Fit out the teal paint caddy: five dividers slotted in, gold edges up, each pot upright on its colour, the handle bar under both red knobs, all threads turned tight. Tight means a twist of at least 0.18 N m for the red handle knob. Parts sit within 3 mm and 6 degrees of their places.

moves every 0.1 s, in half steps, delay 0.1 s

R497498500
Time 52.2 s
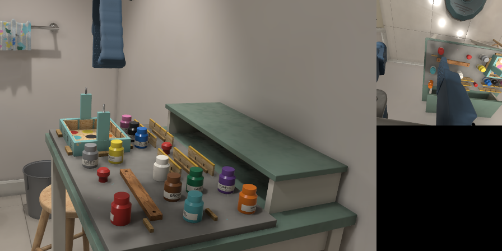C517 R468527416499600500468500595090e382423420

B505500500
B518500500
B533500500
B545500500
B549500500
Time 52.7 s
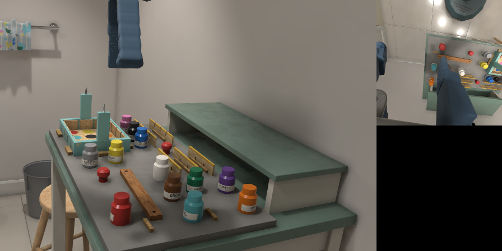C517 R476527419499600500468500595090e389423423

R497496503 B546500500
B536500500
B520500500
hold
hold
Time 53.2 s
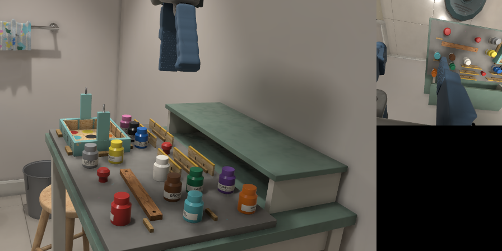C517 R494528425499600500468500595090e407423429

hold
hold
hold
hold
hold
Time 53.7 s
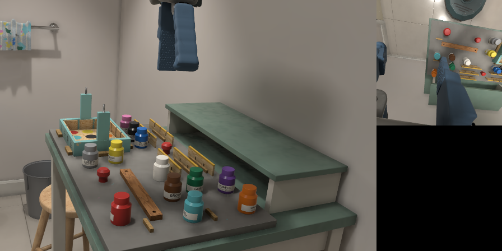C517 R494528424499600500468500595090e408423429

R497502521500500500460
R497510545500502500460
R495520574500508500460
R493526594500516500500
R494532605501524499500
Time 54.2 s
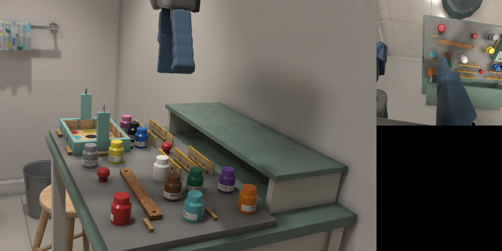C517 R493530433499600500471500596090e408423432

R492534607501532499500
R491534608501536499460
R491534608503536500460
R492536607503538500500
R494536605501538499500
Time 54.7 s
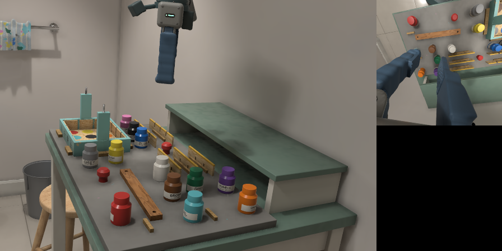C517 R492540464499600499503501600026e412426443

R495536606501538499500
R495536606501538499500
R494540605503538500500
R492542604503538500500
R492546598501536499500
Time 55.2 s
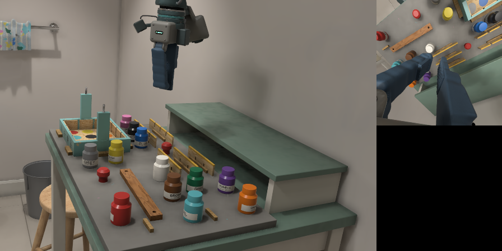C517 R491551492499600499538501593016e419433457

R493552594501536499500
R496554594503538500500
R495552595503538500500
R495550598501538499500
R494548599501538499500
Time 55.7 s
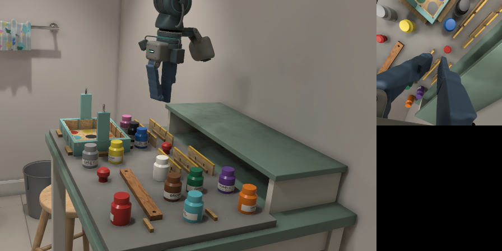C517 R489565518498600499567502574016e425445473

R494546599501536499500
R495546598501534499500
R495546598501528499500
R495546595503522500500
R497540584504514498500
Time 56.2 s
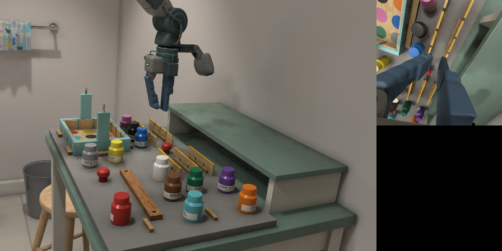C517 R488579545499600498586502550016e428462489

R498534565501508499500
R498524544501504499500
R498516526
R499506513
hold
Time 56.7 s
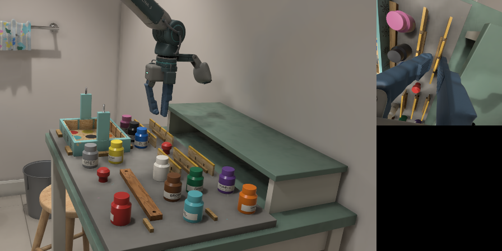C517 R488586558499600499589501545016e429477499

hold
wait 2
R498496496
R500494494
R500492494
hold
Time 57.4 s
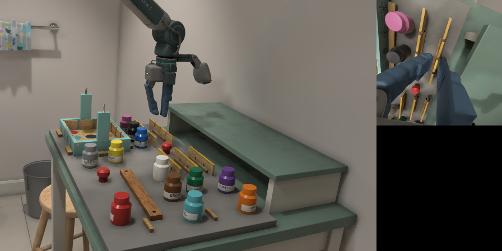C517 R488587559499600499589501545016e429477499

hold
hold
R500514497
R503530494
R504540493
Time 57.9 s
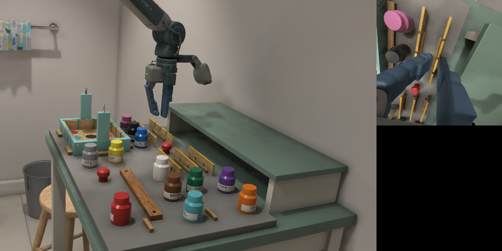C517 R488587558499600499589501545016e429477499

R503540494
R500538497
R497534497
R497524497
R496516496
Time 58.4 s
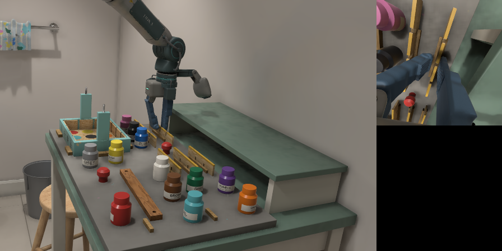C517 R489599558499600499589501545016e431484500

hold
hold
hold
R498496496500502500485
hold
hold
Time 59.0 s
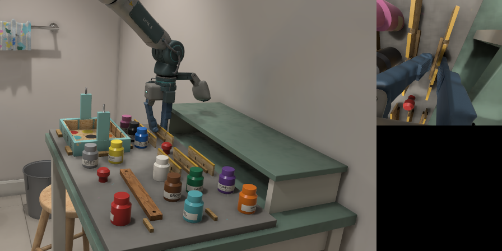C517 R488601558499600499589501545016e431486501

R499498499
hold
hold
R499490499
R499476499
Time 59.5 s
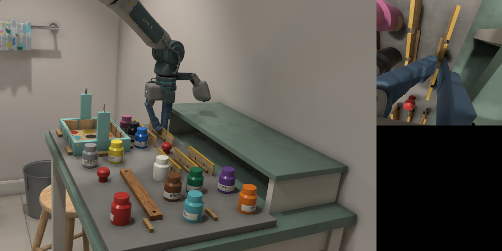C517 R488601558499600499589501545004e431486501

R497460497
R496452496
R485444492
R470432489
R452420481
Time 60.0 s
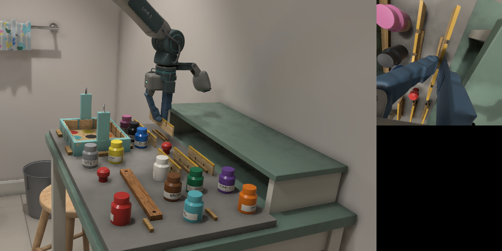C517 R487591557499600499590501545004e429478499

R438416473500500500500
R429420468
R420428463501498501500
R416438459
R411446455501500501500
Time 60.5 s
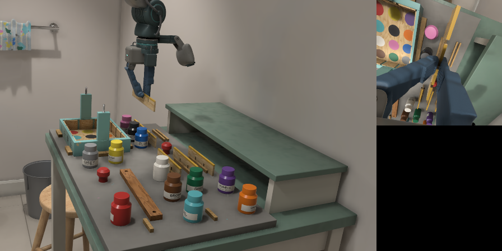C517 R471572551500600501589499545004e417453492

R408456452
R405466449501500501500
R404482448
R405498447
R417518452501500501500
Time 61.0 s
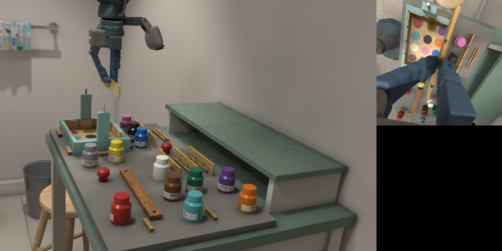C517 R447562539501600503589498545004e402434481

R434536459
R459556471
R481574483
R498580493
R510574501
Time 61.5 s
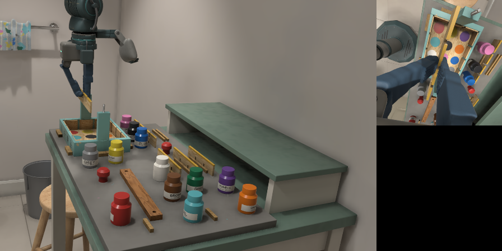C517 R433571530500600504589498545004e399433481

R511558502
R507538501
R503520500
hold
hold
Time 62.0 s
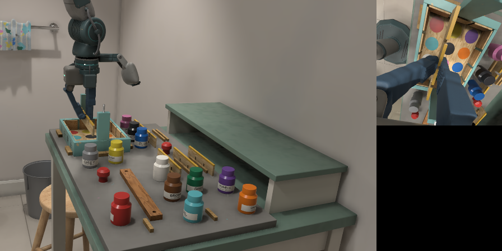C517 R435588531500600504589498545004e405442489

hold
hold
R499500499501500499500
R499504499
R499506499
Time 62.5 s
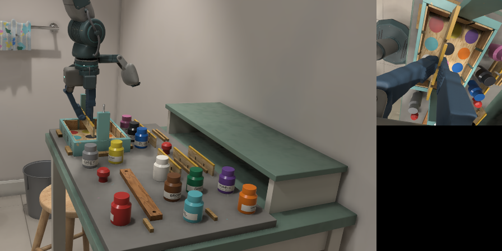C517 R435589531501600504589498545004e405442489

R499504499
R499504499
R500504497
R498504496
R500502494
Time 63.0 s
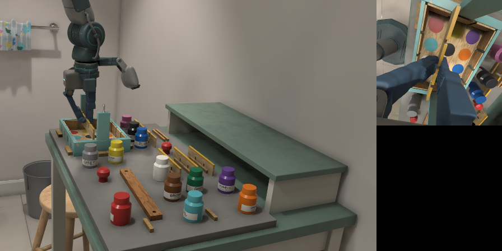C517 R435590531501600504589497545004e406443490

R498502496
R500502497499500499500
R499504499497500497500
R499506499496500499500
R499506499496500499500
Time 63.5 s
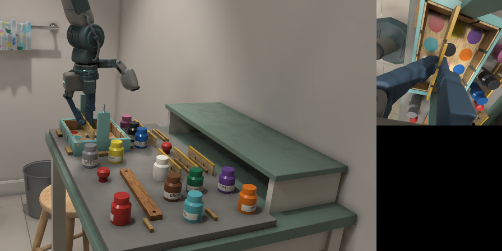C517 R435592531502600503589497545004e406444491

R499504499
hold
R499498499
R499498499
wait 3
R499506499
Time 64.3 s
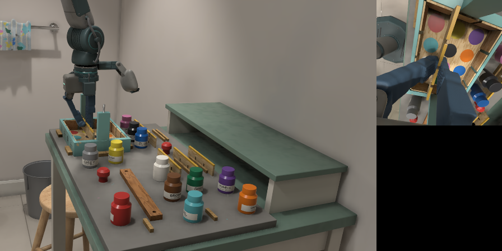C517 R435594531502600501589498545004e406446493

R499514499
R499520499
R500520497
R500518497
R499512499
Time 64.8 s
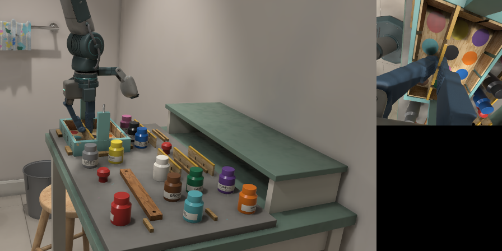C517 R435598531502600501589498545004e408449495

R499504499
hold
hold
R499502499500500500510
R499502499500500500507
hold
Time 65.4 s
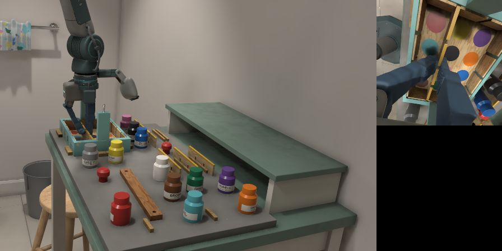C517 R435599531502600501589498545005e408450495

hold
R498486496
R498468496
R501452499500498500500
R503442500500494500500
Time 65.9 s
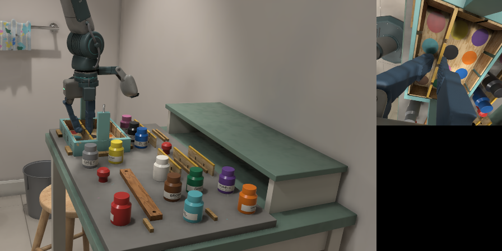C517 R435596531502600501589498545013e407448494

R509444505500480500500
R516454509500458500500
R525468514500434500503
R529476516500418500500
R531482517500412500500
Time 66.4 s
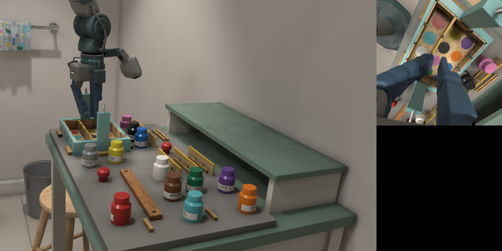C517 R438585533502600501572498569013e405442489

R532486518500408500500
R534490520500408500500
R533492517500408500500
R533494517500408500500
R535494518499408499500
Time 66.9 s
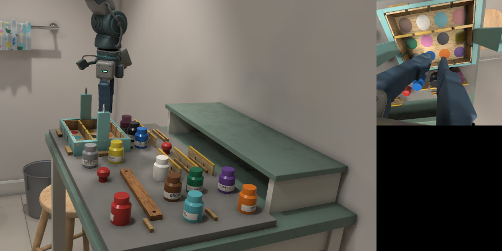C517 R447582539499600501496499600016e409445490

R534496520499408499500
R534498520500408500500
R532498518500408500500
R535500518501408499500
R534500520501410499500
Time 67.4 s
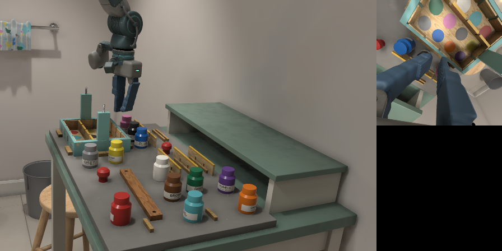C517 R457582544498600500422499563016e413451492

R535504518499410499500
R531504517499412499500
R529506516501420499500
R529506516501430499500
R533508517501442499500
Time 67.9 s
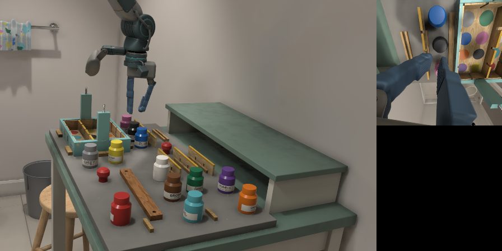C517 R466584550499600499402499480016e418457495

R531510517501458499500
R523512513501478499500
R513508506500492500500
R504502501500498500500
hold
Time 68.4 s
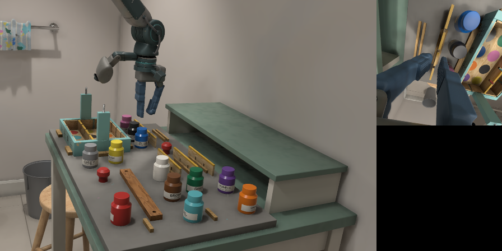C517 R473587554499600499411499455016e422465498

hold
hold
hold
R500518497
R499540499500500497500
R499552499
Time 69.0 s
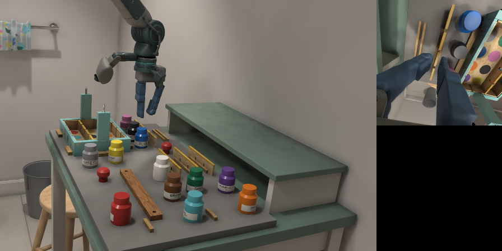C517 R473588554499600500411499455016e422466498

R499546499
R501534499
R501524499
R501512499
hold
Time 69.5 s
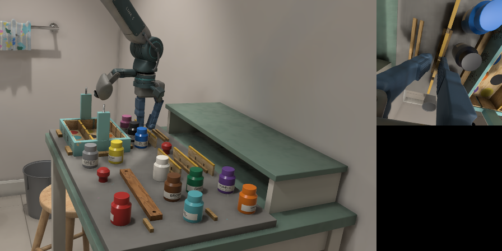C517 R473600554500600499411500455016e424473501

hold
R497496497500500500484
hold
hold
R500496497
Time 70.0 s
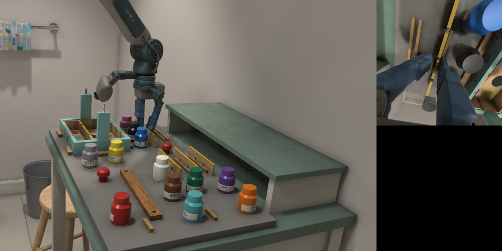C517 R473601554500600499411500455014e424473501

hold
hold
R499494499
R499482499
R499466499
R497444497
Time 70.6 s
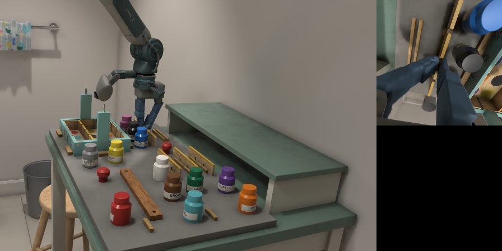C517 R473600554500600499411500455004e424473501

R493430493
R480426487499500501500
R464436481
R443456470496500502500
R424474461494500500500
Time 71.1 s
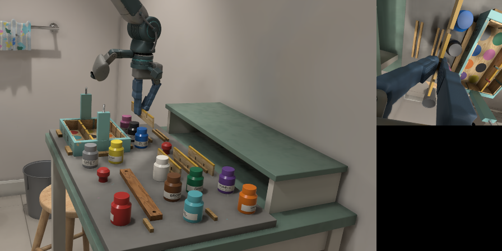C517 R469584552500600499411500455004e419460496

R411494455494500500500
R407508454496500502500
R420520457
R439526466497500503500
R462526479
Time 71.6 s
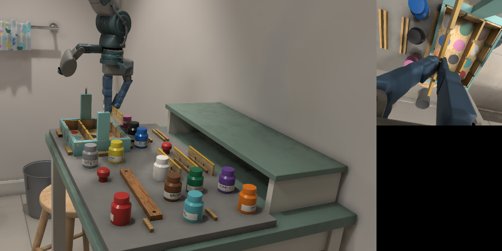C517 R448583542500600496411498455004e409448493

R480522490
R493512496
hold
R500496497
hold
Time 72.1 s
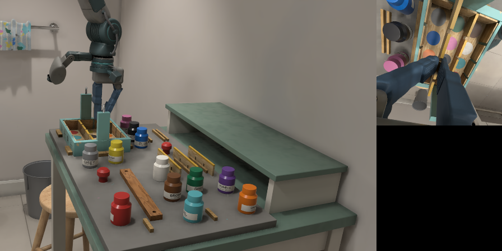C517 R443588539499600494411497455004e408449495

hold
R499502499
R499504499
R499506499
R499504499
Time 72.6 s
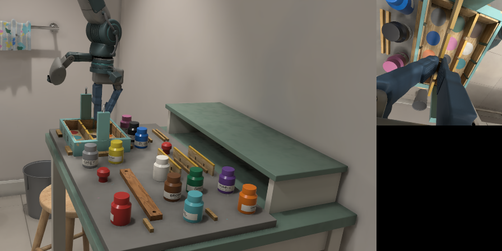C517 R443589539499600494411497455004e408449495

R499504499
R499504499
R499504499
R499502499
R499504499
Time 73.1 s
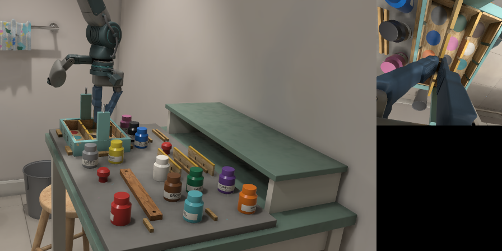C517 R443591539499600495411497455004e409450496

R499506499500500500500
R499508499501500501500
R499508499501500501500
R500508497504500501500
R500504497
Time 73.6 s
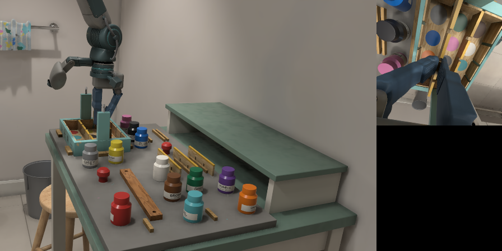C517 R443593539498600496411496455004e410452496

hold
hold
hold
R500506497
R498514496
R498520496
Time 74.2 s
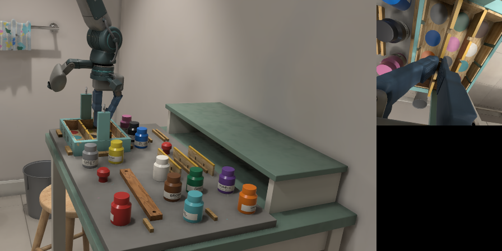C517 R443594539498600497411497455004e410452496

R500520497
R500516497
R500512497
hold
R499502499
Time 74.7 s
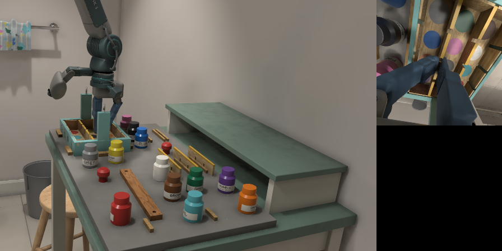C517 R443599539498600497411496455004e412456498

hold
hold
R499502499501500501510
R499502499501500501507
hold
hold
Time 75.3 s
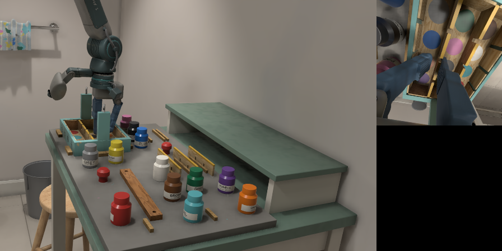C517 R443600539497600497411496455016e412456498

R500486497
R498468496
R498456496
R497456497
R507466493
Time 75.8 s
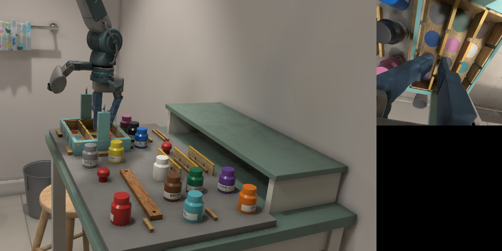C517 R443594539497600498411496455013e411452496

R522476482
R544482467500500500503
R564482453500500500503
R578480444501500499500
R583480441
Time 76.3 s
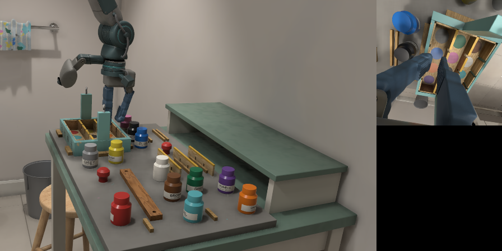C517 R451589533497600498411496455016e414449490

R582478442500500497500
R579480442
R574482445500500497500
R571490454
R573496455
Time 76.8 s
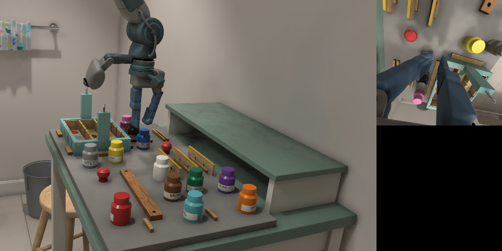C517 R475584517498600499411498455016e423449480

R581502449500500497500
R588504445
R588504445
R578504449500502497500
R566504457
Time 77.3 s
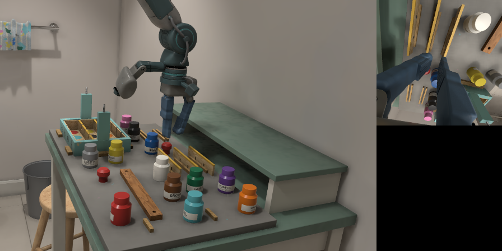C517 R497585504498600499411498455016e435455472

R548504468500500497500
R530506479
R516504488
hold
hold
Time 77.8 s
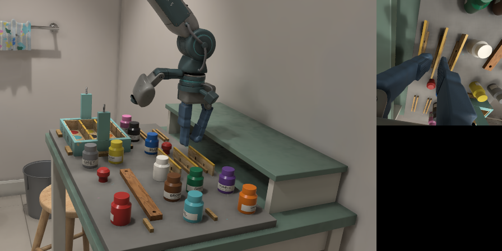C517 R507587498499600499411499455016e441461468

hold
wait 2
R497498500
hold
R497498500
hold
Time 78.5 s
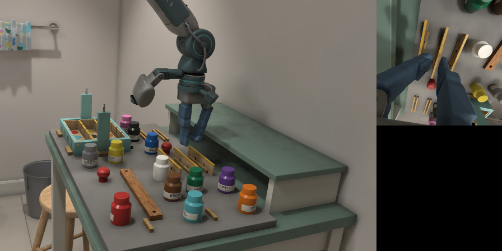C517 R507587498500600499411499455016e441461468

hold
R496512499
R496528499
R496540499
R496538499
R496536499501500499500
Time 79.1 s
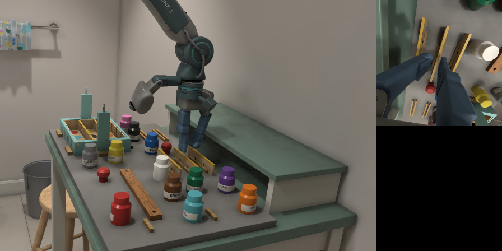C517 R506591499500600499411499455016e442464469

R499530499
R501522499
R500516500500500500484
R500506500
hold
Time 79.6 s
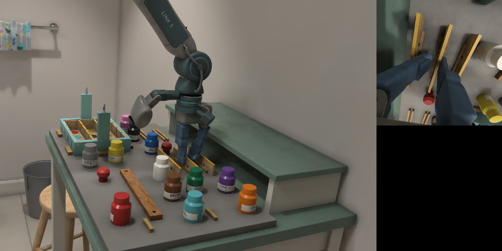C517 R506600499500600499411500455014e445469470

hold
R499494499
R499482499
R499468499
R496454502
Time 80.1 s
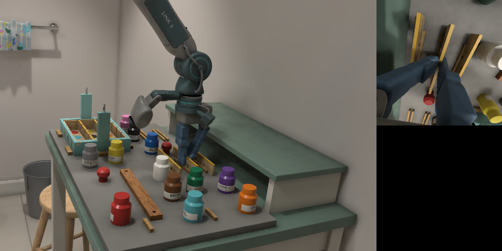C517 R507600499500600499411500455004e444468470

R490448508500502500500
R474448525500510500500
R455452543499524501500
R438458560499542501500
R424466569499556501500
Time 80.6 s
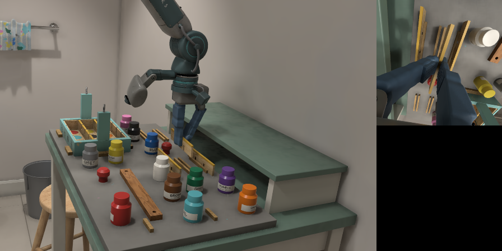C517 R502587504500600499407500463004e438459471

R416472569499562501500
R413478567499564501500
R411484562500566503500
R408488560500566503500
R407490558500566503500
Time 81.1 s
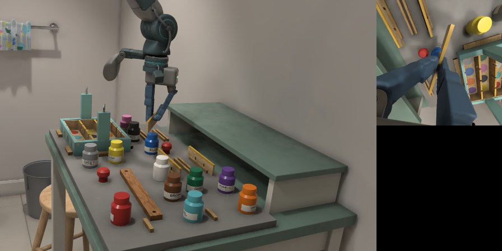C517 R483581520499600497401500512004e425452481

R404492559500564503500
R402496554502564504500
R401500550502564504500
R399508543502560504500
R403514539500554503500
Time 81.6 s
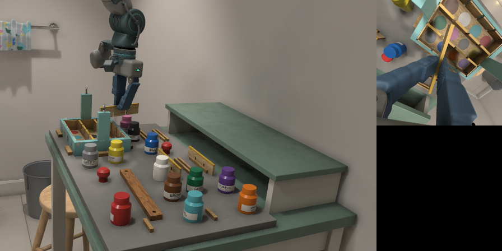C517 R457580536496600497425499567004e413447489

R415520528501540501500
R432524519501524501500
R457524509
R479522502501504501500
R493512499
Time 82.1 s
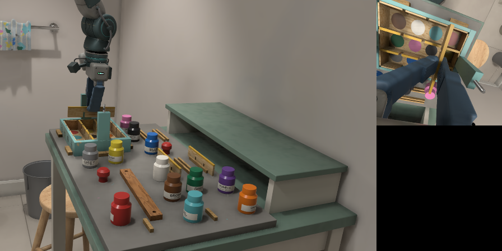C517 R435586545494600499455498589004e405448495

R497502497
hold
hold
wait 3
R501498496
hold
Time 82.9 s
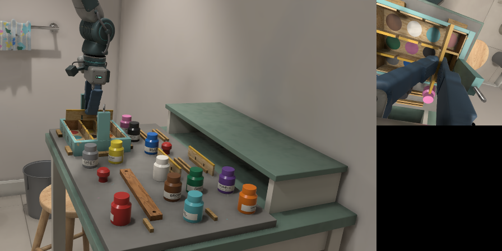C517 R434588545494600500455498589004e405448496

hold
R497496497
hold
R499498499
R500504500
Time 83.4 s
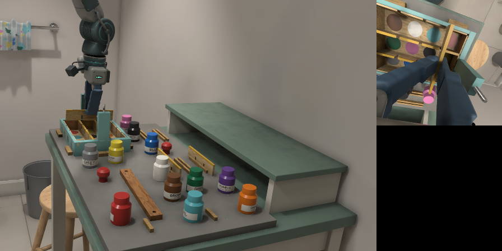C517 R434588544494600500455498589004e405448496

R501506499
R501506499
R500504497
R499504499
R499504499
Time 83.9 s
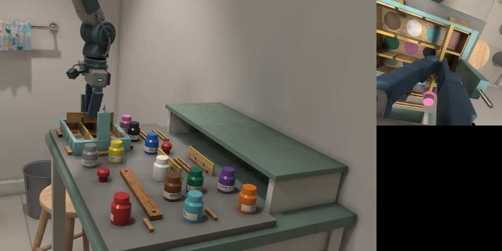C517 R435590545494600499455498589004e406450497

R500502500
R501502499500500497500
R501502499
R500504497501500496500
R500506497504500496500
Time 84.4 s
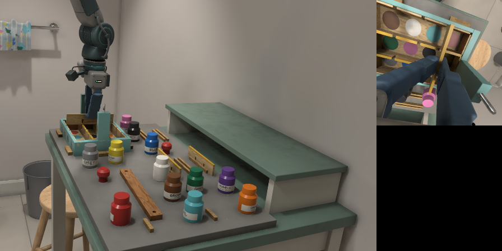C517 R435592545495600499455499589004e406451498

R499506499504500496500
R499504499503500497500
R499504499500500497500
hold
hold
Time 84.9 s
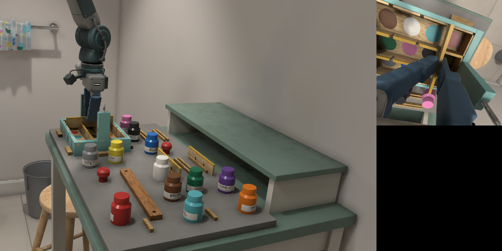C517 R435594545499600501455499589004e406451498

hold
R500506497
R500514497
R500520497
R499520499
R499516499
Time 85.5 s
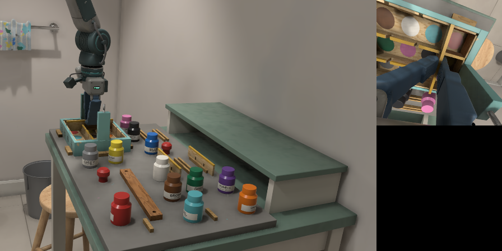C517 R435597545499600501455499589004e406453500

R499512499
R500504497
R500502497
hold
R500502497501500499500
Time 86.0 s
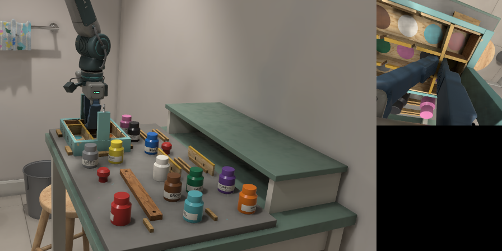C517 R435599545498600501455498589004e407455501

hold
hold
R499502499501500499510
R499502499501500499507
hold
hold
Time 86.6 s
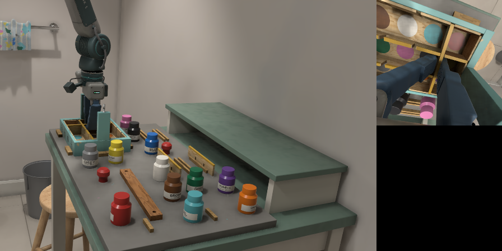C517 R435600545498600501455498589013e407455501

R498494496
R498476496
R499460499
R499454499
R500460497
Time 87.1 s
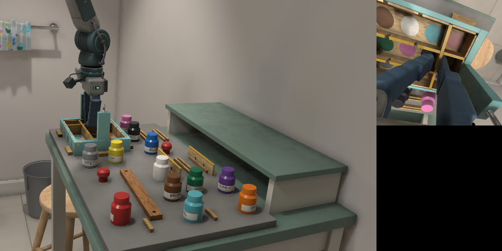C517 R435595545499600502455498589013e406452499

R515472489500502500500
R534482477500506500503
R558486463499516501503
R576486452500528500500
R585488445500542500500
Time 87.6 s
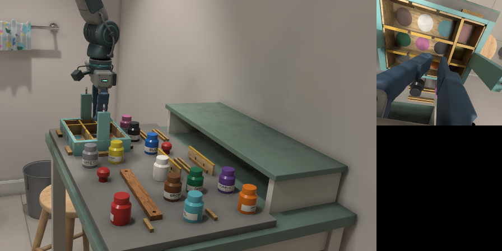C517 R441590541499600502460498592016e408448494

R588488442499552499500
R589488443499556499500
R589486443499556499500
R589486443499554499500
R589486446499554499500
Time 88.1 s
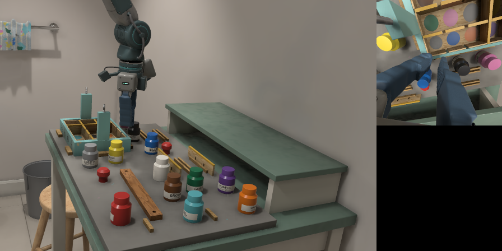C517 R467587525499600501510499599016e420449484

R591490447499556499500
R591494447499556499500
R592498449499556499500
R592498449499554499500
R591498447499554499500
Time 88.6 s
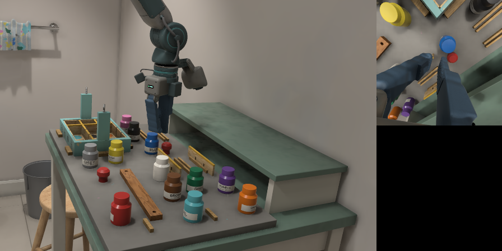C517 R492585512499600500558500581016e432454476

R591498447499554499500
R590500449500548500500
R587500449500538500500
R574500454500526497500
R559502465500516497500
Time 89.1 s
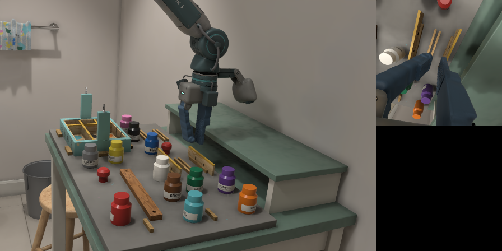C517 R516586499498600500587502550016e444466468

R538504475500508497500
R525504485
R510500492
hold
hold
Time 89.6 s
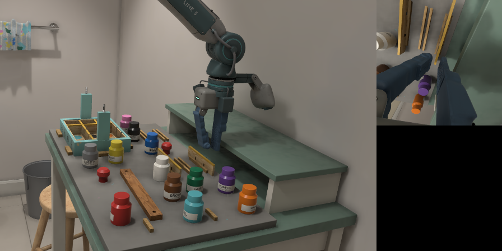C517 R524587494499600500589501545016e448472465

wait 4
R497498500
hold
hold
hold
R499518499
R499540499
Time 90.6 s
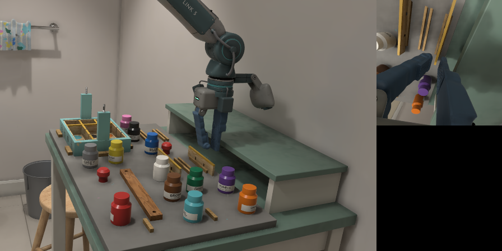C517 R524587494500600500589500545016e448472465

R499552499
R499546499500500500500
R496536499
R496524499500500500484
R496510499
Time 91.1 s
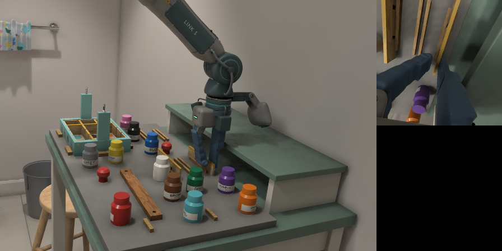C517 R524600494499600500589501545016e451479466

hold
hold
R499498499
R499498499
R499494499
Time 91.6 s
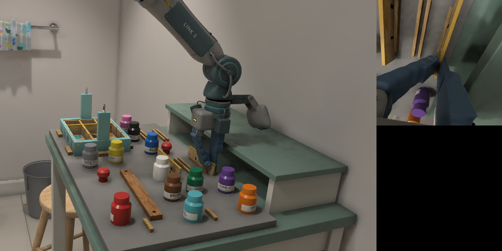C517 R524601494499600500589501545004e452480466

R499482499
R499468499
R496456502
R487452505500498500500
R468450517500490500500
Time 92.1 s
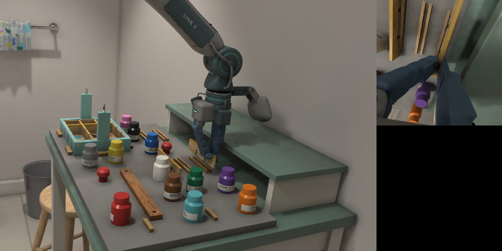C517 R524595494499600500589501545004e450477466

R445452531501478501500
R424456545501460501500
R412462552501444501500
R406470556501436501500
R405476557503436503500
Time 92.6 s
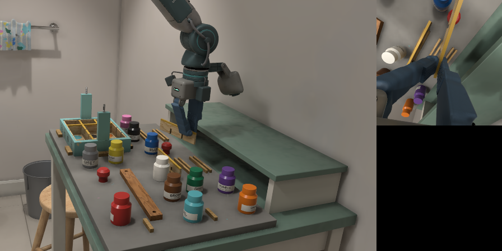C517 R506583505500600501569500573004e440461470

R405480557503436503500
R405484557502434504500
R404490559502434504500
R404494559502436504500
R404498556502436504500
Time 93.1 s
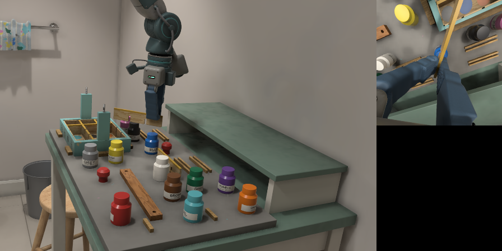C517 R484580519497600501521500598004e427451477

R404504556502436504500
R406512556502440504500
R409518553502446504500
R423526543502460504500
R439528534501476501500
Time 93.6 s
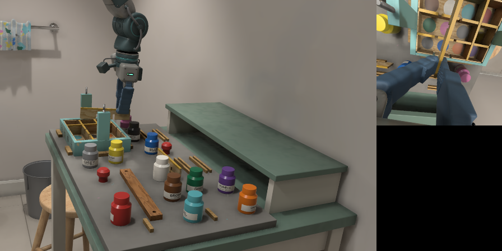C517 R457583535494600499461499592004e416448487

R463526520501490501500
R479520511
R492512500
hold
R499496499
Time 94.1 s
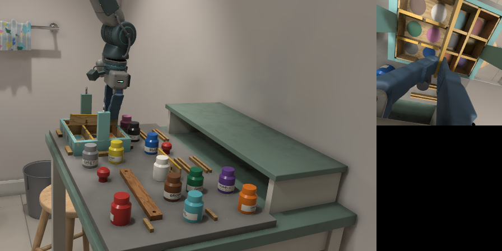C517 R450589539493600499455498589004e414452493

hold
hold
R500500497
R500504497501500499500
R499506499
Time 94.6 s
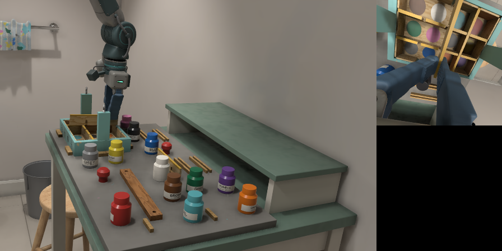C517 R450589540494600499455498589004e414452493

R497506497
R497504497
R500504497
R501504499
hold
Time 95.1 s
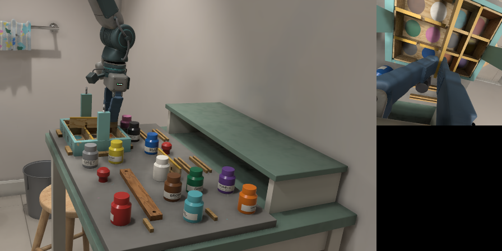C517 R450591540494600500455498589004e414453494

R501506499501500499500
R501508499503500497500
R501510499503500494500
R501512499501500496500
R501514499503500497500
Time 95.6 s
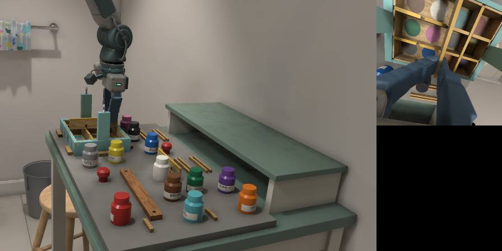C517 R450591540498600502455498589004e414452493

R501516499501500499500
hold
hold
R501500499
R501484499
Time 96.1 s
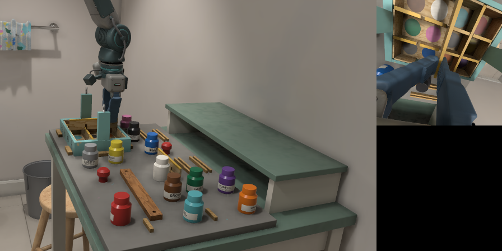C517 R450591540498600502455497589004e413452493

R501474499
R499470499
R496482496
hold
hold
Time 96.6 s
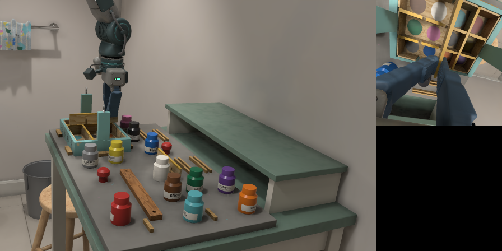C517 R450587540499600502455497589004e412449492

hold
hold
R497496497
R497498497
R497504497499500504500
R498506496496500507500
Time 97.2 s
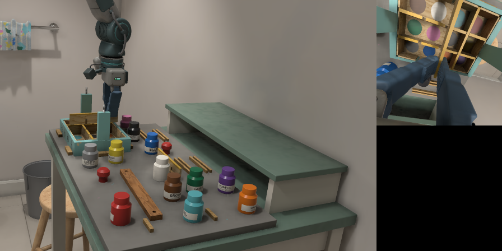C517 R450587540499600502455497589004e412449492

R500506497
R498502496497500503500
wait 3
R499498499
hold
R500498497
R498498496
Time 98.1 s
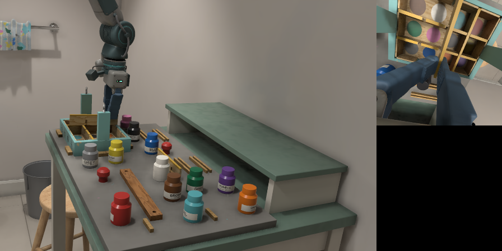C517 R450589540495600499455498589004e413451493

R498498496
hold
hold
R499500499
R499504499
R500506497
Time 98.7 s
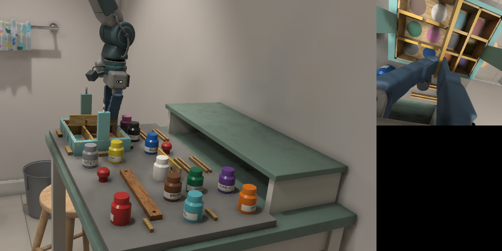C517 R450589539495600499455498589004e414451493

R500506497
R500506497
R499504499
R499502499
R501502499
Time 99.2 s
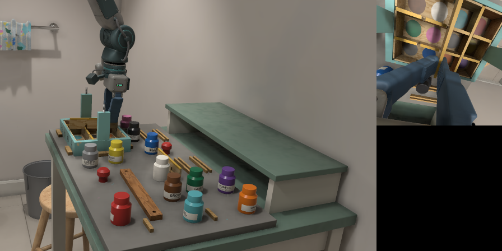C517 R450591539495600499455498589004e414453494

R501502499501500499500
R501502499503500497500
R500502500504500496500
R499504499503500494500
R499504499503500494500
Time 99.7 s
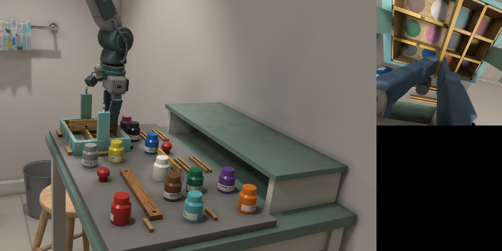C517 R450593539497600501455498589004e414453494

R499502499
R500500497501500499500
hold
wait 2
R499506499
R499514499
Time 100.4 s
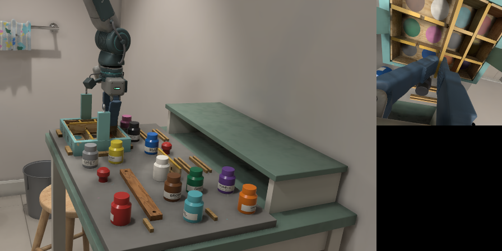C517 R450594539499600502455498589004e414453494

R499520499
R499520499
R500518497
R500514497
hold
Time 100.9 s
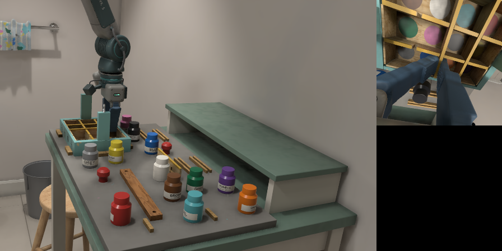C517 R450599539499600502455498589004e415456496

hold
R499504499501500499510
R499504499501500499507
hold
hold
hold
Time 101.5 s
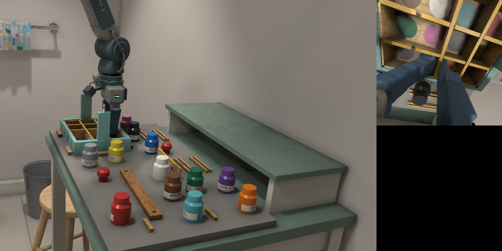C517 R450600539499600502455498589014e416457496

hold
R498484496500500500500
R499468499
R499454499
R500448497
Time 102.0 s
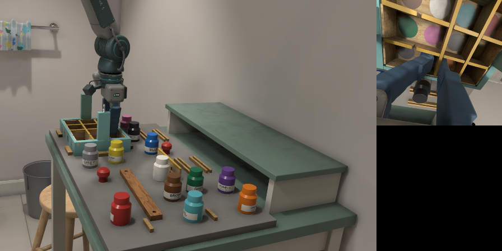C517 R450597539499600502455498589013e415455495

R511448488500492500503
R527456473500478500500
R543468455500454500500
R558474442499428499500
R566482433497412500500
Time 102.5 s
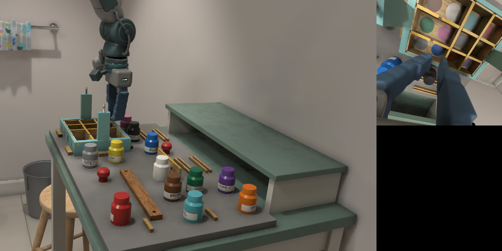C517 R455586535499600502440497580016e414448488

R569486433497408497500
R566492436497412497500
R562496443499418499500
R564500444499420499500
R567504442498416496500
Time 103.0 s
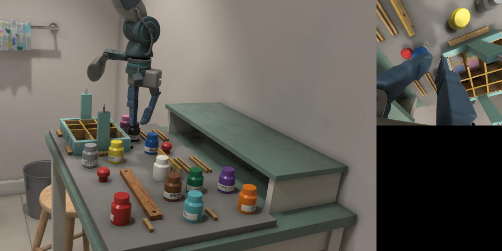C517 R473583519498600501401498513016e423448479

R564508442498424496500
R558508448499444499500
R545510460499468499500
R527508473499486499500
R513504485
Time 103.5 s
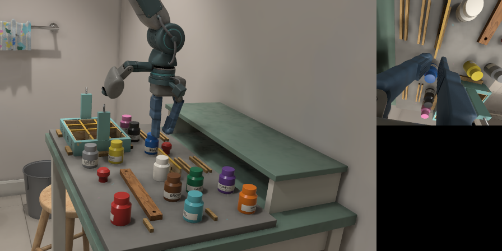C517 R489586505499600500410499456016e432452472

hold
R500500497
hold
hold
R496520499
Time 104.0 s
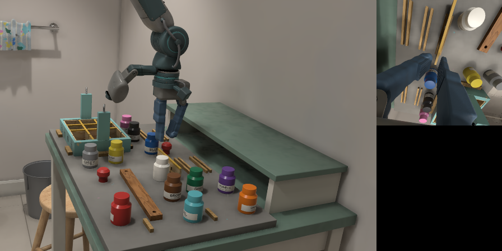C517 R491587504499600499411499455016e433453472

R496540499
R499550499
R501546499
R501536499
R501524501501500499484
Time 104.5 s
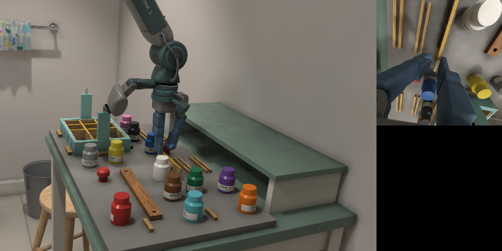C517 R490596504499600499411499455016e437459474

R500512500
hold
hold
hold
hold
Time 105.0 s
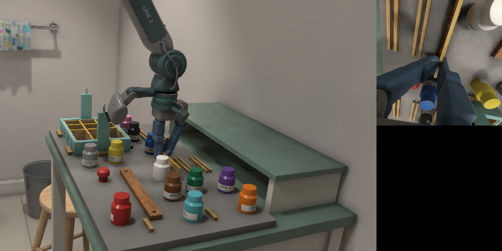C517 R491601504500600500411500455004e438462474

R499494499
R499482499
R499468499
R497450500
R493434502500506500500
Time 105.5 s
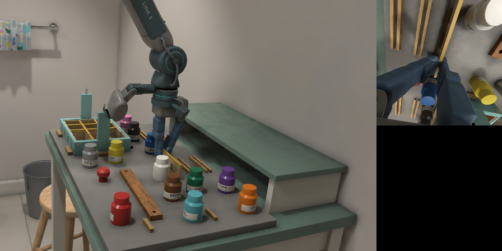C517 R491598504500600500411500455004e437460474

R481418509499524501500
R466412520497542500500
R451416534497556500500
R438426541499564501500
R433434544499568504500
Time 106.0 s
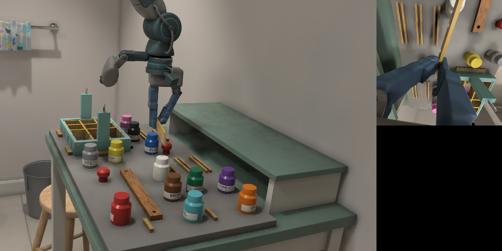C517 R484578508500600498402500482004e426447473

R429440546499570504500
R426448549499570504500
R426460549500566503500
R434478543500556503500
R447496535500546503500
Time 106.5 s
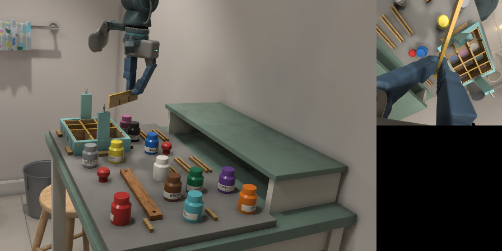C517 R466564521497600497410499543004e412437475

R459522525500544503500
R470546518500546503500
R479570511500550503500
R488584508501550501500
R492580503501538501500
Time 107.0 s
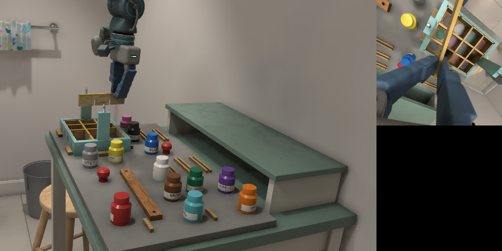C517 R456572528494600498437498578004e412441482

R496566499503524500500
R499544499
R500528497501504499500
hold
R499502499
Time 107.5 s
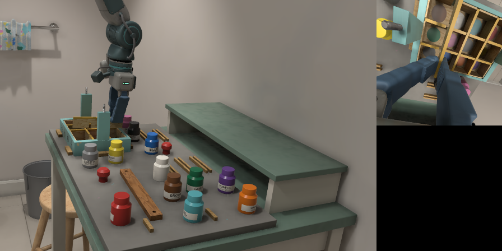C517 R455588529494600500455497589004e417449487

hold
hold
R500502497
R500506497501500499500
R500508497
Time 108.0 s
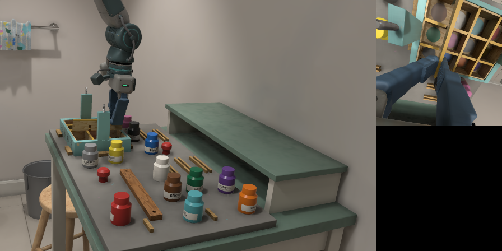C517 R455589529494600500455497589004e417450487

R497506497
R497504497
R499504499
R501504499
hold
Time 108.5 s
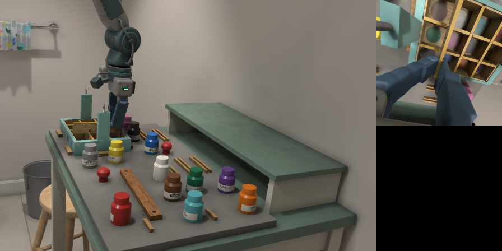C517 R455591529495600500455497589004e418451488

R501502499501500499500
R499500499503500494500
R499502499503500494500
R499504499503500494500
R499504499
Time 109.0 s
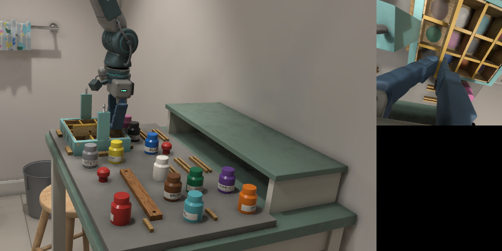C517 R455593529498600501455498589004e418451488

R499502499503500497500
hold
R499500499
hold
hold
R499506499
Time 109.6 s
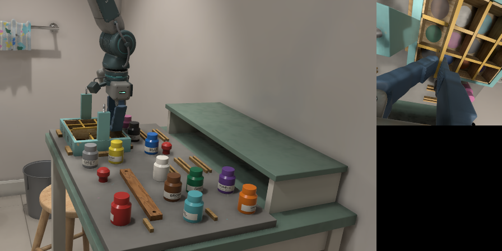C517 R455594529499600502455498589004e418451489

R499514499
R499520499
R499520499
R499518499
R499514499
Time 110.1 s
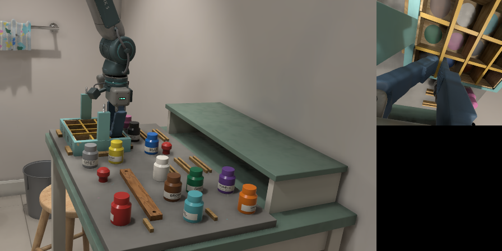C517 R455598529499600503455497589004e419453490

hold
hold
R499502499501500499510
R499502499501500499507
hold
hold
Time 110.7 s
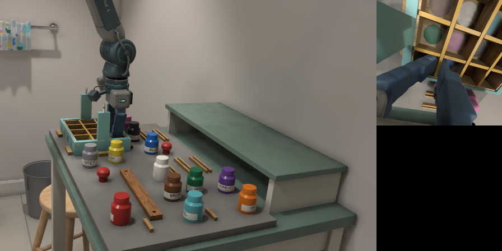C517 R455600529499600502455497589015e420455491

R498494496
R498476496
R499456499
R499444501
R500444506500502500526
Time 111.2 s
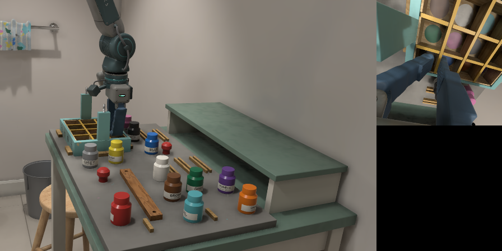C517 R455594529500600503455497589013e418452489

R502450518500510500500
R504456534499518501500
R505462551497526500500
R509462565497532500500
R509468573499536501500
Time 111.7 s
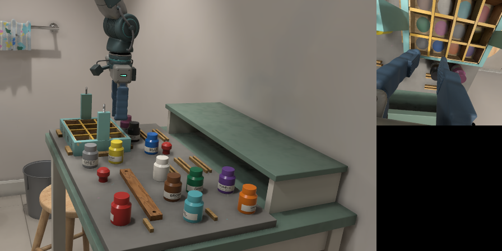C517 R456584537500600502466498594039e414448489

R511474575499536501500
R512486570500534500500
R509496565500528500500
R507508552500522500500
R505516542500516500500
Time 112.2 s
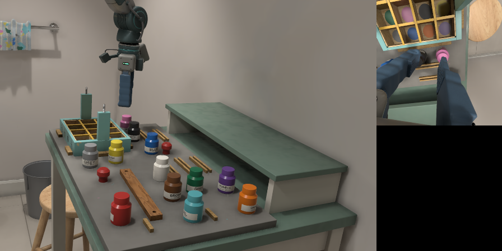C517 R460579557499600499499501600039e413455497

R503520530501510499500
R502520515
R500510506
hold
R499496499
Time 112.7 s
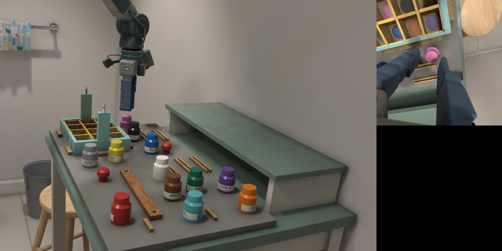C517 R460584563500600499505501600039e414463502

R498498496500500500500
hold
R500500497
R500510497
R500522497
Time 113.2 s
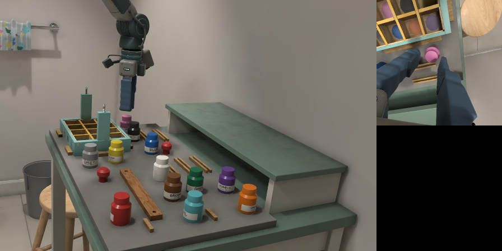C517 R460584563500600499505501600039e415463502

R498530496
R498530496
R497520494
R498512493501500499481
hold
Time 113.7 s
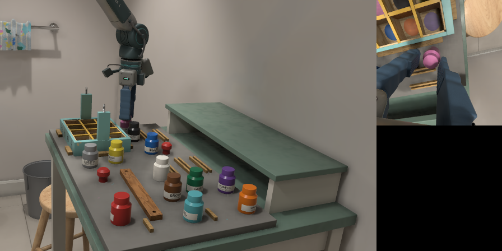C517 R460592563500600499505501600039e416467504

R498500496500500500500
hold
R499494499
R499484499
R498470496500502500500
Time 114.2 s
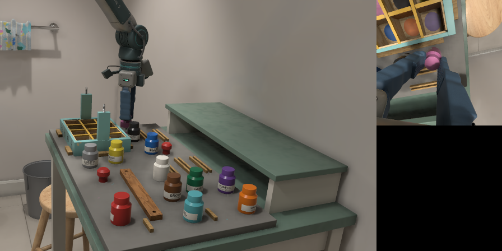C517 R460592562500600499505501600028e416467504

R495452490500510500500
R492436482500520500500
R483432465501534499500
R475440447503546500500
R465454428503552500500
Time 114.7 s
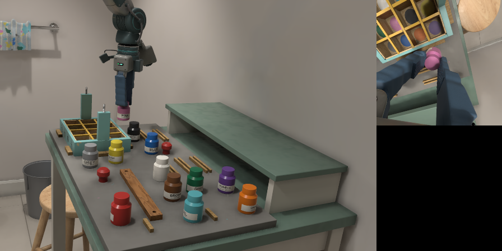C517 R459580559500600500520500598028e413457499

R459468417500556500500
R456486412500556500500
R458500416500554500500
R465516428499542501500
R473524446499526501500
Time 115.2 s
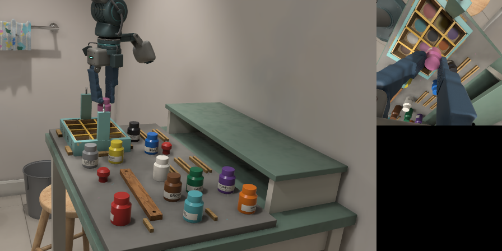C517 R448575536502600502568497573028e406440486

R483524468499514501500
R492518485
R497510494
R498502496
hold
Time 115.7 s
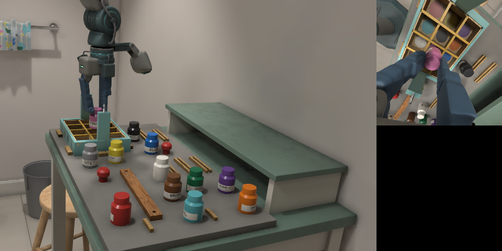C517 R445580531501600501575498567028e407440485

hold
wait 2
R499506499
R499514499
R499520499
R500522497
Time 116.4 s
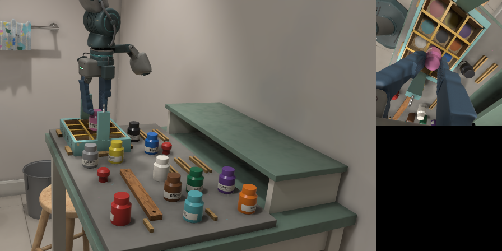C517 R445581531501600501574499567028e407441486

R498530496
R498534496
R499528499
R499518499
hold
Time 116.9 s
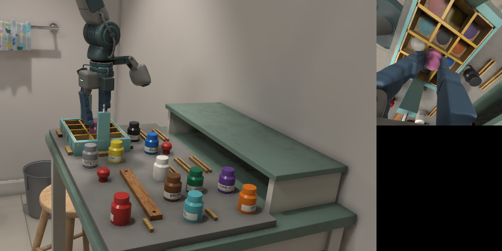C517 R445590531501600501574499567028e410446490

hold
hold
R499500499500500500510
R499500499500500500508
hold
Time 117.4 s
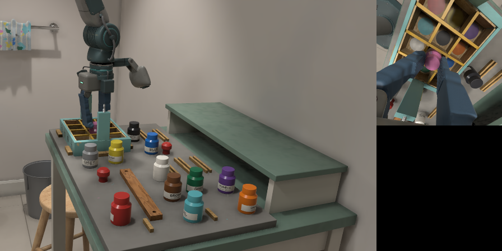C517 R445591531501600501574499567035e411446490

hold
R498494496
R500476497
R501452499
R504428496
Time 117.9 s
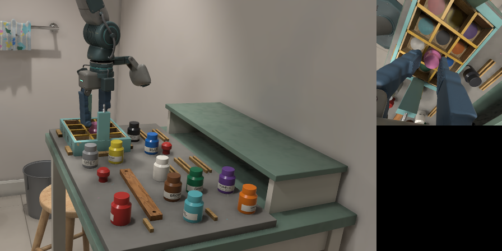C517 R445588531501600501574498567036e410446489

R508412488500500500503
R521412476
R536422463
R555442448499500501500
R569460436
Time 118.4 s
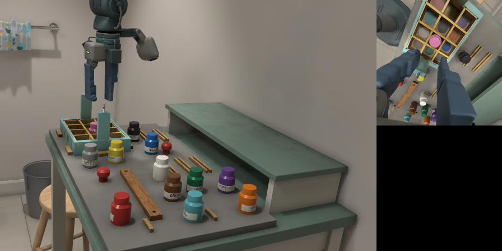C517 R451568525501600501574498567039e405435478

R579480428
R581494425
R583506424
R583512424
R580516424
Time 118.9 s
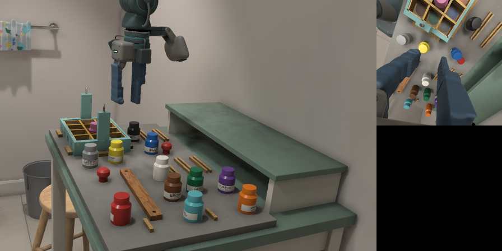C517 R470565509500600501574499567039e414434468

R580520424499500499500
R580522424
R580522427
R580524427499500499500
R578524425
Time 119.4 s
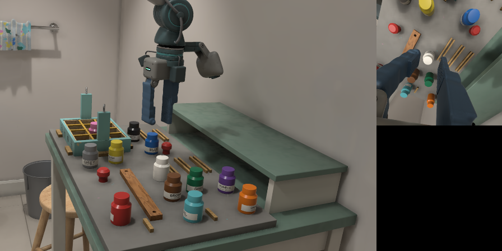C517 R492571489499600501574500567039e428442460

R578526425
R576528431499500499500
R564532442
R549532455
R528528472
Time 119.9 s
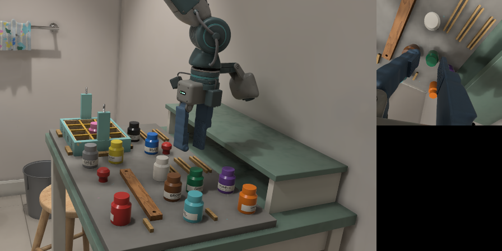C517 R512579471499600500574501567039e441454452

R514522488
R504512496
hold
R497498500
hold
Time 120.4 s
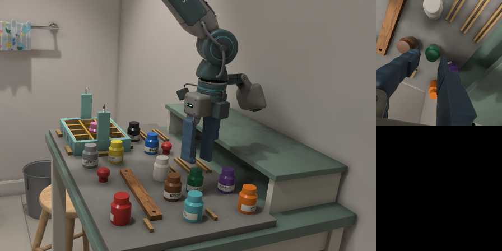C517 R517584467499600500574500567039e445458451

hold
hold
hold
R497496503
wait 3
R499512499
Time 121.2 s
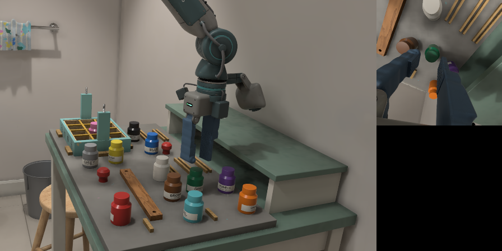C517 R517584468500600500574500567039e445458451

R499526499
R497532500
R497528500
R494522497
R494512497
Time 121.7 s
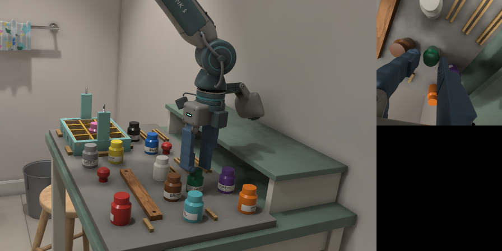C517 R517589467499600500574500567039e447462451

R496504499
hold
hold
R499496499500500500481
hold
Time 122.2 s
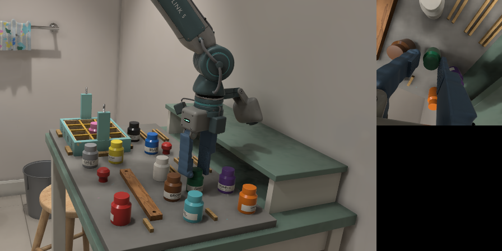C517 R516592467500600500574500567039e448463451

hold
hold
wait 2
R497496500
R497484500
R493468505
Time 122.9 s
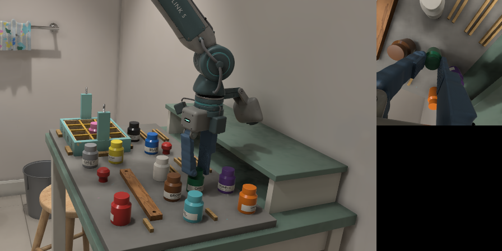C517 R516592467499600500574500567028e448463451

R480452517500502500500
R463442532
R448434545500504500500
R436432556500506500500
R431434561500508500500
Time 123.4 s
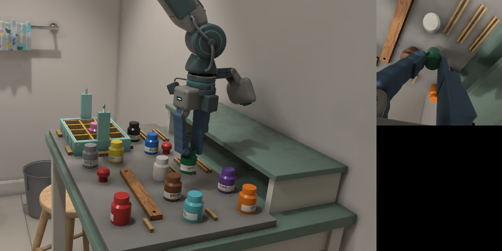C517 R510580473500600500575500566028e440453453

R429438563501508501500
R428442564501508501500
R425446565501508501500
R424450566501508501500
R423452568500508503500
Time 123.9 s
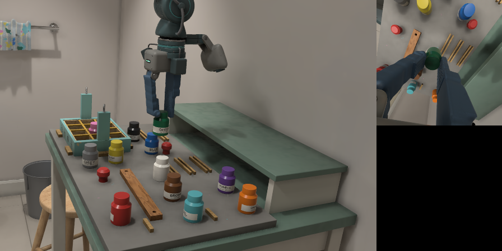C517 R491565490501600500580499560028e424438459

R423456568500508503500
R421462569500508500500
R418468569501508499500
R417476571501508501500
R418490566501508501500
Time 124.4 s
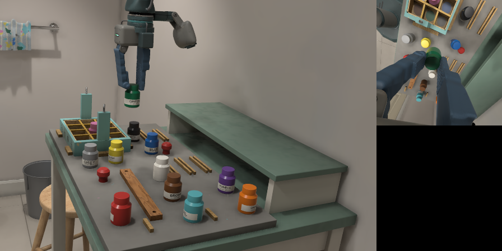C517 R471554508502600500585498553028e409430465

R422506562501508501500
R433526547501506501500
R448544531501506501500
R465566512501506501500
R481580497
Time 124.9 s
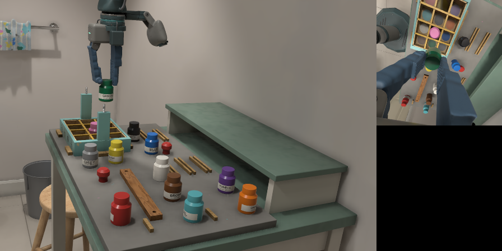C517 R452559522502600500588498548028e402430472

R494580486501502499500
R501568482501502499500
R502548483
R502530489
R500514492
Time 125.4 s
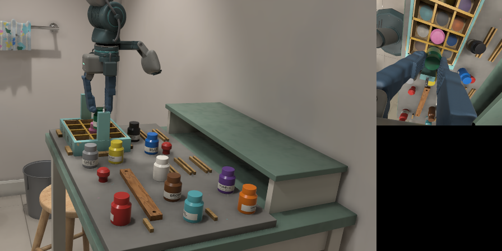C517 R450577521502600500589498545028e409437479

R498502496
hold
hold
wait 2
R500496494
hold
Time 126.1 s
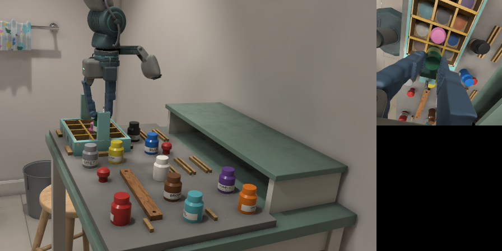C517 R451580520502600501589498545028e410438480

hold
hold
R499506499
R499514499501500501500
R499520499
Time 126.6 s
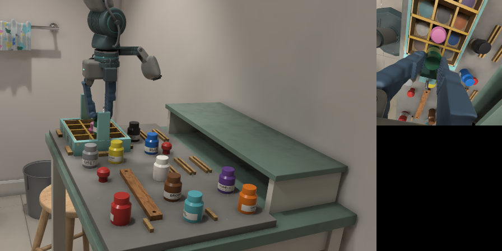C517 R451580519502600501589498545028e410438480

R500522497
R499530499
R499534499
R499528499
R500518497
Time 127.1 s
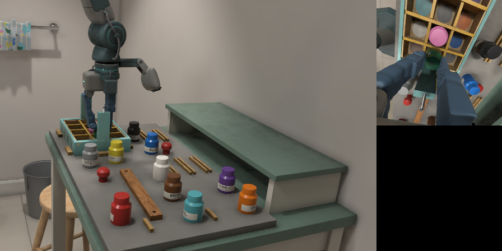C517 R451589520501600501589499545028e414443483

hold
hold
R497500497500500500510
R497500497500500500508
hold
hold
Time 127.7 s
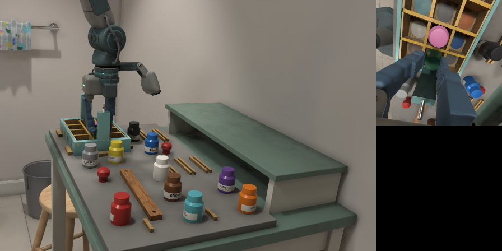C517 R451591519501600501589499545036e415445484

R500494497
R501476499
R501458501501500499503
R499446504501498499500
R495442506500494500500
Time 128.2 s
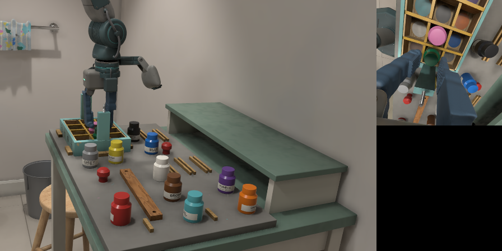C517 R451586520502600501589498546039e413442482

R493444507499488501500
R493446505499482501500
R493442493500474500500
R493438478500468500500
R495444458499466501500
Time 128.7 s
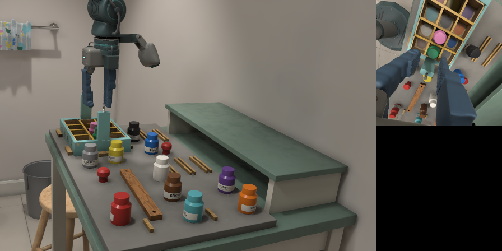C517 R450573521501600501582498557039e406434477

R497460443499466501500
R498482434499466501500
R498504428499466501500
R500524432499464501500
R498538439497464500500
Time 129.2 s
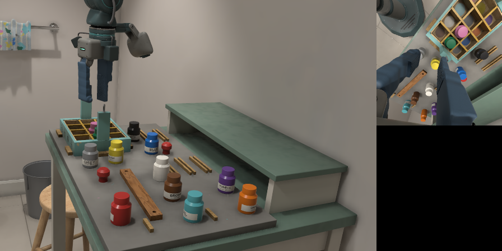C517 R449566505499600501557500582039e403427466

R499544450499468499500
R498546460499472499500
R498548469500478500500
R499550475499484501500
R499540483499492499500
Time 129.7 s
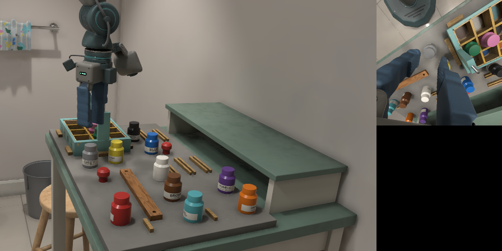C517 R449578494499600500534500594039e410431466

R498526490499496499500
R497512494
hold
hold
hold
R499510499
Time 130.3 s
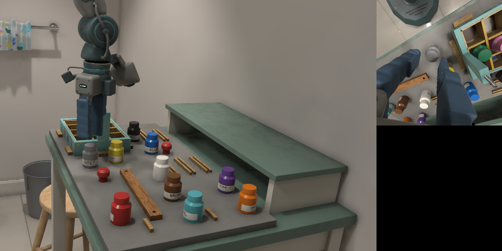C517 R449584492499600499531501595039e414434468

R499524499
R499532499
R500530497
R497522494
R497512494
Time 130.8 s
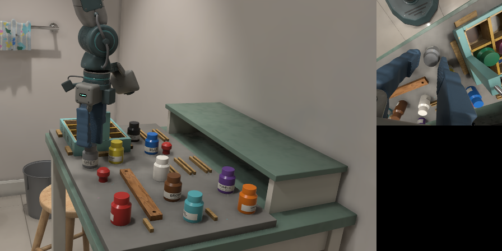C517 R449589492499600499531501595039e418438471

R497504494
hold
R499498499
R499498499500502500481
hold
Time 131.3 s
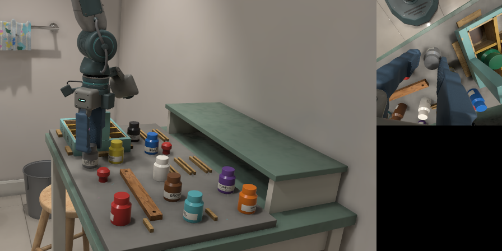C517 R449592492499600499531501595039e419440471

hold
hold
hold
hold
R499494499
R499482499
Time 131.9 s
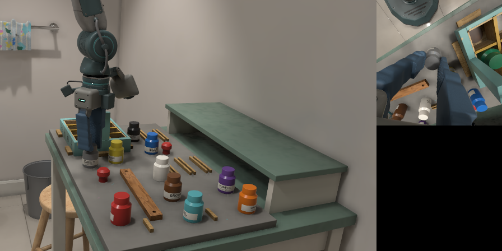C517 R449592492499600499532501595028e419440471

R500466500500498500500
R500450503500492500500
R503440508501484499500
R512436519503474500500
R523440531501468501500
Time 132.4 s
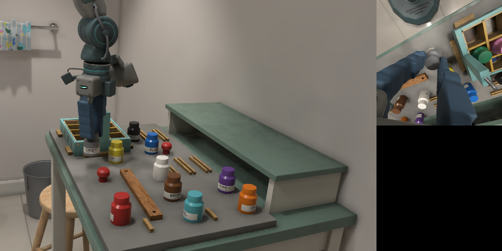C517 R449583493500600500526500597028e413434468

R535450542501464501500
R542460549500462500500
R545470554501462499500
R541476559503462500500
R526488561503464500500
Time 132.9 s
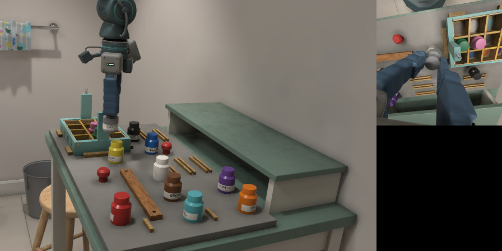C517 R459571505499600500493500600028e411433468

R507498563503466500500
R490510559503468500500
R480518552503472500500
R475528542503478500500
R473534535501482499500
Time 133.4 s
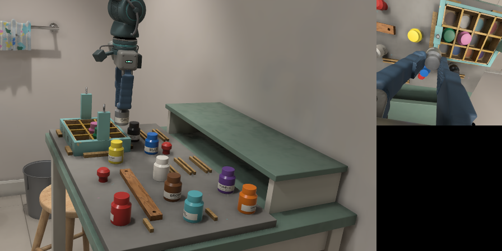C517 R460572521498600501463498593028e412438476

R480532522500490500500
R488524511
R496512502
hold
hold
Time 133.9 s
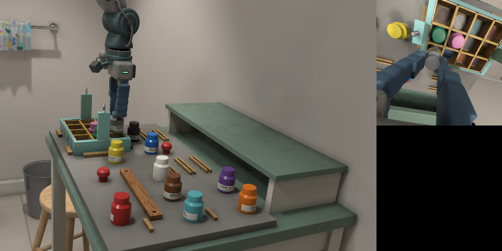C517 R456580526498600501455498589028e413442482

R500506497500498500500
R500514497
R500520497
R500522497
R499528499
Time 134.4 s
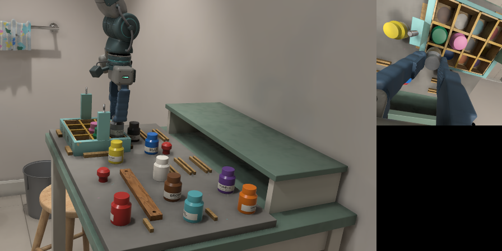C517 R457584526498600501455498589028e415444483

R499534499499500499500
R497530497
R499518499
R498506496
hold
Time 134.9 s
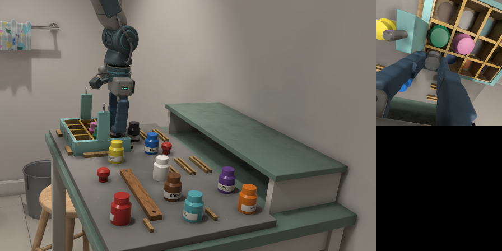C517 R456591526499600500455499589028e417449487

hold
R499500499501500501510
R499500499501500501508
R499500499500500500500
hold
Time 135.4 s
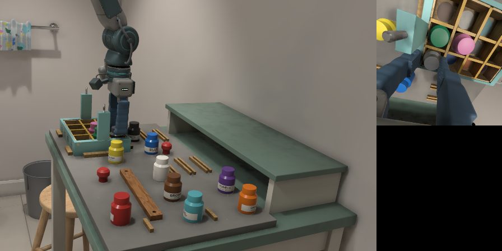C517 R457591526498600501455498589038e418449487

R497488497
R499468499
R501454499500500500503
R506450497
R525454496
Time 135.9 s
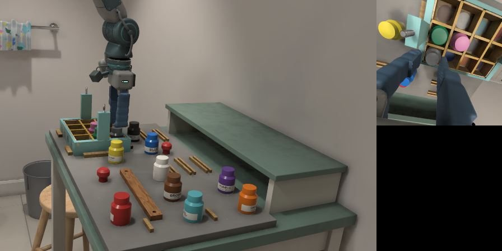C517 R457585527498600501455499589039e416446485

R551458495
R575470492
R589486491499500499500
R583506492
R568522494
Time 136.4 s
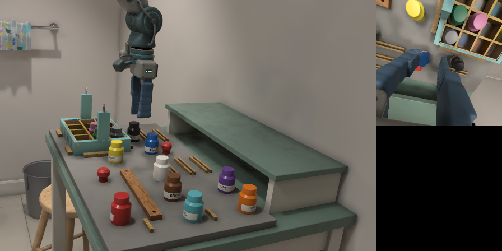C517 R474578526499600500455499589039e420447481

R545526495
R524524495500500497500
R508514497
R501504499
R500498497
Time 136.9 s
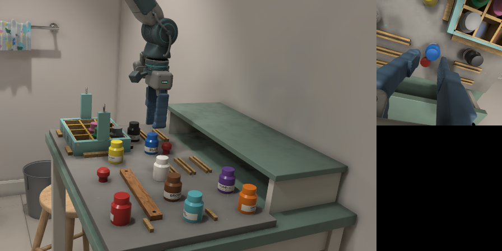C517 R483584525499600499455500589039e427455482

hold
hold
R499510499
R499524499
R499532499
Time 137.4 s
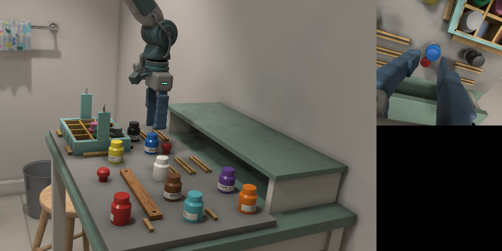C517 R483585525499600500455500589039e428455482

R500530497
R500520494
R500512492500500500481
R500504494
hold
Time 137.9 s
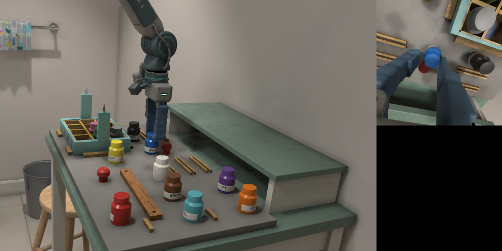C517 R483592524499600499455500589039e430459484

hold
hold
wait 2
R499484499
R496468499500498500500
R483450504500488500500
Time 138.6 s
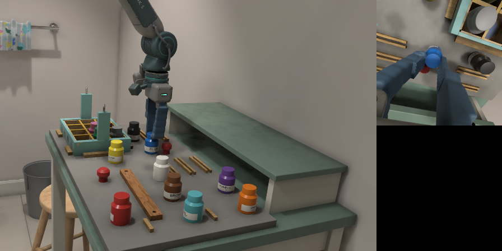C517 R483592524499600499455500589028e430459484

R465438509501476501500
R443434518501460501500
R426438522501446501500
R414448527501440501500
R411460530500442503500
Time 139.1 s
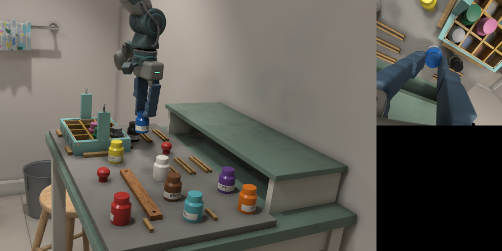C517 R472577528499600500431499573028e420447482

R416480527500448503500
R428500523500456503500
R447520517500468503500
R464532510500478503500
R480532504501488501500
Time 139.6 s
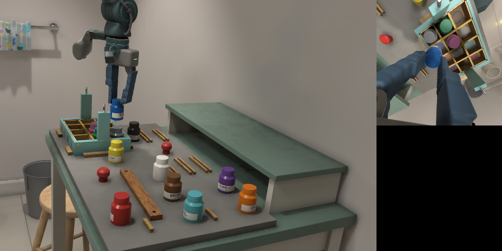C517 R453573535498600500408498538028e409442485

R492522500
R496512496
R497502497500500500500
hold
hold
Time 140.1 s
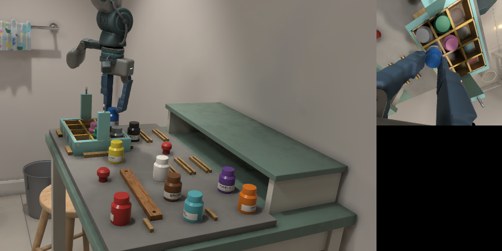C517 R450580536497600500405497531028e410444488

R500506497
R500514497499500499500
R500520497
R499522499
R499528499501500499500
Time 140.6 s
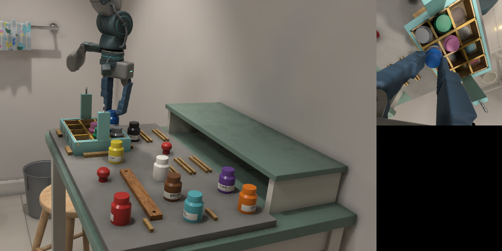C517 R450583536497600499405498531028e411446489

R499532499
R498528496
R500518497
R499506499
hold
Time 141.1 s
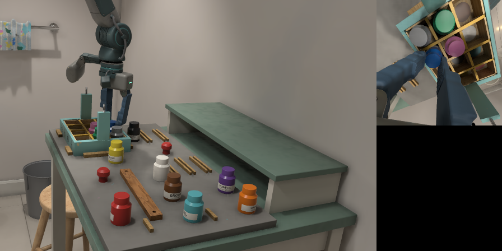C517 R450591536498600500405498531028e413450492

hold
hold
R500498497500500500510
R500498497500500500508
hold
hold
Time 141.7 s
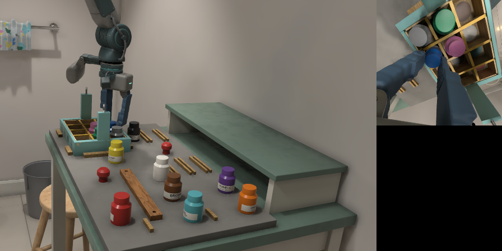C517 R450591536498600500405498531036e413450492

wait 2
R497488497
R497470497
R497458497
R498458493
R503456481500500500503
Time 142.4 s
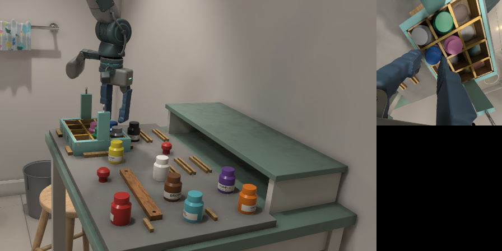C517 R450586536498600500405498531036e412447490

R508444464
R513432447
R516428431
R519434423
R520448418499500499500
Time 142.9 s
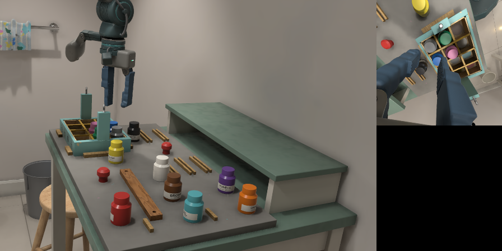C517 R452571526498600500405498531039e408437479

R519472420
R516498428
R513526438
R509552446499500499500
R505566456
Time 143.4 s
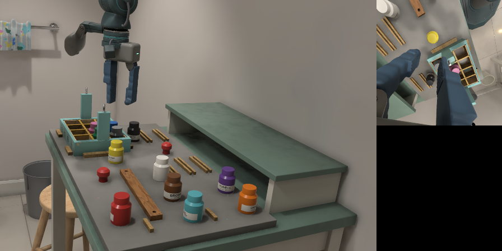C517 R457567507499600500405499531039e409431468

R500566470
R498554485
R497538492
R497520494
hold
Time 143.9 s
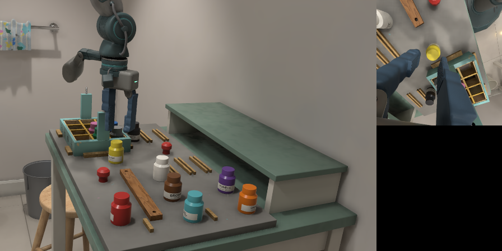C517 R458583500499600500405499531039e417438471

R499498499
hold
hold
R499512499
R499526499
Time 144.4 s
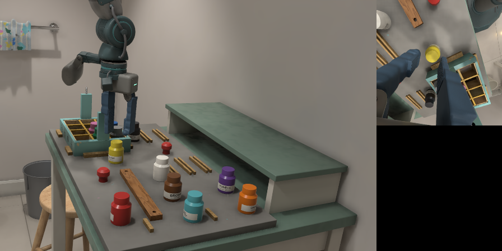C517 R458584500499600500405499531039e417438471

R499532499
R501528499
R501520496
R501512496
R500506497
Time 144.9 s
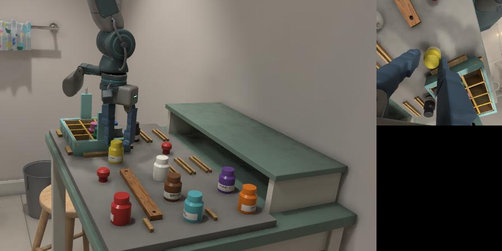C517 R458591500499600499405499531039e421443474

hold
hold
R500496497501500499481
hold
hold
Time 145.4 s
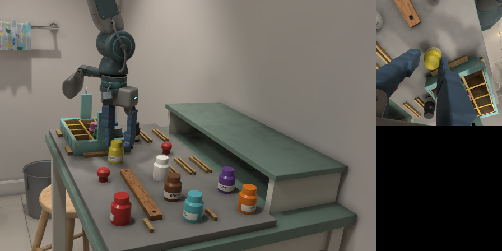C517 R459592500500600500405500531039e422444474

hold
hold
hold
R499496499
R499484499
R499466499
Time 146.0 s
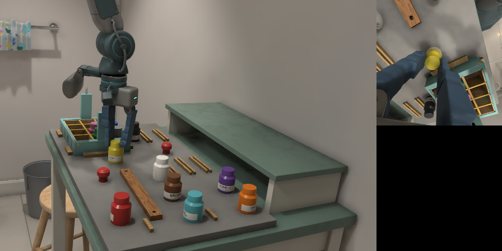C517 R458592500500600500405500531028e422443474

R497442497500496500500
R499420499500492500500
R497402503499484501500
R493394507499476501500
R487394518499472501500
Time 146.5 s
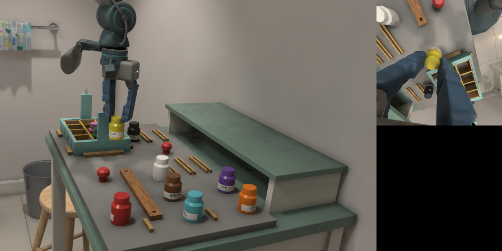C517 R458576500500600500403500525028e413434468

R479402529499472501500
R470420545499472501500
R462442560500472503500
R454468574501472501500
R449490583501472501500
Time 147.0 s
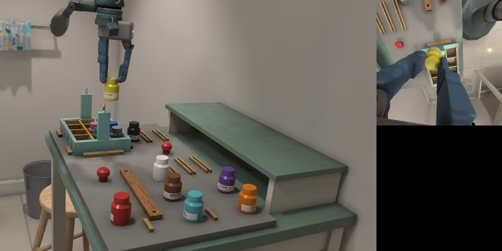C517 R451553512499600499400499497028e399425464

R443512586501472501500
R443528586501470501500
R447542582501470501500
R450554576501470501500
R457564569501474501500
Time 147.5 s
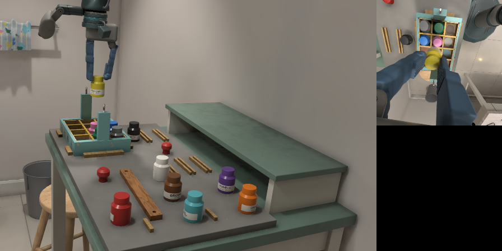C517 R437559535498600498405498470028e396430477

R459570560501476501500
R470570545501484501500
R479562529503490500500
R491546513503496500500
R494530503
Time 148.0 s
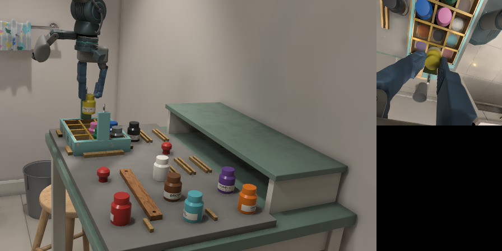C517 R429577548498600498411497455028e398441493

R499514499
hold
hold
hold
R499506499501500499500
R499514499501500496500
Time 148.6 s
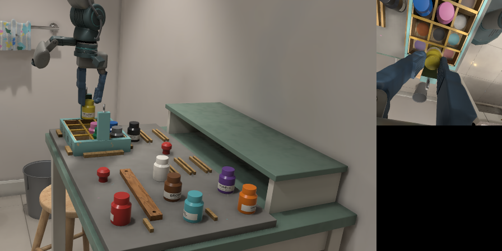C517 R429580548498600498411497455028e399443495

R497520497
R499522499
R500528497
R500534497
R499528499
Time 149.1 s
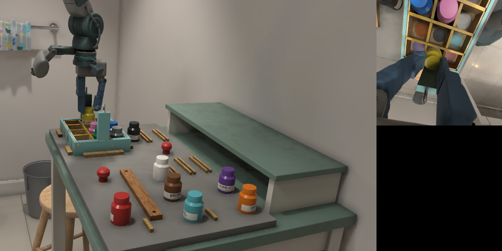C517 R429587548499600498411499455028e400447498

R497518497
R497506497
R500500497
hold
hold
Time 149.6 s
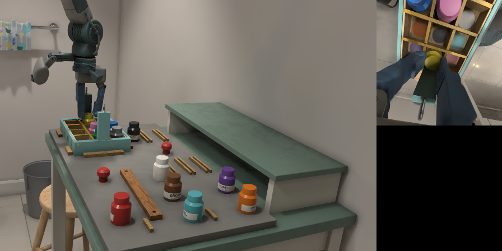C517 R429591548500600499411499455028e401449500

R500500497500500500510
R500500497500500500508
hold
hold
hold
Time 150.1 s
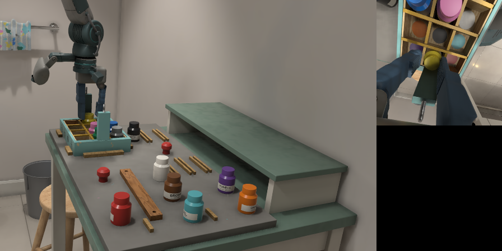C517 R429591548499600499411499455036e401450500

R497498497
R497488497
R497470497
R500454497
R504452496
R524454492500500500503
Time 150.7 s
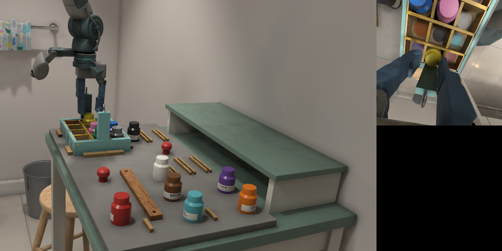C517 R429586548499600499411499455036e400446498

R549458488
R573464482
R588474480
R595488478
R592504478500500497500
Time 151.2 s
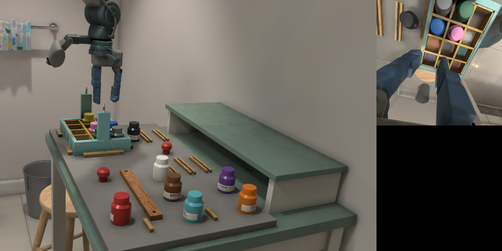C517 R443577545499600499411498455036e405444491

R581516482
R563526484
R543528488
R524524492501500499500
R510514495
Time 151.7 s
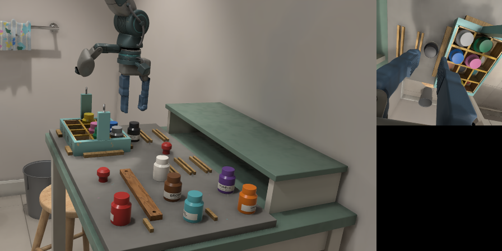C517 R463582541499600499411499455039e416451491

R500504497
hold
hold
R500498497
R500506497
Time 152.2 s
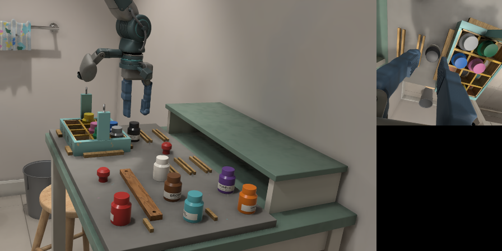C517 R464584541500600499411499455039e417453491

R499518499
R499528499
R499530499
R501524499
R501516499
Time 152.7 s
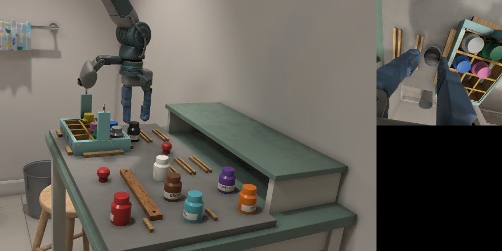C517 R464590541500600499411499455039e419456493

R501508499
hold
hold
R500496497501500499481
hold
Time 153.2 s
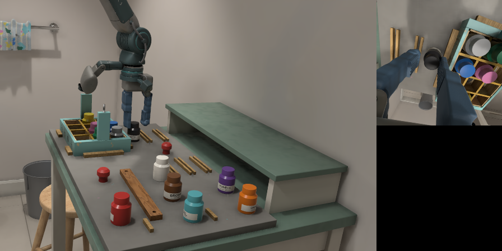C517 R464592541500600499411499455039e420458494

R499496499500500500500
R499498499
hold
hold
R500496497
R500484497
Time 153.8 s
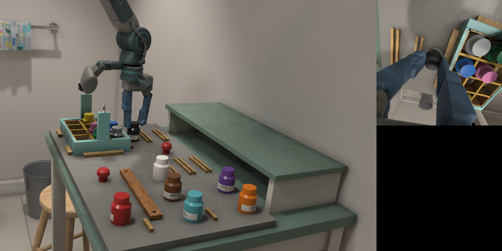C517 R465592541500600499411500455028e420458494

R497470497
R491448498
R484432497
R469426493499500501500
R451430491
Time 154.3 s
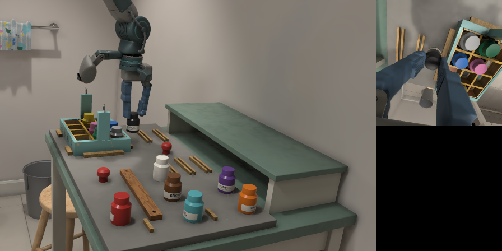C517 R463583541500600500411500455028e416452491

R433446491
R422466488499500501500
R417490487499500504500
R419508488
R429524489
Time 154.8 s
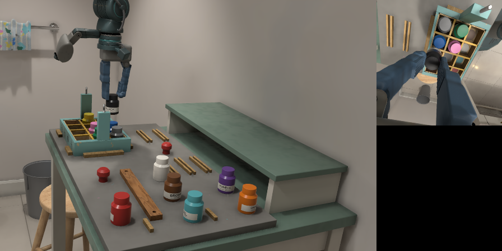C517 R446572539499600499411499455028e405440487

R446532491499500501500
R467530495
R486522495
R496510496
hold
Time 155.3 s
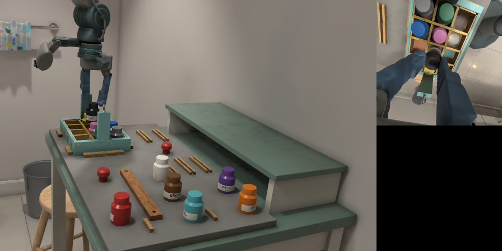C517 R434580538498600498411497455028e402440490

hold
R499504499
R499514499501500499500
R499520499
R499522499
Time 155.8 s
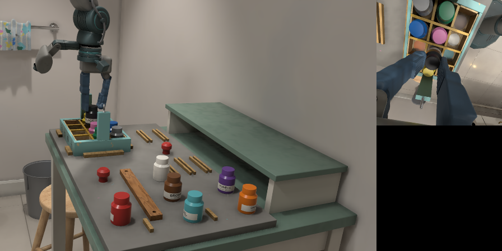C517 R434582537498600498411497455028e402442491

R499528499
R500532497
R500528497
R500518497
hold
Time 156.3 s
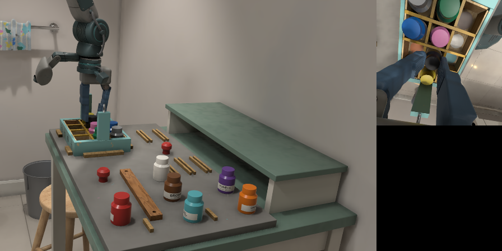C517 R434590537498600498411498455028e405446494

R499500499
hold
hold
R499500499500500500510
R497500497500500500508
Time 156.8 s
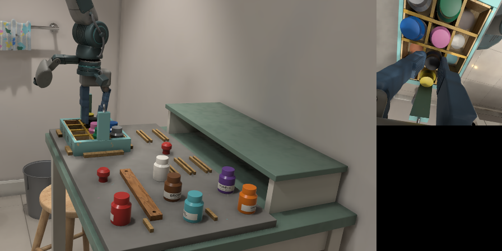C517 R434591538499600498411498455028e405447495

hold
hold
R500484497
R500464497
R504450493
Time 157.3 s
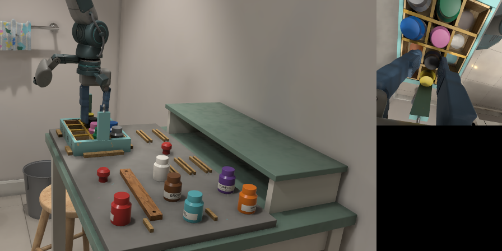C517 R434589537499600498411498455036e405447495

R511448485
R530448473500500500503
R553446456
R571450440
R577456432
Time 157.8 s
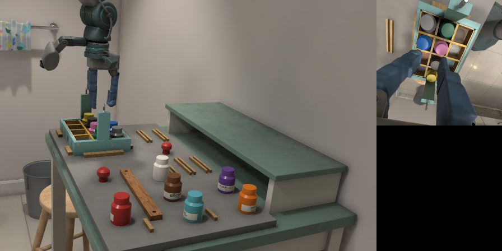C517 R442576531499600499411498455039e404439486

R580464430
R581470428
R584474428
R583476427
R583482427
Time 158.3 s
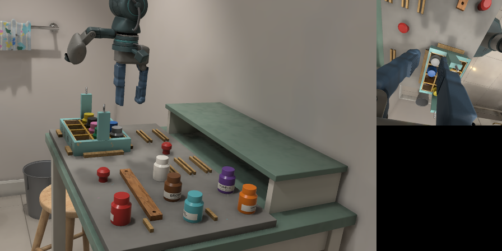C517 R464568513498600499411498455039e412435473

R583486427500500497500
R583490424
R581492422
R583498424
R583502424
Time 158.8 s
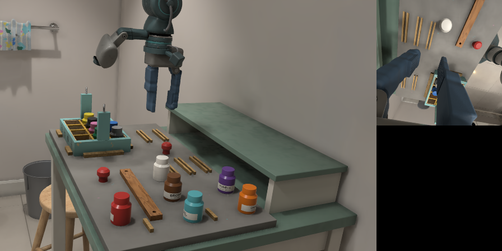C517 R484565495498600499411498455039e422438462

R583504424
R580506424500500497500
R580512424
R580518424
R578522425
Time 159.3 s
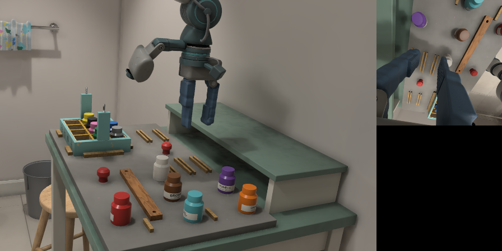C517 R509568473499600500411499455039e434445453

R576526425
R574530427
R573536428
R565538435
R554538446
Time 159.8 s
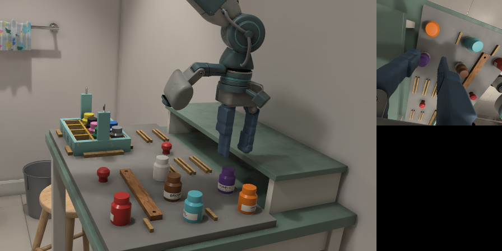C517 R529577454498600500411498455039e448460444

R536532463500500497500
R520526478
R508516491
hold
R500498500
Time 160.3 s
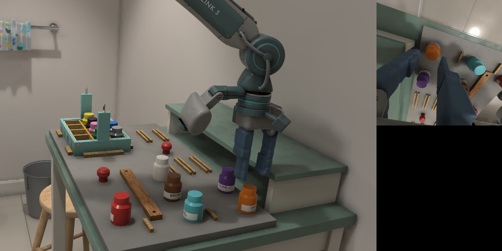C517 R537584446499600500411499455039e454472439

hold
hold
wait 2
R495496506
hold
hold
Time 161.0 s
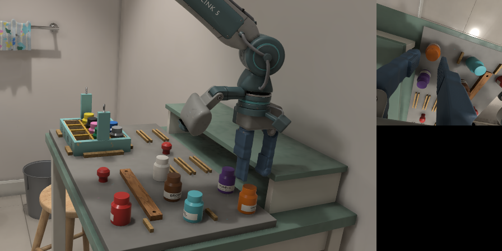C517 R537584446499600500411499455039e454472439

hold
R497512500
R499526501
R499532501
R500528503
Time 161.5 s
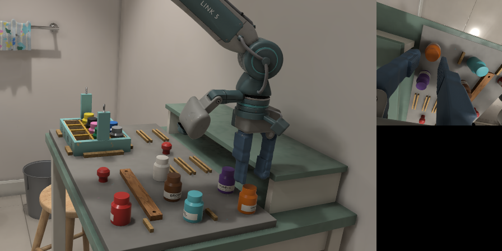C517 R537587447499600500411499455039e455473440

R500520503
R500514503
hold
hold
R497496500499500499481
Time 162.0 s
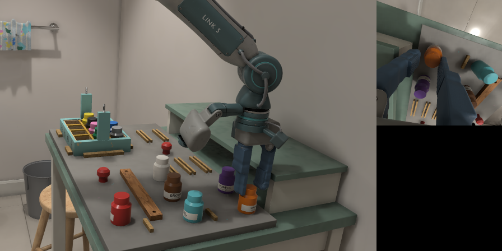C517 R537593447499600500411499455039e457477440

hold
hold
hold
hold
hold
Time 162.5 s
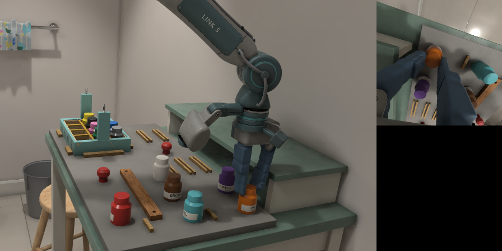C517 R537592447500600499411499455028e456477440

R497494500
R497482500
R496466504
R484448518500502500500
R468438533500504500500
R450436552500508500500
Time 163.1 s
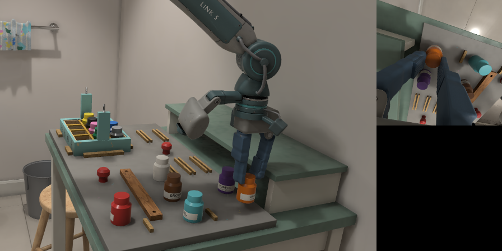C517 R536587448500600499411499455028e455473441

R437442567501512501500
R429452576500516503500
R427458577500518503500
R426464579500520503500
R423466579501520501500
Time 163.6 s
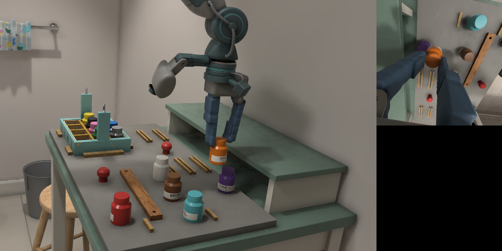C517 R519572467500600499405500468028e443455449

R423470579501520501500
R422474580500520503500
R423478582500520503500
R423480582500520503500
R425482580501520501500
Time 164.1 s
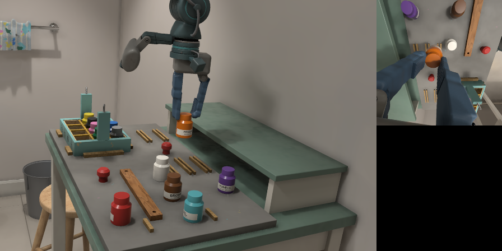C517 R499566488499600499401499486028e430444459

R422484580501520501500
R422488580501520501500
R423490582501520501500
R423494582503520503500
R423496582503518503500
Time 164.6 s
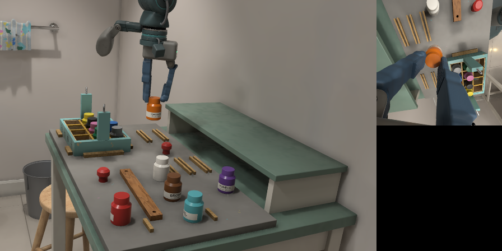C517 R481563508499600499400499504028e419438468

R423500579501518501500
R423504579501520501500
R423512579501520501500
R425518577501518501500
R429528576501514501500
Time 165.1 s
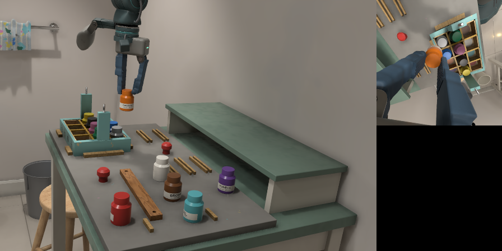C517 R458565532498600499403498524028e410438479

R434538570501510501500
R447548552501508501500
R463550534
R481542518
R492530506
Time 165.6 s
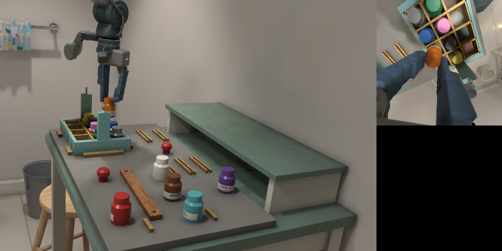C517 R445577546497600499405498531028e406444491

R497512500
R497502497
hold
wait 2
R500496497
R501496496
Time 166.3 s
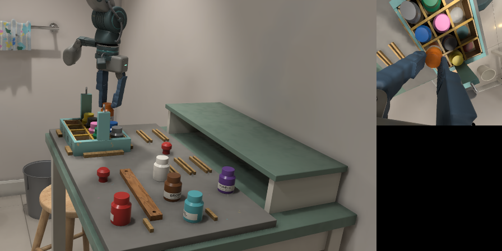C517 R444580547497600500405498531028e407447493

R503496494
hold
hold
hold
R499504499
R499512499499502499500
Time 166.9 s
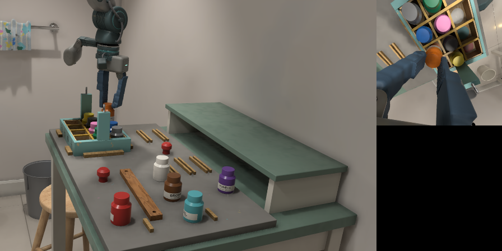C517 R445580547497600500405498531028e407447493

R499520499
R500522497
R498528496501498499500
R498532496
R499530499
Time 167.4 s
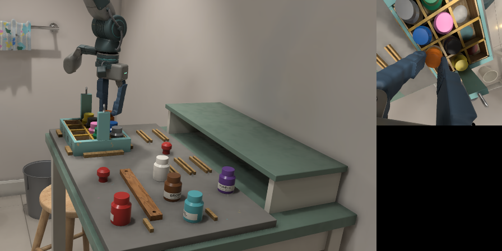C517 R445587547498600499405499531028e409450496

R499520499
hold
hold
R500498497
R500498497
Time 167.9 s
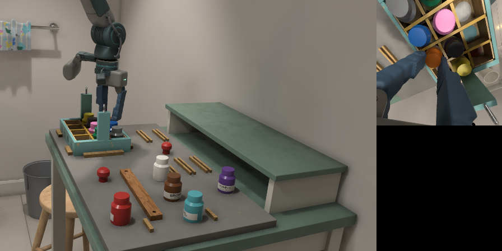C517 R445591547498600499405499531028e410453497

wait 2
R498498496500500500510
R498498496500500500508
hold
R499498499
R499488499
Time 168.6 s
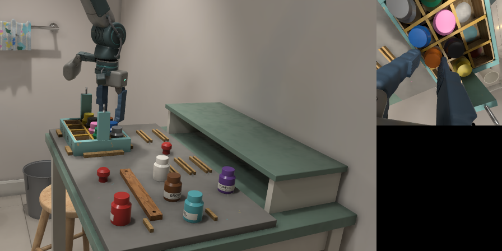C517 R445591546498600499405499531036e410453497

R499468499
R500456497
R504458493
R517462481500502500503
R539456466500504500500
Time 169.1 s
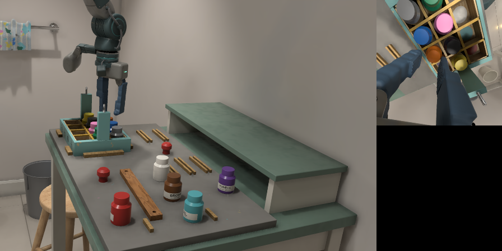C517 R445585546499600499405499531036e408449495

R557460449500508500500
R571472437500512500500
R579490431500514500500
R584504428500516500500
R584512428499518499500
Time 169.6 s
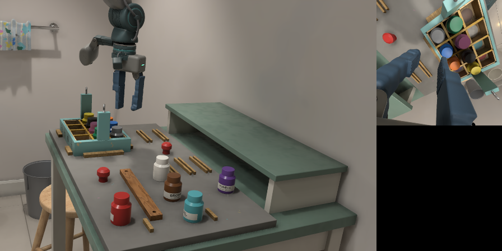C517 R459577535498600500407498537039e414445485

R583514427499518499500
R581512428499518499500
R583510427500518497500
R581510425500518497500
R581508425500516497500
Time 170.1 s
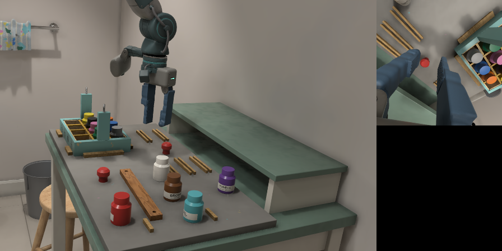C517 R483581515498600500415498553039e427450476

R581506425499516499500
R581504425499518499500
R581502425500518497500
R581500425500518497500
R580500427499516499500
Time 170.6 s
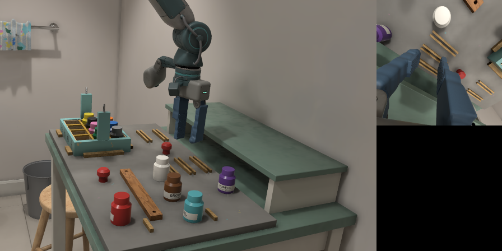C517 R505583495499600500425499566039e439457465

R580500427499514499500
R575498433500510497500
R562498443500506497500
R545498457
R528500472499502499500
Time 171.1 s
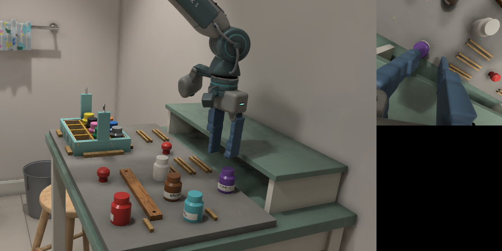C517 R526583477499600500433499574039e449467456

R515500484
R505500494
hold
hold
hold
hold
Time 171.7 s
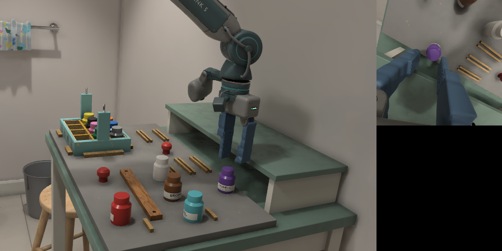C517 R530584473499600500434500575039e451470454

R497498503
R496498504
hold
hold
hold
R497512500
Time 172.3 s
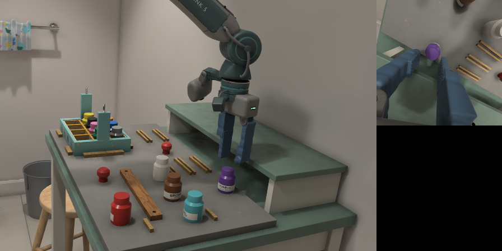C517 R530584474499600500434500575039e451470454

R497524500
R499532499
R500528497
R498522496
R500512497
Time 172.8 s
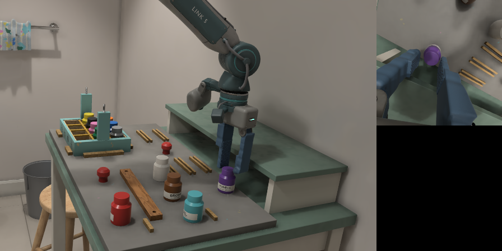C517 R530591473499600500433500575039e453474454

R500504497
R499500499
hold
R497498500500500500481
hold
hold
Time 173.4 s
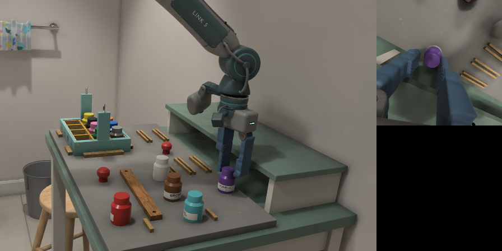C517 R531592473499600500433500575039e453475454

hold
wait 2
R497494500
R497484500
R494470503
R480454517500498500500
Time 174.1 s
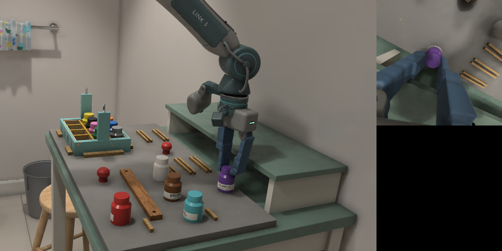C517 R531592473499600500433500575028e453474454

R462446533500496500500
R443446551500494500500
R429452563500490500500
R423460570499488501500
R421466572500486503500
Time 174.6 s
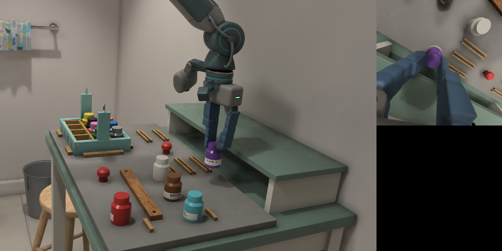C517 R520580483500600500430500571028e444461459

R421472572501486501500
R420474570501486501500
R419478572501484501500
R419482572500484503500
R419484572500486503500
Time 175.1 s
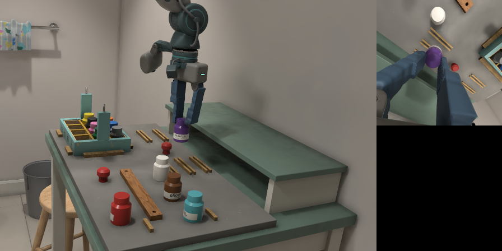C517 R501573500500600500422500563028e432449468

R420486573501486501500
R419488572501484501500
R419490572501484501500
R420492570503486503500
R420492570503486503500
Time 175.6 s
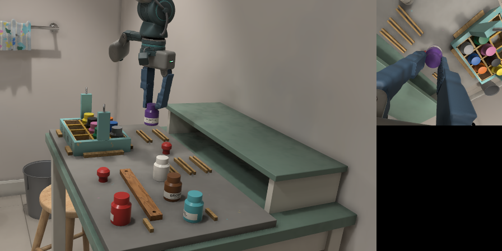C517 R478570522499600500413499550028e420444477

R419494572501486501500
R419498572499486501500
R419502572500484503500
R420506570501484501500
R423510568501488501500
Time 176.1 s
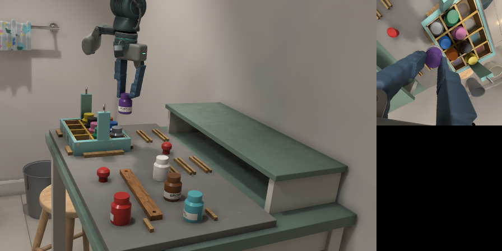C517 R457570542498600499407498538028e410443487

R428516562501494501500
R444526549501496501500
R462534533
R480532517503498500500
R490524505
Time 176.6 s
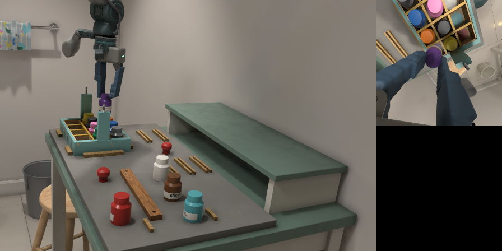C517 R441575556498600499405498532028e404448497

R497510497
hold
hold
hold
R499498499
hold
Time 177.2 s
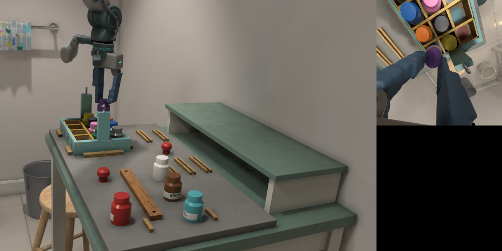C517 R439580557498600500405498531028e404450498

R498498496
hold
hold
hold
R500506497
R500514497499500499500
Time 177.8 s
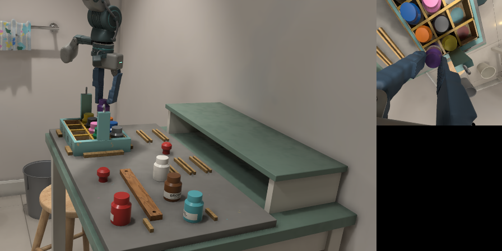C517 R439580557498600500405498531028e404450498

R500520497
R499522499
R499528499
R499532499
R500528497
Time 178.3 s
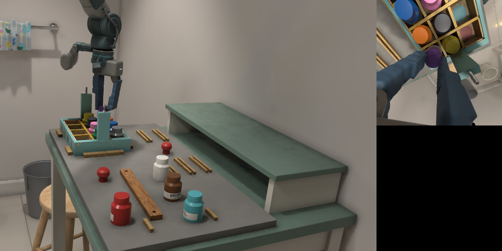C517 R439586557498600499405499531028e405453501

R500518497
hold
hold
hold
R499500499500500500510
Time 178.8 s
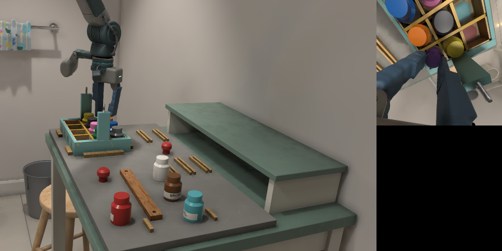C517 R440591557498600500405499531028e406456502

R499500499500500500508
hold
hold
R500486497
R497468497
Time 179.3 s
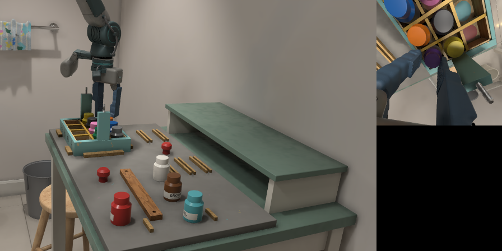C517 R439591557498600499405499531036e406456503

R500454494
R504454487
R517460467500502500503
R532468440499506501500
R546476420500514500500
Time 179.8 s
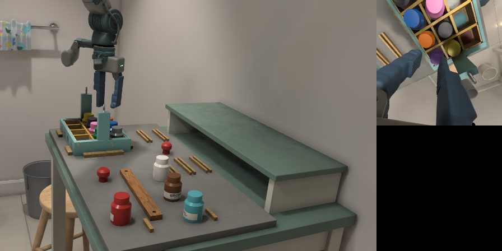C517 R442581553498600500405499532039e405450498

R552484410500520500500
R553492405500524500500
R555498404499526499500
R556500402499526499500
R556500402499526499500
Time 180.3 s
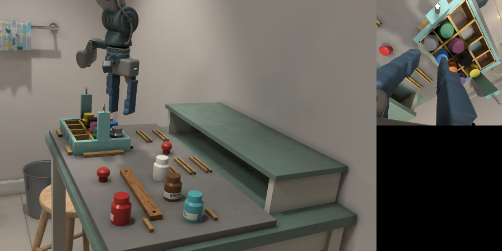C517 R456579529498600500414498550039e412443485

R556500402499526499500
R555502404499526499500
R555502404499524499500
R555502404499524499500
R556502402499526499500
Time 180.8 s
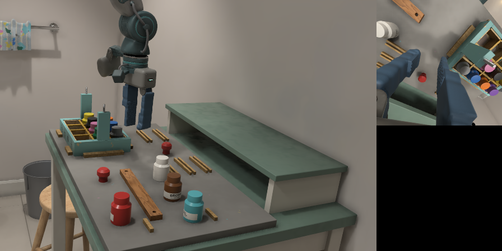C517 R471580504498600500428498569039e421442472

R556502402499526499500
R555502404499526499500
R555502404499526499500
R555504404499522499500
R553506405499520499500
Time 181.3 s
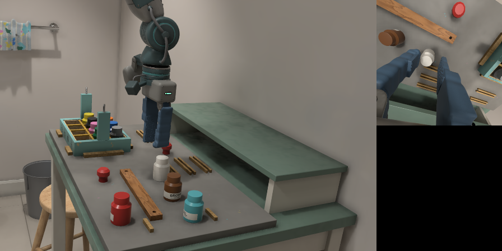C517 R486581479498600501446499584039e430443458

R548506414497514497500
R542506427497510497500
R531504445
R521506462
R512502481
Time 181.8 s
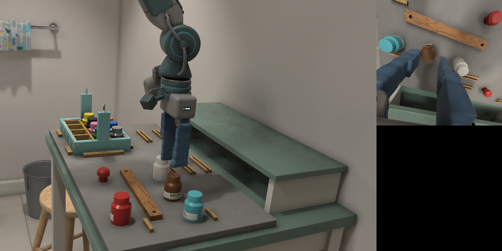C517 R498584459499600500455499589039e437446447

R504500493
hold
hold
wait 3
R497496503
hold
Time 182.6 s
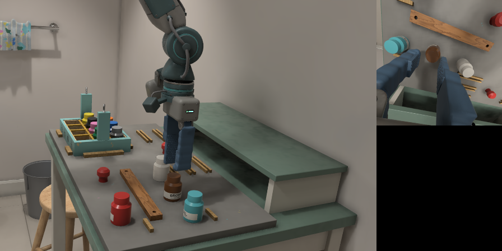C517 R499584458499600500454500589039e438447446

hold
hold
R499512499
R499526499
R499532499
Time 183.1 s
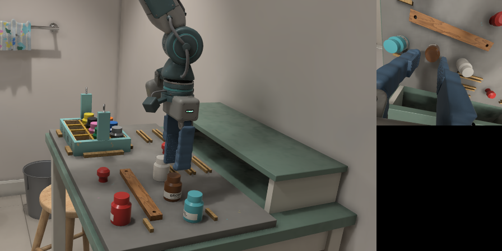C517 R499584458500600500454500589039e438448446

R499528499
R499520499
R498514496
hold
hold
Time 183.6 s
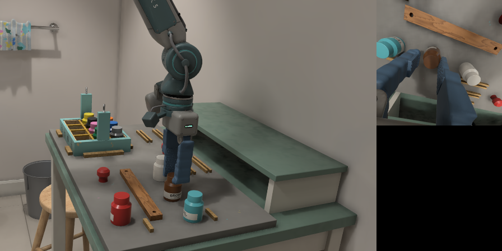C517 R499592458499600499454500589039e441452447

hold
R499498501500500500481
hold
hold
hold
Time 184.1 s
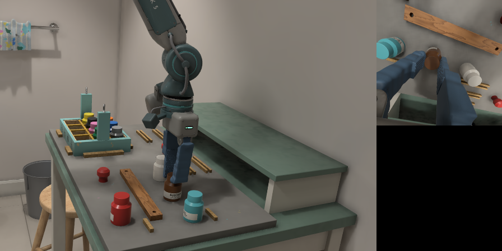C517 R499592457499600500454500589028e442452447

hold
hold
R497490500
R497478500
R489464506500502500500
R475458518
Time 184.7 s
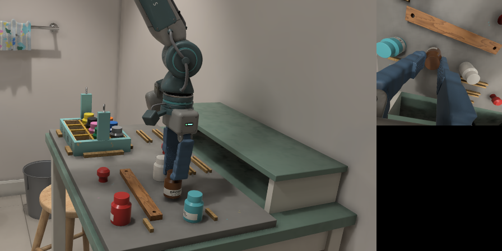C517 R499591457499600500454500589028e441451447

R456456536500504500500
R439458550501506501500
R425462559501508501500
R420466562501508501500
R417468562501510501500
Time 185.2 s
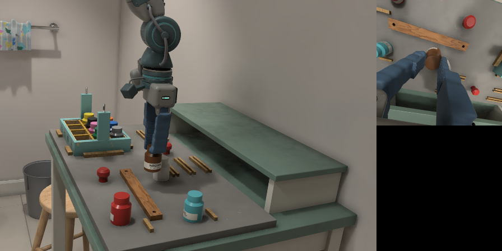C517 R485580469500600500459500591028e430441451

R415472564501510501500
R415474564501510501500
R417474562501510501500
R417476562503510503500
R417480565503510503500
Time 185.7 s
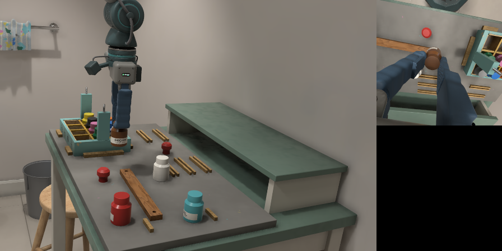C517 R463573486500600500468500595028e415432459

R418486569501510501500
R421490572501510501500
R426500573503508503500
R433510574503508503500
R447524571501506501500
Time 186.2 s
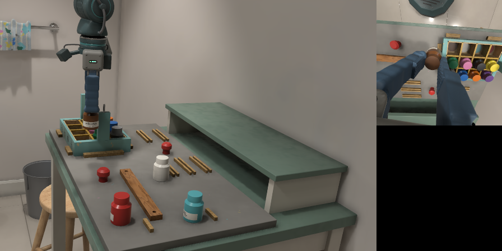C517 R444571502499600501476499597028e403428467

R465532560503504500500
R482534541
R494528522
R500518508
R499506501
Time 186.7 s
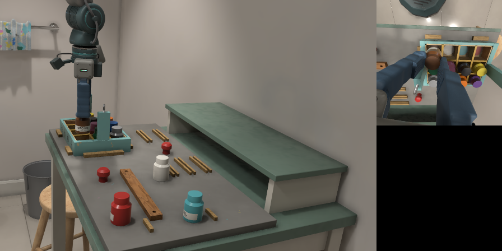C517 R436579516499600502479498598028e403433477

hold
hold
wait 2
R500498497
R501498496
hold
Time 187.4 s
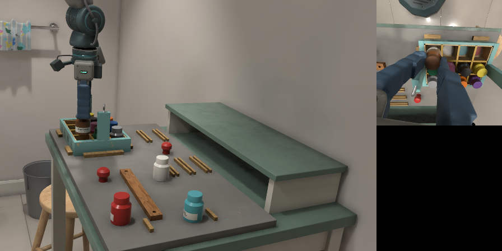C517 R436580516499600502479498598028e404434478

hold
hold
R500506497497500500500
R500514497
R499520499
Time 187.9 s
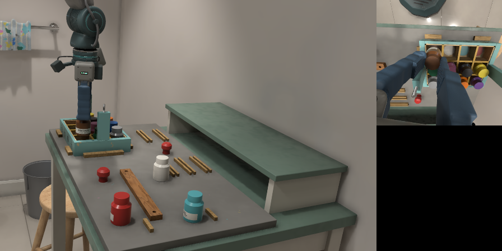C517 R437581516499600501479499598028e404434479

R499522499
R499528499
R498534496
R500528497
R498518496
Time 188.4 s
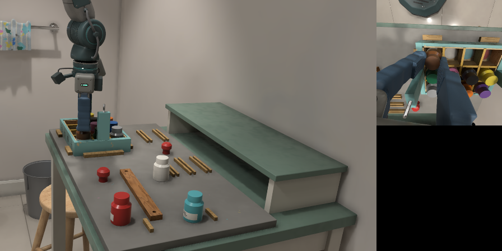C517 R436589516499600501479499598028e408439483

R499506499
hold
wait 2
R500498497500500500510
R500498497500500500508
hold
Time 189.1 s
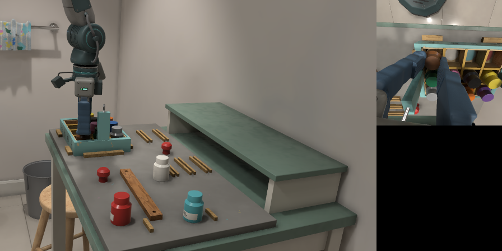C517 R437591516499600501479499598028e409441484

hold
R497498497
hold
R499486499
R500466500
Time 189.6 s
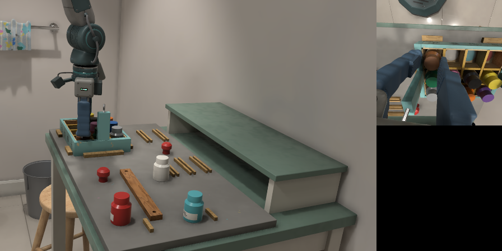C517 R436591516499600501479499598036e409441484

R501440499500502500500
R504420496
R515410489500504500503
R529414480500508500500
R547428469500510500500
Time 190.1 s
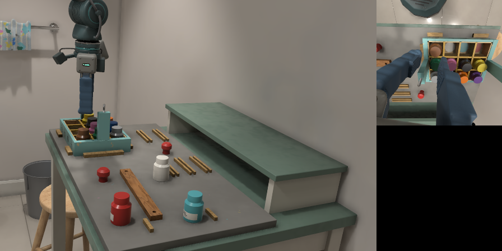C517 R439573515499600501481499598039e402432476

R563448457499510501500
R578468449499510501500
R588488445499512499500
R589504443499512499500
R588516442499512499500
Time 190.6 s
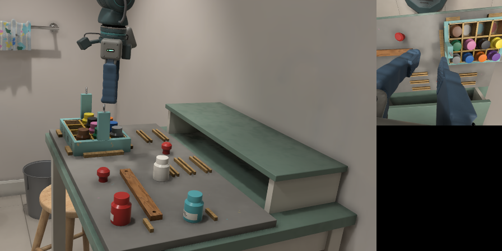C517 R456564505499600501490499600039e406429465

R588526442499512499500
R586532443499510499500
R584538446499510499500
R580544448499510499500
R570548456498508496500
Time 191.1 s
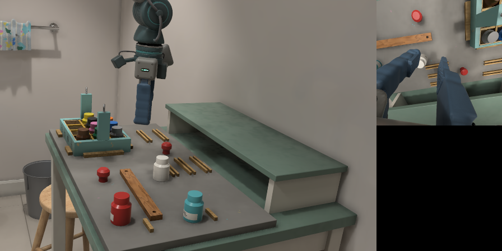C517 R479571491498600500501500600039e422437461

R556550465498506496500
R536544476
R516534488
R504520496
hold
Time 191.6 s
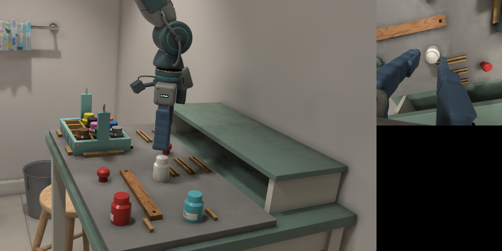C517 R492583482499600500505500600039e433447459

hold
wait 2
R497498500
R496498502
hold
hold
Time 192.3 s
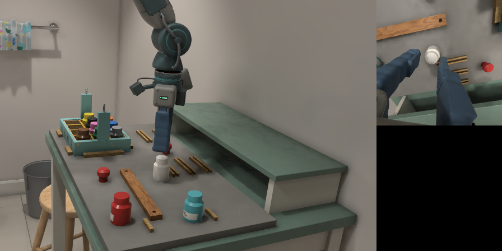C517 R492584483499600499505501600039e434448460

hold
R499512499
R499526499
R499532499
R500528497
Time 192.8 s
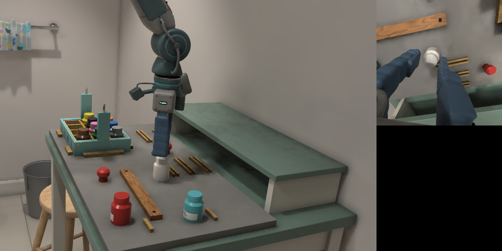C517 R492588483499600499505501600039e435449460

R498520496
R498512496
R497504497
R497500497
hold
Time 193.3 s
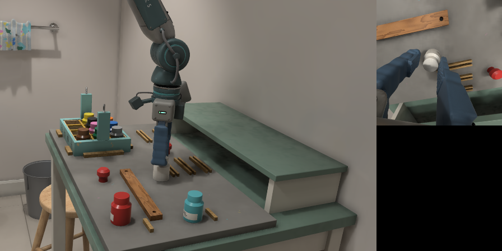C517 R492592482499600499505501600039e437452461

R499498499500500500481
hold
hold
hold
R499496499
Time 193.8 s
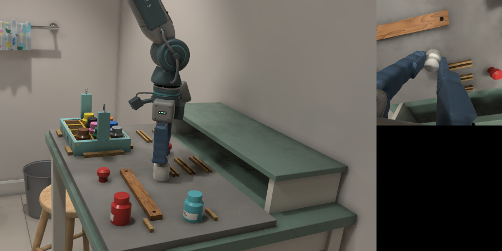C517 R492592482499600499505501600028e438452461

R499484499
R496468502
R485448508
R474434517500502500500
R459426528500506500500
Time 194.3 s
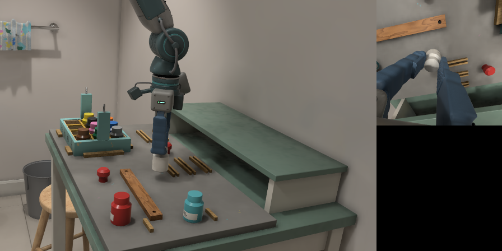C517 R490585483500600500506500600028e434449460

R445424537501508501500
R437428546501508501500
R433432547501508501500
R430438550501508501500
R427442550501508501500
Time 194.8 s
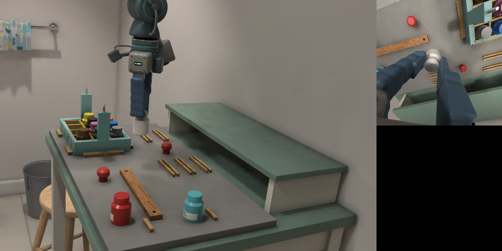C517 R477568493500600500512500599028e419435462

R425448553501510501500
R423452555501510501500
R421460558501508501500
R419470559501508501500
R419488559501508501500
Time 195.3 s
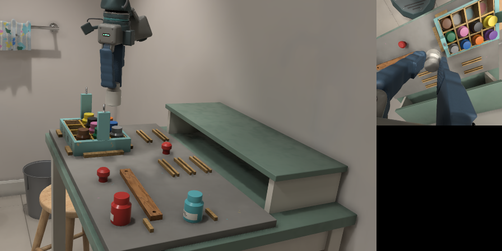C517 R455555509500600501521499598028e402426463

R421506558501508501500
R429530552501508501500
R437550546501508501500
R451570536501508501500
R462580527503506500500
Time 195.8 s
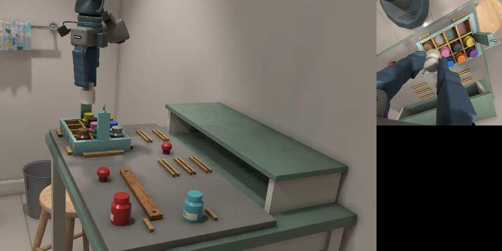C517 R437562523500600501529499596028e395426471

R474576517503504500500
R482564508
R490544502
R496528499
R499512499
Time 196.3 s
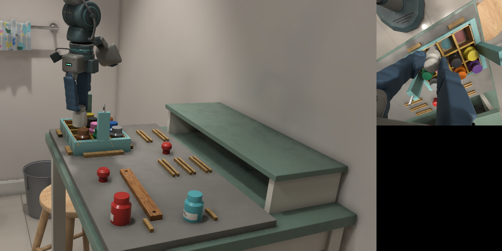C517 R432579527500600502531498595028e400435483

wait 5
R500496497
hold
hold
R498498496
hold
hold
R500504497
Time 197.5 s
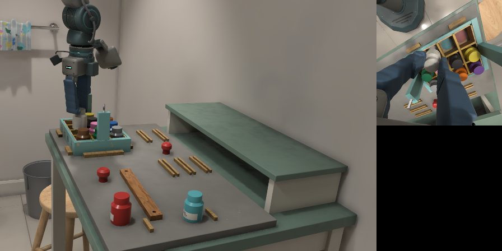C517 R432580527500600502531498595028e400436484

R500514497499502501500
R499520499
R497522497
R497528497
R498534496
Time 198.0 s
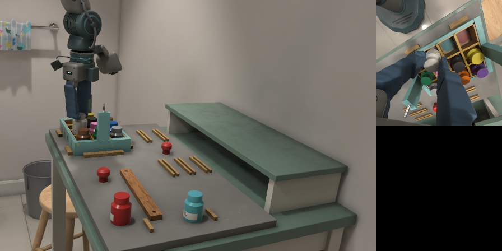C517 R432584527499600501532499595028e402438486

R500530497
R499518499
R499506499
hold
hold
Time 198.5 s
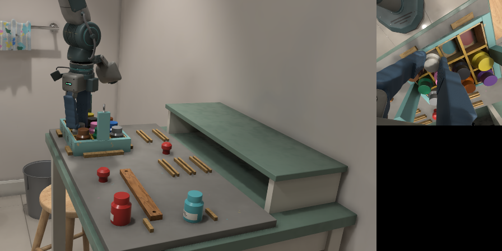C517 R432591527500600501532499595028e405442490

R500500497500500500510
R500500497500500500508
hold
hold
hold
hold
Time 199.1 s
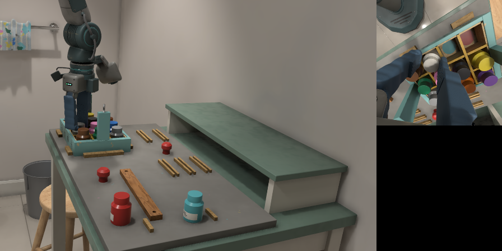C517 R432591527500600501532499595036e405443490

R497486497
R499468499
R500454497
R500452492
R506446476500500500503
R516434455
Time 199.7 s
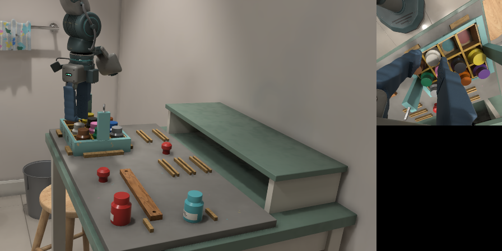C517 R432585527500600501532499595036e402438486

R531430436
R544436424
R555450418
R562462416
R567472415
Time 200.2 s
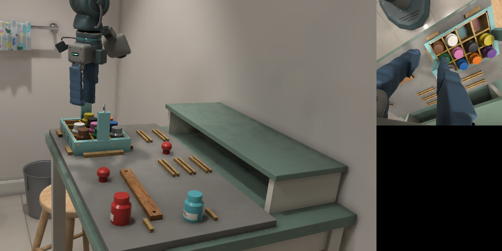C517 R440569512500600502532499595039e400427469

R571482413
R575492414
R577500416
R578506417496500499500
R580510418
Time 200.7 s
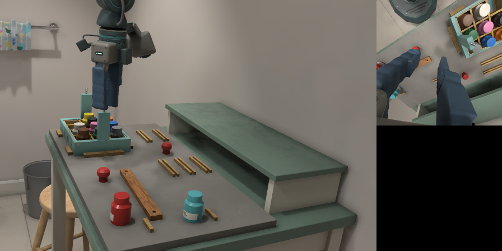C517 R460564489499600502532498595039e407427457

R580516421
R580520421
R578522423
R578524423
R580528424
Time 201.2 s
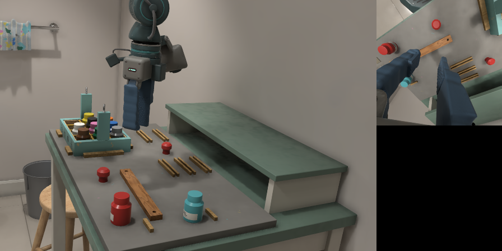C517 R479568470499600501532500595039e421433449

R578532425
R576534425
R574536427
R569534433
R558532442
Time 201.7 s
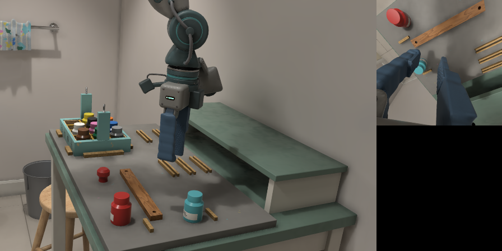C517 R502577448498600501532500595039e436445440

R542528457
R526522475
R511512488
R503504497
hold
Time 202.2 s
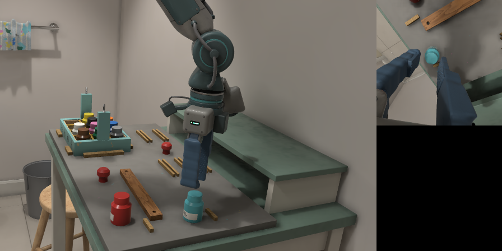C517 R512584438499600501532500595039e444453435

R499498501
hold
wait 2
R496498504
hold
hold
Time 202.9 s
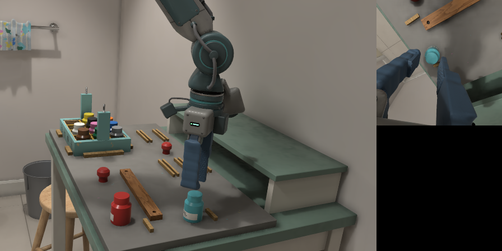C517 R512584438499600501532500595039e444453435

hold
R499510501
R499524501
R497530500
R496528499
R494522497
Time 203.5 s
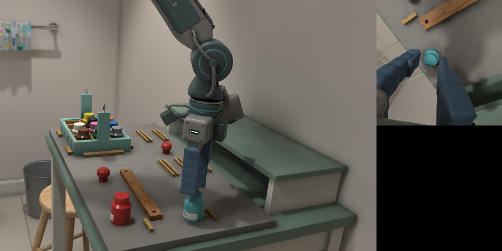C517 R512589439499600501532500595039e446456435

R497512497
R499504499
hold
hold
R497496500499498499481
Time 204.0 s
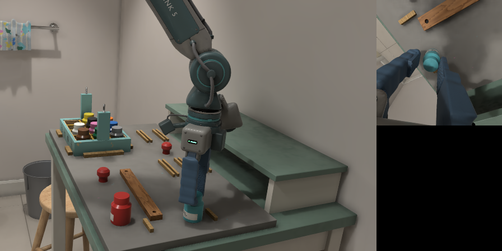C517 R512592438499600501532500595039e447458435

hold
R496496502500500500500
hold
R499498501
hold
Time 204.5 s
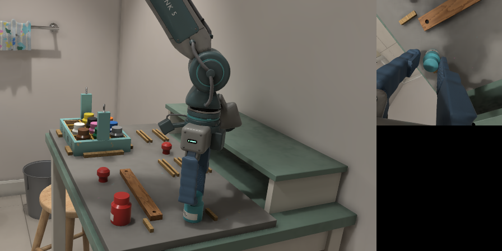C517 R512592438499600500531500595039e447458435

hold
R497498500
R497496500
R496486502
R493474505
R484464518
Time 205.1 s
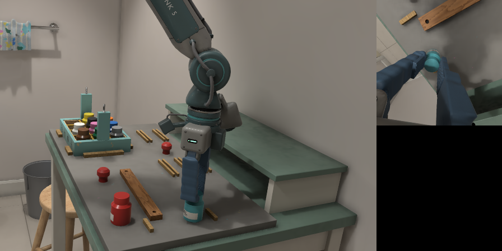C517 R512592438499600500531500595028e447457435

R472458531
R457450550
R445442564
R438440571
R437444572
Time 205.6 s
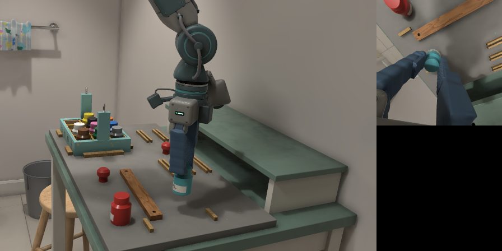C517 R504580448500600500531500595028e438447440

R436448574
R433450574
R431452576
R433456577
R433460577501500501500
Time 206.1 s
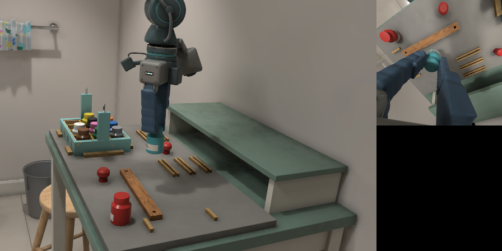C517 R487567467500600500531500595028e423434449

R432462578
R430464580
R430468580
R430472580
R429476581503500503500
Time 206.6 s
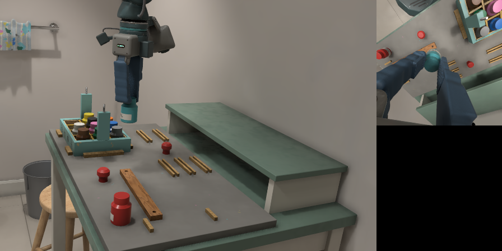C517 R471558485500600500531500595028e408427456

R429480581504500501500
R429486581
R429490581
R428498583
R429506584
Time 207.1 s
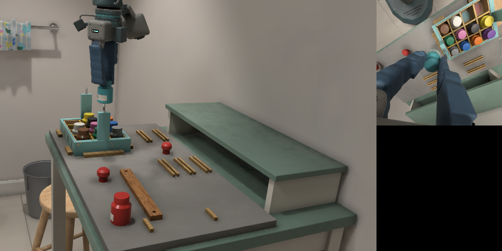C517 R451554509500600500531499595028e398424463

R430516583
R433530577
R436544571
R446560559503500500500
R458572549
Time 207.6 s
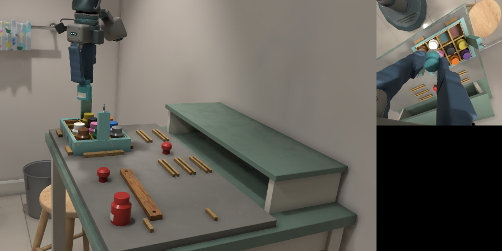C517 R435559528500600500531500595028e393428475

R472574531
R485568516
R493550505
R497530500
R497512497
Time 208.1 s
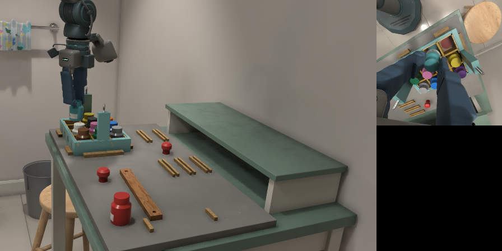C517 R427578538500600501531499595028e396437488

hold
R500498497
hold
hold
hold
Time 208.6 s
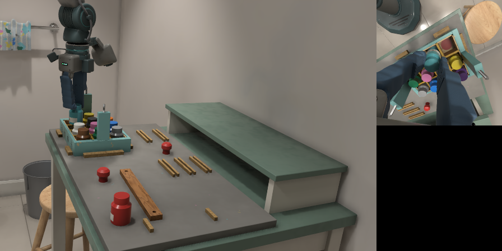C517 R426580538500600501531499595028e397438489

R498496496
R500496494
hold
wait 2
R499506499
R499514499
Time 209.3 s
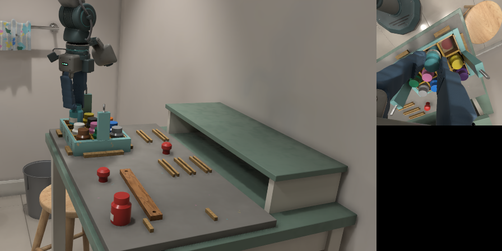C517 R427580537500600501531499595028e397438489

R499520499
R500522497
R498530496
R498534496
R499528499
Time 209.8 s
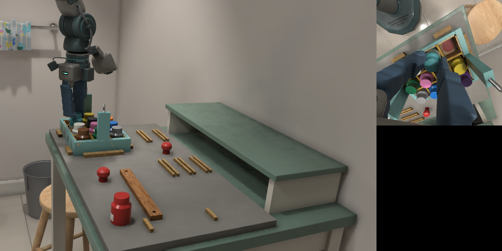C517 R427586537500600501531499595028e399441492

R499516499
R497506497
R498500496
hold
hold
R500500497500500500510
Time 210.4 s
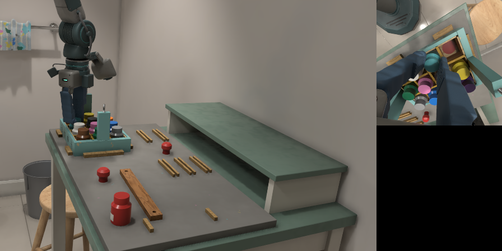C517 R427591537500600502531498595028e401444495

R500500497500500500508
hold
hold
R497486497
R499470499
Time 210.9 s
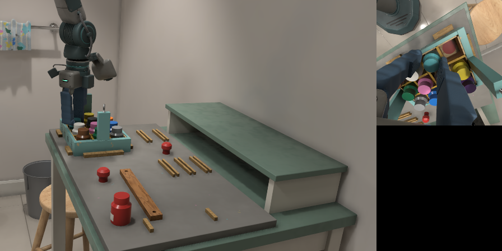C517 R427591537500600501531499595036e401445495

R500460497
R502464491
R509466476499500501503
R520462454
R531456433
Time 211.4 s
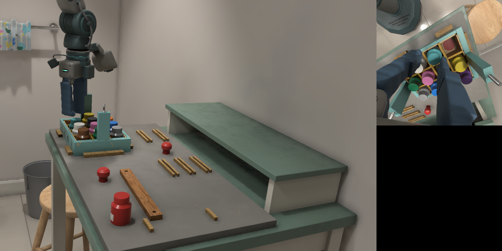C517 R427584536500600501531499595036e399439490

R536456416
R541458407
R542462403
R542466403
R543472402
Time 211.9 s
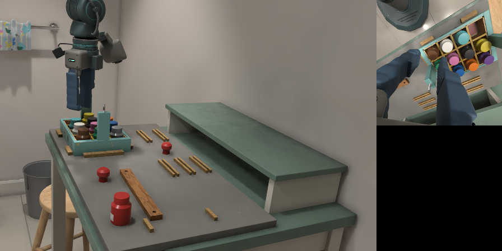C517 R437573514499600502531499595039e401430473

R546478401
R546484399
R546490399
R545496397
R546502399496500499500
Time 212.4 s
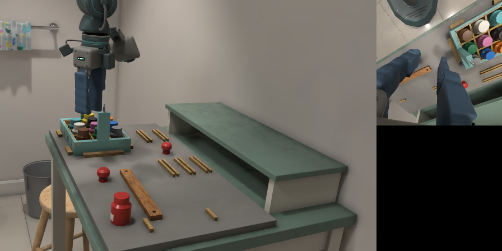C517 R448568491499600502531498595039e404425458

R546508399
R545514400
R545520400
R545524403
R545528403
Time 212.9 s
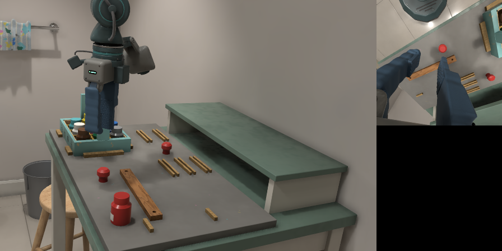C517 R462571463499600501531499595039e412427447

R543532404
R542534406
R540532415
R533530428496500499500
R524526446
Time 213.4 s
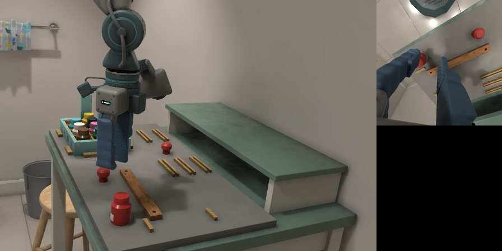C517 R472578440499600501531499595039e424433435

R517520467
R508512483
hold
R497500500
hold
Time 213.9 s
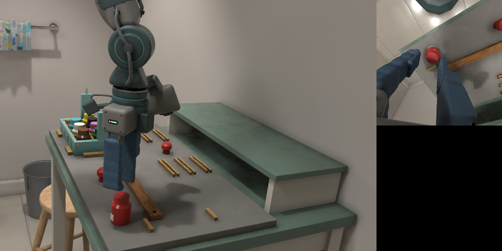C517 R477584430499600500531500595039e429437430

hold
hold
hold
R499498504
hold
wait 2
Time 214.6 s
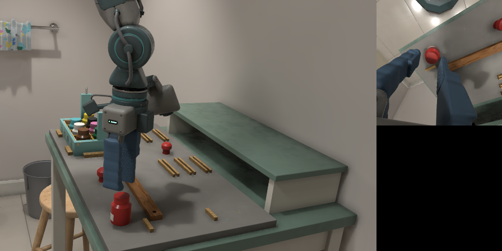C517 R477584430499600500531501595039e429437431

R496510502
R496524502
R497532500
R497528500
R497520497
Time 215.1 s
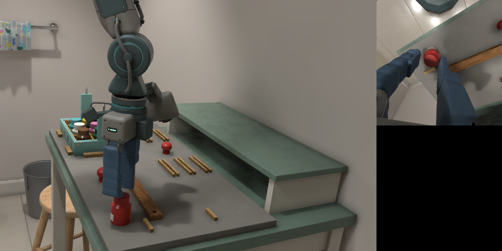C517 R477588430499600500531501595039e432440431

R497514497
R497506497
hold
hold
R499496501500500500481
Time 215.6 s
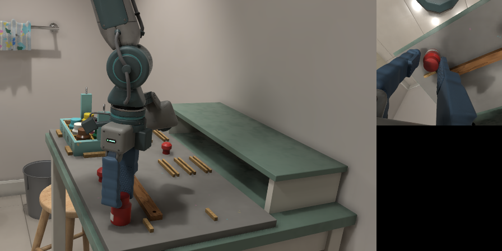C517 R477592430499600500531501595039e435443430

R499498501
hold
hold
R496496502
R496486502
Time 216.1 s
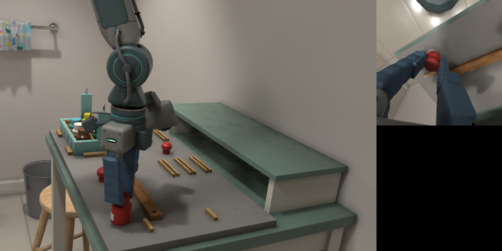C517 R477592430499600500531501595028e435442430

R496472504
R490460520
R481456539
R469458564
R459464581
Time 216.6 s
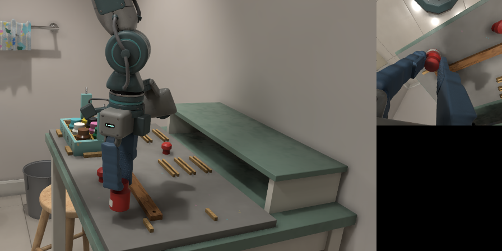C517 R475585434499600500531501595028e429437433

R455470591501500501500
R455474594
R454478596503500500500
R454478596
R452480594
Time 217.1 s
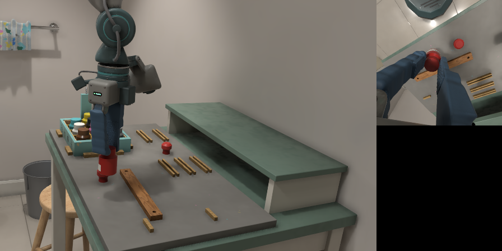C517 R464578457500600499531501595028e419431446

R454482596
R454484596
R454484596504500501500
R454484596
R454484596
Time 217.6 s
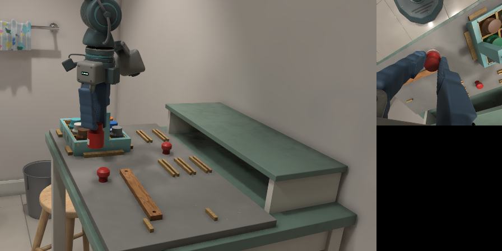C517 R452574482500600500531500595028e409428458

R454486596
R454488596
R454488596
R454490596503500500500
R454492596
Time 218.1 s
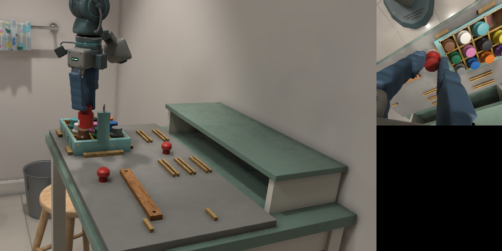C517 R440571507500600500531500595028e401428469

R454494596
R455496597
R455500594
R456508590
R460518583
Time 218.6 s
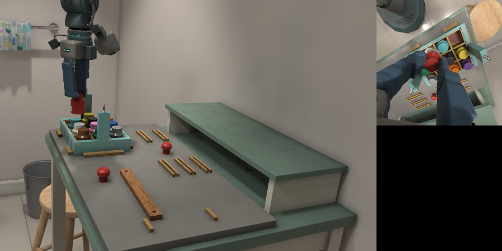C517 R428570533501600500531500595028e395432482

R469530564
R479538543503500500500
R488534522
R496524507
R497512500
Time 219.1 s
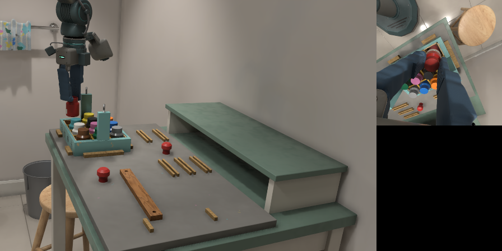C517 R421578548501600501531499595028e393440493

hold
hold
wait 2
R500498497
R501498496
R500496494
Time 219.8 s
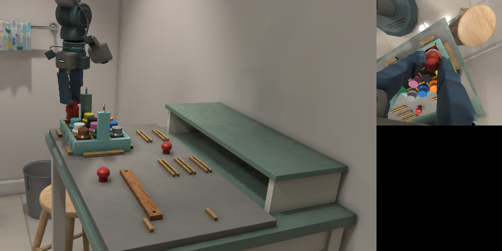C517 R421580548501600501531499595028e394441494

hold
hold
hold
R500506497
R501514496
R501520496
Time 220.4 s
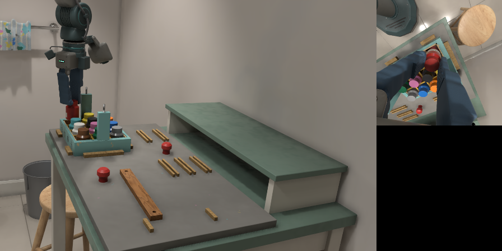C517 R421580548501600501531499595028e394441495

R500522497
R499528499
R499532499
R499528499
R500518497
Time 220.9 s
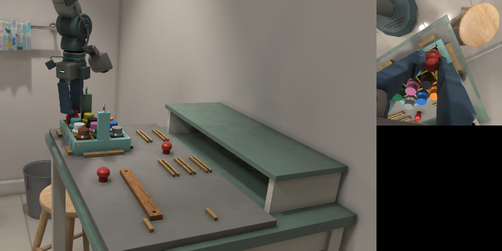C517 R422588548501600501531499595028e396445498

R498508496
hold
hold
R498500496501500501510
R498500496501500501508
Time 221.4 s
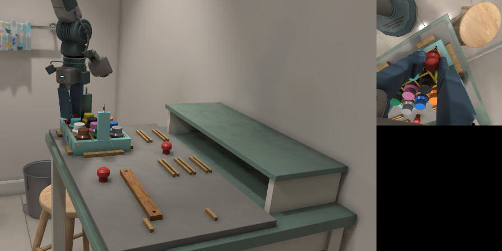C517 R422591548501600501531499595028e397447500

R499500499500500500500
R499500499
R499486499
R500468497
R503458497
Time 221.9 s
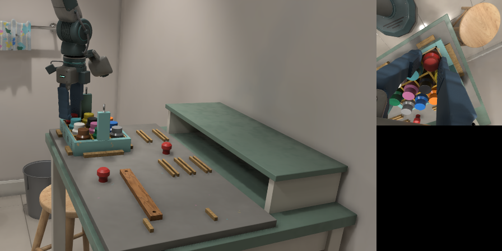C517 R422590548500600501531499595036e397447499

R504462493
R512460481
R524452462500504500500
R538444443500510500500
R547444427503516500500
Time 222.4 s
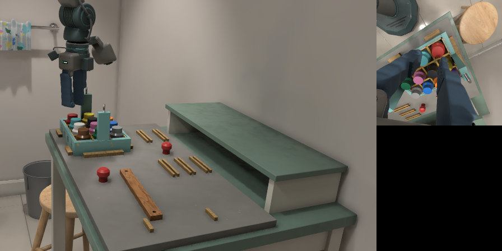C517 R426578543500600502533498594036e396440492

R553448421503520500500
R554452417501524499500
R557460414501524499500
R561468412503524497500
R562478411503526497500
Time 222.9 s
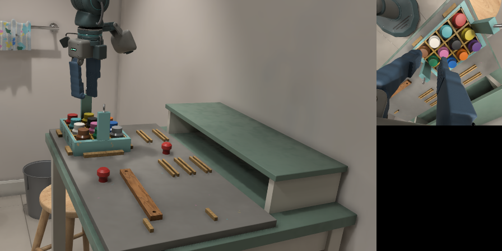C517 R440567522501600505551495586036e399429475

R561486409500526497500
R561496409500526497500
R562504408501526496500
R562512408501524496500
R561518409501524496500
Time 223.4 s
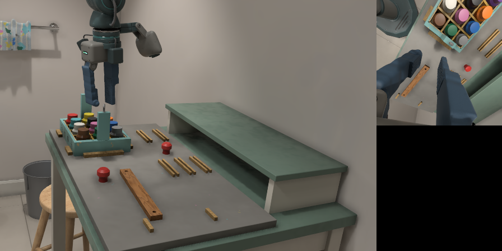C517 R457565498505600507570492571036e404426462

R561528412500526497500
R559536414500526497500
R558544415500526494500
R555548418500526494500
R554554422500522494500
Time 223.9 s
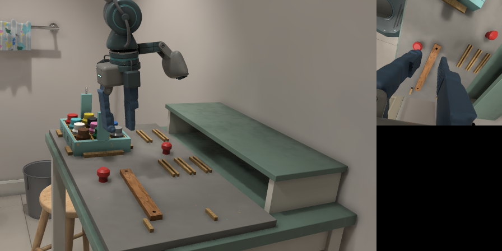C517 R473574476509599507584489553036e416430453

R552560425500518497500
R543560434500514497500
R536556446500508497500
R525544463500504497500
R514532478
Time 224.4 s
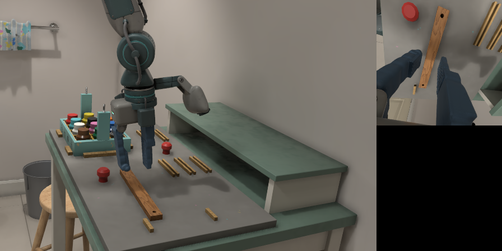C517 R485590459511599507590487542036e431441446

R507518490
R500508497499500499500
hold
hold
hold
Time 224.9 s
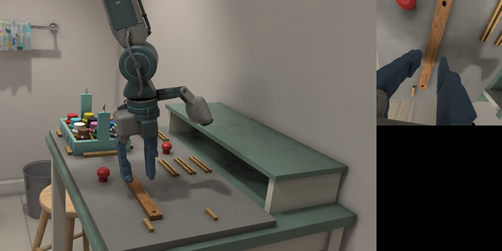C517 R486593457512599506590487541036e435445445

hold
hold
R497498503
hold
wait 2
R499514499
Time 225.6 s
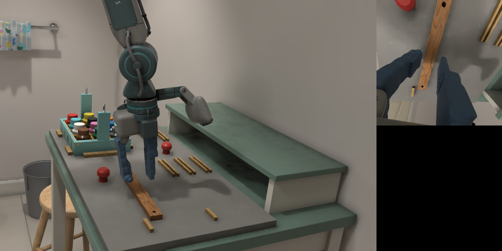C517 R486593457512599506590487541036e435445445

R497530497
R497540497
R497536497
R496528499
R496516499
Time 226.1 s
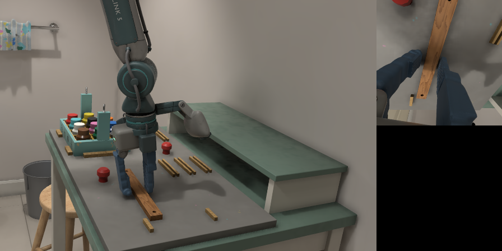C517 R486601457512599506590487541036e440450446

R496506499
hold
R497504500500500500486
hold
hold
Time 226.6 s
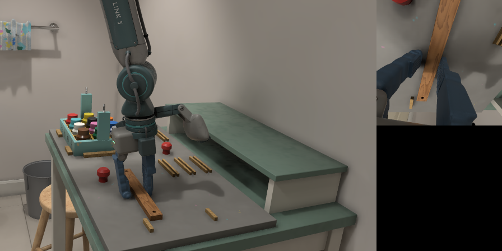C517 R486603457511599506590488541035e441451446

hold
hold
hold
R500494500
R499480501
R496458507
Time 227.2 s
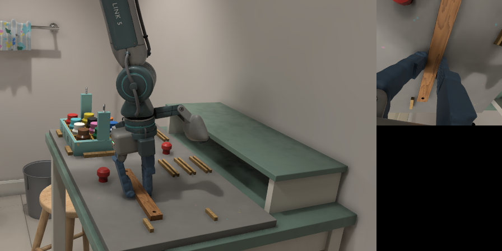C517 R485603457511599506590487541025e441451446

R488436516
R479422532
R471414547
R469414558500498500500
R463420564
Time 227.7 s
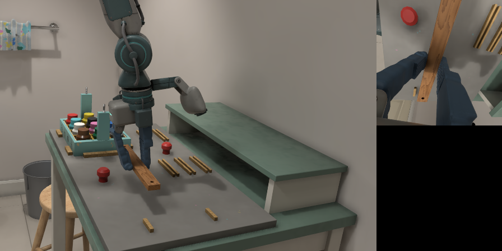C517 R482587463512599506590487541025e429439448

R461426570
R457432574
R456438579500498500500
R455446583
R453452584501498501500
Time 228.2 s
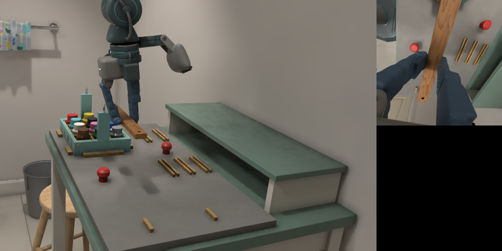C517 R473570479512599505590487542025e412428454

R452460586
R451466590
R449474592501498501500
R448482593
R448492593503498500500
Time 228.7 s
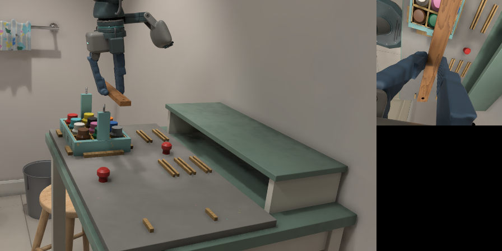C517 R459558505512599505589487543025e400425462

R448502590
R449512589501498501500
R454522577501498501500
R463528564
R474528544
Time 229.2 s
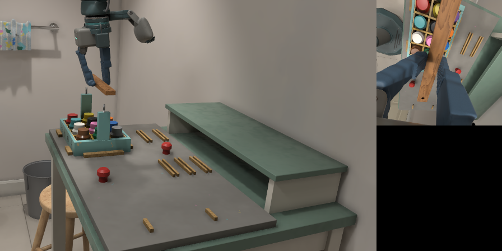C517 R448560527513599505589486544025e396428474

R484522523
R492514509
hold
R499500499
hold
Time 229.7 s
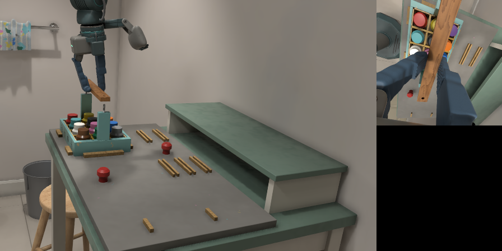C517 R443566536512599506589486544025e397431480

hold
hold
hold
R500496494
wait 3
R500502497
R500506494501500501500
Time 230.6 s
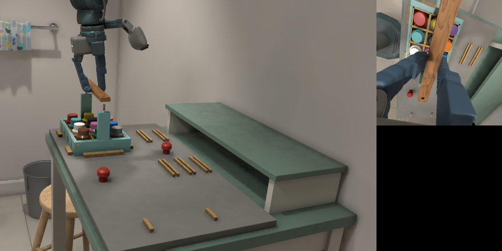C517 R443566535512599506588486544025e397431479

R500508494
R498506496
R500508497
R500510497
R500506497
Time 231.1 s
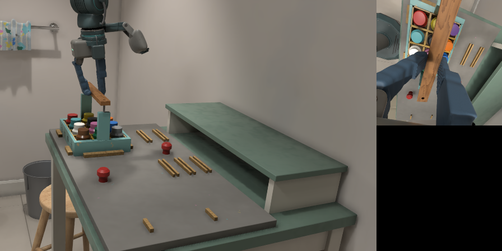C517 R443568535512599506589487544025e398432480

hold
hold
R497508497
R499518499
R499520499
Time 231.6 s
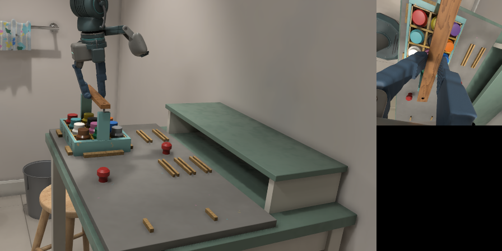C517 R443571535512599506589487544025e399433481

R499512499
R497506497
hold
hold
R500500497500500500510
R500500497500500500508
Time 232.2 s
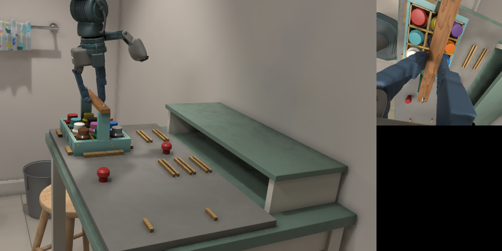C517 R443574535512599506589487545025e400435483

hold
hold
hold
hold
R497486497
R499470499
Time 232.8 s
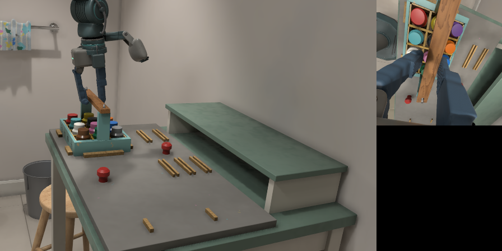C517 R443574535512599506589487545033e400435483

R501458499500500500506
R507456495500498500500
R517464494500490500500
R529472491500478500500
R542482489499462501500
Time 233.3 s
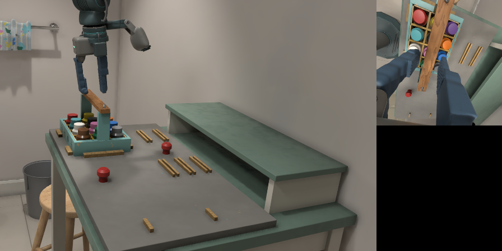C517 R445565534511599507587487547039e398431479

R546494488497448503500
R552508488497434503500
R556518486497420503500
R559528483496412502500
R557534482494408500500
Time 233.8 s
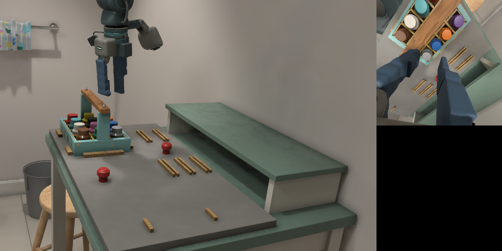C517 R456565532505599508559490580039e407435477

R556536483494408500500
R556536483494410500500
R556538483496410499500
R556540483496410496500
R553538483496414496500
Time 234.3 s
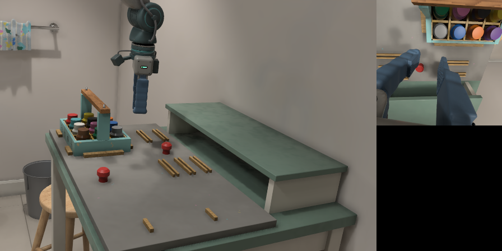C517 R473576528497600504471495596039e421447480

R549536485496422496500
R546534485497436494500
R545536486498450496500
R536532490500468497500
R524524492500486497500
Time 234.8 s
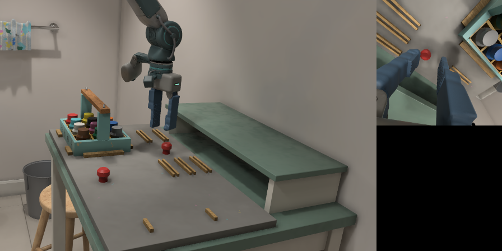C517 R485585525499600500421499561039e430458482

R511512494
R503504497500500500500
hold
hold
hold
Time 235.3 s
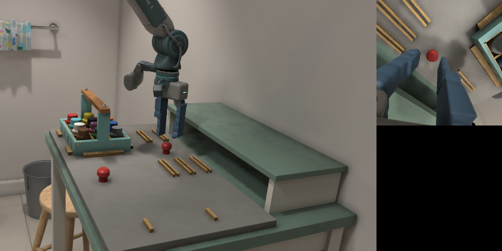C517 R490591524499600499415500552039e433462483

R499512499
R499530499
R500538497
R500536497
R501526496
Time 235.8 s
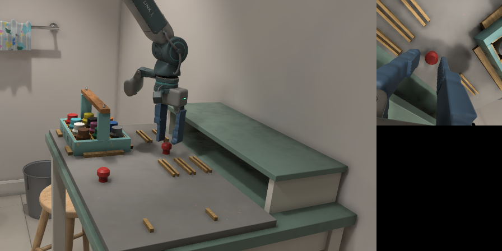C517 R490596524499600499415500552039e435466484

R501518496501500499479
hold
R500500497
hold
R500496497
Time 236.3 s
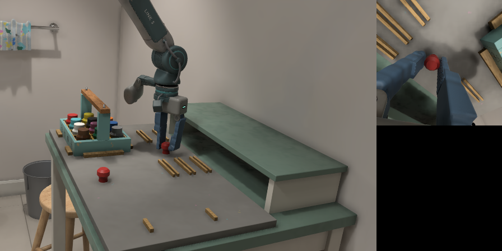C517 R491601524500600500415500552028e436469485

R497482497
R496466499500498500500
R485450505500486500500
R469442513500470500500
R457444521500448500500
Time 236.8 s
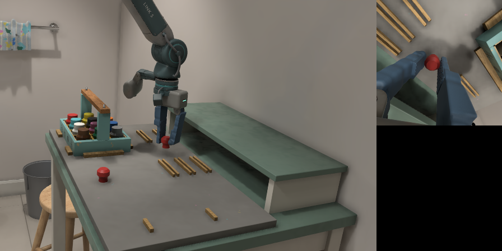C517 R491596524500600500414500551028e434464484

R449454521499428501500
R443460524499414501500
R440460527499408501500
R436458529499404501500
R438458527499404501500
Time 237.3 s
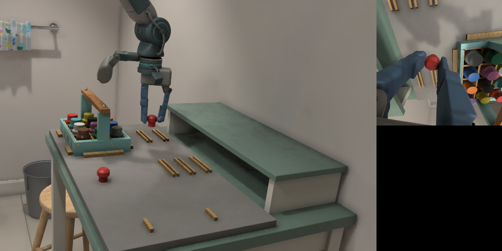C517 R477583531500600499401500484028e424453485

R438456527499404501500
R440454527499402501500
R442452526499402501500
R442450526499404501500
R442450526499404501500
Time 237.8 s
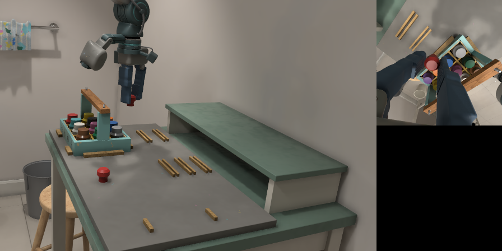C517 R461572539500600498452498412028e412445486

R442452526499404501500
R443458527500406500500
R443464527500410500500
R445476525500424500500
R446488524500440500500
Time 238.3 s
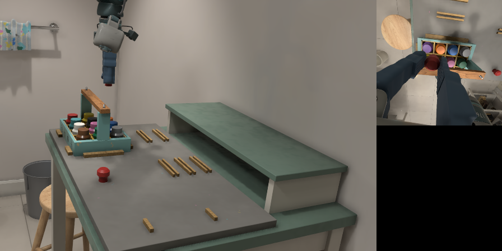C517 R447562546501600498529498404028e401438486

R445504525500452500500
R445514525501462501500
R457518518501478501500
R474516508
R489508501
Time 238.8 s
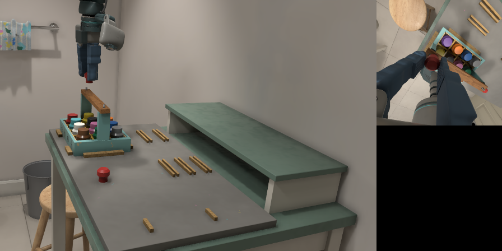C517 R432562553502600498571497429028e395437490

R496500499
R499496499500500500500
hold
hold
R497502497
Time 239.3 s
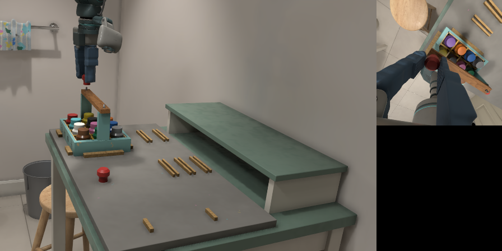C517 R431564554501600498571498430028e395438491

R497506497500500503500
R499508499
R500508497
R500508497
R498508496
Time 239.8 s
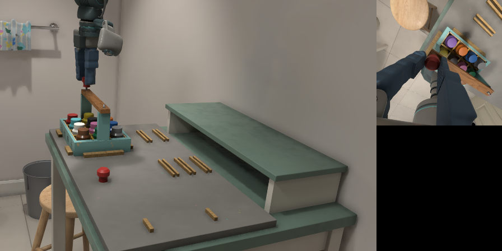C517 R431566554500600498571499430028e395439492

hold
hold
hold
R494500497501548499500
R488500495504598498500
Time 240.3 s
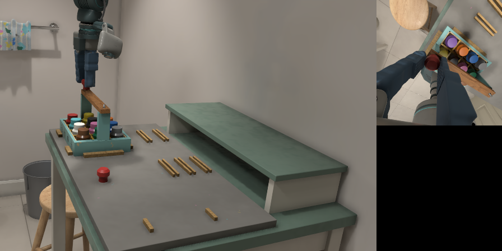C517 R431567554500600498571499430028e396440492

R486502495504620498500
R484502499501620501500
R485500502501620501500
R485500505501620501500
R486500506501618501500
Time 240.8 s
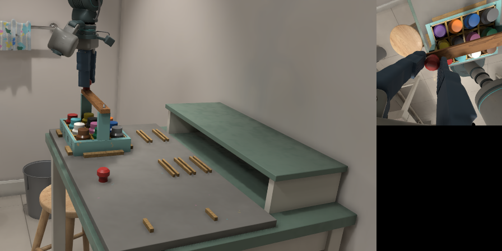C517 R428567553501600499478499402028e394438492

R488500511504618501500
R491500513504620501500
R494500513503620500500
R498500514503620500500
R501500514504620498500
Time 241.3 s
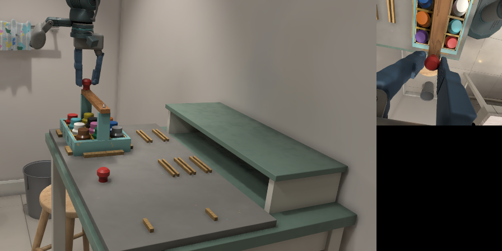C517 R425567556500600498403500475028e393439493

R504500514504618498500
R506500511504618498500
R509500511501620499500
R512500508501620499500
R513498504501620499500
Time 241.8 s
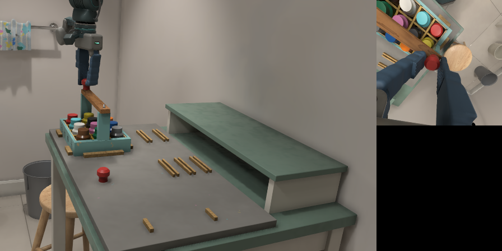C517 R426567559500600498425501567028e394441495

R513498501503620497500
R513498498503620497500
R513498495501618499500
R512498492501618499500
R509498490501620499500
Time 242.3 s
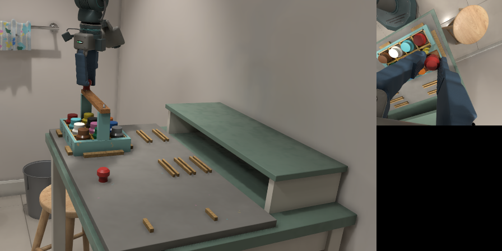C517 R430568560499600499526501597028e396442495

R506498487500620497500
R505498486500618497500
R501498484500618497500
R499498486500612500511
R498498490500578500500
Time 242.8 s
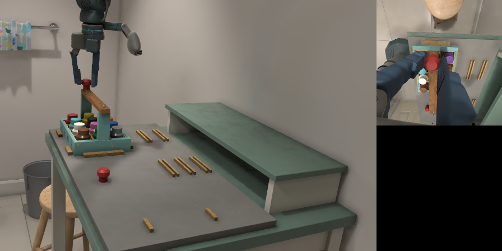C517 R432568556500600500599500510028e397441493

R498498493499538499500
R497498494499512499500
hold
hold
hold
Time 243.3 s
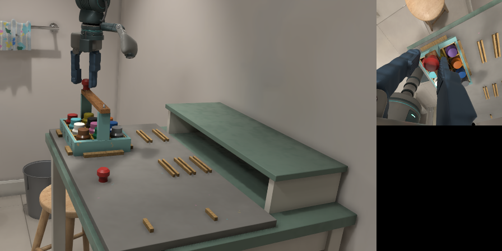C517 R432568555500600499596500472039e396440493

hold
R502496504500450500500
R506496511500400500500
R504498517500380500500
R497498516500380500500
R489496515500380500500
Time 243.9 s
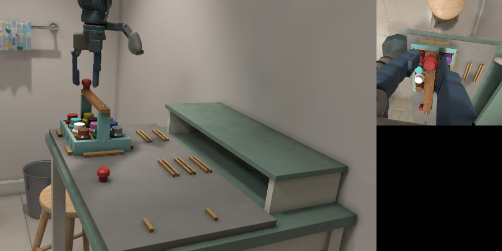C517 R433568558500600499592501540039e397442494

R485496511500380500500
R482496508501380501500
R482496505501380501500
R482498499500380500500
R480498495500382500500
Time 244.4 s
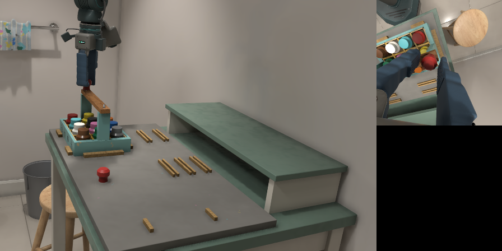C517 R429568561500600499505501600039e395443496

R478496491500382500500
R481496488501380501500
R487496485499380501500
R489498482499380501500
R492498479499380501500
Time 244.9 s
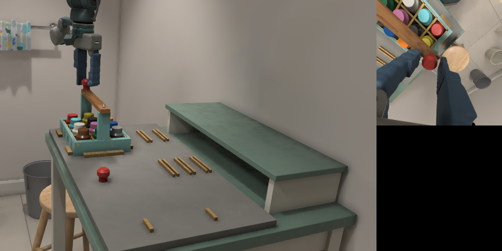C517 R425568559501600499413501549039e393440495

R496498478500382500500
R500496479500382500500
R503496479497380500500
R508498480497380500500
R512498484500380500500
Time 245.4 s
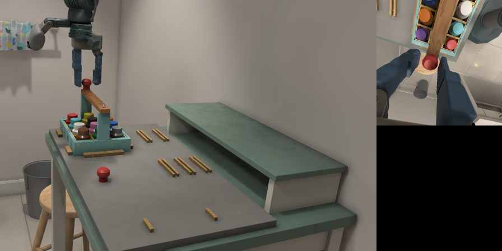C517 R424568554500600499412500453039e392438492

R515498487500380500500
R515496489499382499500
R517498494499382499500
R518498498499380499500
R517498505500380500500
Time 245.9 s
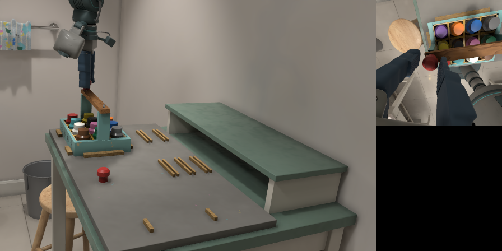C517 R429568552500600499513499401039e395438491

R512496511500388500479
R505498507500424500500
R499498504501462499500
R497496500501488499500
hold
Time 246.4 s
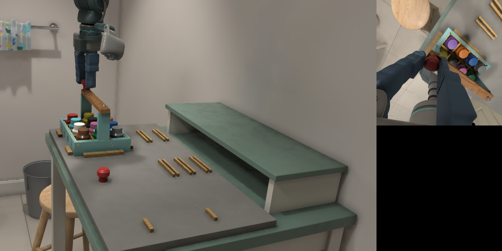C517 R431568554500600499575500433028e396440492

R499496499500500500500
hold
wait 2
R494496495500550500500
R488496492501598499500
R484496494501620499500
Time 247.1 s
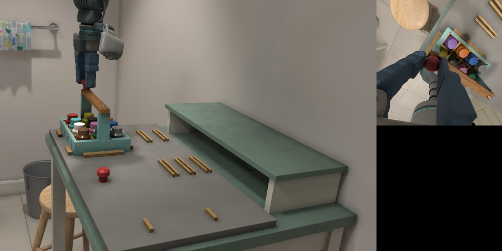C517 R431568554500600499565499424028e396440492

R483496495501620501500
R482496499501620501500
R483494504501620501500
R483494506501622501500
R486494509504622501500
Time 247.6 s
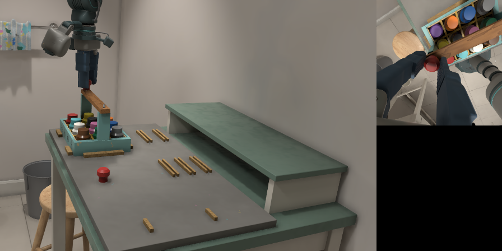C517 R428568553501600498473499404028e394439492

R489494512504620501500
R492494515503620500500
R495494514503620500500
R499494516504620498500
R502494515504620498500
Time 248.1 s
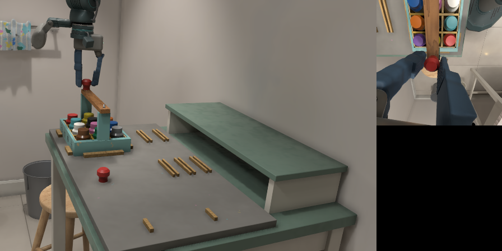C517 R425568556500600497400500493028e393440494

R506494514504620498500
R509494511503620497500
R510494509503622497500
R513494506503622497500
R514494502501620499500
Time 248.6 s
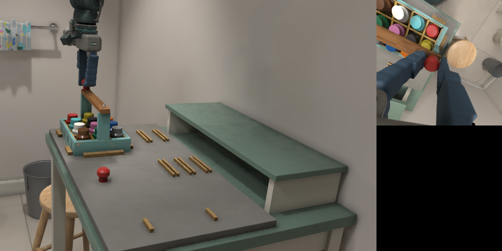C517 R427568559499600498450501586028e394442495

R514494499501618499500
R514494496500618497500
R512496492500620497500
R512496489500620497500
R509496487499620499500
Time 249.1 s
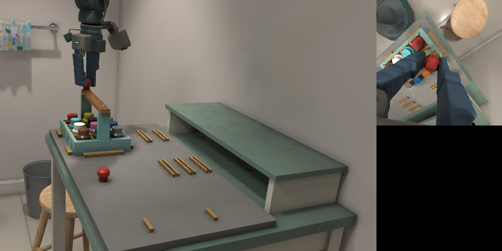C517 R430568559499600499555501584028e396442495

R506496484499620499500
R503496484500620497500
R501496484499612499511
R498496487499576499500
R498496493499538499500
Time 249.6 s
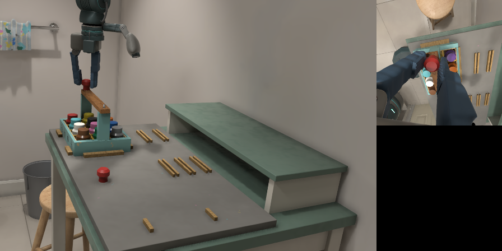C517 R432568556500600500600500499028e397441493

hold
R498498496500502500500
hold
hold
hold
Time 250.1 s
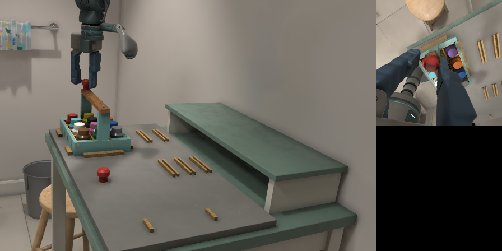C517 R432568555500600499596500473039e397441493

hold
R503496506500450500500
R506496511500402500500
R502498515500382500500
R495498514500380500500
R489496515500380500500
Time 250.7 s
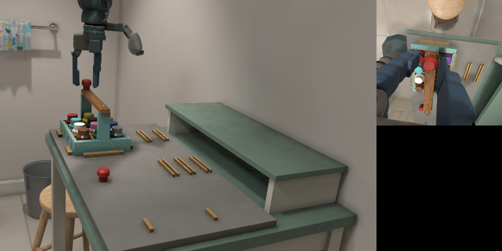C517 R433568558500600499592501539039e397442494

R485496511500380500500
R482496508500380500500
R480496504501380501500
R482496499501380501500
R480496495500380500500
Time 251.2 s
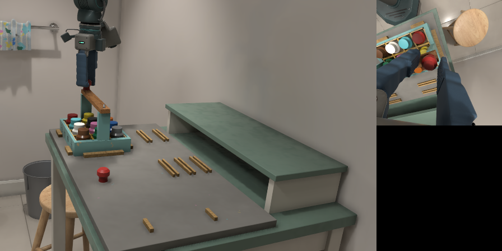C517 R429568561500600499505501600039e395443496

R480498492500382500500
R481498488500382500500
R487496485499380501500
R488496481499380501500
R492498479499380501500
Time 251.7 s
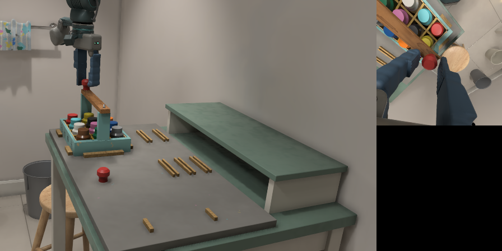C517 R425568559501600499413501549039e393441495

R496498478499382501500
R500496479500382500500
R505496480500380500500
R508498480497380500500
R512498484497380500500
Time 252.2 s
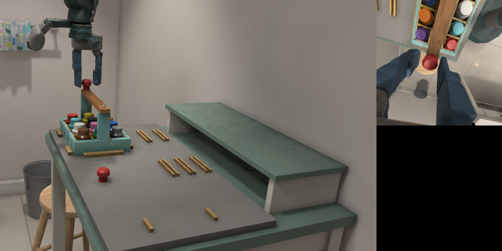C517 R425568554500600500417500444039e392438492

R514498488500380500500
R515498489500380500500
R518496492499382499500
R518496498499382499500
R514498505500380500500
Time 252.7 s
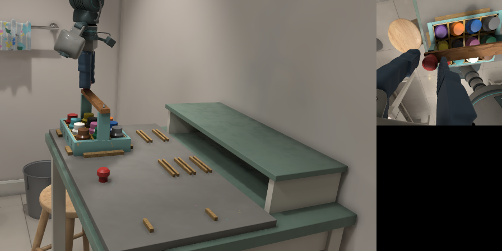C517 R429568552500600499513499401039e395438491

R510498509500386500479
R506498508501422499500
R502496504501464499500
R497496500501488499500
R499496499
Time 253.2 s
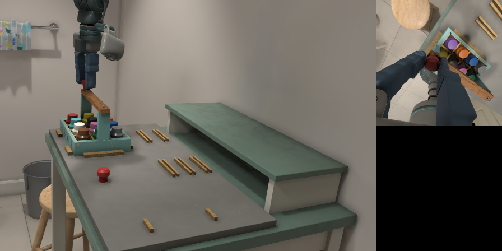C517 R431568554500600499574500433028e396440492

hold
R499496499500502500500
hold
hold
R494496495500550500500
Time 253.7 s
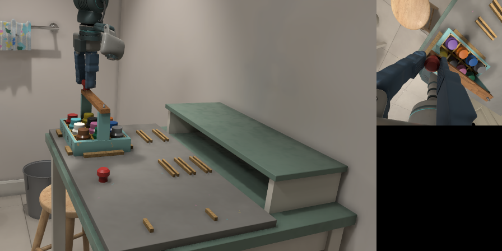C517 R431568554500600499575499433028e396440492

R488496492500598500500
R485496492500618500500
R483496495500620500500
R482496499500620500500
R483496504501620501500
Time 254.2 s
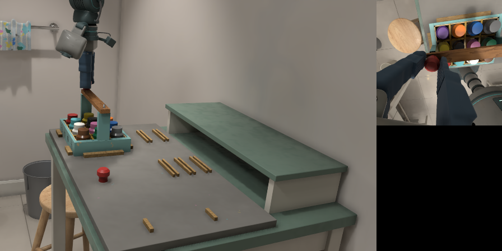C517 R428568553501600499494499400028e395439492

R483496506501620501500
R486496509503620500500
R489496512503620500500
R491494513503620500500
R495494514503620500500
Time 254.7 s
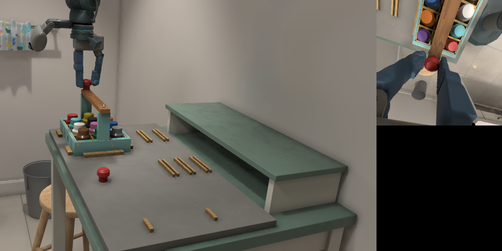C517 R426568554501600498413500451028e393439493

R498494514503620500500
R502494515504620498500
R506494514504620498500
R508494512504620498500
R510494509503620497500
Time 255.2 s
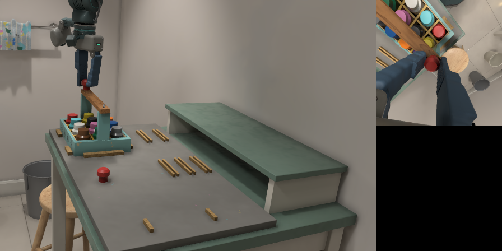C517 R426568558499600498424501565028e394441495

R513494506503620497500
R513494504501620499500
R514494499501620499500
R514496496501620499500
R514496494500620497500
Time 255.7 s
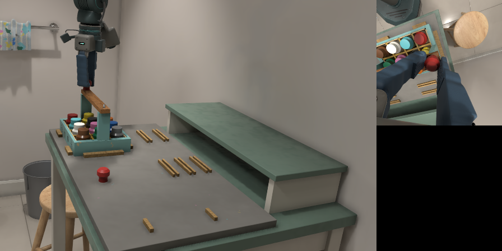C517 R429568560499600499525501597028e395442496

R512496489500620497500
R509496487500620497500
R508496485500620497500
R503496484500618497500
R501496484499612499511
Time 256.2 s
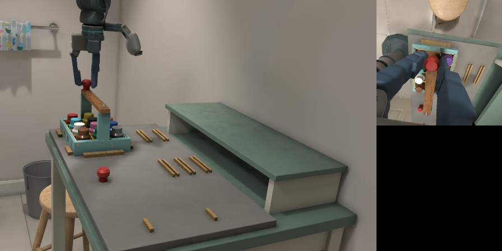C517 R432568557499600500598501521028e397442494

R499496489500578500500
R498496493500538500500
R497498494499512499500
hold
hold
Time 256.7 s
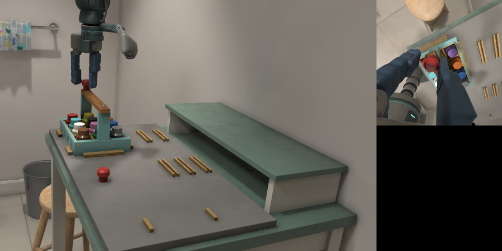C517 R432568555500600500596500473039e397441493

hold
hold
R503496503500450500500
R506496511500402500500
R504498517500382500500
R497498516500380500500
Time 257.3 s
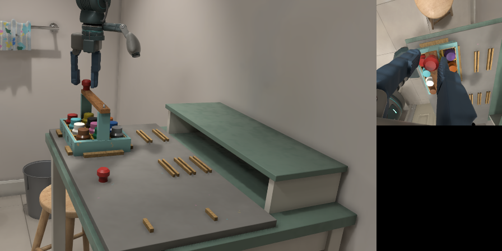C517 R433568557500600499600500508039e397442494

R489496515500380500500
R485496511500380500500
R482496508501380501500
R480496504501380501500
R480496498500380500500
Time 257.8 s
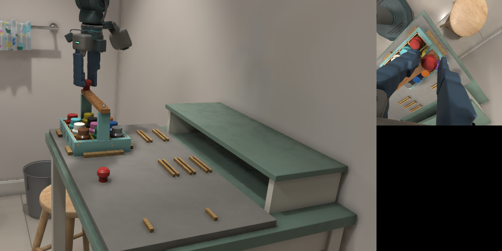C517 R430568561500600499537501593039e396443496

R480496495500380500500
R480498492500382500500
R482498490499382501500
R487496485499380501500
R488496481499380501500
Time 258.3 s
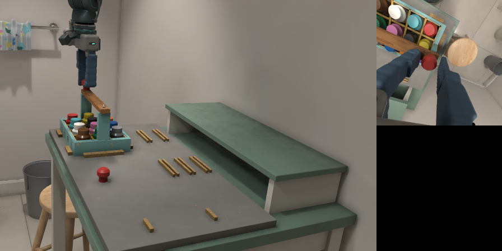C517 R425568560501600499434501575039e393441496

R492498479500380500500
R495498479500380500500
R500496479499382501500
R505496477497382500500
R509498481497380500500
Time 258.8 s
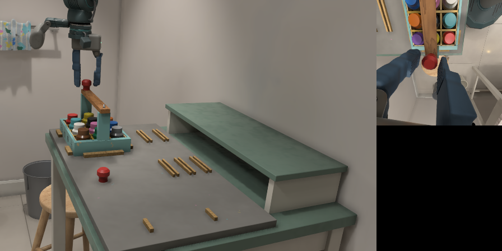C517 R424568555501600499403500474039e392439493

R512498484500380500500
R515498487500380500500
R516496488499380499500
R517496494499382499500
R517498499500382500500
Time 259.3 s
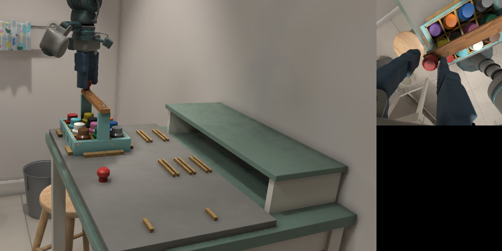C517 R428568552500600499481500402039e394438491

R514498505500380500500
R512498508499386499479
R506498508499422499500
R500498506500464500500
R499496501501488499500
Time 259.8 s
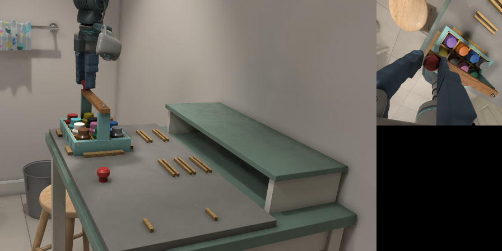C517 R431568554500600499571499430029e396440492

hold
hold
hold
hold
R493496496503550500500
R488496492503600500500
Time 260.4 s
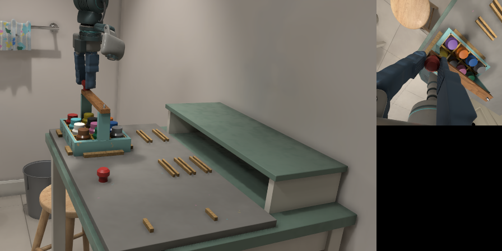C517 R431568554500600499575499434028e396440493

R484496494503620500500
R483496498501622501500
R483494501501622501500
R483494504501622501500
R483494506501620501500
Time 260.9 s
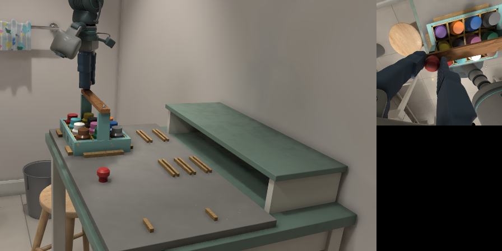C517 R428569553501600499483499401028e394439492

R486494509503620500500
R489494512503622500500
R491494513503622500500
R495494514504620498500
R498494514504620498500
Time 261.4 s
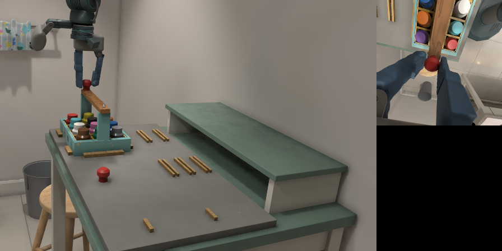C517 R425569555500600498404499471028e393440494

R502494515504622498500
R505494515503622497500
R508494512503622497500
R510494509503622497500
R513494506503622497500
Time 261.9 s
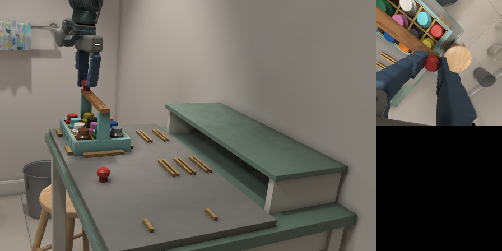C517 R426569558499600498424501565028e394442495

R513494504503620497500
R514494499501620499500
R514494496501620499500
R514494494500620497500
R512494489500620497500
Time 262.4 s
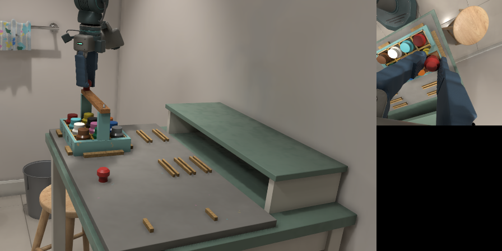C517 R430569559499600499535501594028e396442496

R509494487500620497500
R508494485500618497500
R503494484500618497500
R501494484499612499511
R499496489499578499500
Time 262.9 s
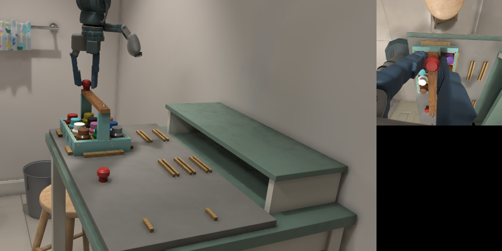C517 R432569557500600500599500510028e397441494

R498496493499538499500
R497498494500512500500
R497498494500502500500
hold
hold
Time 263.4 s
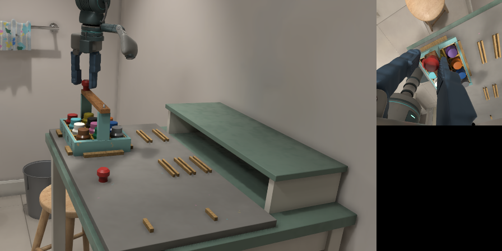C517 R432568555500600500596500473039e397441493

hold
hold
R503496506500452500500
R506496511500402500500
R502498515500380500500
R495498514500380500500
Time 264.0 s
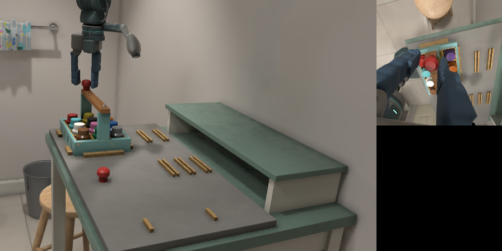C517 R433568556500600499600500496039e397442494

R489496515500380500500
R486496512500382500500
R482496508500382500500
R480496504501382501500
R482496499501380501500
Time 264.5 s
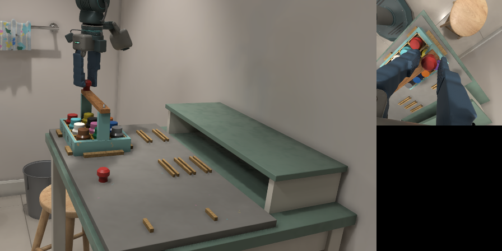C517 R430568561500600498538501592039e396443496

R481498497500380500500
R480498492500382500500
R481496488500382500500
R487496485500382500500
R488498481499380501500
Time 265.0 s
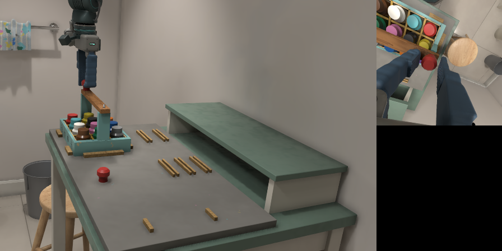C517 R426568560501600499435501576039e393441496

R492498479499380501500
R495496479499382501500
R502496480499382501500
R508498483497388500479
R508498488499424499500
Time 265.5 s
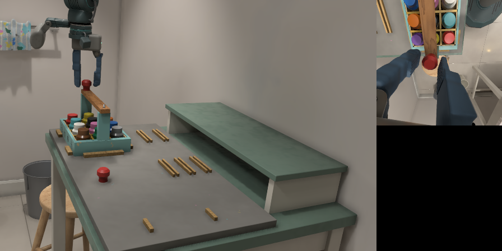C517 R424568556500600499403500476039e393439493

R504498496500462500500
hold
R500496497500498500500
hold
hold
hold
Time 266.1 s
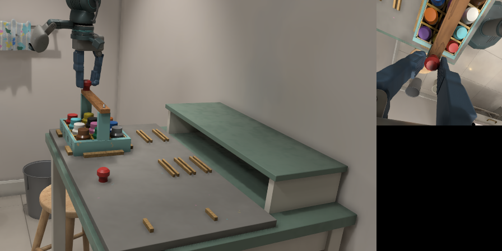C517 R425568554500600499419499442028e393439493

hold
R497496503501546499500
R495496509501592499500
R498496511501610499500
R498496511501610499500
R501496511501610499500
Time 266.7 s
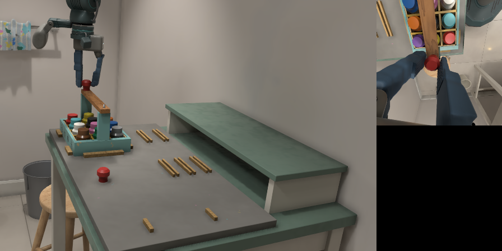C517 R425568557500600498400500502028e393440494

R503496511503610497500
R506496508503612497500
R509496508503612497500
R509496505501610499500
R511496502501610499500
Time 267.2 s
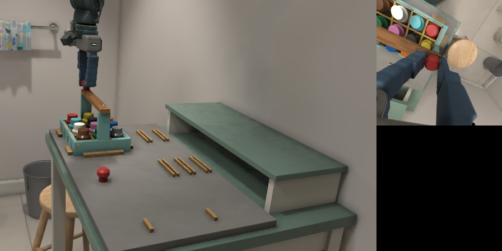C517 R427568559499600498441501581028e394442495

R511496499501612499500
R513496498501612499500
R510496495500610497500
R508496494500602497500
R504496496501566499500
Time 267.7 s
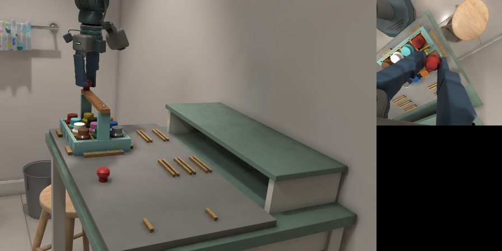C517 R430569559499600499547501588028e396442495

R503496497501526499500
hold
hold
R503496497500526500500
R504496496500546500500
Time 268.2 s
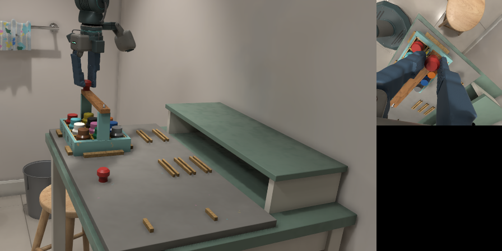C517 R431569559500600499565501576028e396442495

R503496497500536500500
hold
R500496500501504499500
hold
hold
R500496497500524500500
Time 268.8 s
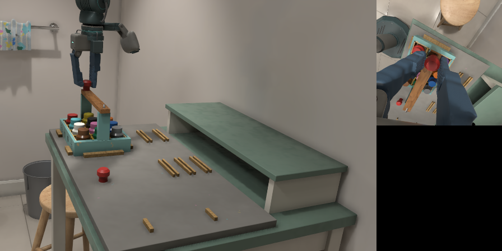C517 R431569558500600499579501561028e396442495

R503496494500548500500
R503496494501558499500
R501496493501558499500
R501498493501558499500
R501498493500556500500
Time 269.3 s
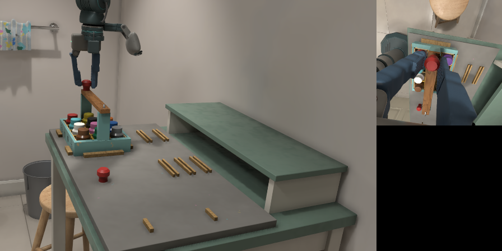C517 R432569557500600499596500529028e397442494

R500498494500536500500
R498498496500514500500
hold
hold
R500496497500502500510
hold
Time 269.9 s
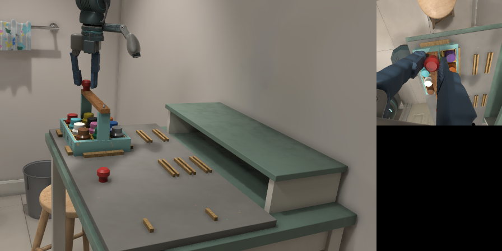C517 R432569557500600499600500503028e397441494

hold
hold
hold
R497498497
R497486497
R499466499
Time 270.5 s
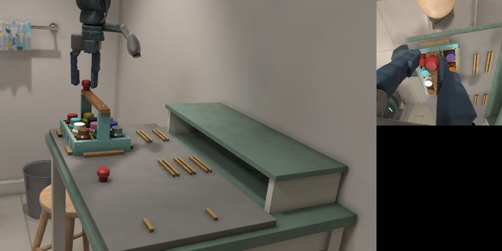C517 R432568557500600499600500502038e397441494

R500450497
R501446490
R506454476500494500500
R512466451500482500500
R520480427500462500500
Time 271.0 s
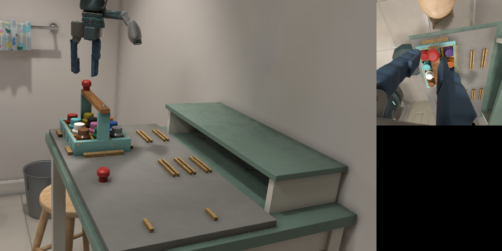C517 R433558555500600499600500504038e395436489

R527492408500438500500
R529502397500420500500
R527510395500414500500
R526516397500412500500
R528520398500410500500
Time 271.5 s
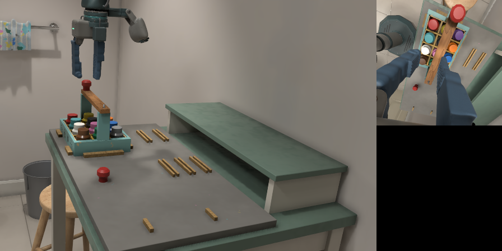C517 R440557531500600500581500558038e396429475

R528526398499410499500
R526534400499412499500
R525540404499412499500
R524546405499410499500
R524550408499410499500
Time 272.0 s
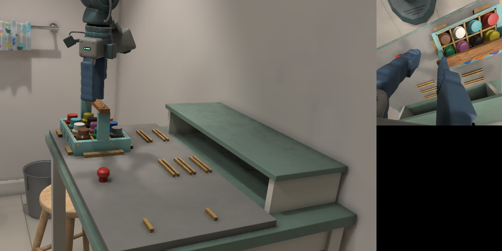C517 R447566506499600500513500599038e402427466

R522554410497412500500
R523556413499416499500
R521558417499426499500
R519554425499444499500
R517548437499462499500
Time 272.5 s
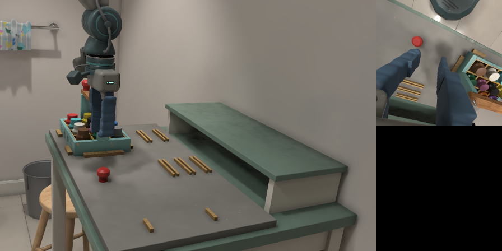C517 R453579485499600500444499583038e415432461

R510538453499480499500
R506526470499492499500
R503514484
hold
R499500499
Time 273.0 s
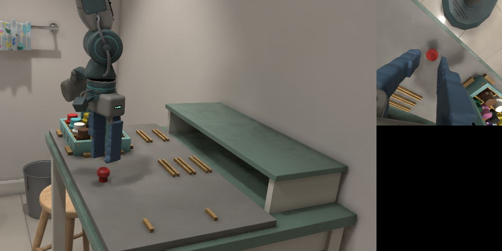C517 R456590472499600500425500567038e424437458

hold
hold
hold
hold
R499498501
hold
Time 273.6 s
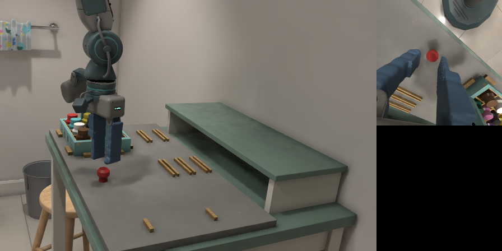C517 R456591472500600500426500567038e424438458

hold
hold
R499512499
R499528499
R499538499
R500536497
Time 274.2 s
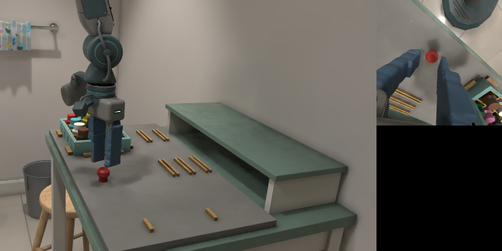C517 R456594472500600500426500567038e426440459

R500526497500500500500
R501516496500500500480
R500508497
hold
hold
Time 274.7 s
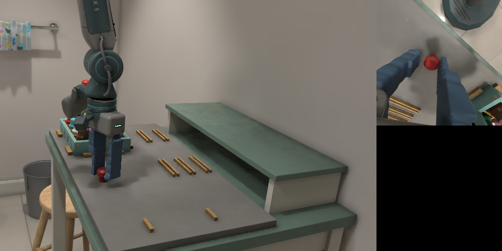C517 R457600471499600499426500567036e431445461

hold
hold
R500496500
R500482500
R499466501500496500500
R496454507500478500500
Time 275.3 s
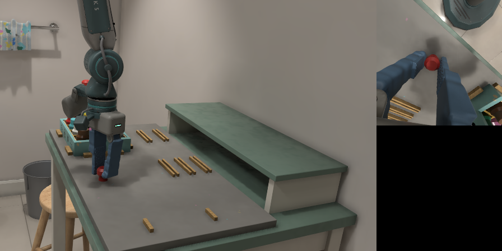C517 R457600471499600499426500567028e430444460

R494448516500458500500
R496448526500436500500
R494450530499418501500
R493454534499406501500
R493454537500402503500
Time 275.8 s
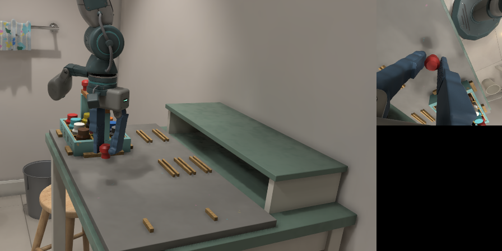C517 R456587476500600499404500527028e421436460

R493454537500402503500
R495452536500402500500
R495452536500402500500
R495452536500402500500
R493452537499400501500
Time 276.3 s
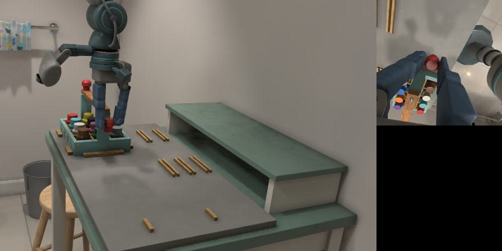C517 R455576485499600499415499448028e411430461

R493452534499400501500
R493456537500404500500
R493460537500408500500
R495468536500422500500
R495478533500436500500
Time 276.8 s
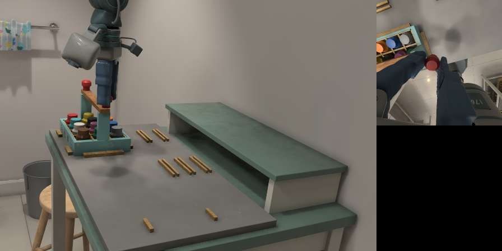C517 R454563497500600497497497400028e404426462

R495492536500448500500
R494502543501458501500
R495510536503474500500
R494514522501488499500
R496510507
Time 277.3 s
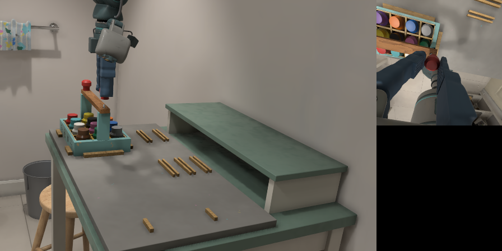C517 R453562507500600498541498409028e403428466

hold
hold
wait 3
R498496496
hold
hold
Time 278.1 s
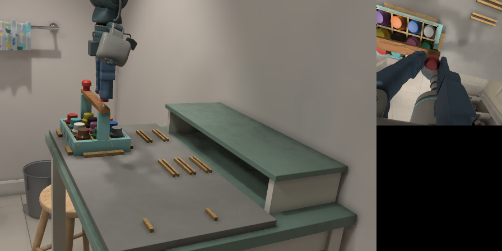C517 R452564508501600498542498409028e403428467

hold
R500504497
R498508496501500501500
R497510497
R497508497
R497508497
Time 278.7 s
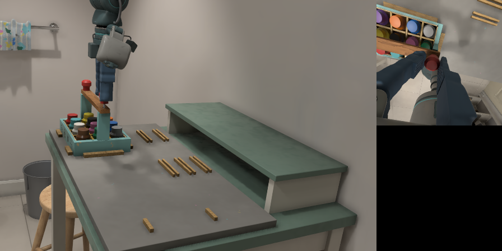C517 R452565508500600498542499409028e404429468

R500506497
R500504497
hold
hold
R491500498501548499500
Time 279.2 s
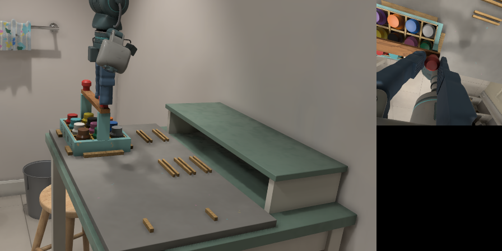C517 R452567508500600498542499409028e405430469

R487502496503598500500
R484502499503618500500
R485502502501618501500
R485502505501620501500
R486500509501620501500
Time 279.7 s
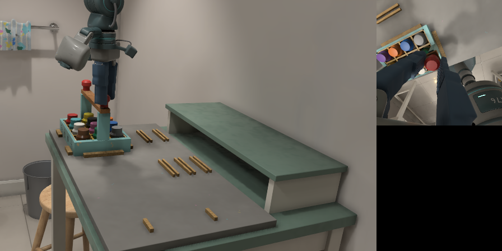C517 R449567508501600499466499406028e404429469

R488500511504620501500
R492500512504620501500
R494500513503618500500
R498500514503618500500
R501500514503618500500
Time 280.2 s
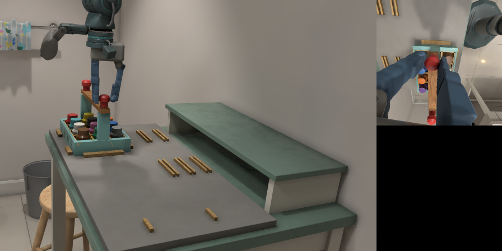C517 R447567510500600498403500477028e403429470

R505500513503618500500
R508500510503620500500
R509500508501620499500
R512500505501618499500
R511500502501618499500
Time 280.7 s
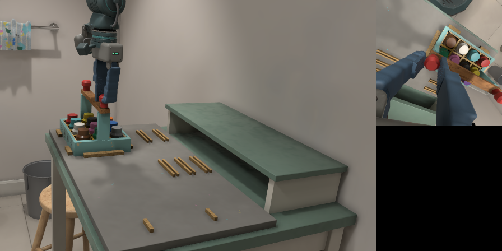C517 R449567514499600498444501583028e404431472

R514500499501620499500
R514498496501620499500
R512498492500618497500
R511498491500618497500
R508498488499618499500
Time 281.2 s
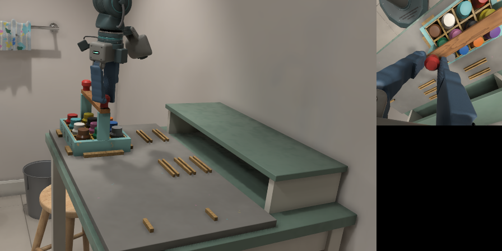C517 R452567514498600500538501592028e406432472

R505498486500618500500
R503498484499618499500
R499498483499620499500
R496498483500620500500
R495498485499612501511
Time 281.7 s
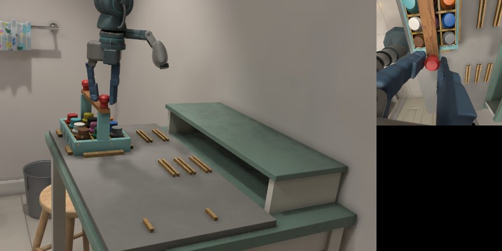C517 R454567511499600500600501508028e407431470

R494498489499576501500
R495498493499536501500
R496498496500512500500
hold
hold
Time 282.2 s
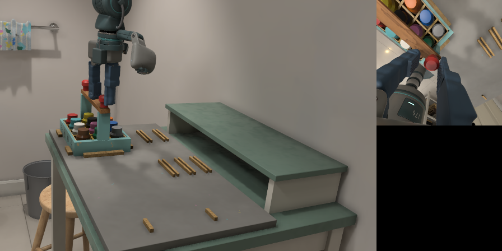C517 R454568509500600500581500441039e406430469

hold
R499498499
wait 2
R504498504500450500500
R510498509500402500500
R509498514500380500500
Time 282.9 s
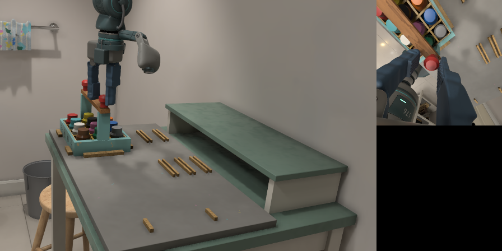C517 R454568509499600500588500453039e407431469

R502498515500380500500
R495496517501380499500
R491496516501380499500
R488496513501380499500
R485498511501380501500
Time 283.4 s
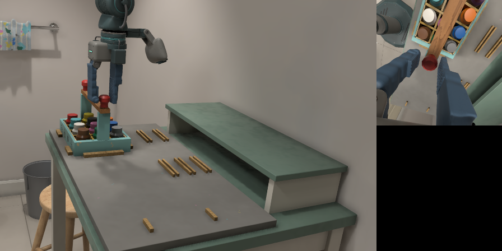C517 R454568514500600499575501567039e407432472

R482498505501382501500
R480496501500382500500
R480496498500380500500
R480496495501380501500
R481498491501380501500
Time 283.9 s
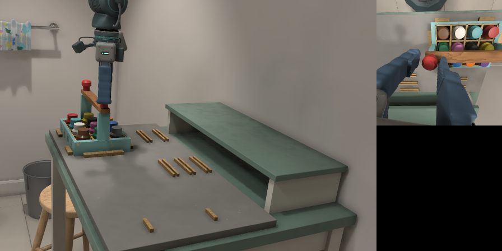C517 R450568515500600499473501596039e405431473

R482498487500382500500
R485498484500382500500
R491496481500380500500
R493498478500380500500
R498498479499380501500
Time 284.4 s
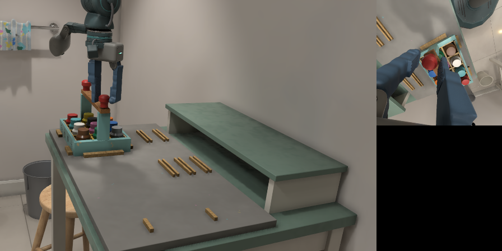C517 R446567512500600500402500519039e403429471

R502498480499380501500
R505498480500380500500
R509498481499382499500
R513498482499382499500
R516498488500380500500
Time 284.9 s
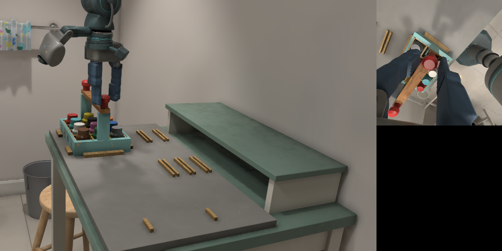C517 R448568507500600499439499421039e403428468

R517498494500380500500
R517498499499380499500
R514498502500388497479
R509496505501424499500
R502496504500462500500
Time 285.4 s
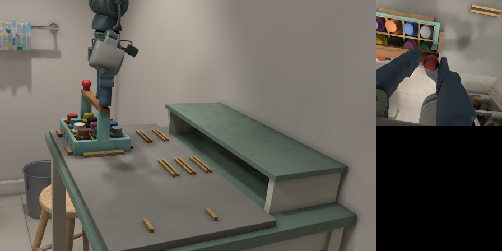C517 R452568507499600500539500408039e406430468

hold
hold
R499498499501500499500
hold
hold
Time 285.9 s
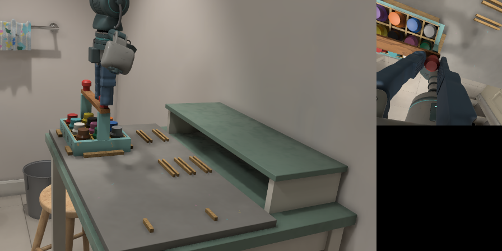C517 R453568508500600499548499412028e406430469

hold
R491498498500550500500
R486498495500600500500
R483498498501620501500
R483498501501620501500
R485498505501618501500
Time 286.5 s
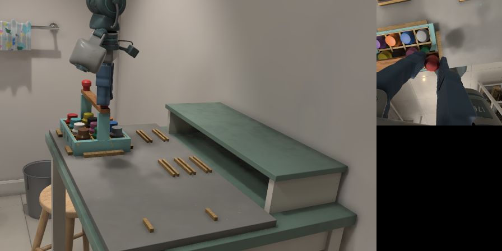C517 R451568507500600499492499400028e405429468

R485496508501618501500
R488496511501620501500
R491496513503620500500
R494496513503620500500
R498496514503618500500
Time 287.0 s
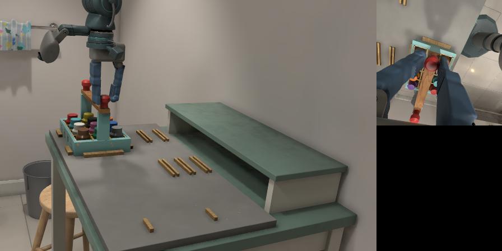C517 R448568509500600498407499463028e403429470

R501496514503618500500
R504496514504620498500
R508496512503620497500
R510496509501620499500
R513496506501620499500
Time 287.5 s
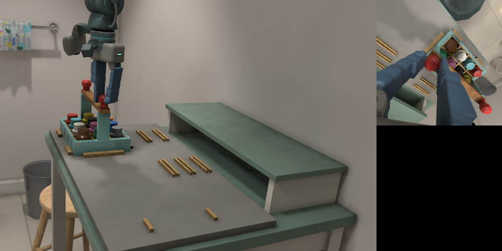C517 R448568513499600498425500567028e404430472

R513496504501618499500
R514496499501618499500
R514496496500620497500
R512496492500620497500
R512498489500620497500
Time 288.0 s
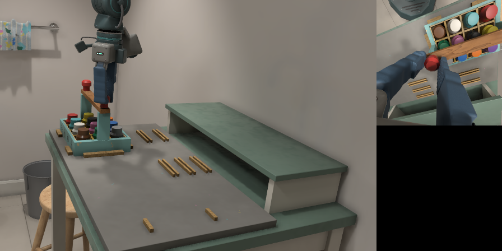C517 R452568514498600499526501596028e406432472

R509498487499620499500
R508498485499618499500
R503498484499618499500
R499498483499620499500
R496498483499620501500
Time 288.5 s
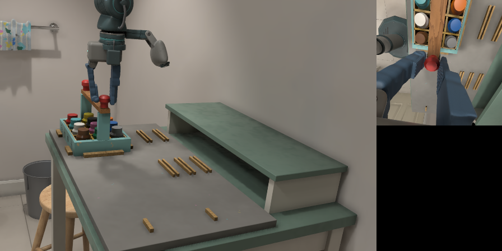C517 R454568512499600500598501520028e407431470

R495498485499612501511
R494498489499576501500
R495498493499538501500
R496498496499514501500
R497498497
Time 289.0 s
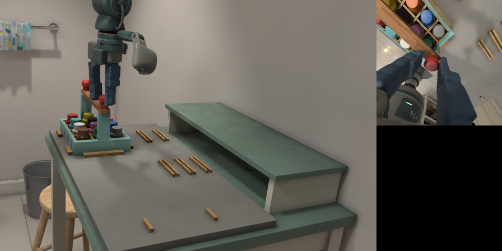C517 R454568509500600500582500443039e407431469

hold
hold
hold
hold
R504496504500450500500
R510496509500400500500
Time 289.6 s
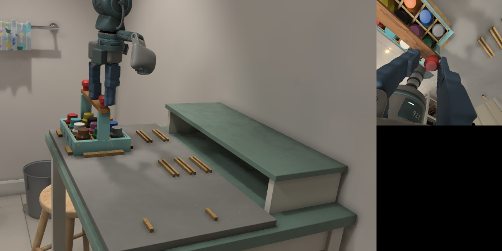C517 R454568509499600500583500444039e407431469

R509498514501380499500
R502498515501380499500
R495496514501380499500
R489496515500380500500
R488498513500380500500
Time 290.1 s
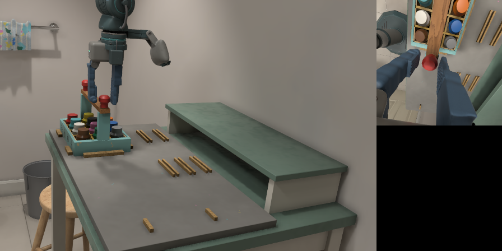C517 R455568513500600499587501549039e407432471

R485498511501382501500
R483496506501382501500
R480496504501380501500
R479496500501380499500
R478498494500380500500
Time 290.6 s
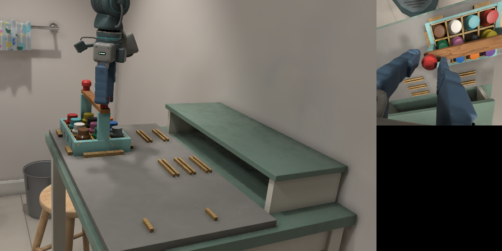C517 R451568516499600499495501600039e406432473

R481498488500380500500
R484498485501382501500
R486496482500382503500
R489496482499380501500
R493498481500380500500
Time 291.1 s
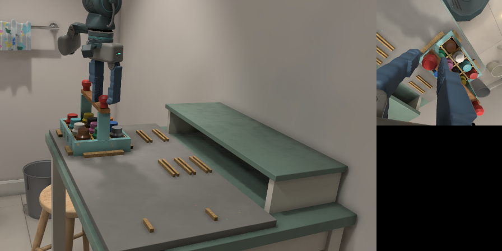C517 R447568513499600499409500541039e403430471

R498498479500380500500
R503498479500382500500
R505498480499380499500
R509498481499380499500
R512498484499380499500
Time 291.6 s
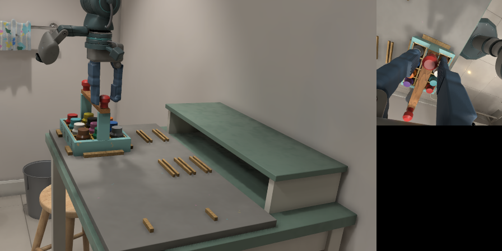C517 R447568508500600500423500436039e403429469

R516498488500382500500
R518498492500380500500
R517498499499380499500
R514498502499388499479
R509496505500424500500
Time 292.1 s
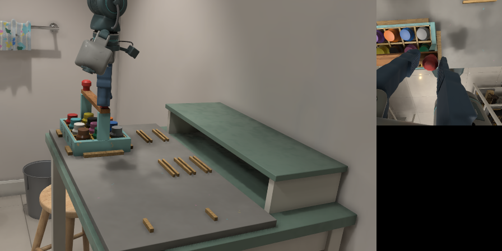C517 R452568507499600500522500403039e405429468

R502496504501462499500
hold
R497496500500498500500
hold
hold
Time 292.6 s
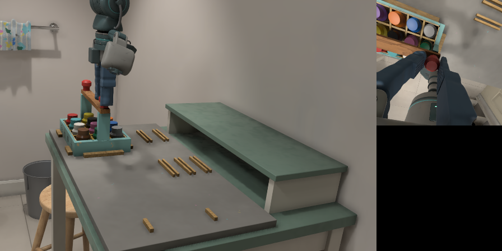C517 R453568508499600499548500412028e406430469

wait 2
R491496498501550499500
R486496498501600499500
R482496499500620500500
R483496504501620501500
R485496505501622501500
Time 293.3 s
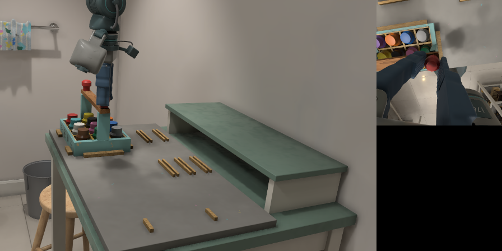C517 R450568507500600499493499400028e405429469

R486496509501622501500
R488496511501622501500
R491496513501620501500
R494496513503620500500
R496496513503620500500
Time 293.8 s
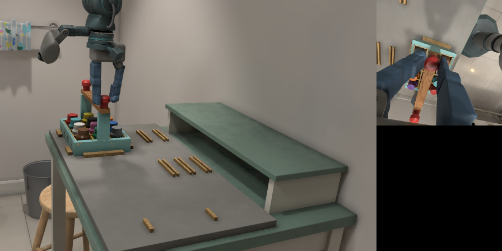C517 R448568509500600499412499452028e403429470

R501496514503620500500
R502496513503620500500
R506496511501620499500
R508496510501618499500
R510496507501618499500
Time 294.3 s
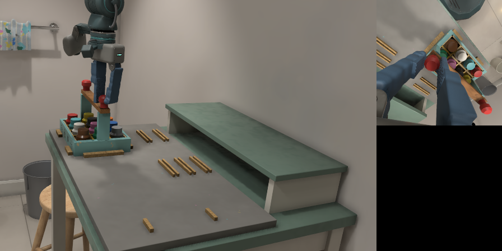C517 R448568513499600499425500567028e404430472

R513496504501620499500
R513496501501620499500
R514496496501620499500
R514496494501620499500
R511496491499620499500
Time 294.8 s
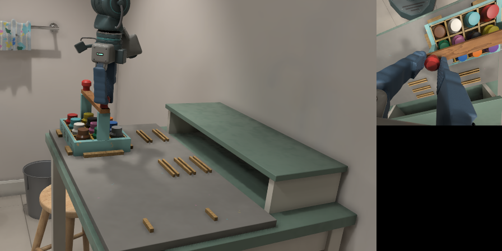C517 R452568514499600499526501597028e406432472

R509496490499620499500
R506496487499620499500
R503496484500618500500
R501496484500618500500
R498498485499620499500
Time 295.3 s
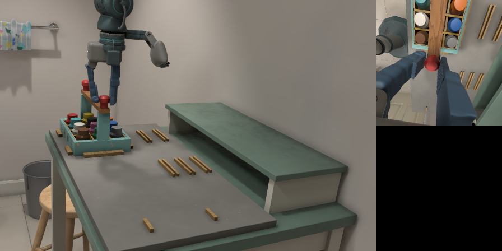C517 R454568511499600500598501520028e407432470

R495498485497614500511
R495498490499578501500
R497498494499538501500
hold
R496498496499502499500
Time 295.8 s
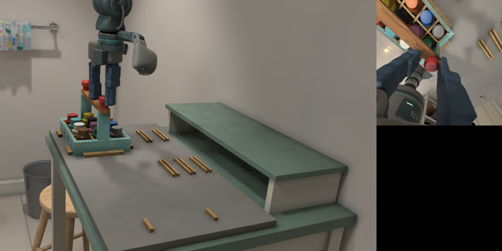C517 R454568509499600500583501444039e407431469

hold
hold
hold
hold
R503496503501450501500
R509496508501402501500
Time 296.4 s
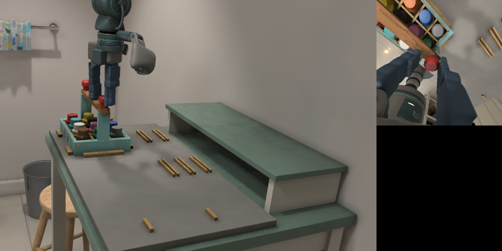C517 R454568509500600499581500442039e407431469

R509498514500380500500
R504498517500380500500
R497498516501380499500
R491498513501380499500
R486496512501380499500
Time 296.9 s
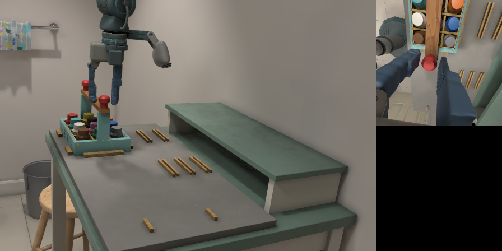C517 R455568513499600499592501538039e408432471

R484496512501380501500
R483496506501382501500
R482498502500382500500
R479496497500380500500
R478496494500380500500
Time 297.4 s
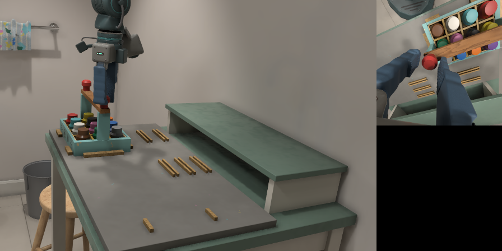C517 R452568515499600499518501598039e406432473

R481496491501380501500
R484498488501380501500
R486498482500382500500
R491498481500382500500
R493498481499380501500
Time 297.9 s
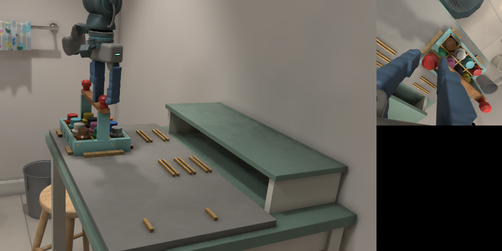C517 R447568513500600500414500550039e403430471

R498498479499380501500
R502498477500380500500
R506498478500380500500
R509498481499382499500
R513498485499382499500
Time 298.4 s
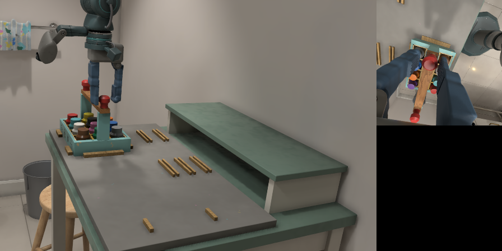C517 R447568508499600500417500445039e403429469

R515498489500380500500
R515498492500380500500
R515498498499380499500
R516496503500388497479
R509496505501422499500
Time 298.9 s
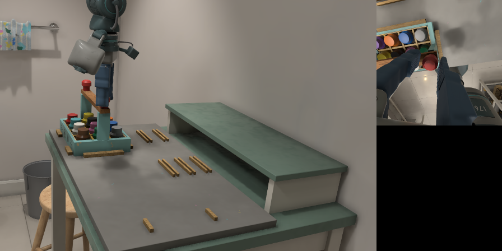C517 R451568507499600500512500401039e405430468

R503498503500462500500
hold
R499498499
R499498499501500499500
hold
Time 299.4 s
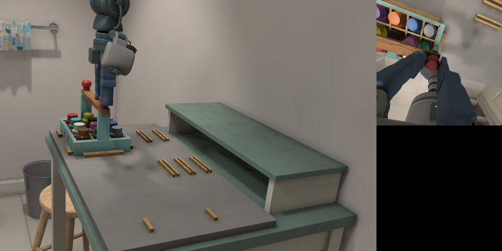C517 R452568508499600499548500412028e406430469

hold
hold
R491498498500550500500
R486498495500600500500
R483498498500620500500
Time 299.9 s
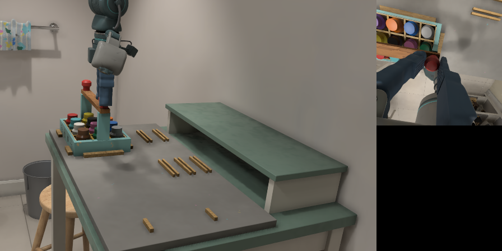C517 R452568507500600499525499403028e406430469

R483498501501620501500
R485498505501618501500
R485498508501618501500
R488498511501620501500
R491498513503620500500
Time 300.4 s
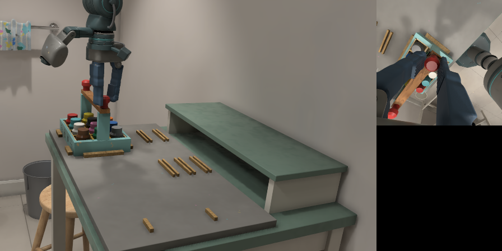C517 R448568508500600498432499426028e404429469

R494498513503620500500
R497496516503620500500
R501496514503618500500
R504496514503618500500
R506496511501620499500
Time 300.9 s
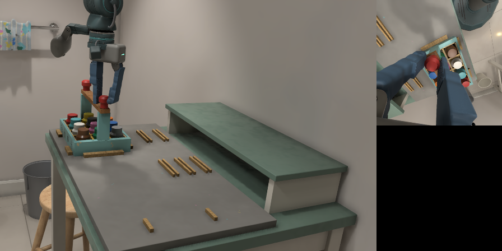C517 R448568512499600498408500538028e404430471

R509496511501620499500
R510498507501620499500
R513498504501620499500
R514498499500620497500
R514498496500618497500
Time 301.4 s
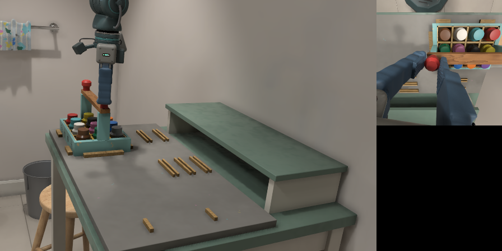C517 R450568514498600499483501598028e406431472

R514498494500618497500
R511498491499620499500
R509498487499620499500
R508498485499620499500
R503498484499620499500
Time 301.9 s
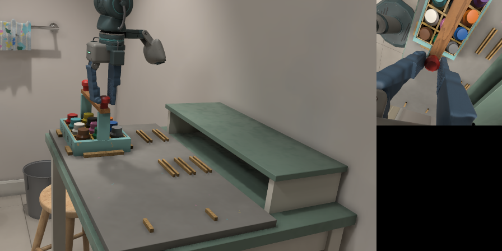C517 R454568513499600500586501550028e407432471

R502498483500618500500
R496498483500618500500
R495498485499612501511
R494498489499578501500
R495498493499538501500
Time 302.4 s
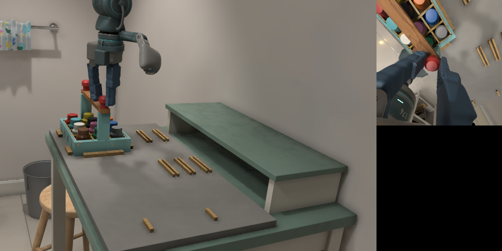C517 R454568509500600500587500450031e407431469

R496498496499512501500
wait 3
R497498497500500500500
hold
hold
R504498504500450500500
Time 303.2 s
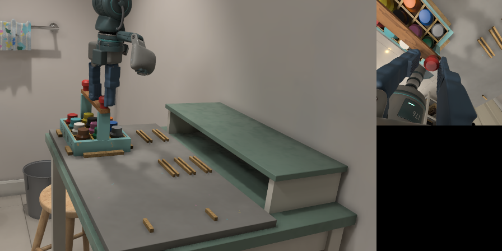C517 R454568509499600500581500441039e407431469

R510498509500400500500
R509498514500380500500
R502496515501382499500
R495496514501382499500
R489496515501380499500
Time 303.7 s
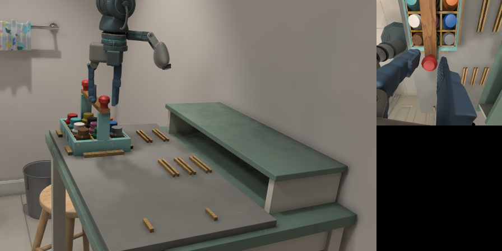C517 R455568512499600499599501517039e408432471

R488498513501380501500
R485496511501380501500
R483496506500380500500
R479496502501382499500
R479498500501382501500
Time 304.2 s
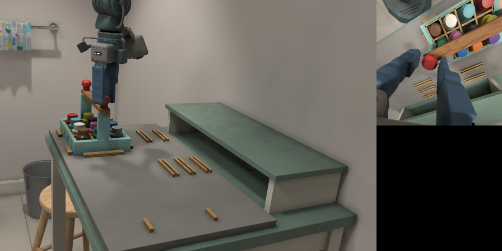C517 R452568515500600499528501596039e406432473

R480498495501380501500
R482498490500380500500
R484496485500382500500
R486496482500382500500
R491498481500380500500
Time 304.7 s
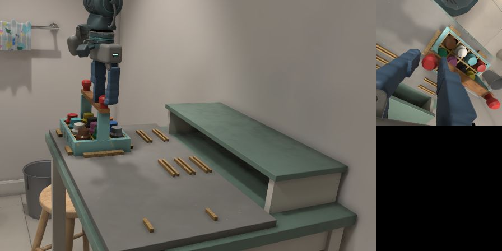C517 R447568514500600499427500569039e404430472

R496498480499380501500
R501498482499388501479
R504498487500424500500
R504498493500462500500
hold
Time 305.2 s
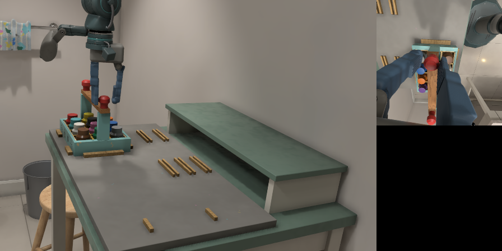C517 R447568510500600500403500478034e403429470

R500498497499498499500
hold
hold
hold
hold
R499498504500546500500
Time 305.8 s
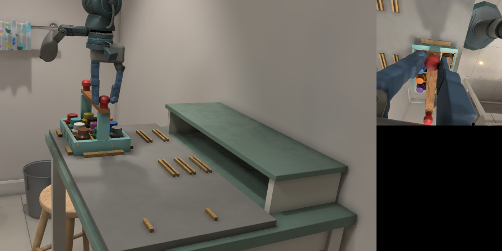C517 R447568510500600499404499472028e404429470

R499498510500592500500
R501498511501610499500
R503496511503610500500
R505496510503612500500
R506496508501612499500
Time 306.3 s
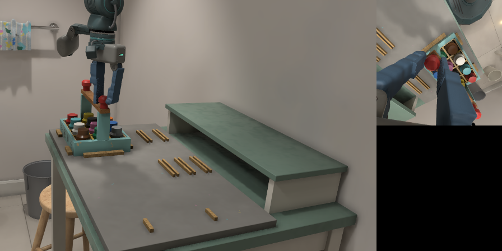C517 R448568513499600498410500544028e404430472

R509496505501612499500
R510498504501610499500
R511498502501610499500
R511498499501612499500
R511498497500612497500
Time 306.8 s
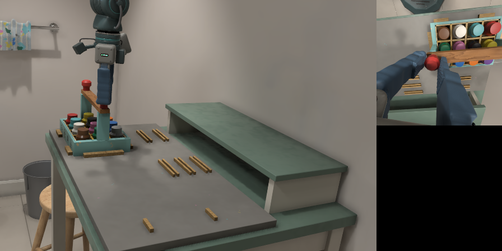C517 R451568514498600499502501600028e406432472

R511498494500612497500
R510498492499612499500
R508498491500604500500
R504498493500566500500
hold
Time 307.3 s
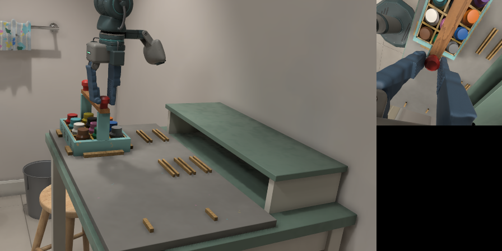C517 R454568513499600500584501554028e407432471

hold
hold
R501498499499524499500
R501498496499546499500
R503498494500556500500
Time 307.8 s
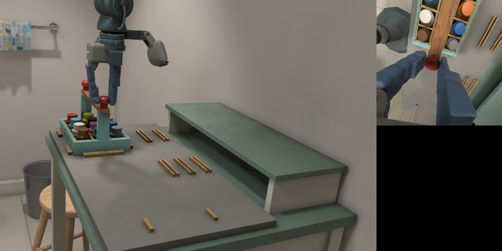C517 R454568512499600499591501541028e407432471

R501498493501558499500
R501498493501558499500
R500498494500554500500
R500498494500536500500
R500498497
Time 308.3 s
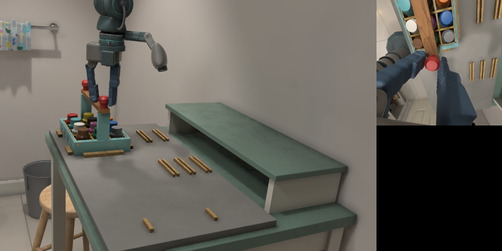C517 R454568510499600500600501495028e407432470

hold
hold
R500498500500504500510
hold
hold
hold
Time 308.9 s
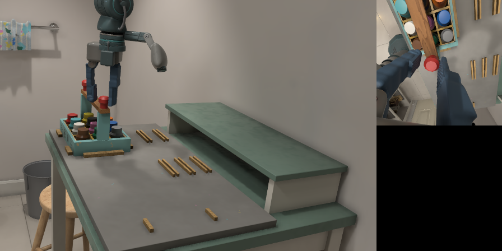C517 R454569511499600500600501491038e408432470

R498486496
R498466496
R498446496
R498432496
R498424496500500500540
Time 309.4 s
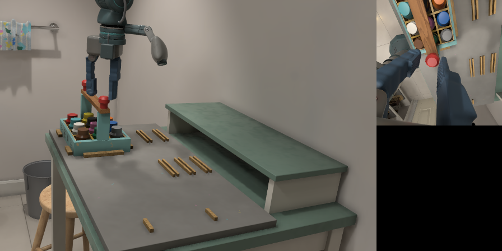C517 R454564511499600500600501491038e405429468

R500420497500500500540
R496426496500500500540
R490438491500500500540
R478448480499500501534
R461450465
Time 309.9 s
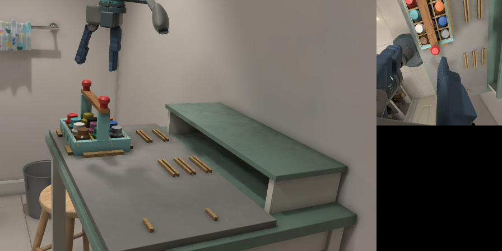C517 R454544510500600500600500491078e396422460

R447448454500500500500
R439444448
R444448452
R454456458
R466468469
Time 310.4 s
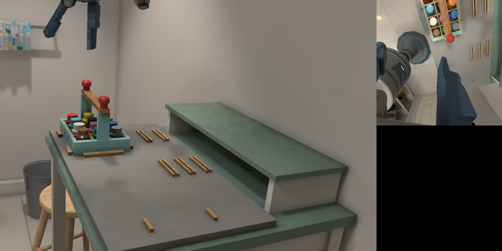C517 R441530499500600500600500491090e380415447

R476478479
R484486488
hold
hold
hold
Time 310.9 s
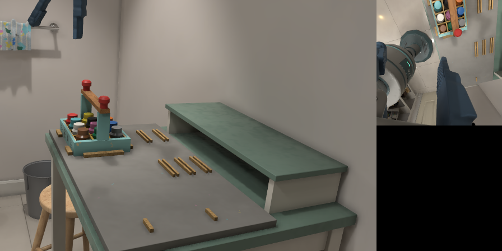C517 R435525494500600500600500491090e373413441

hold
hold
hold
hold
hold
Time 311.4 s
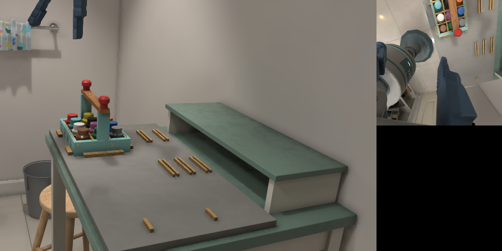C517 R435526494499600500600501491090e373413441

hold
hold
hold
hold
hold
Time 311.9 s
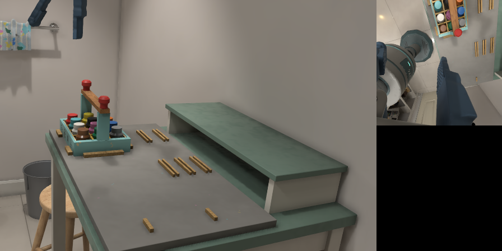C517 R435526494499600500600501491090e373413441

done
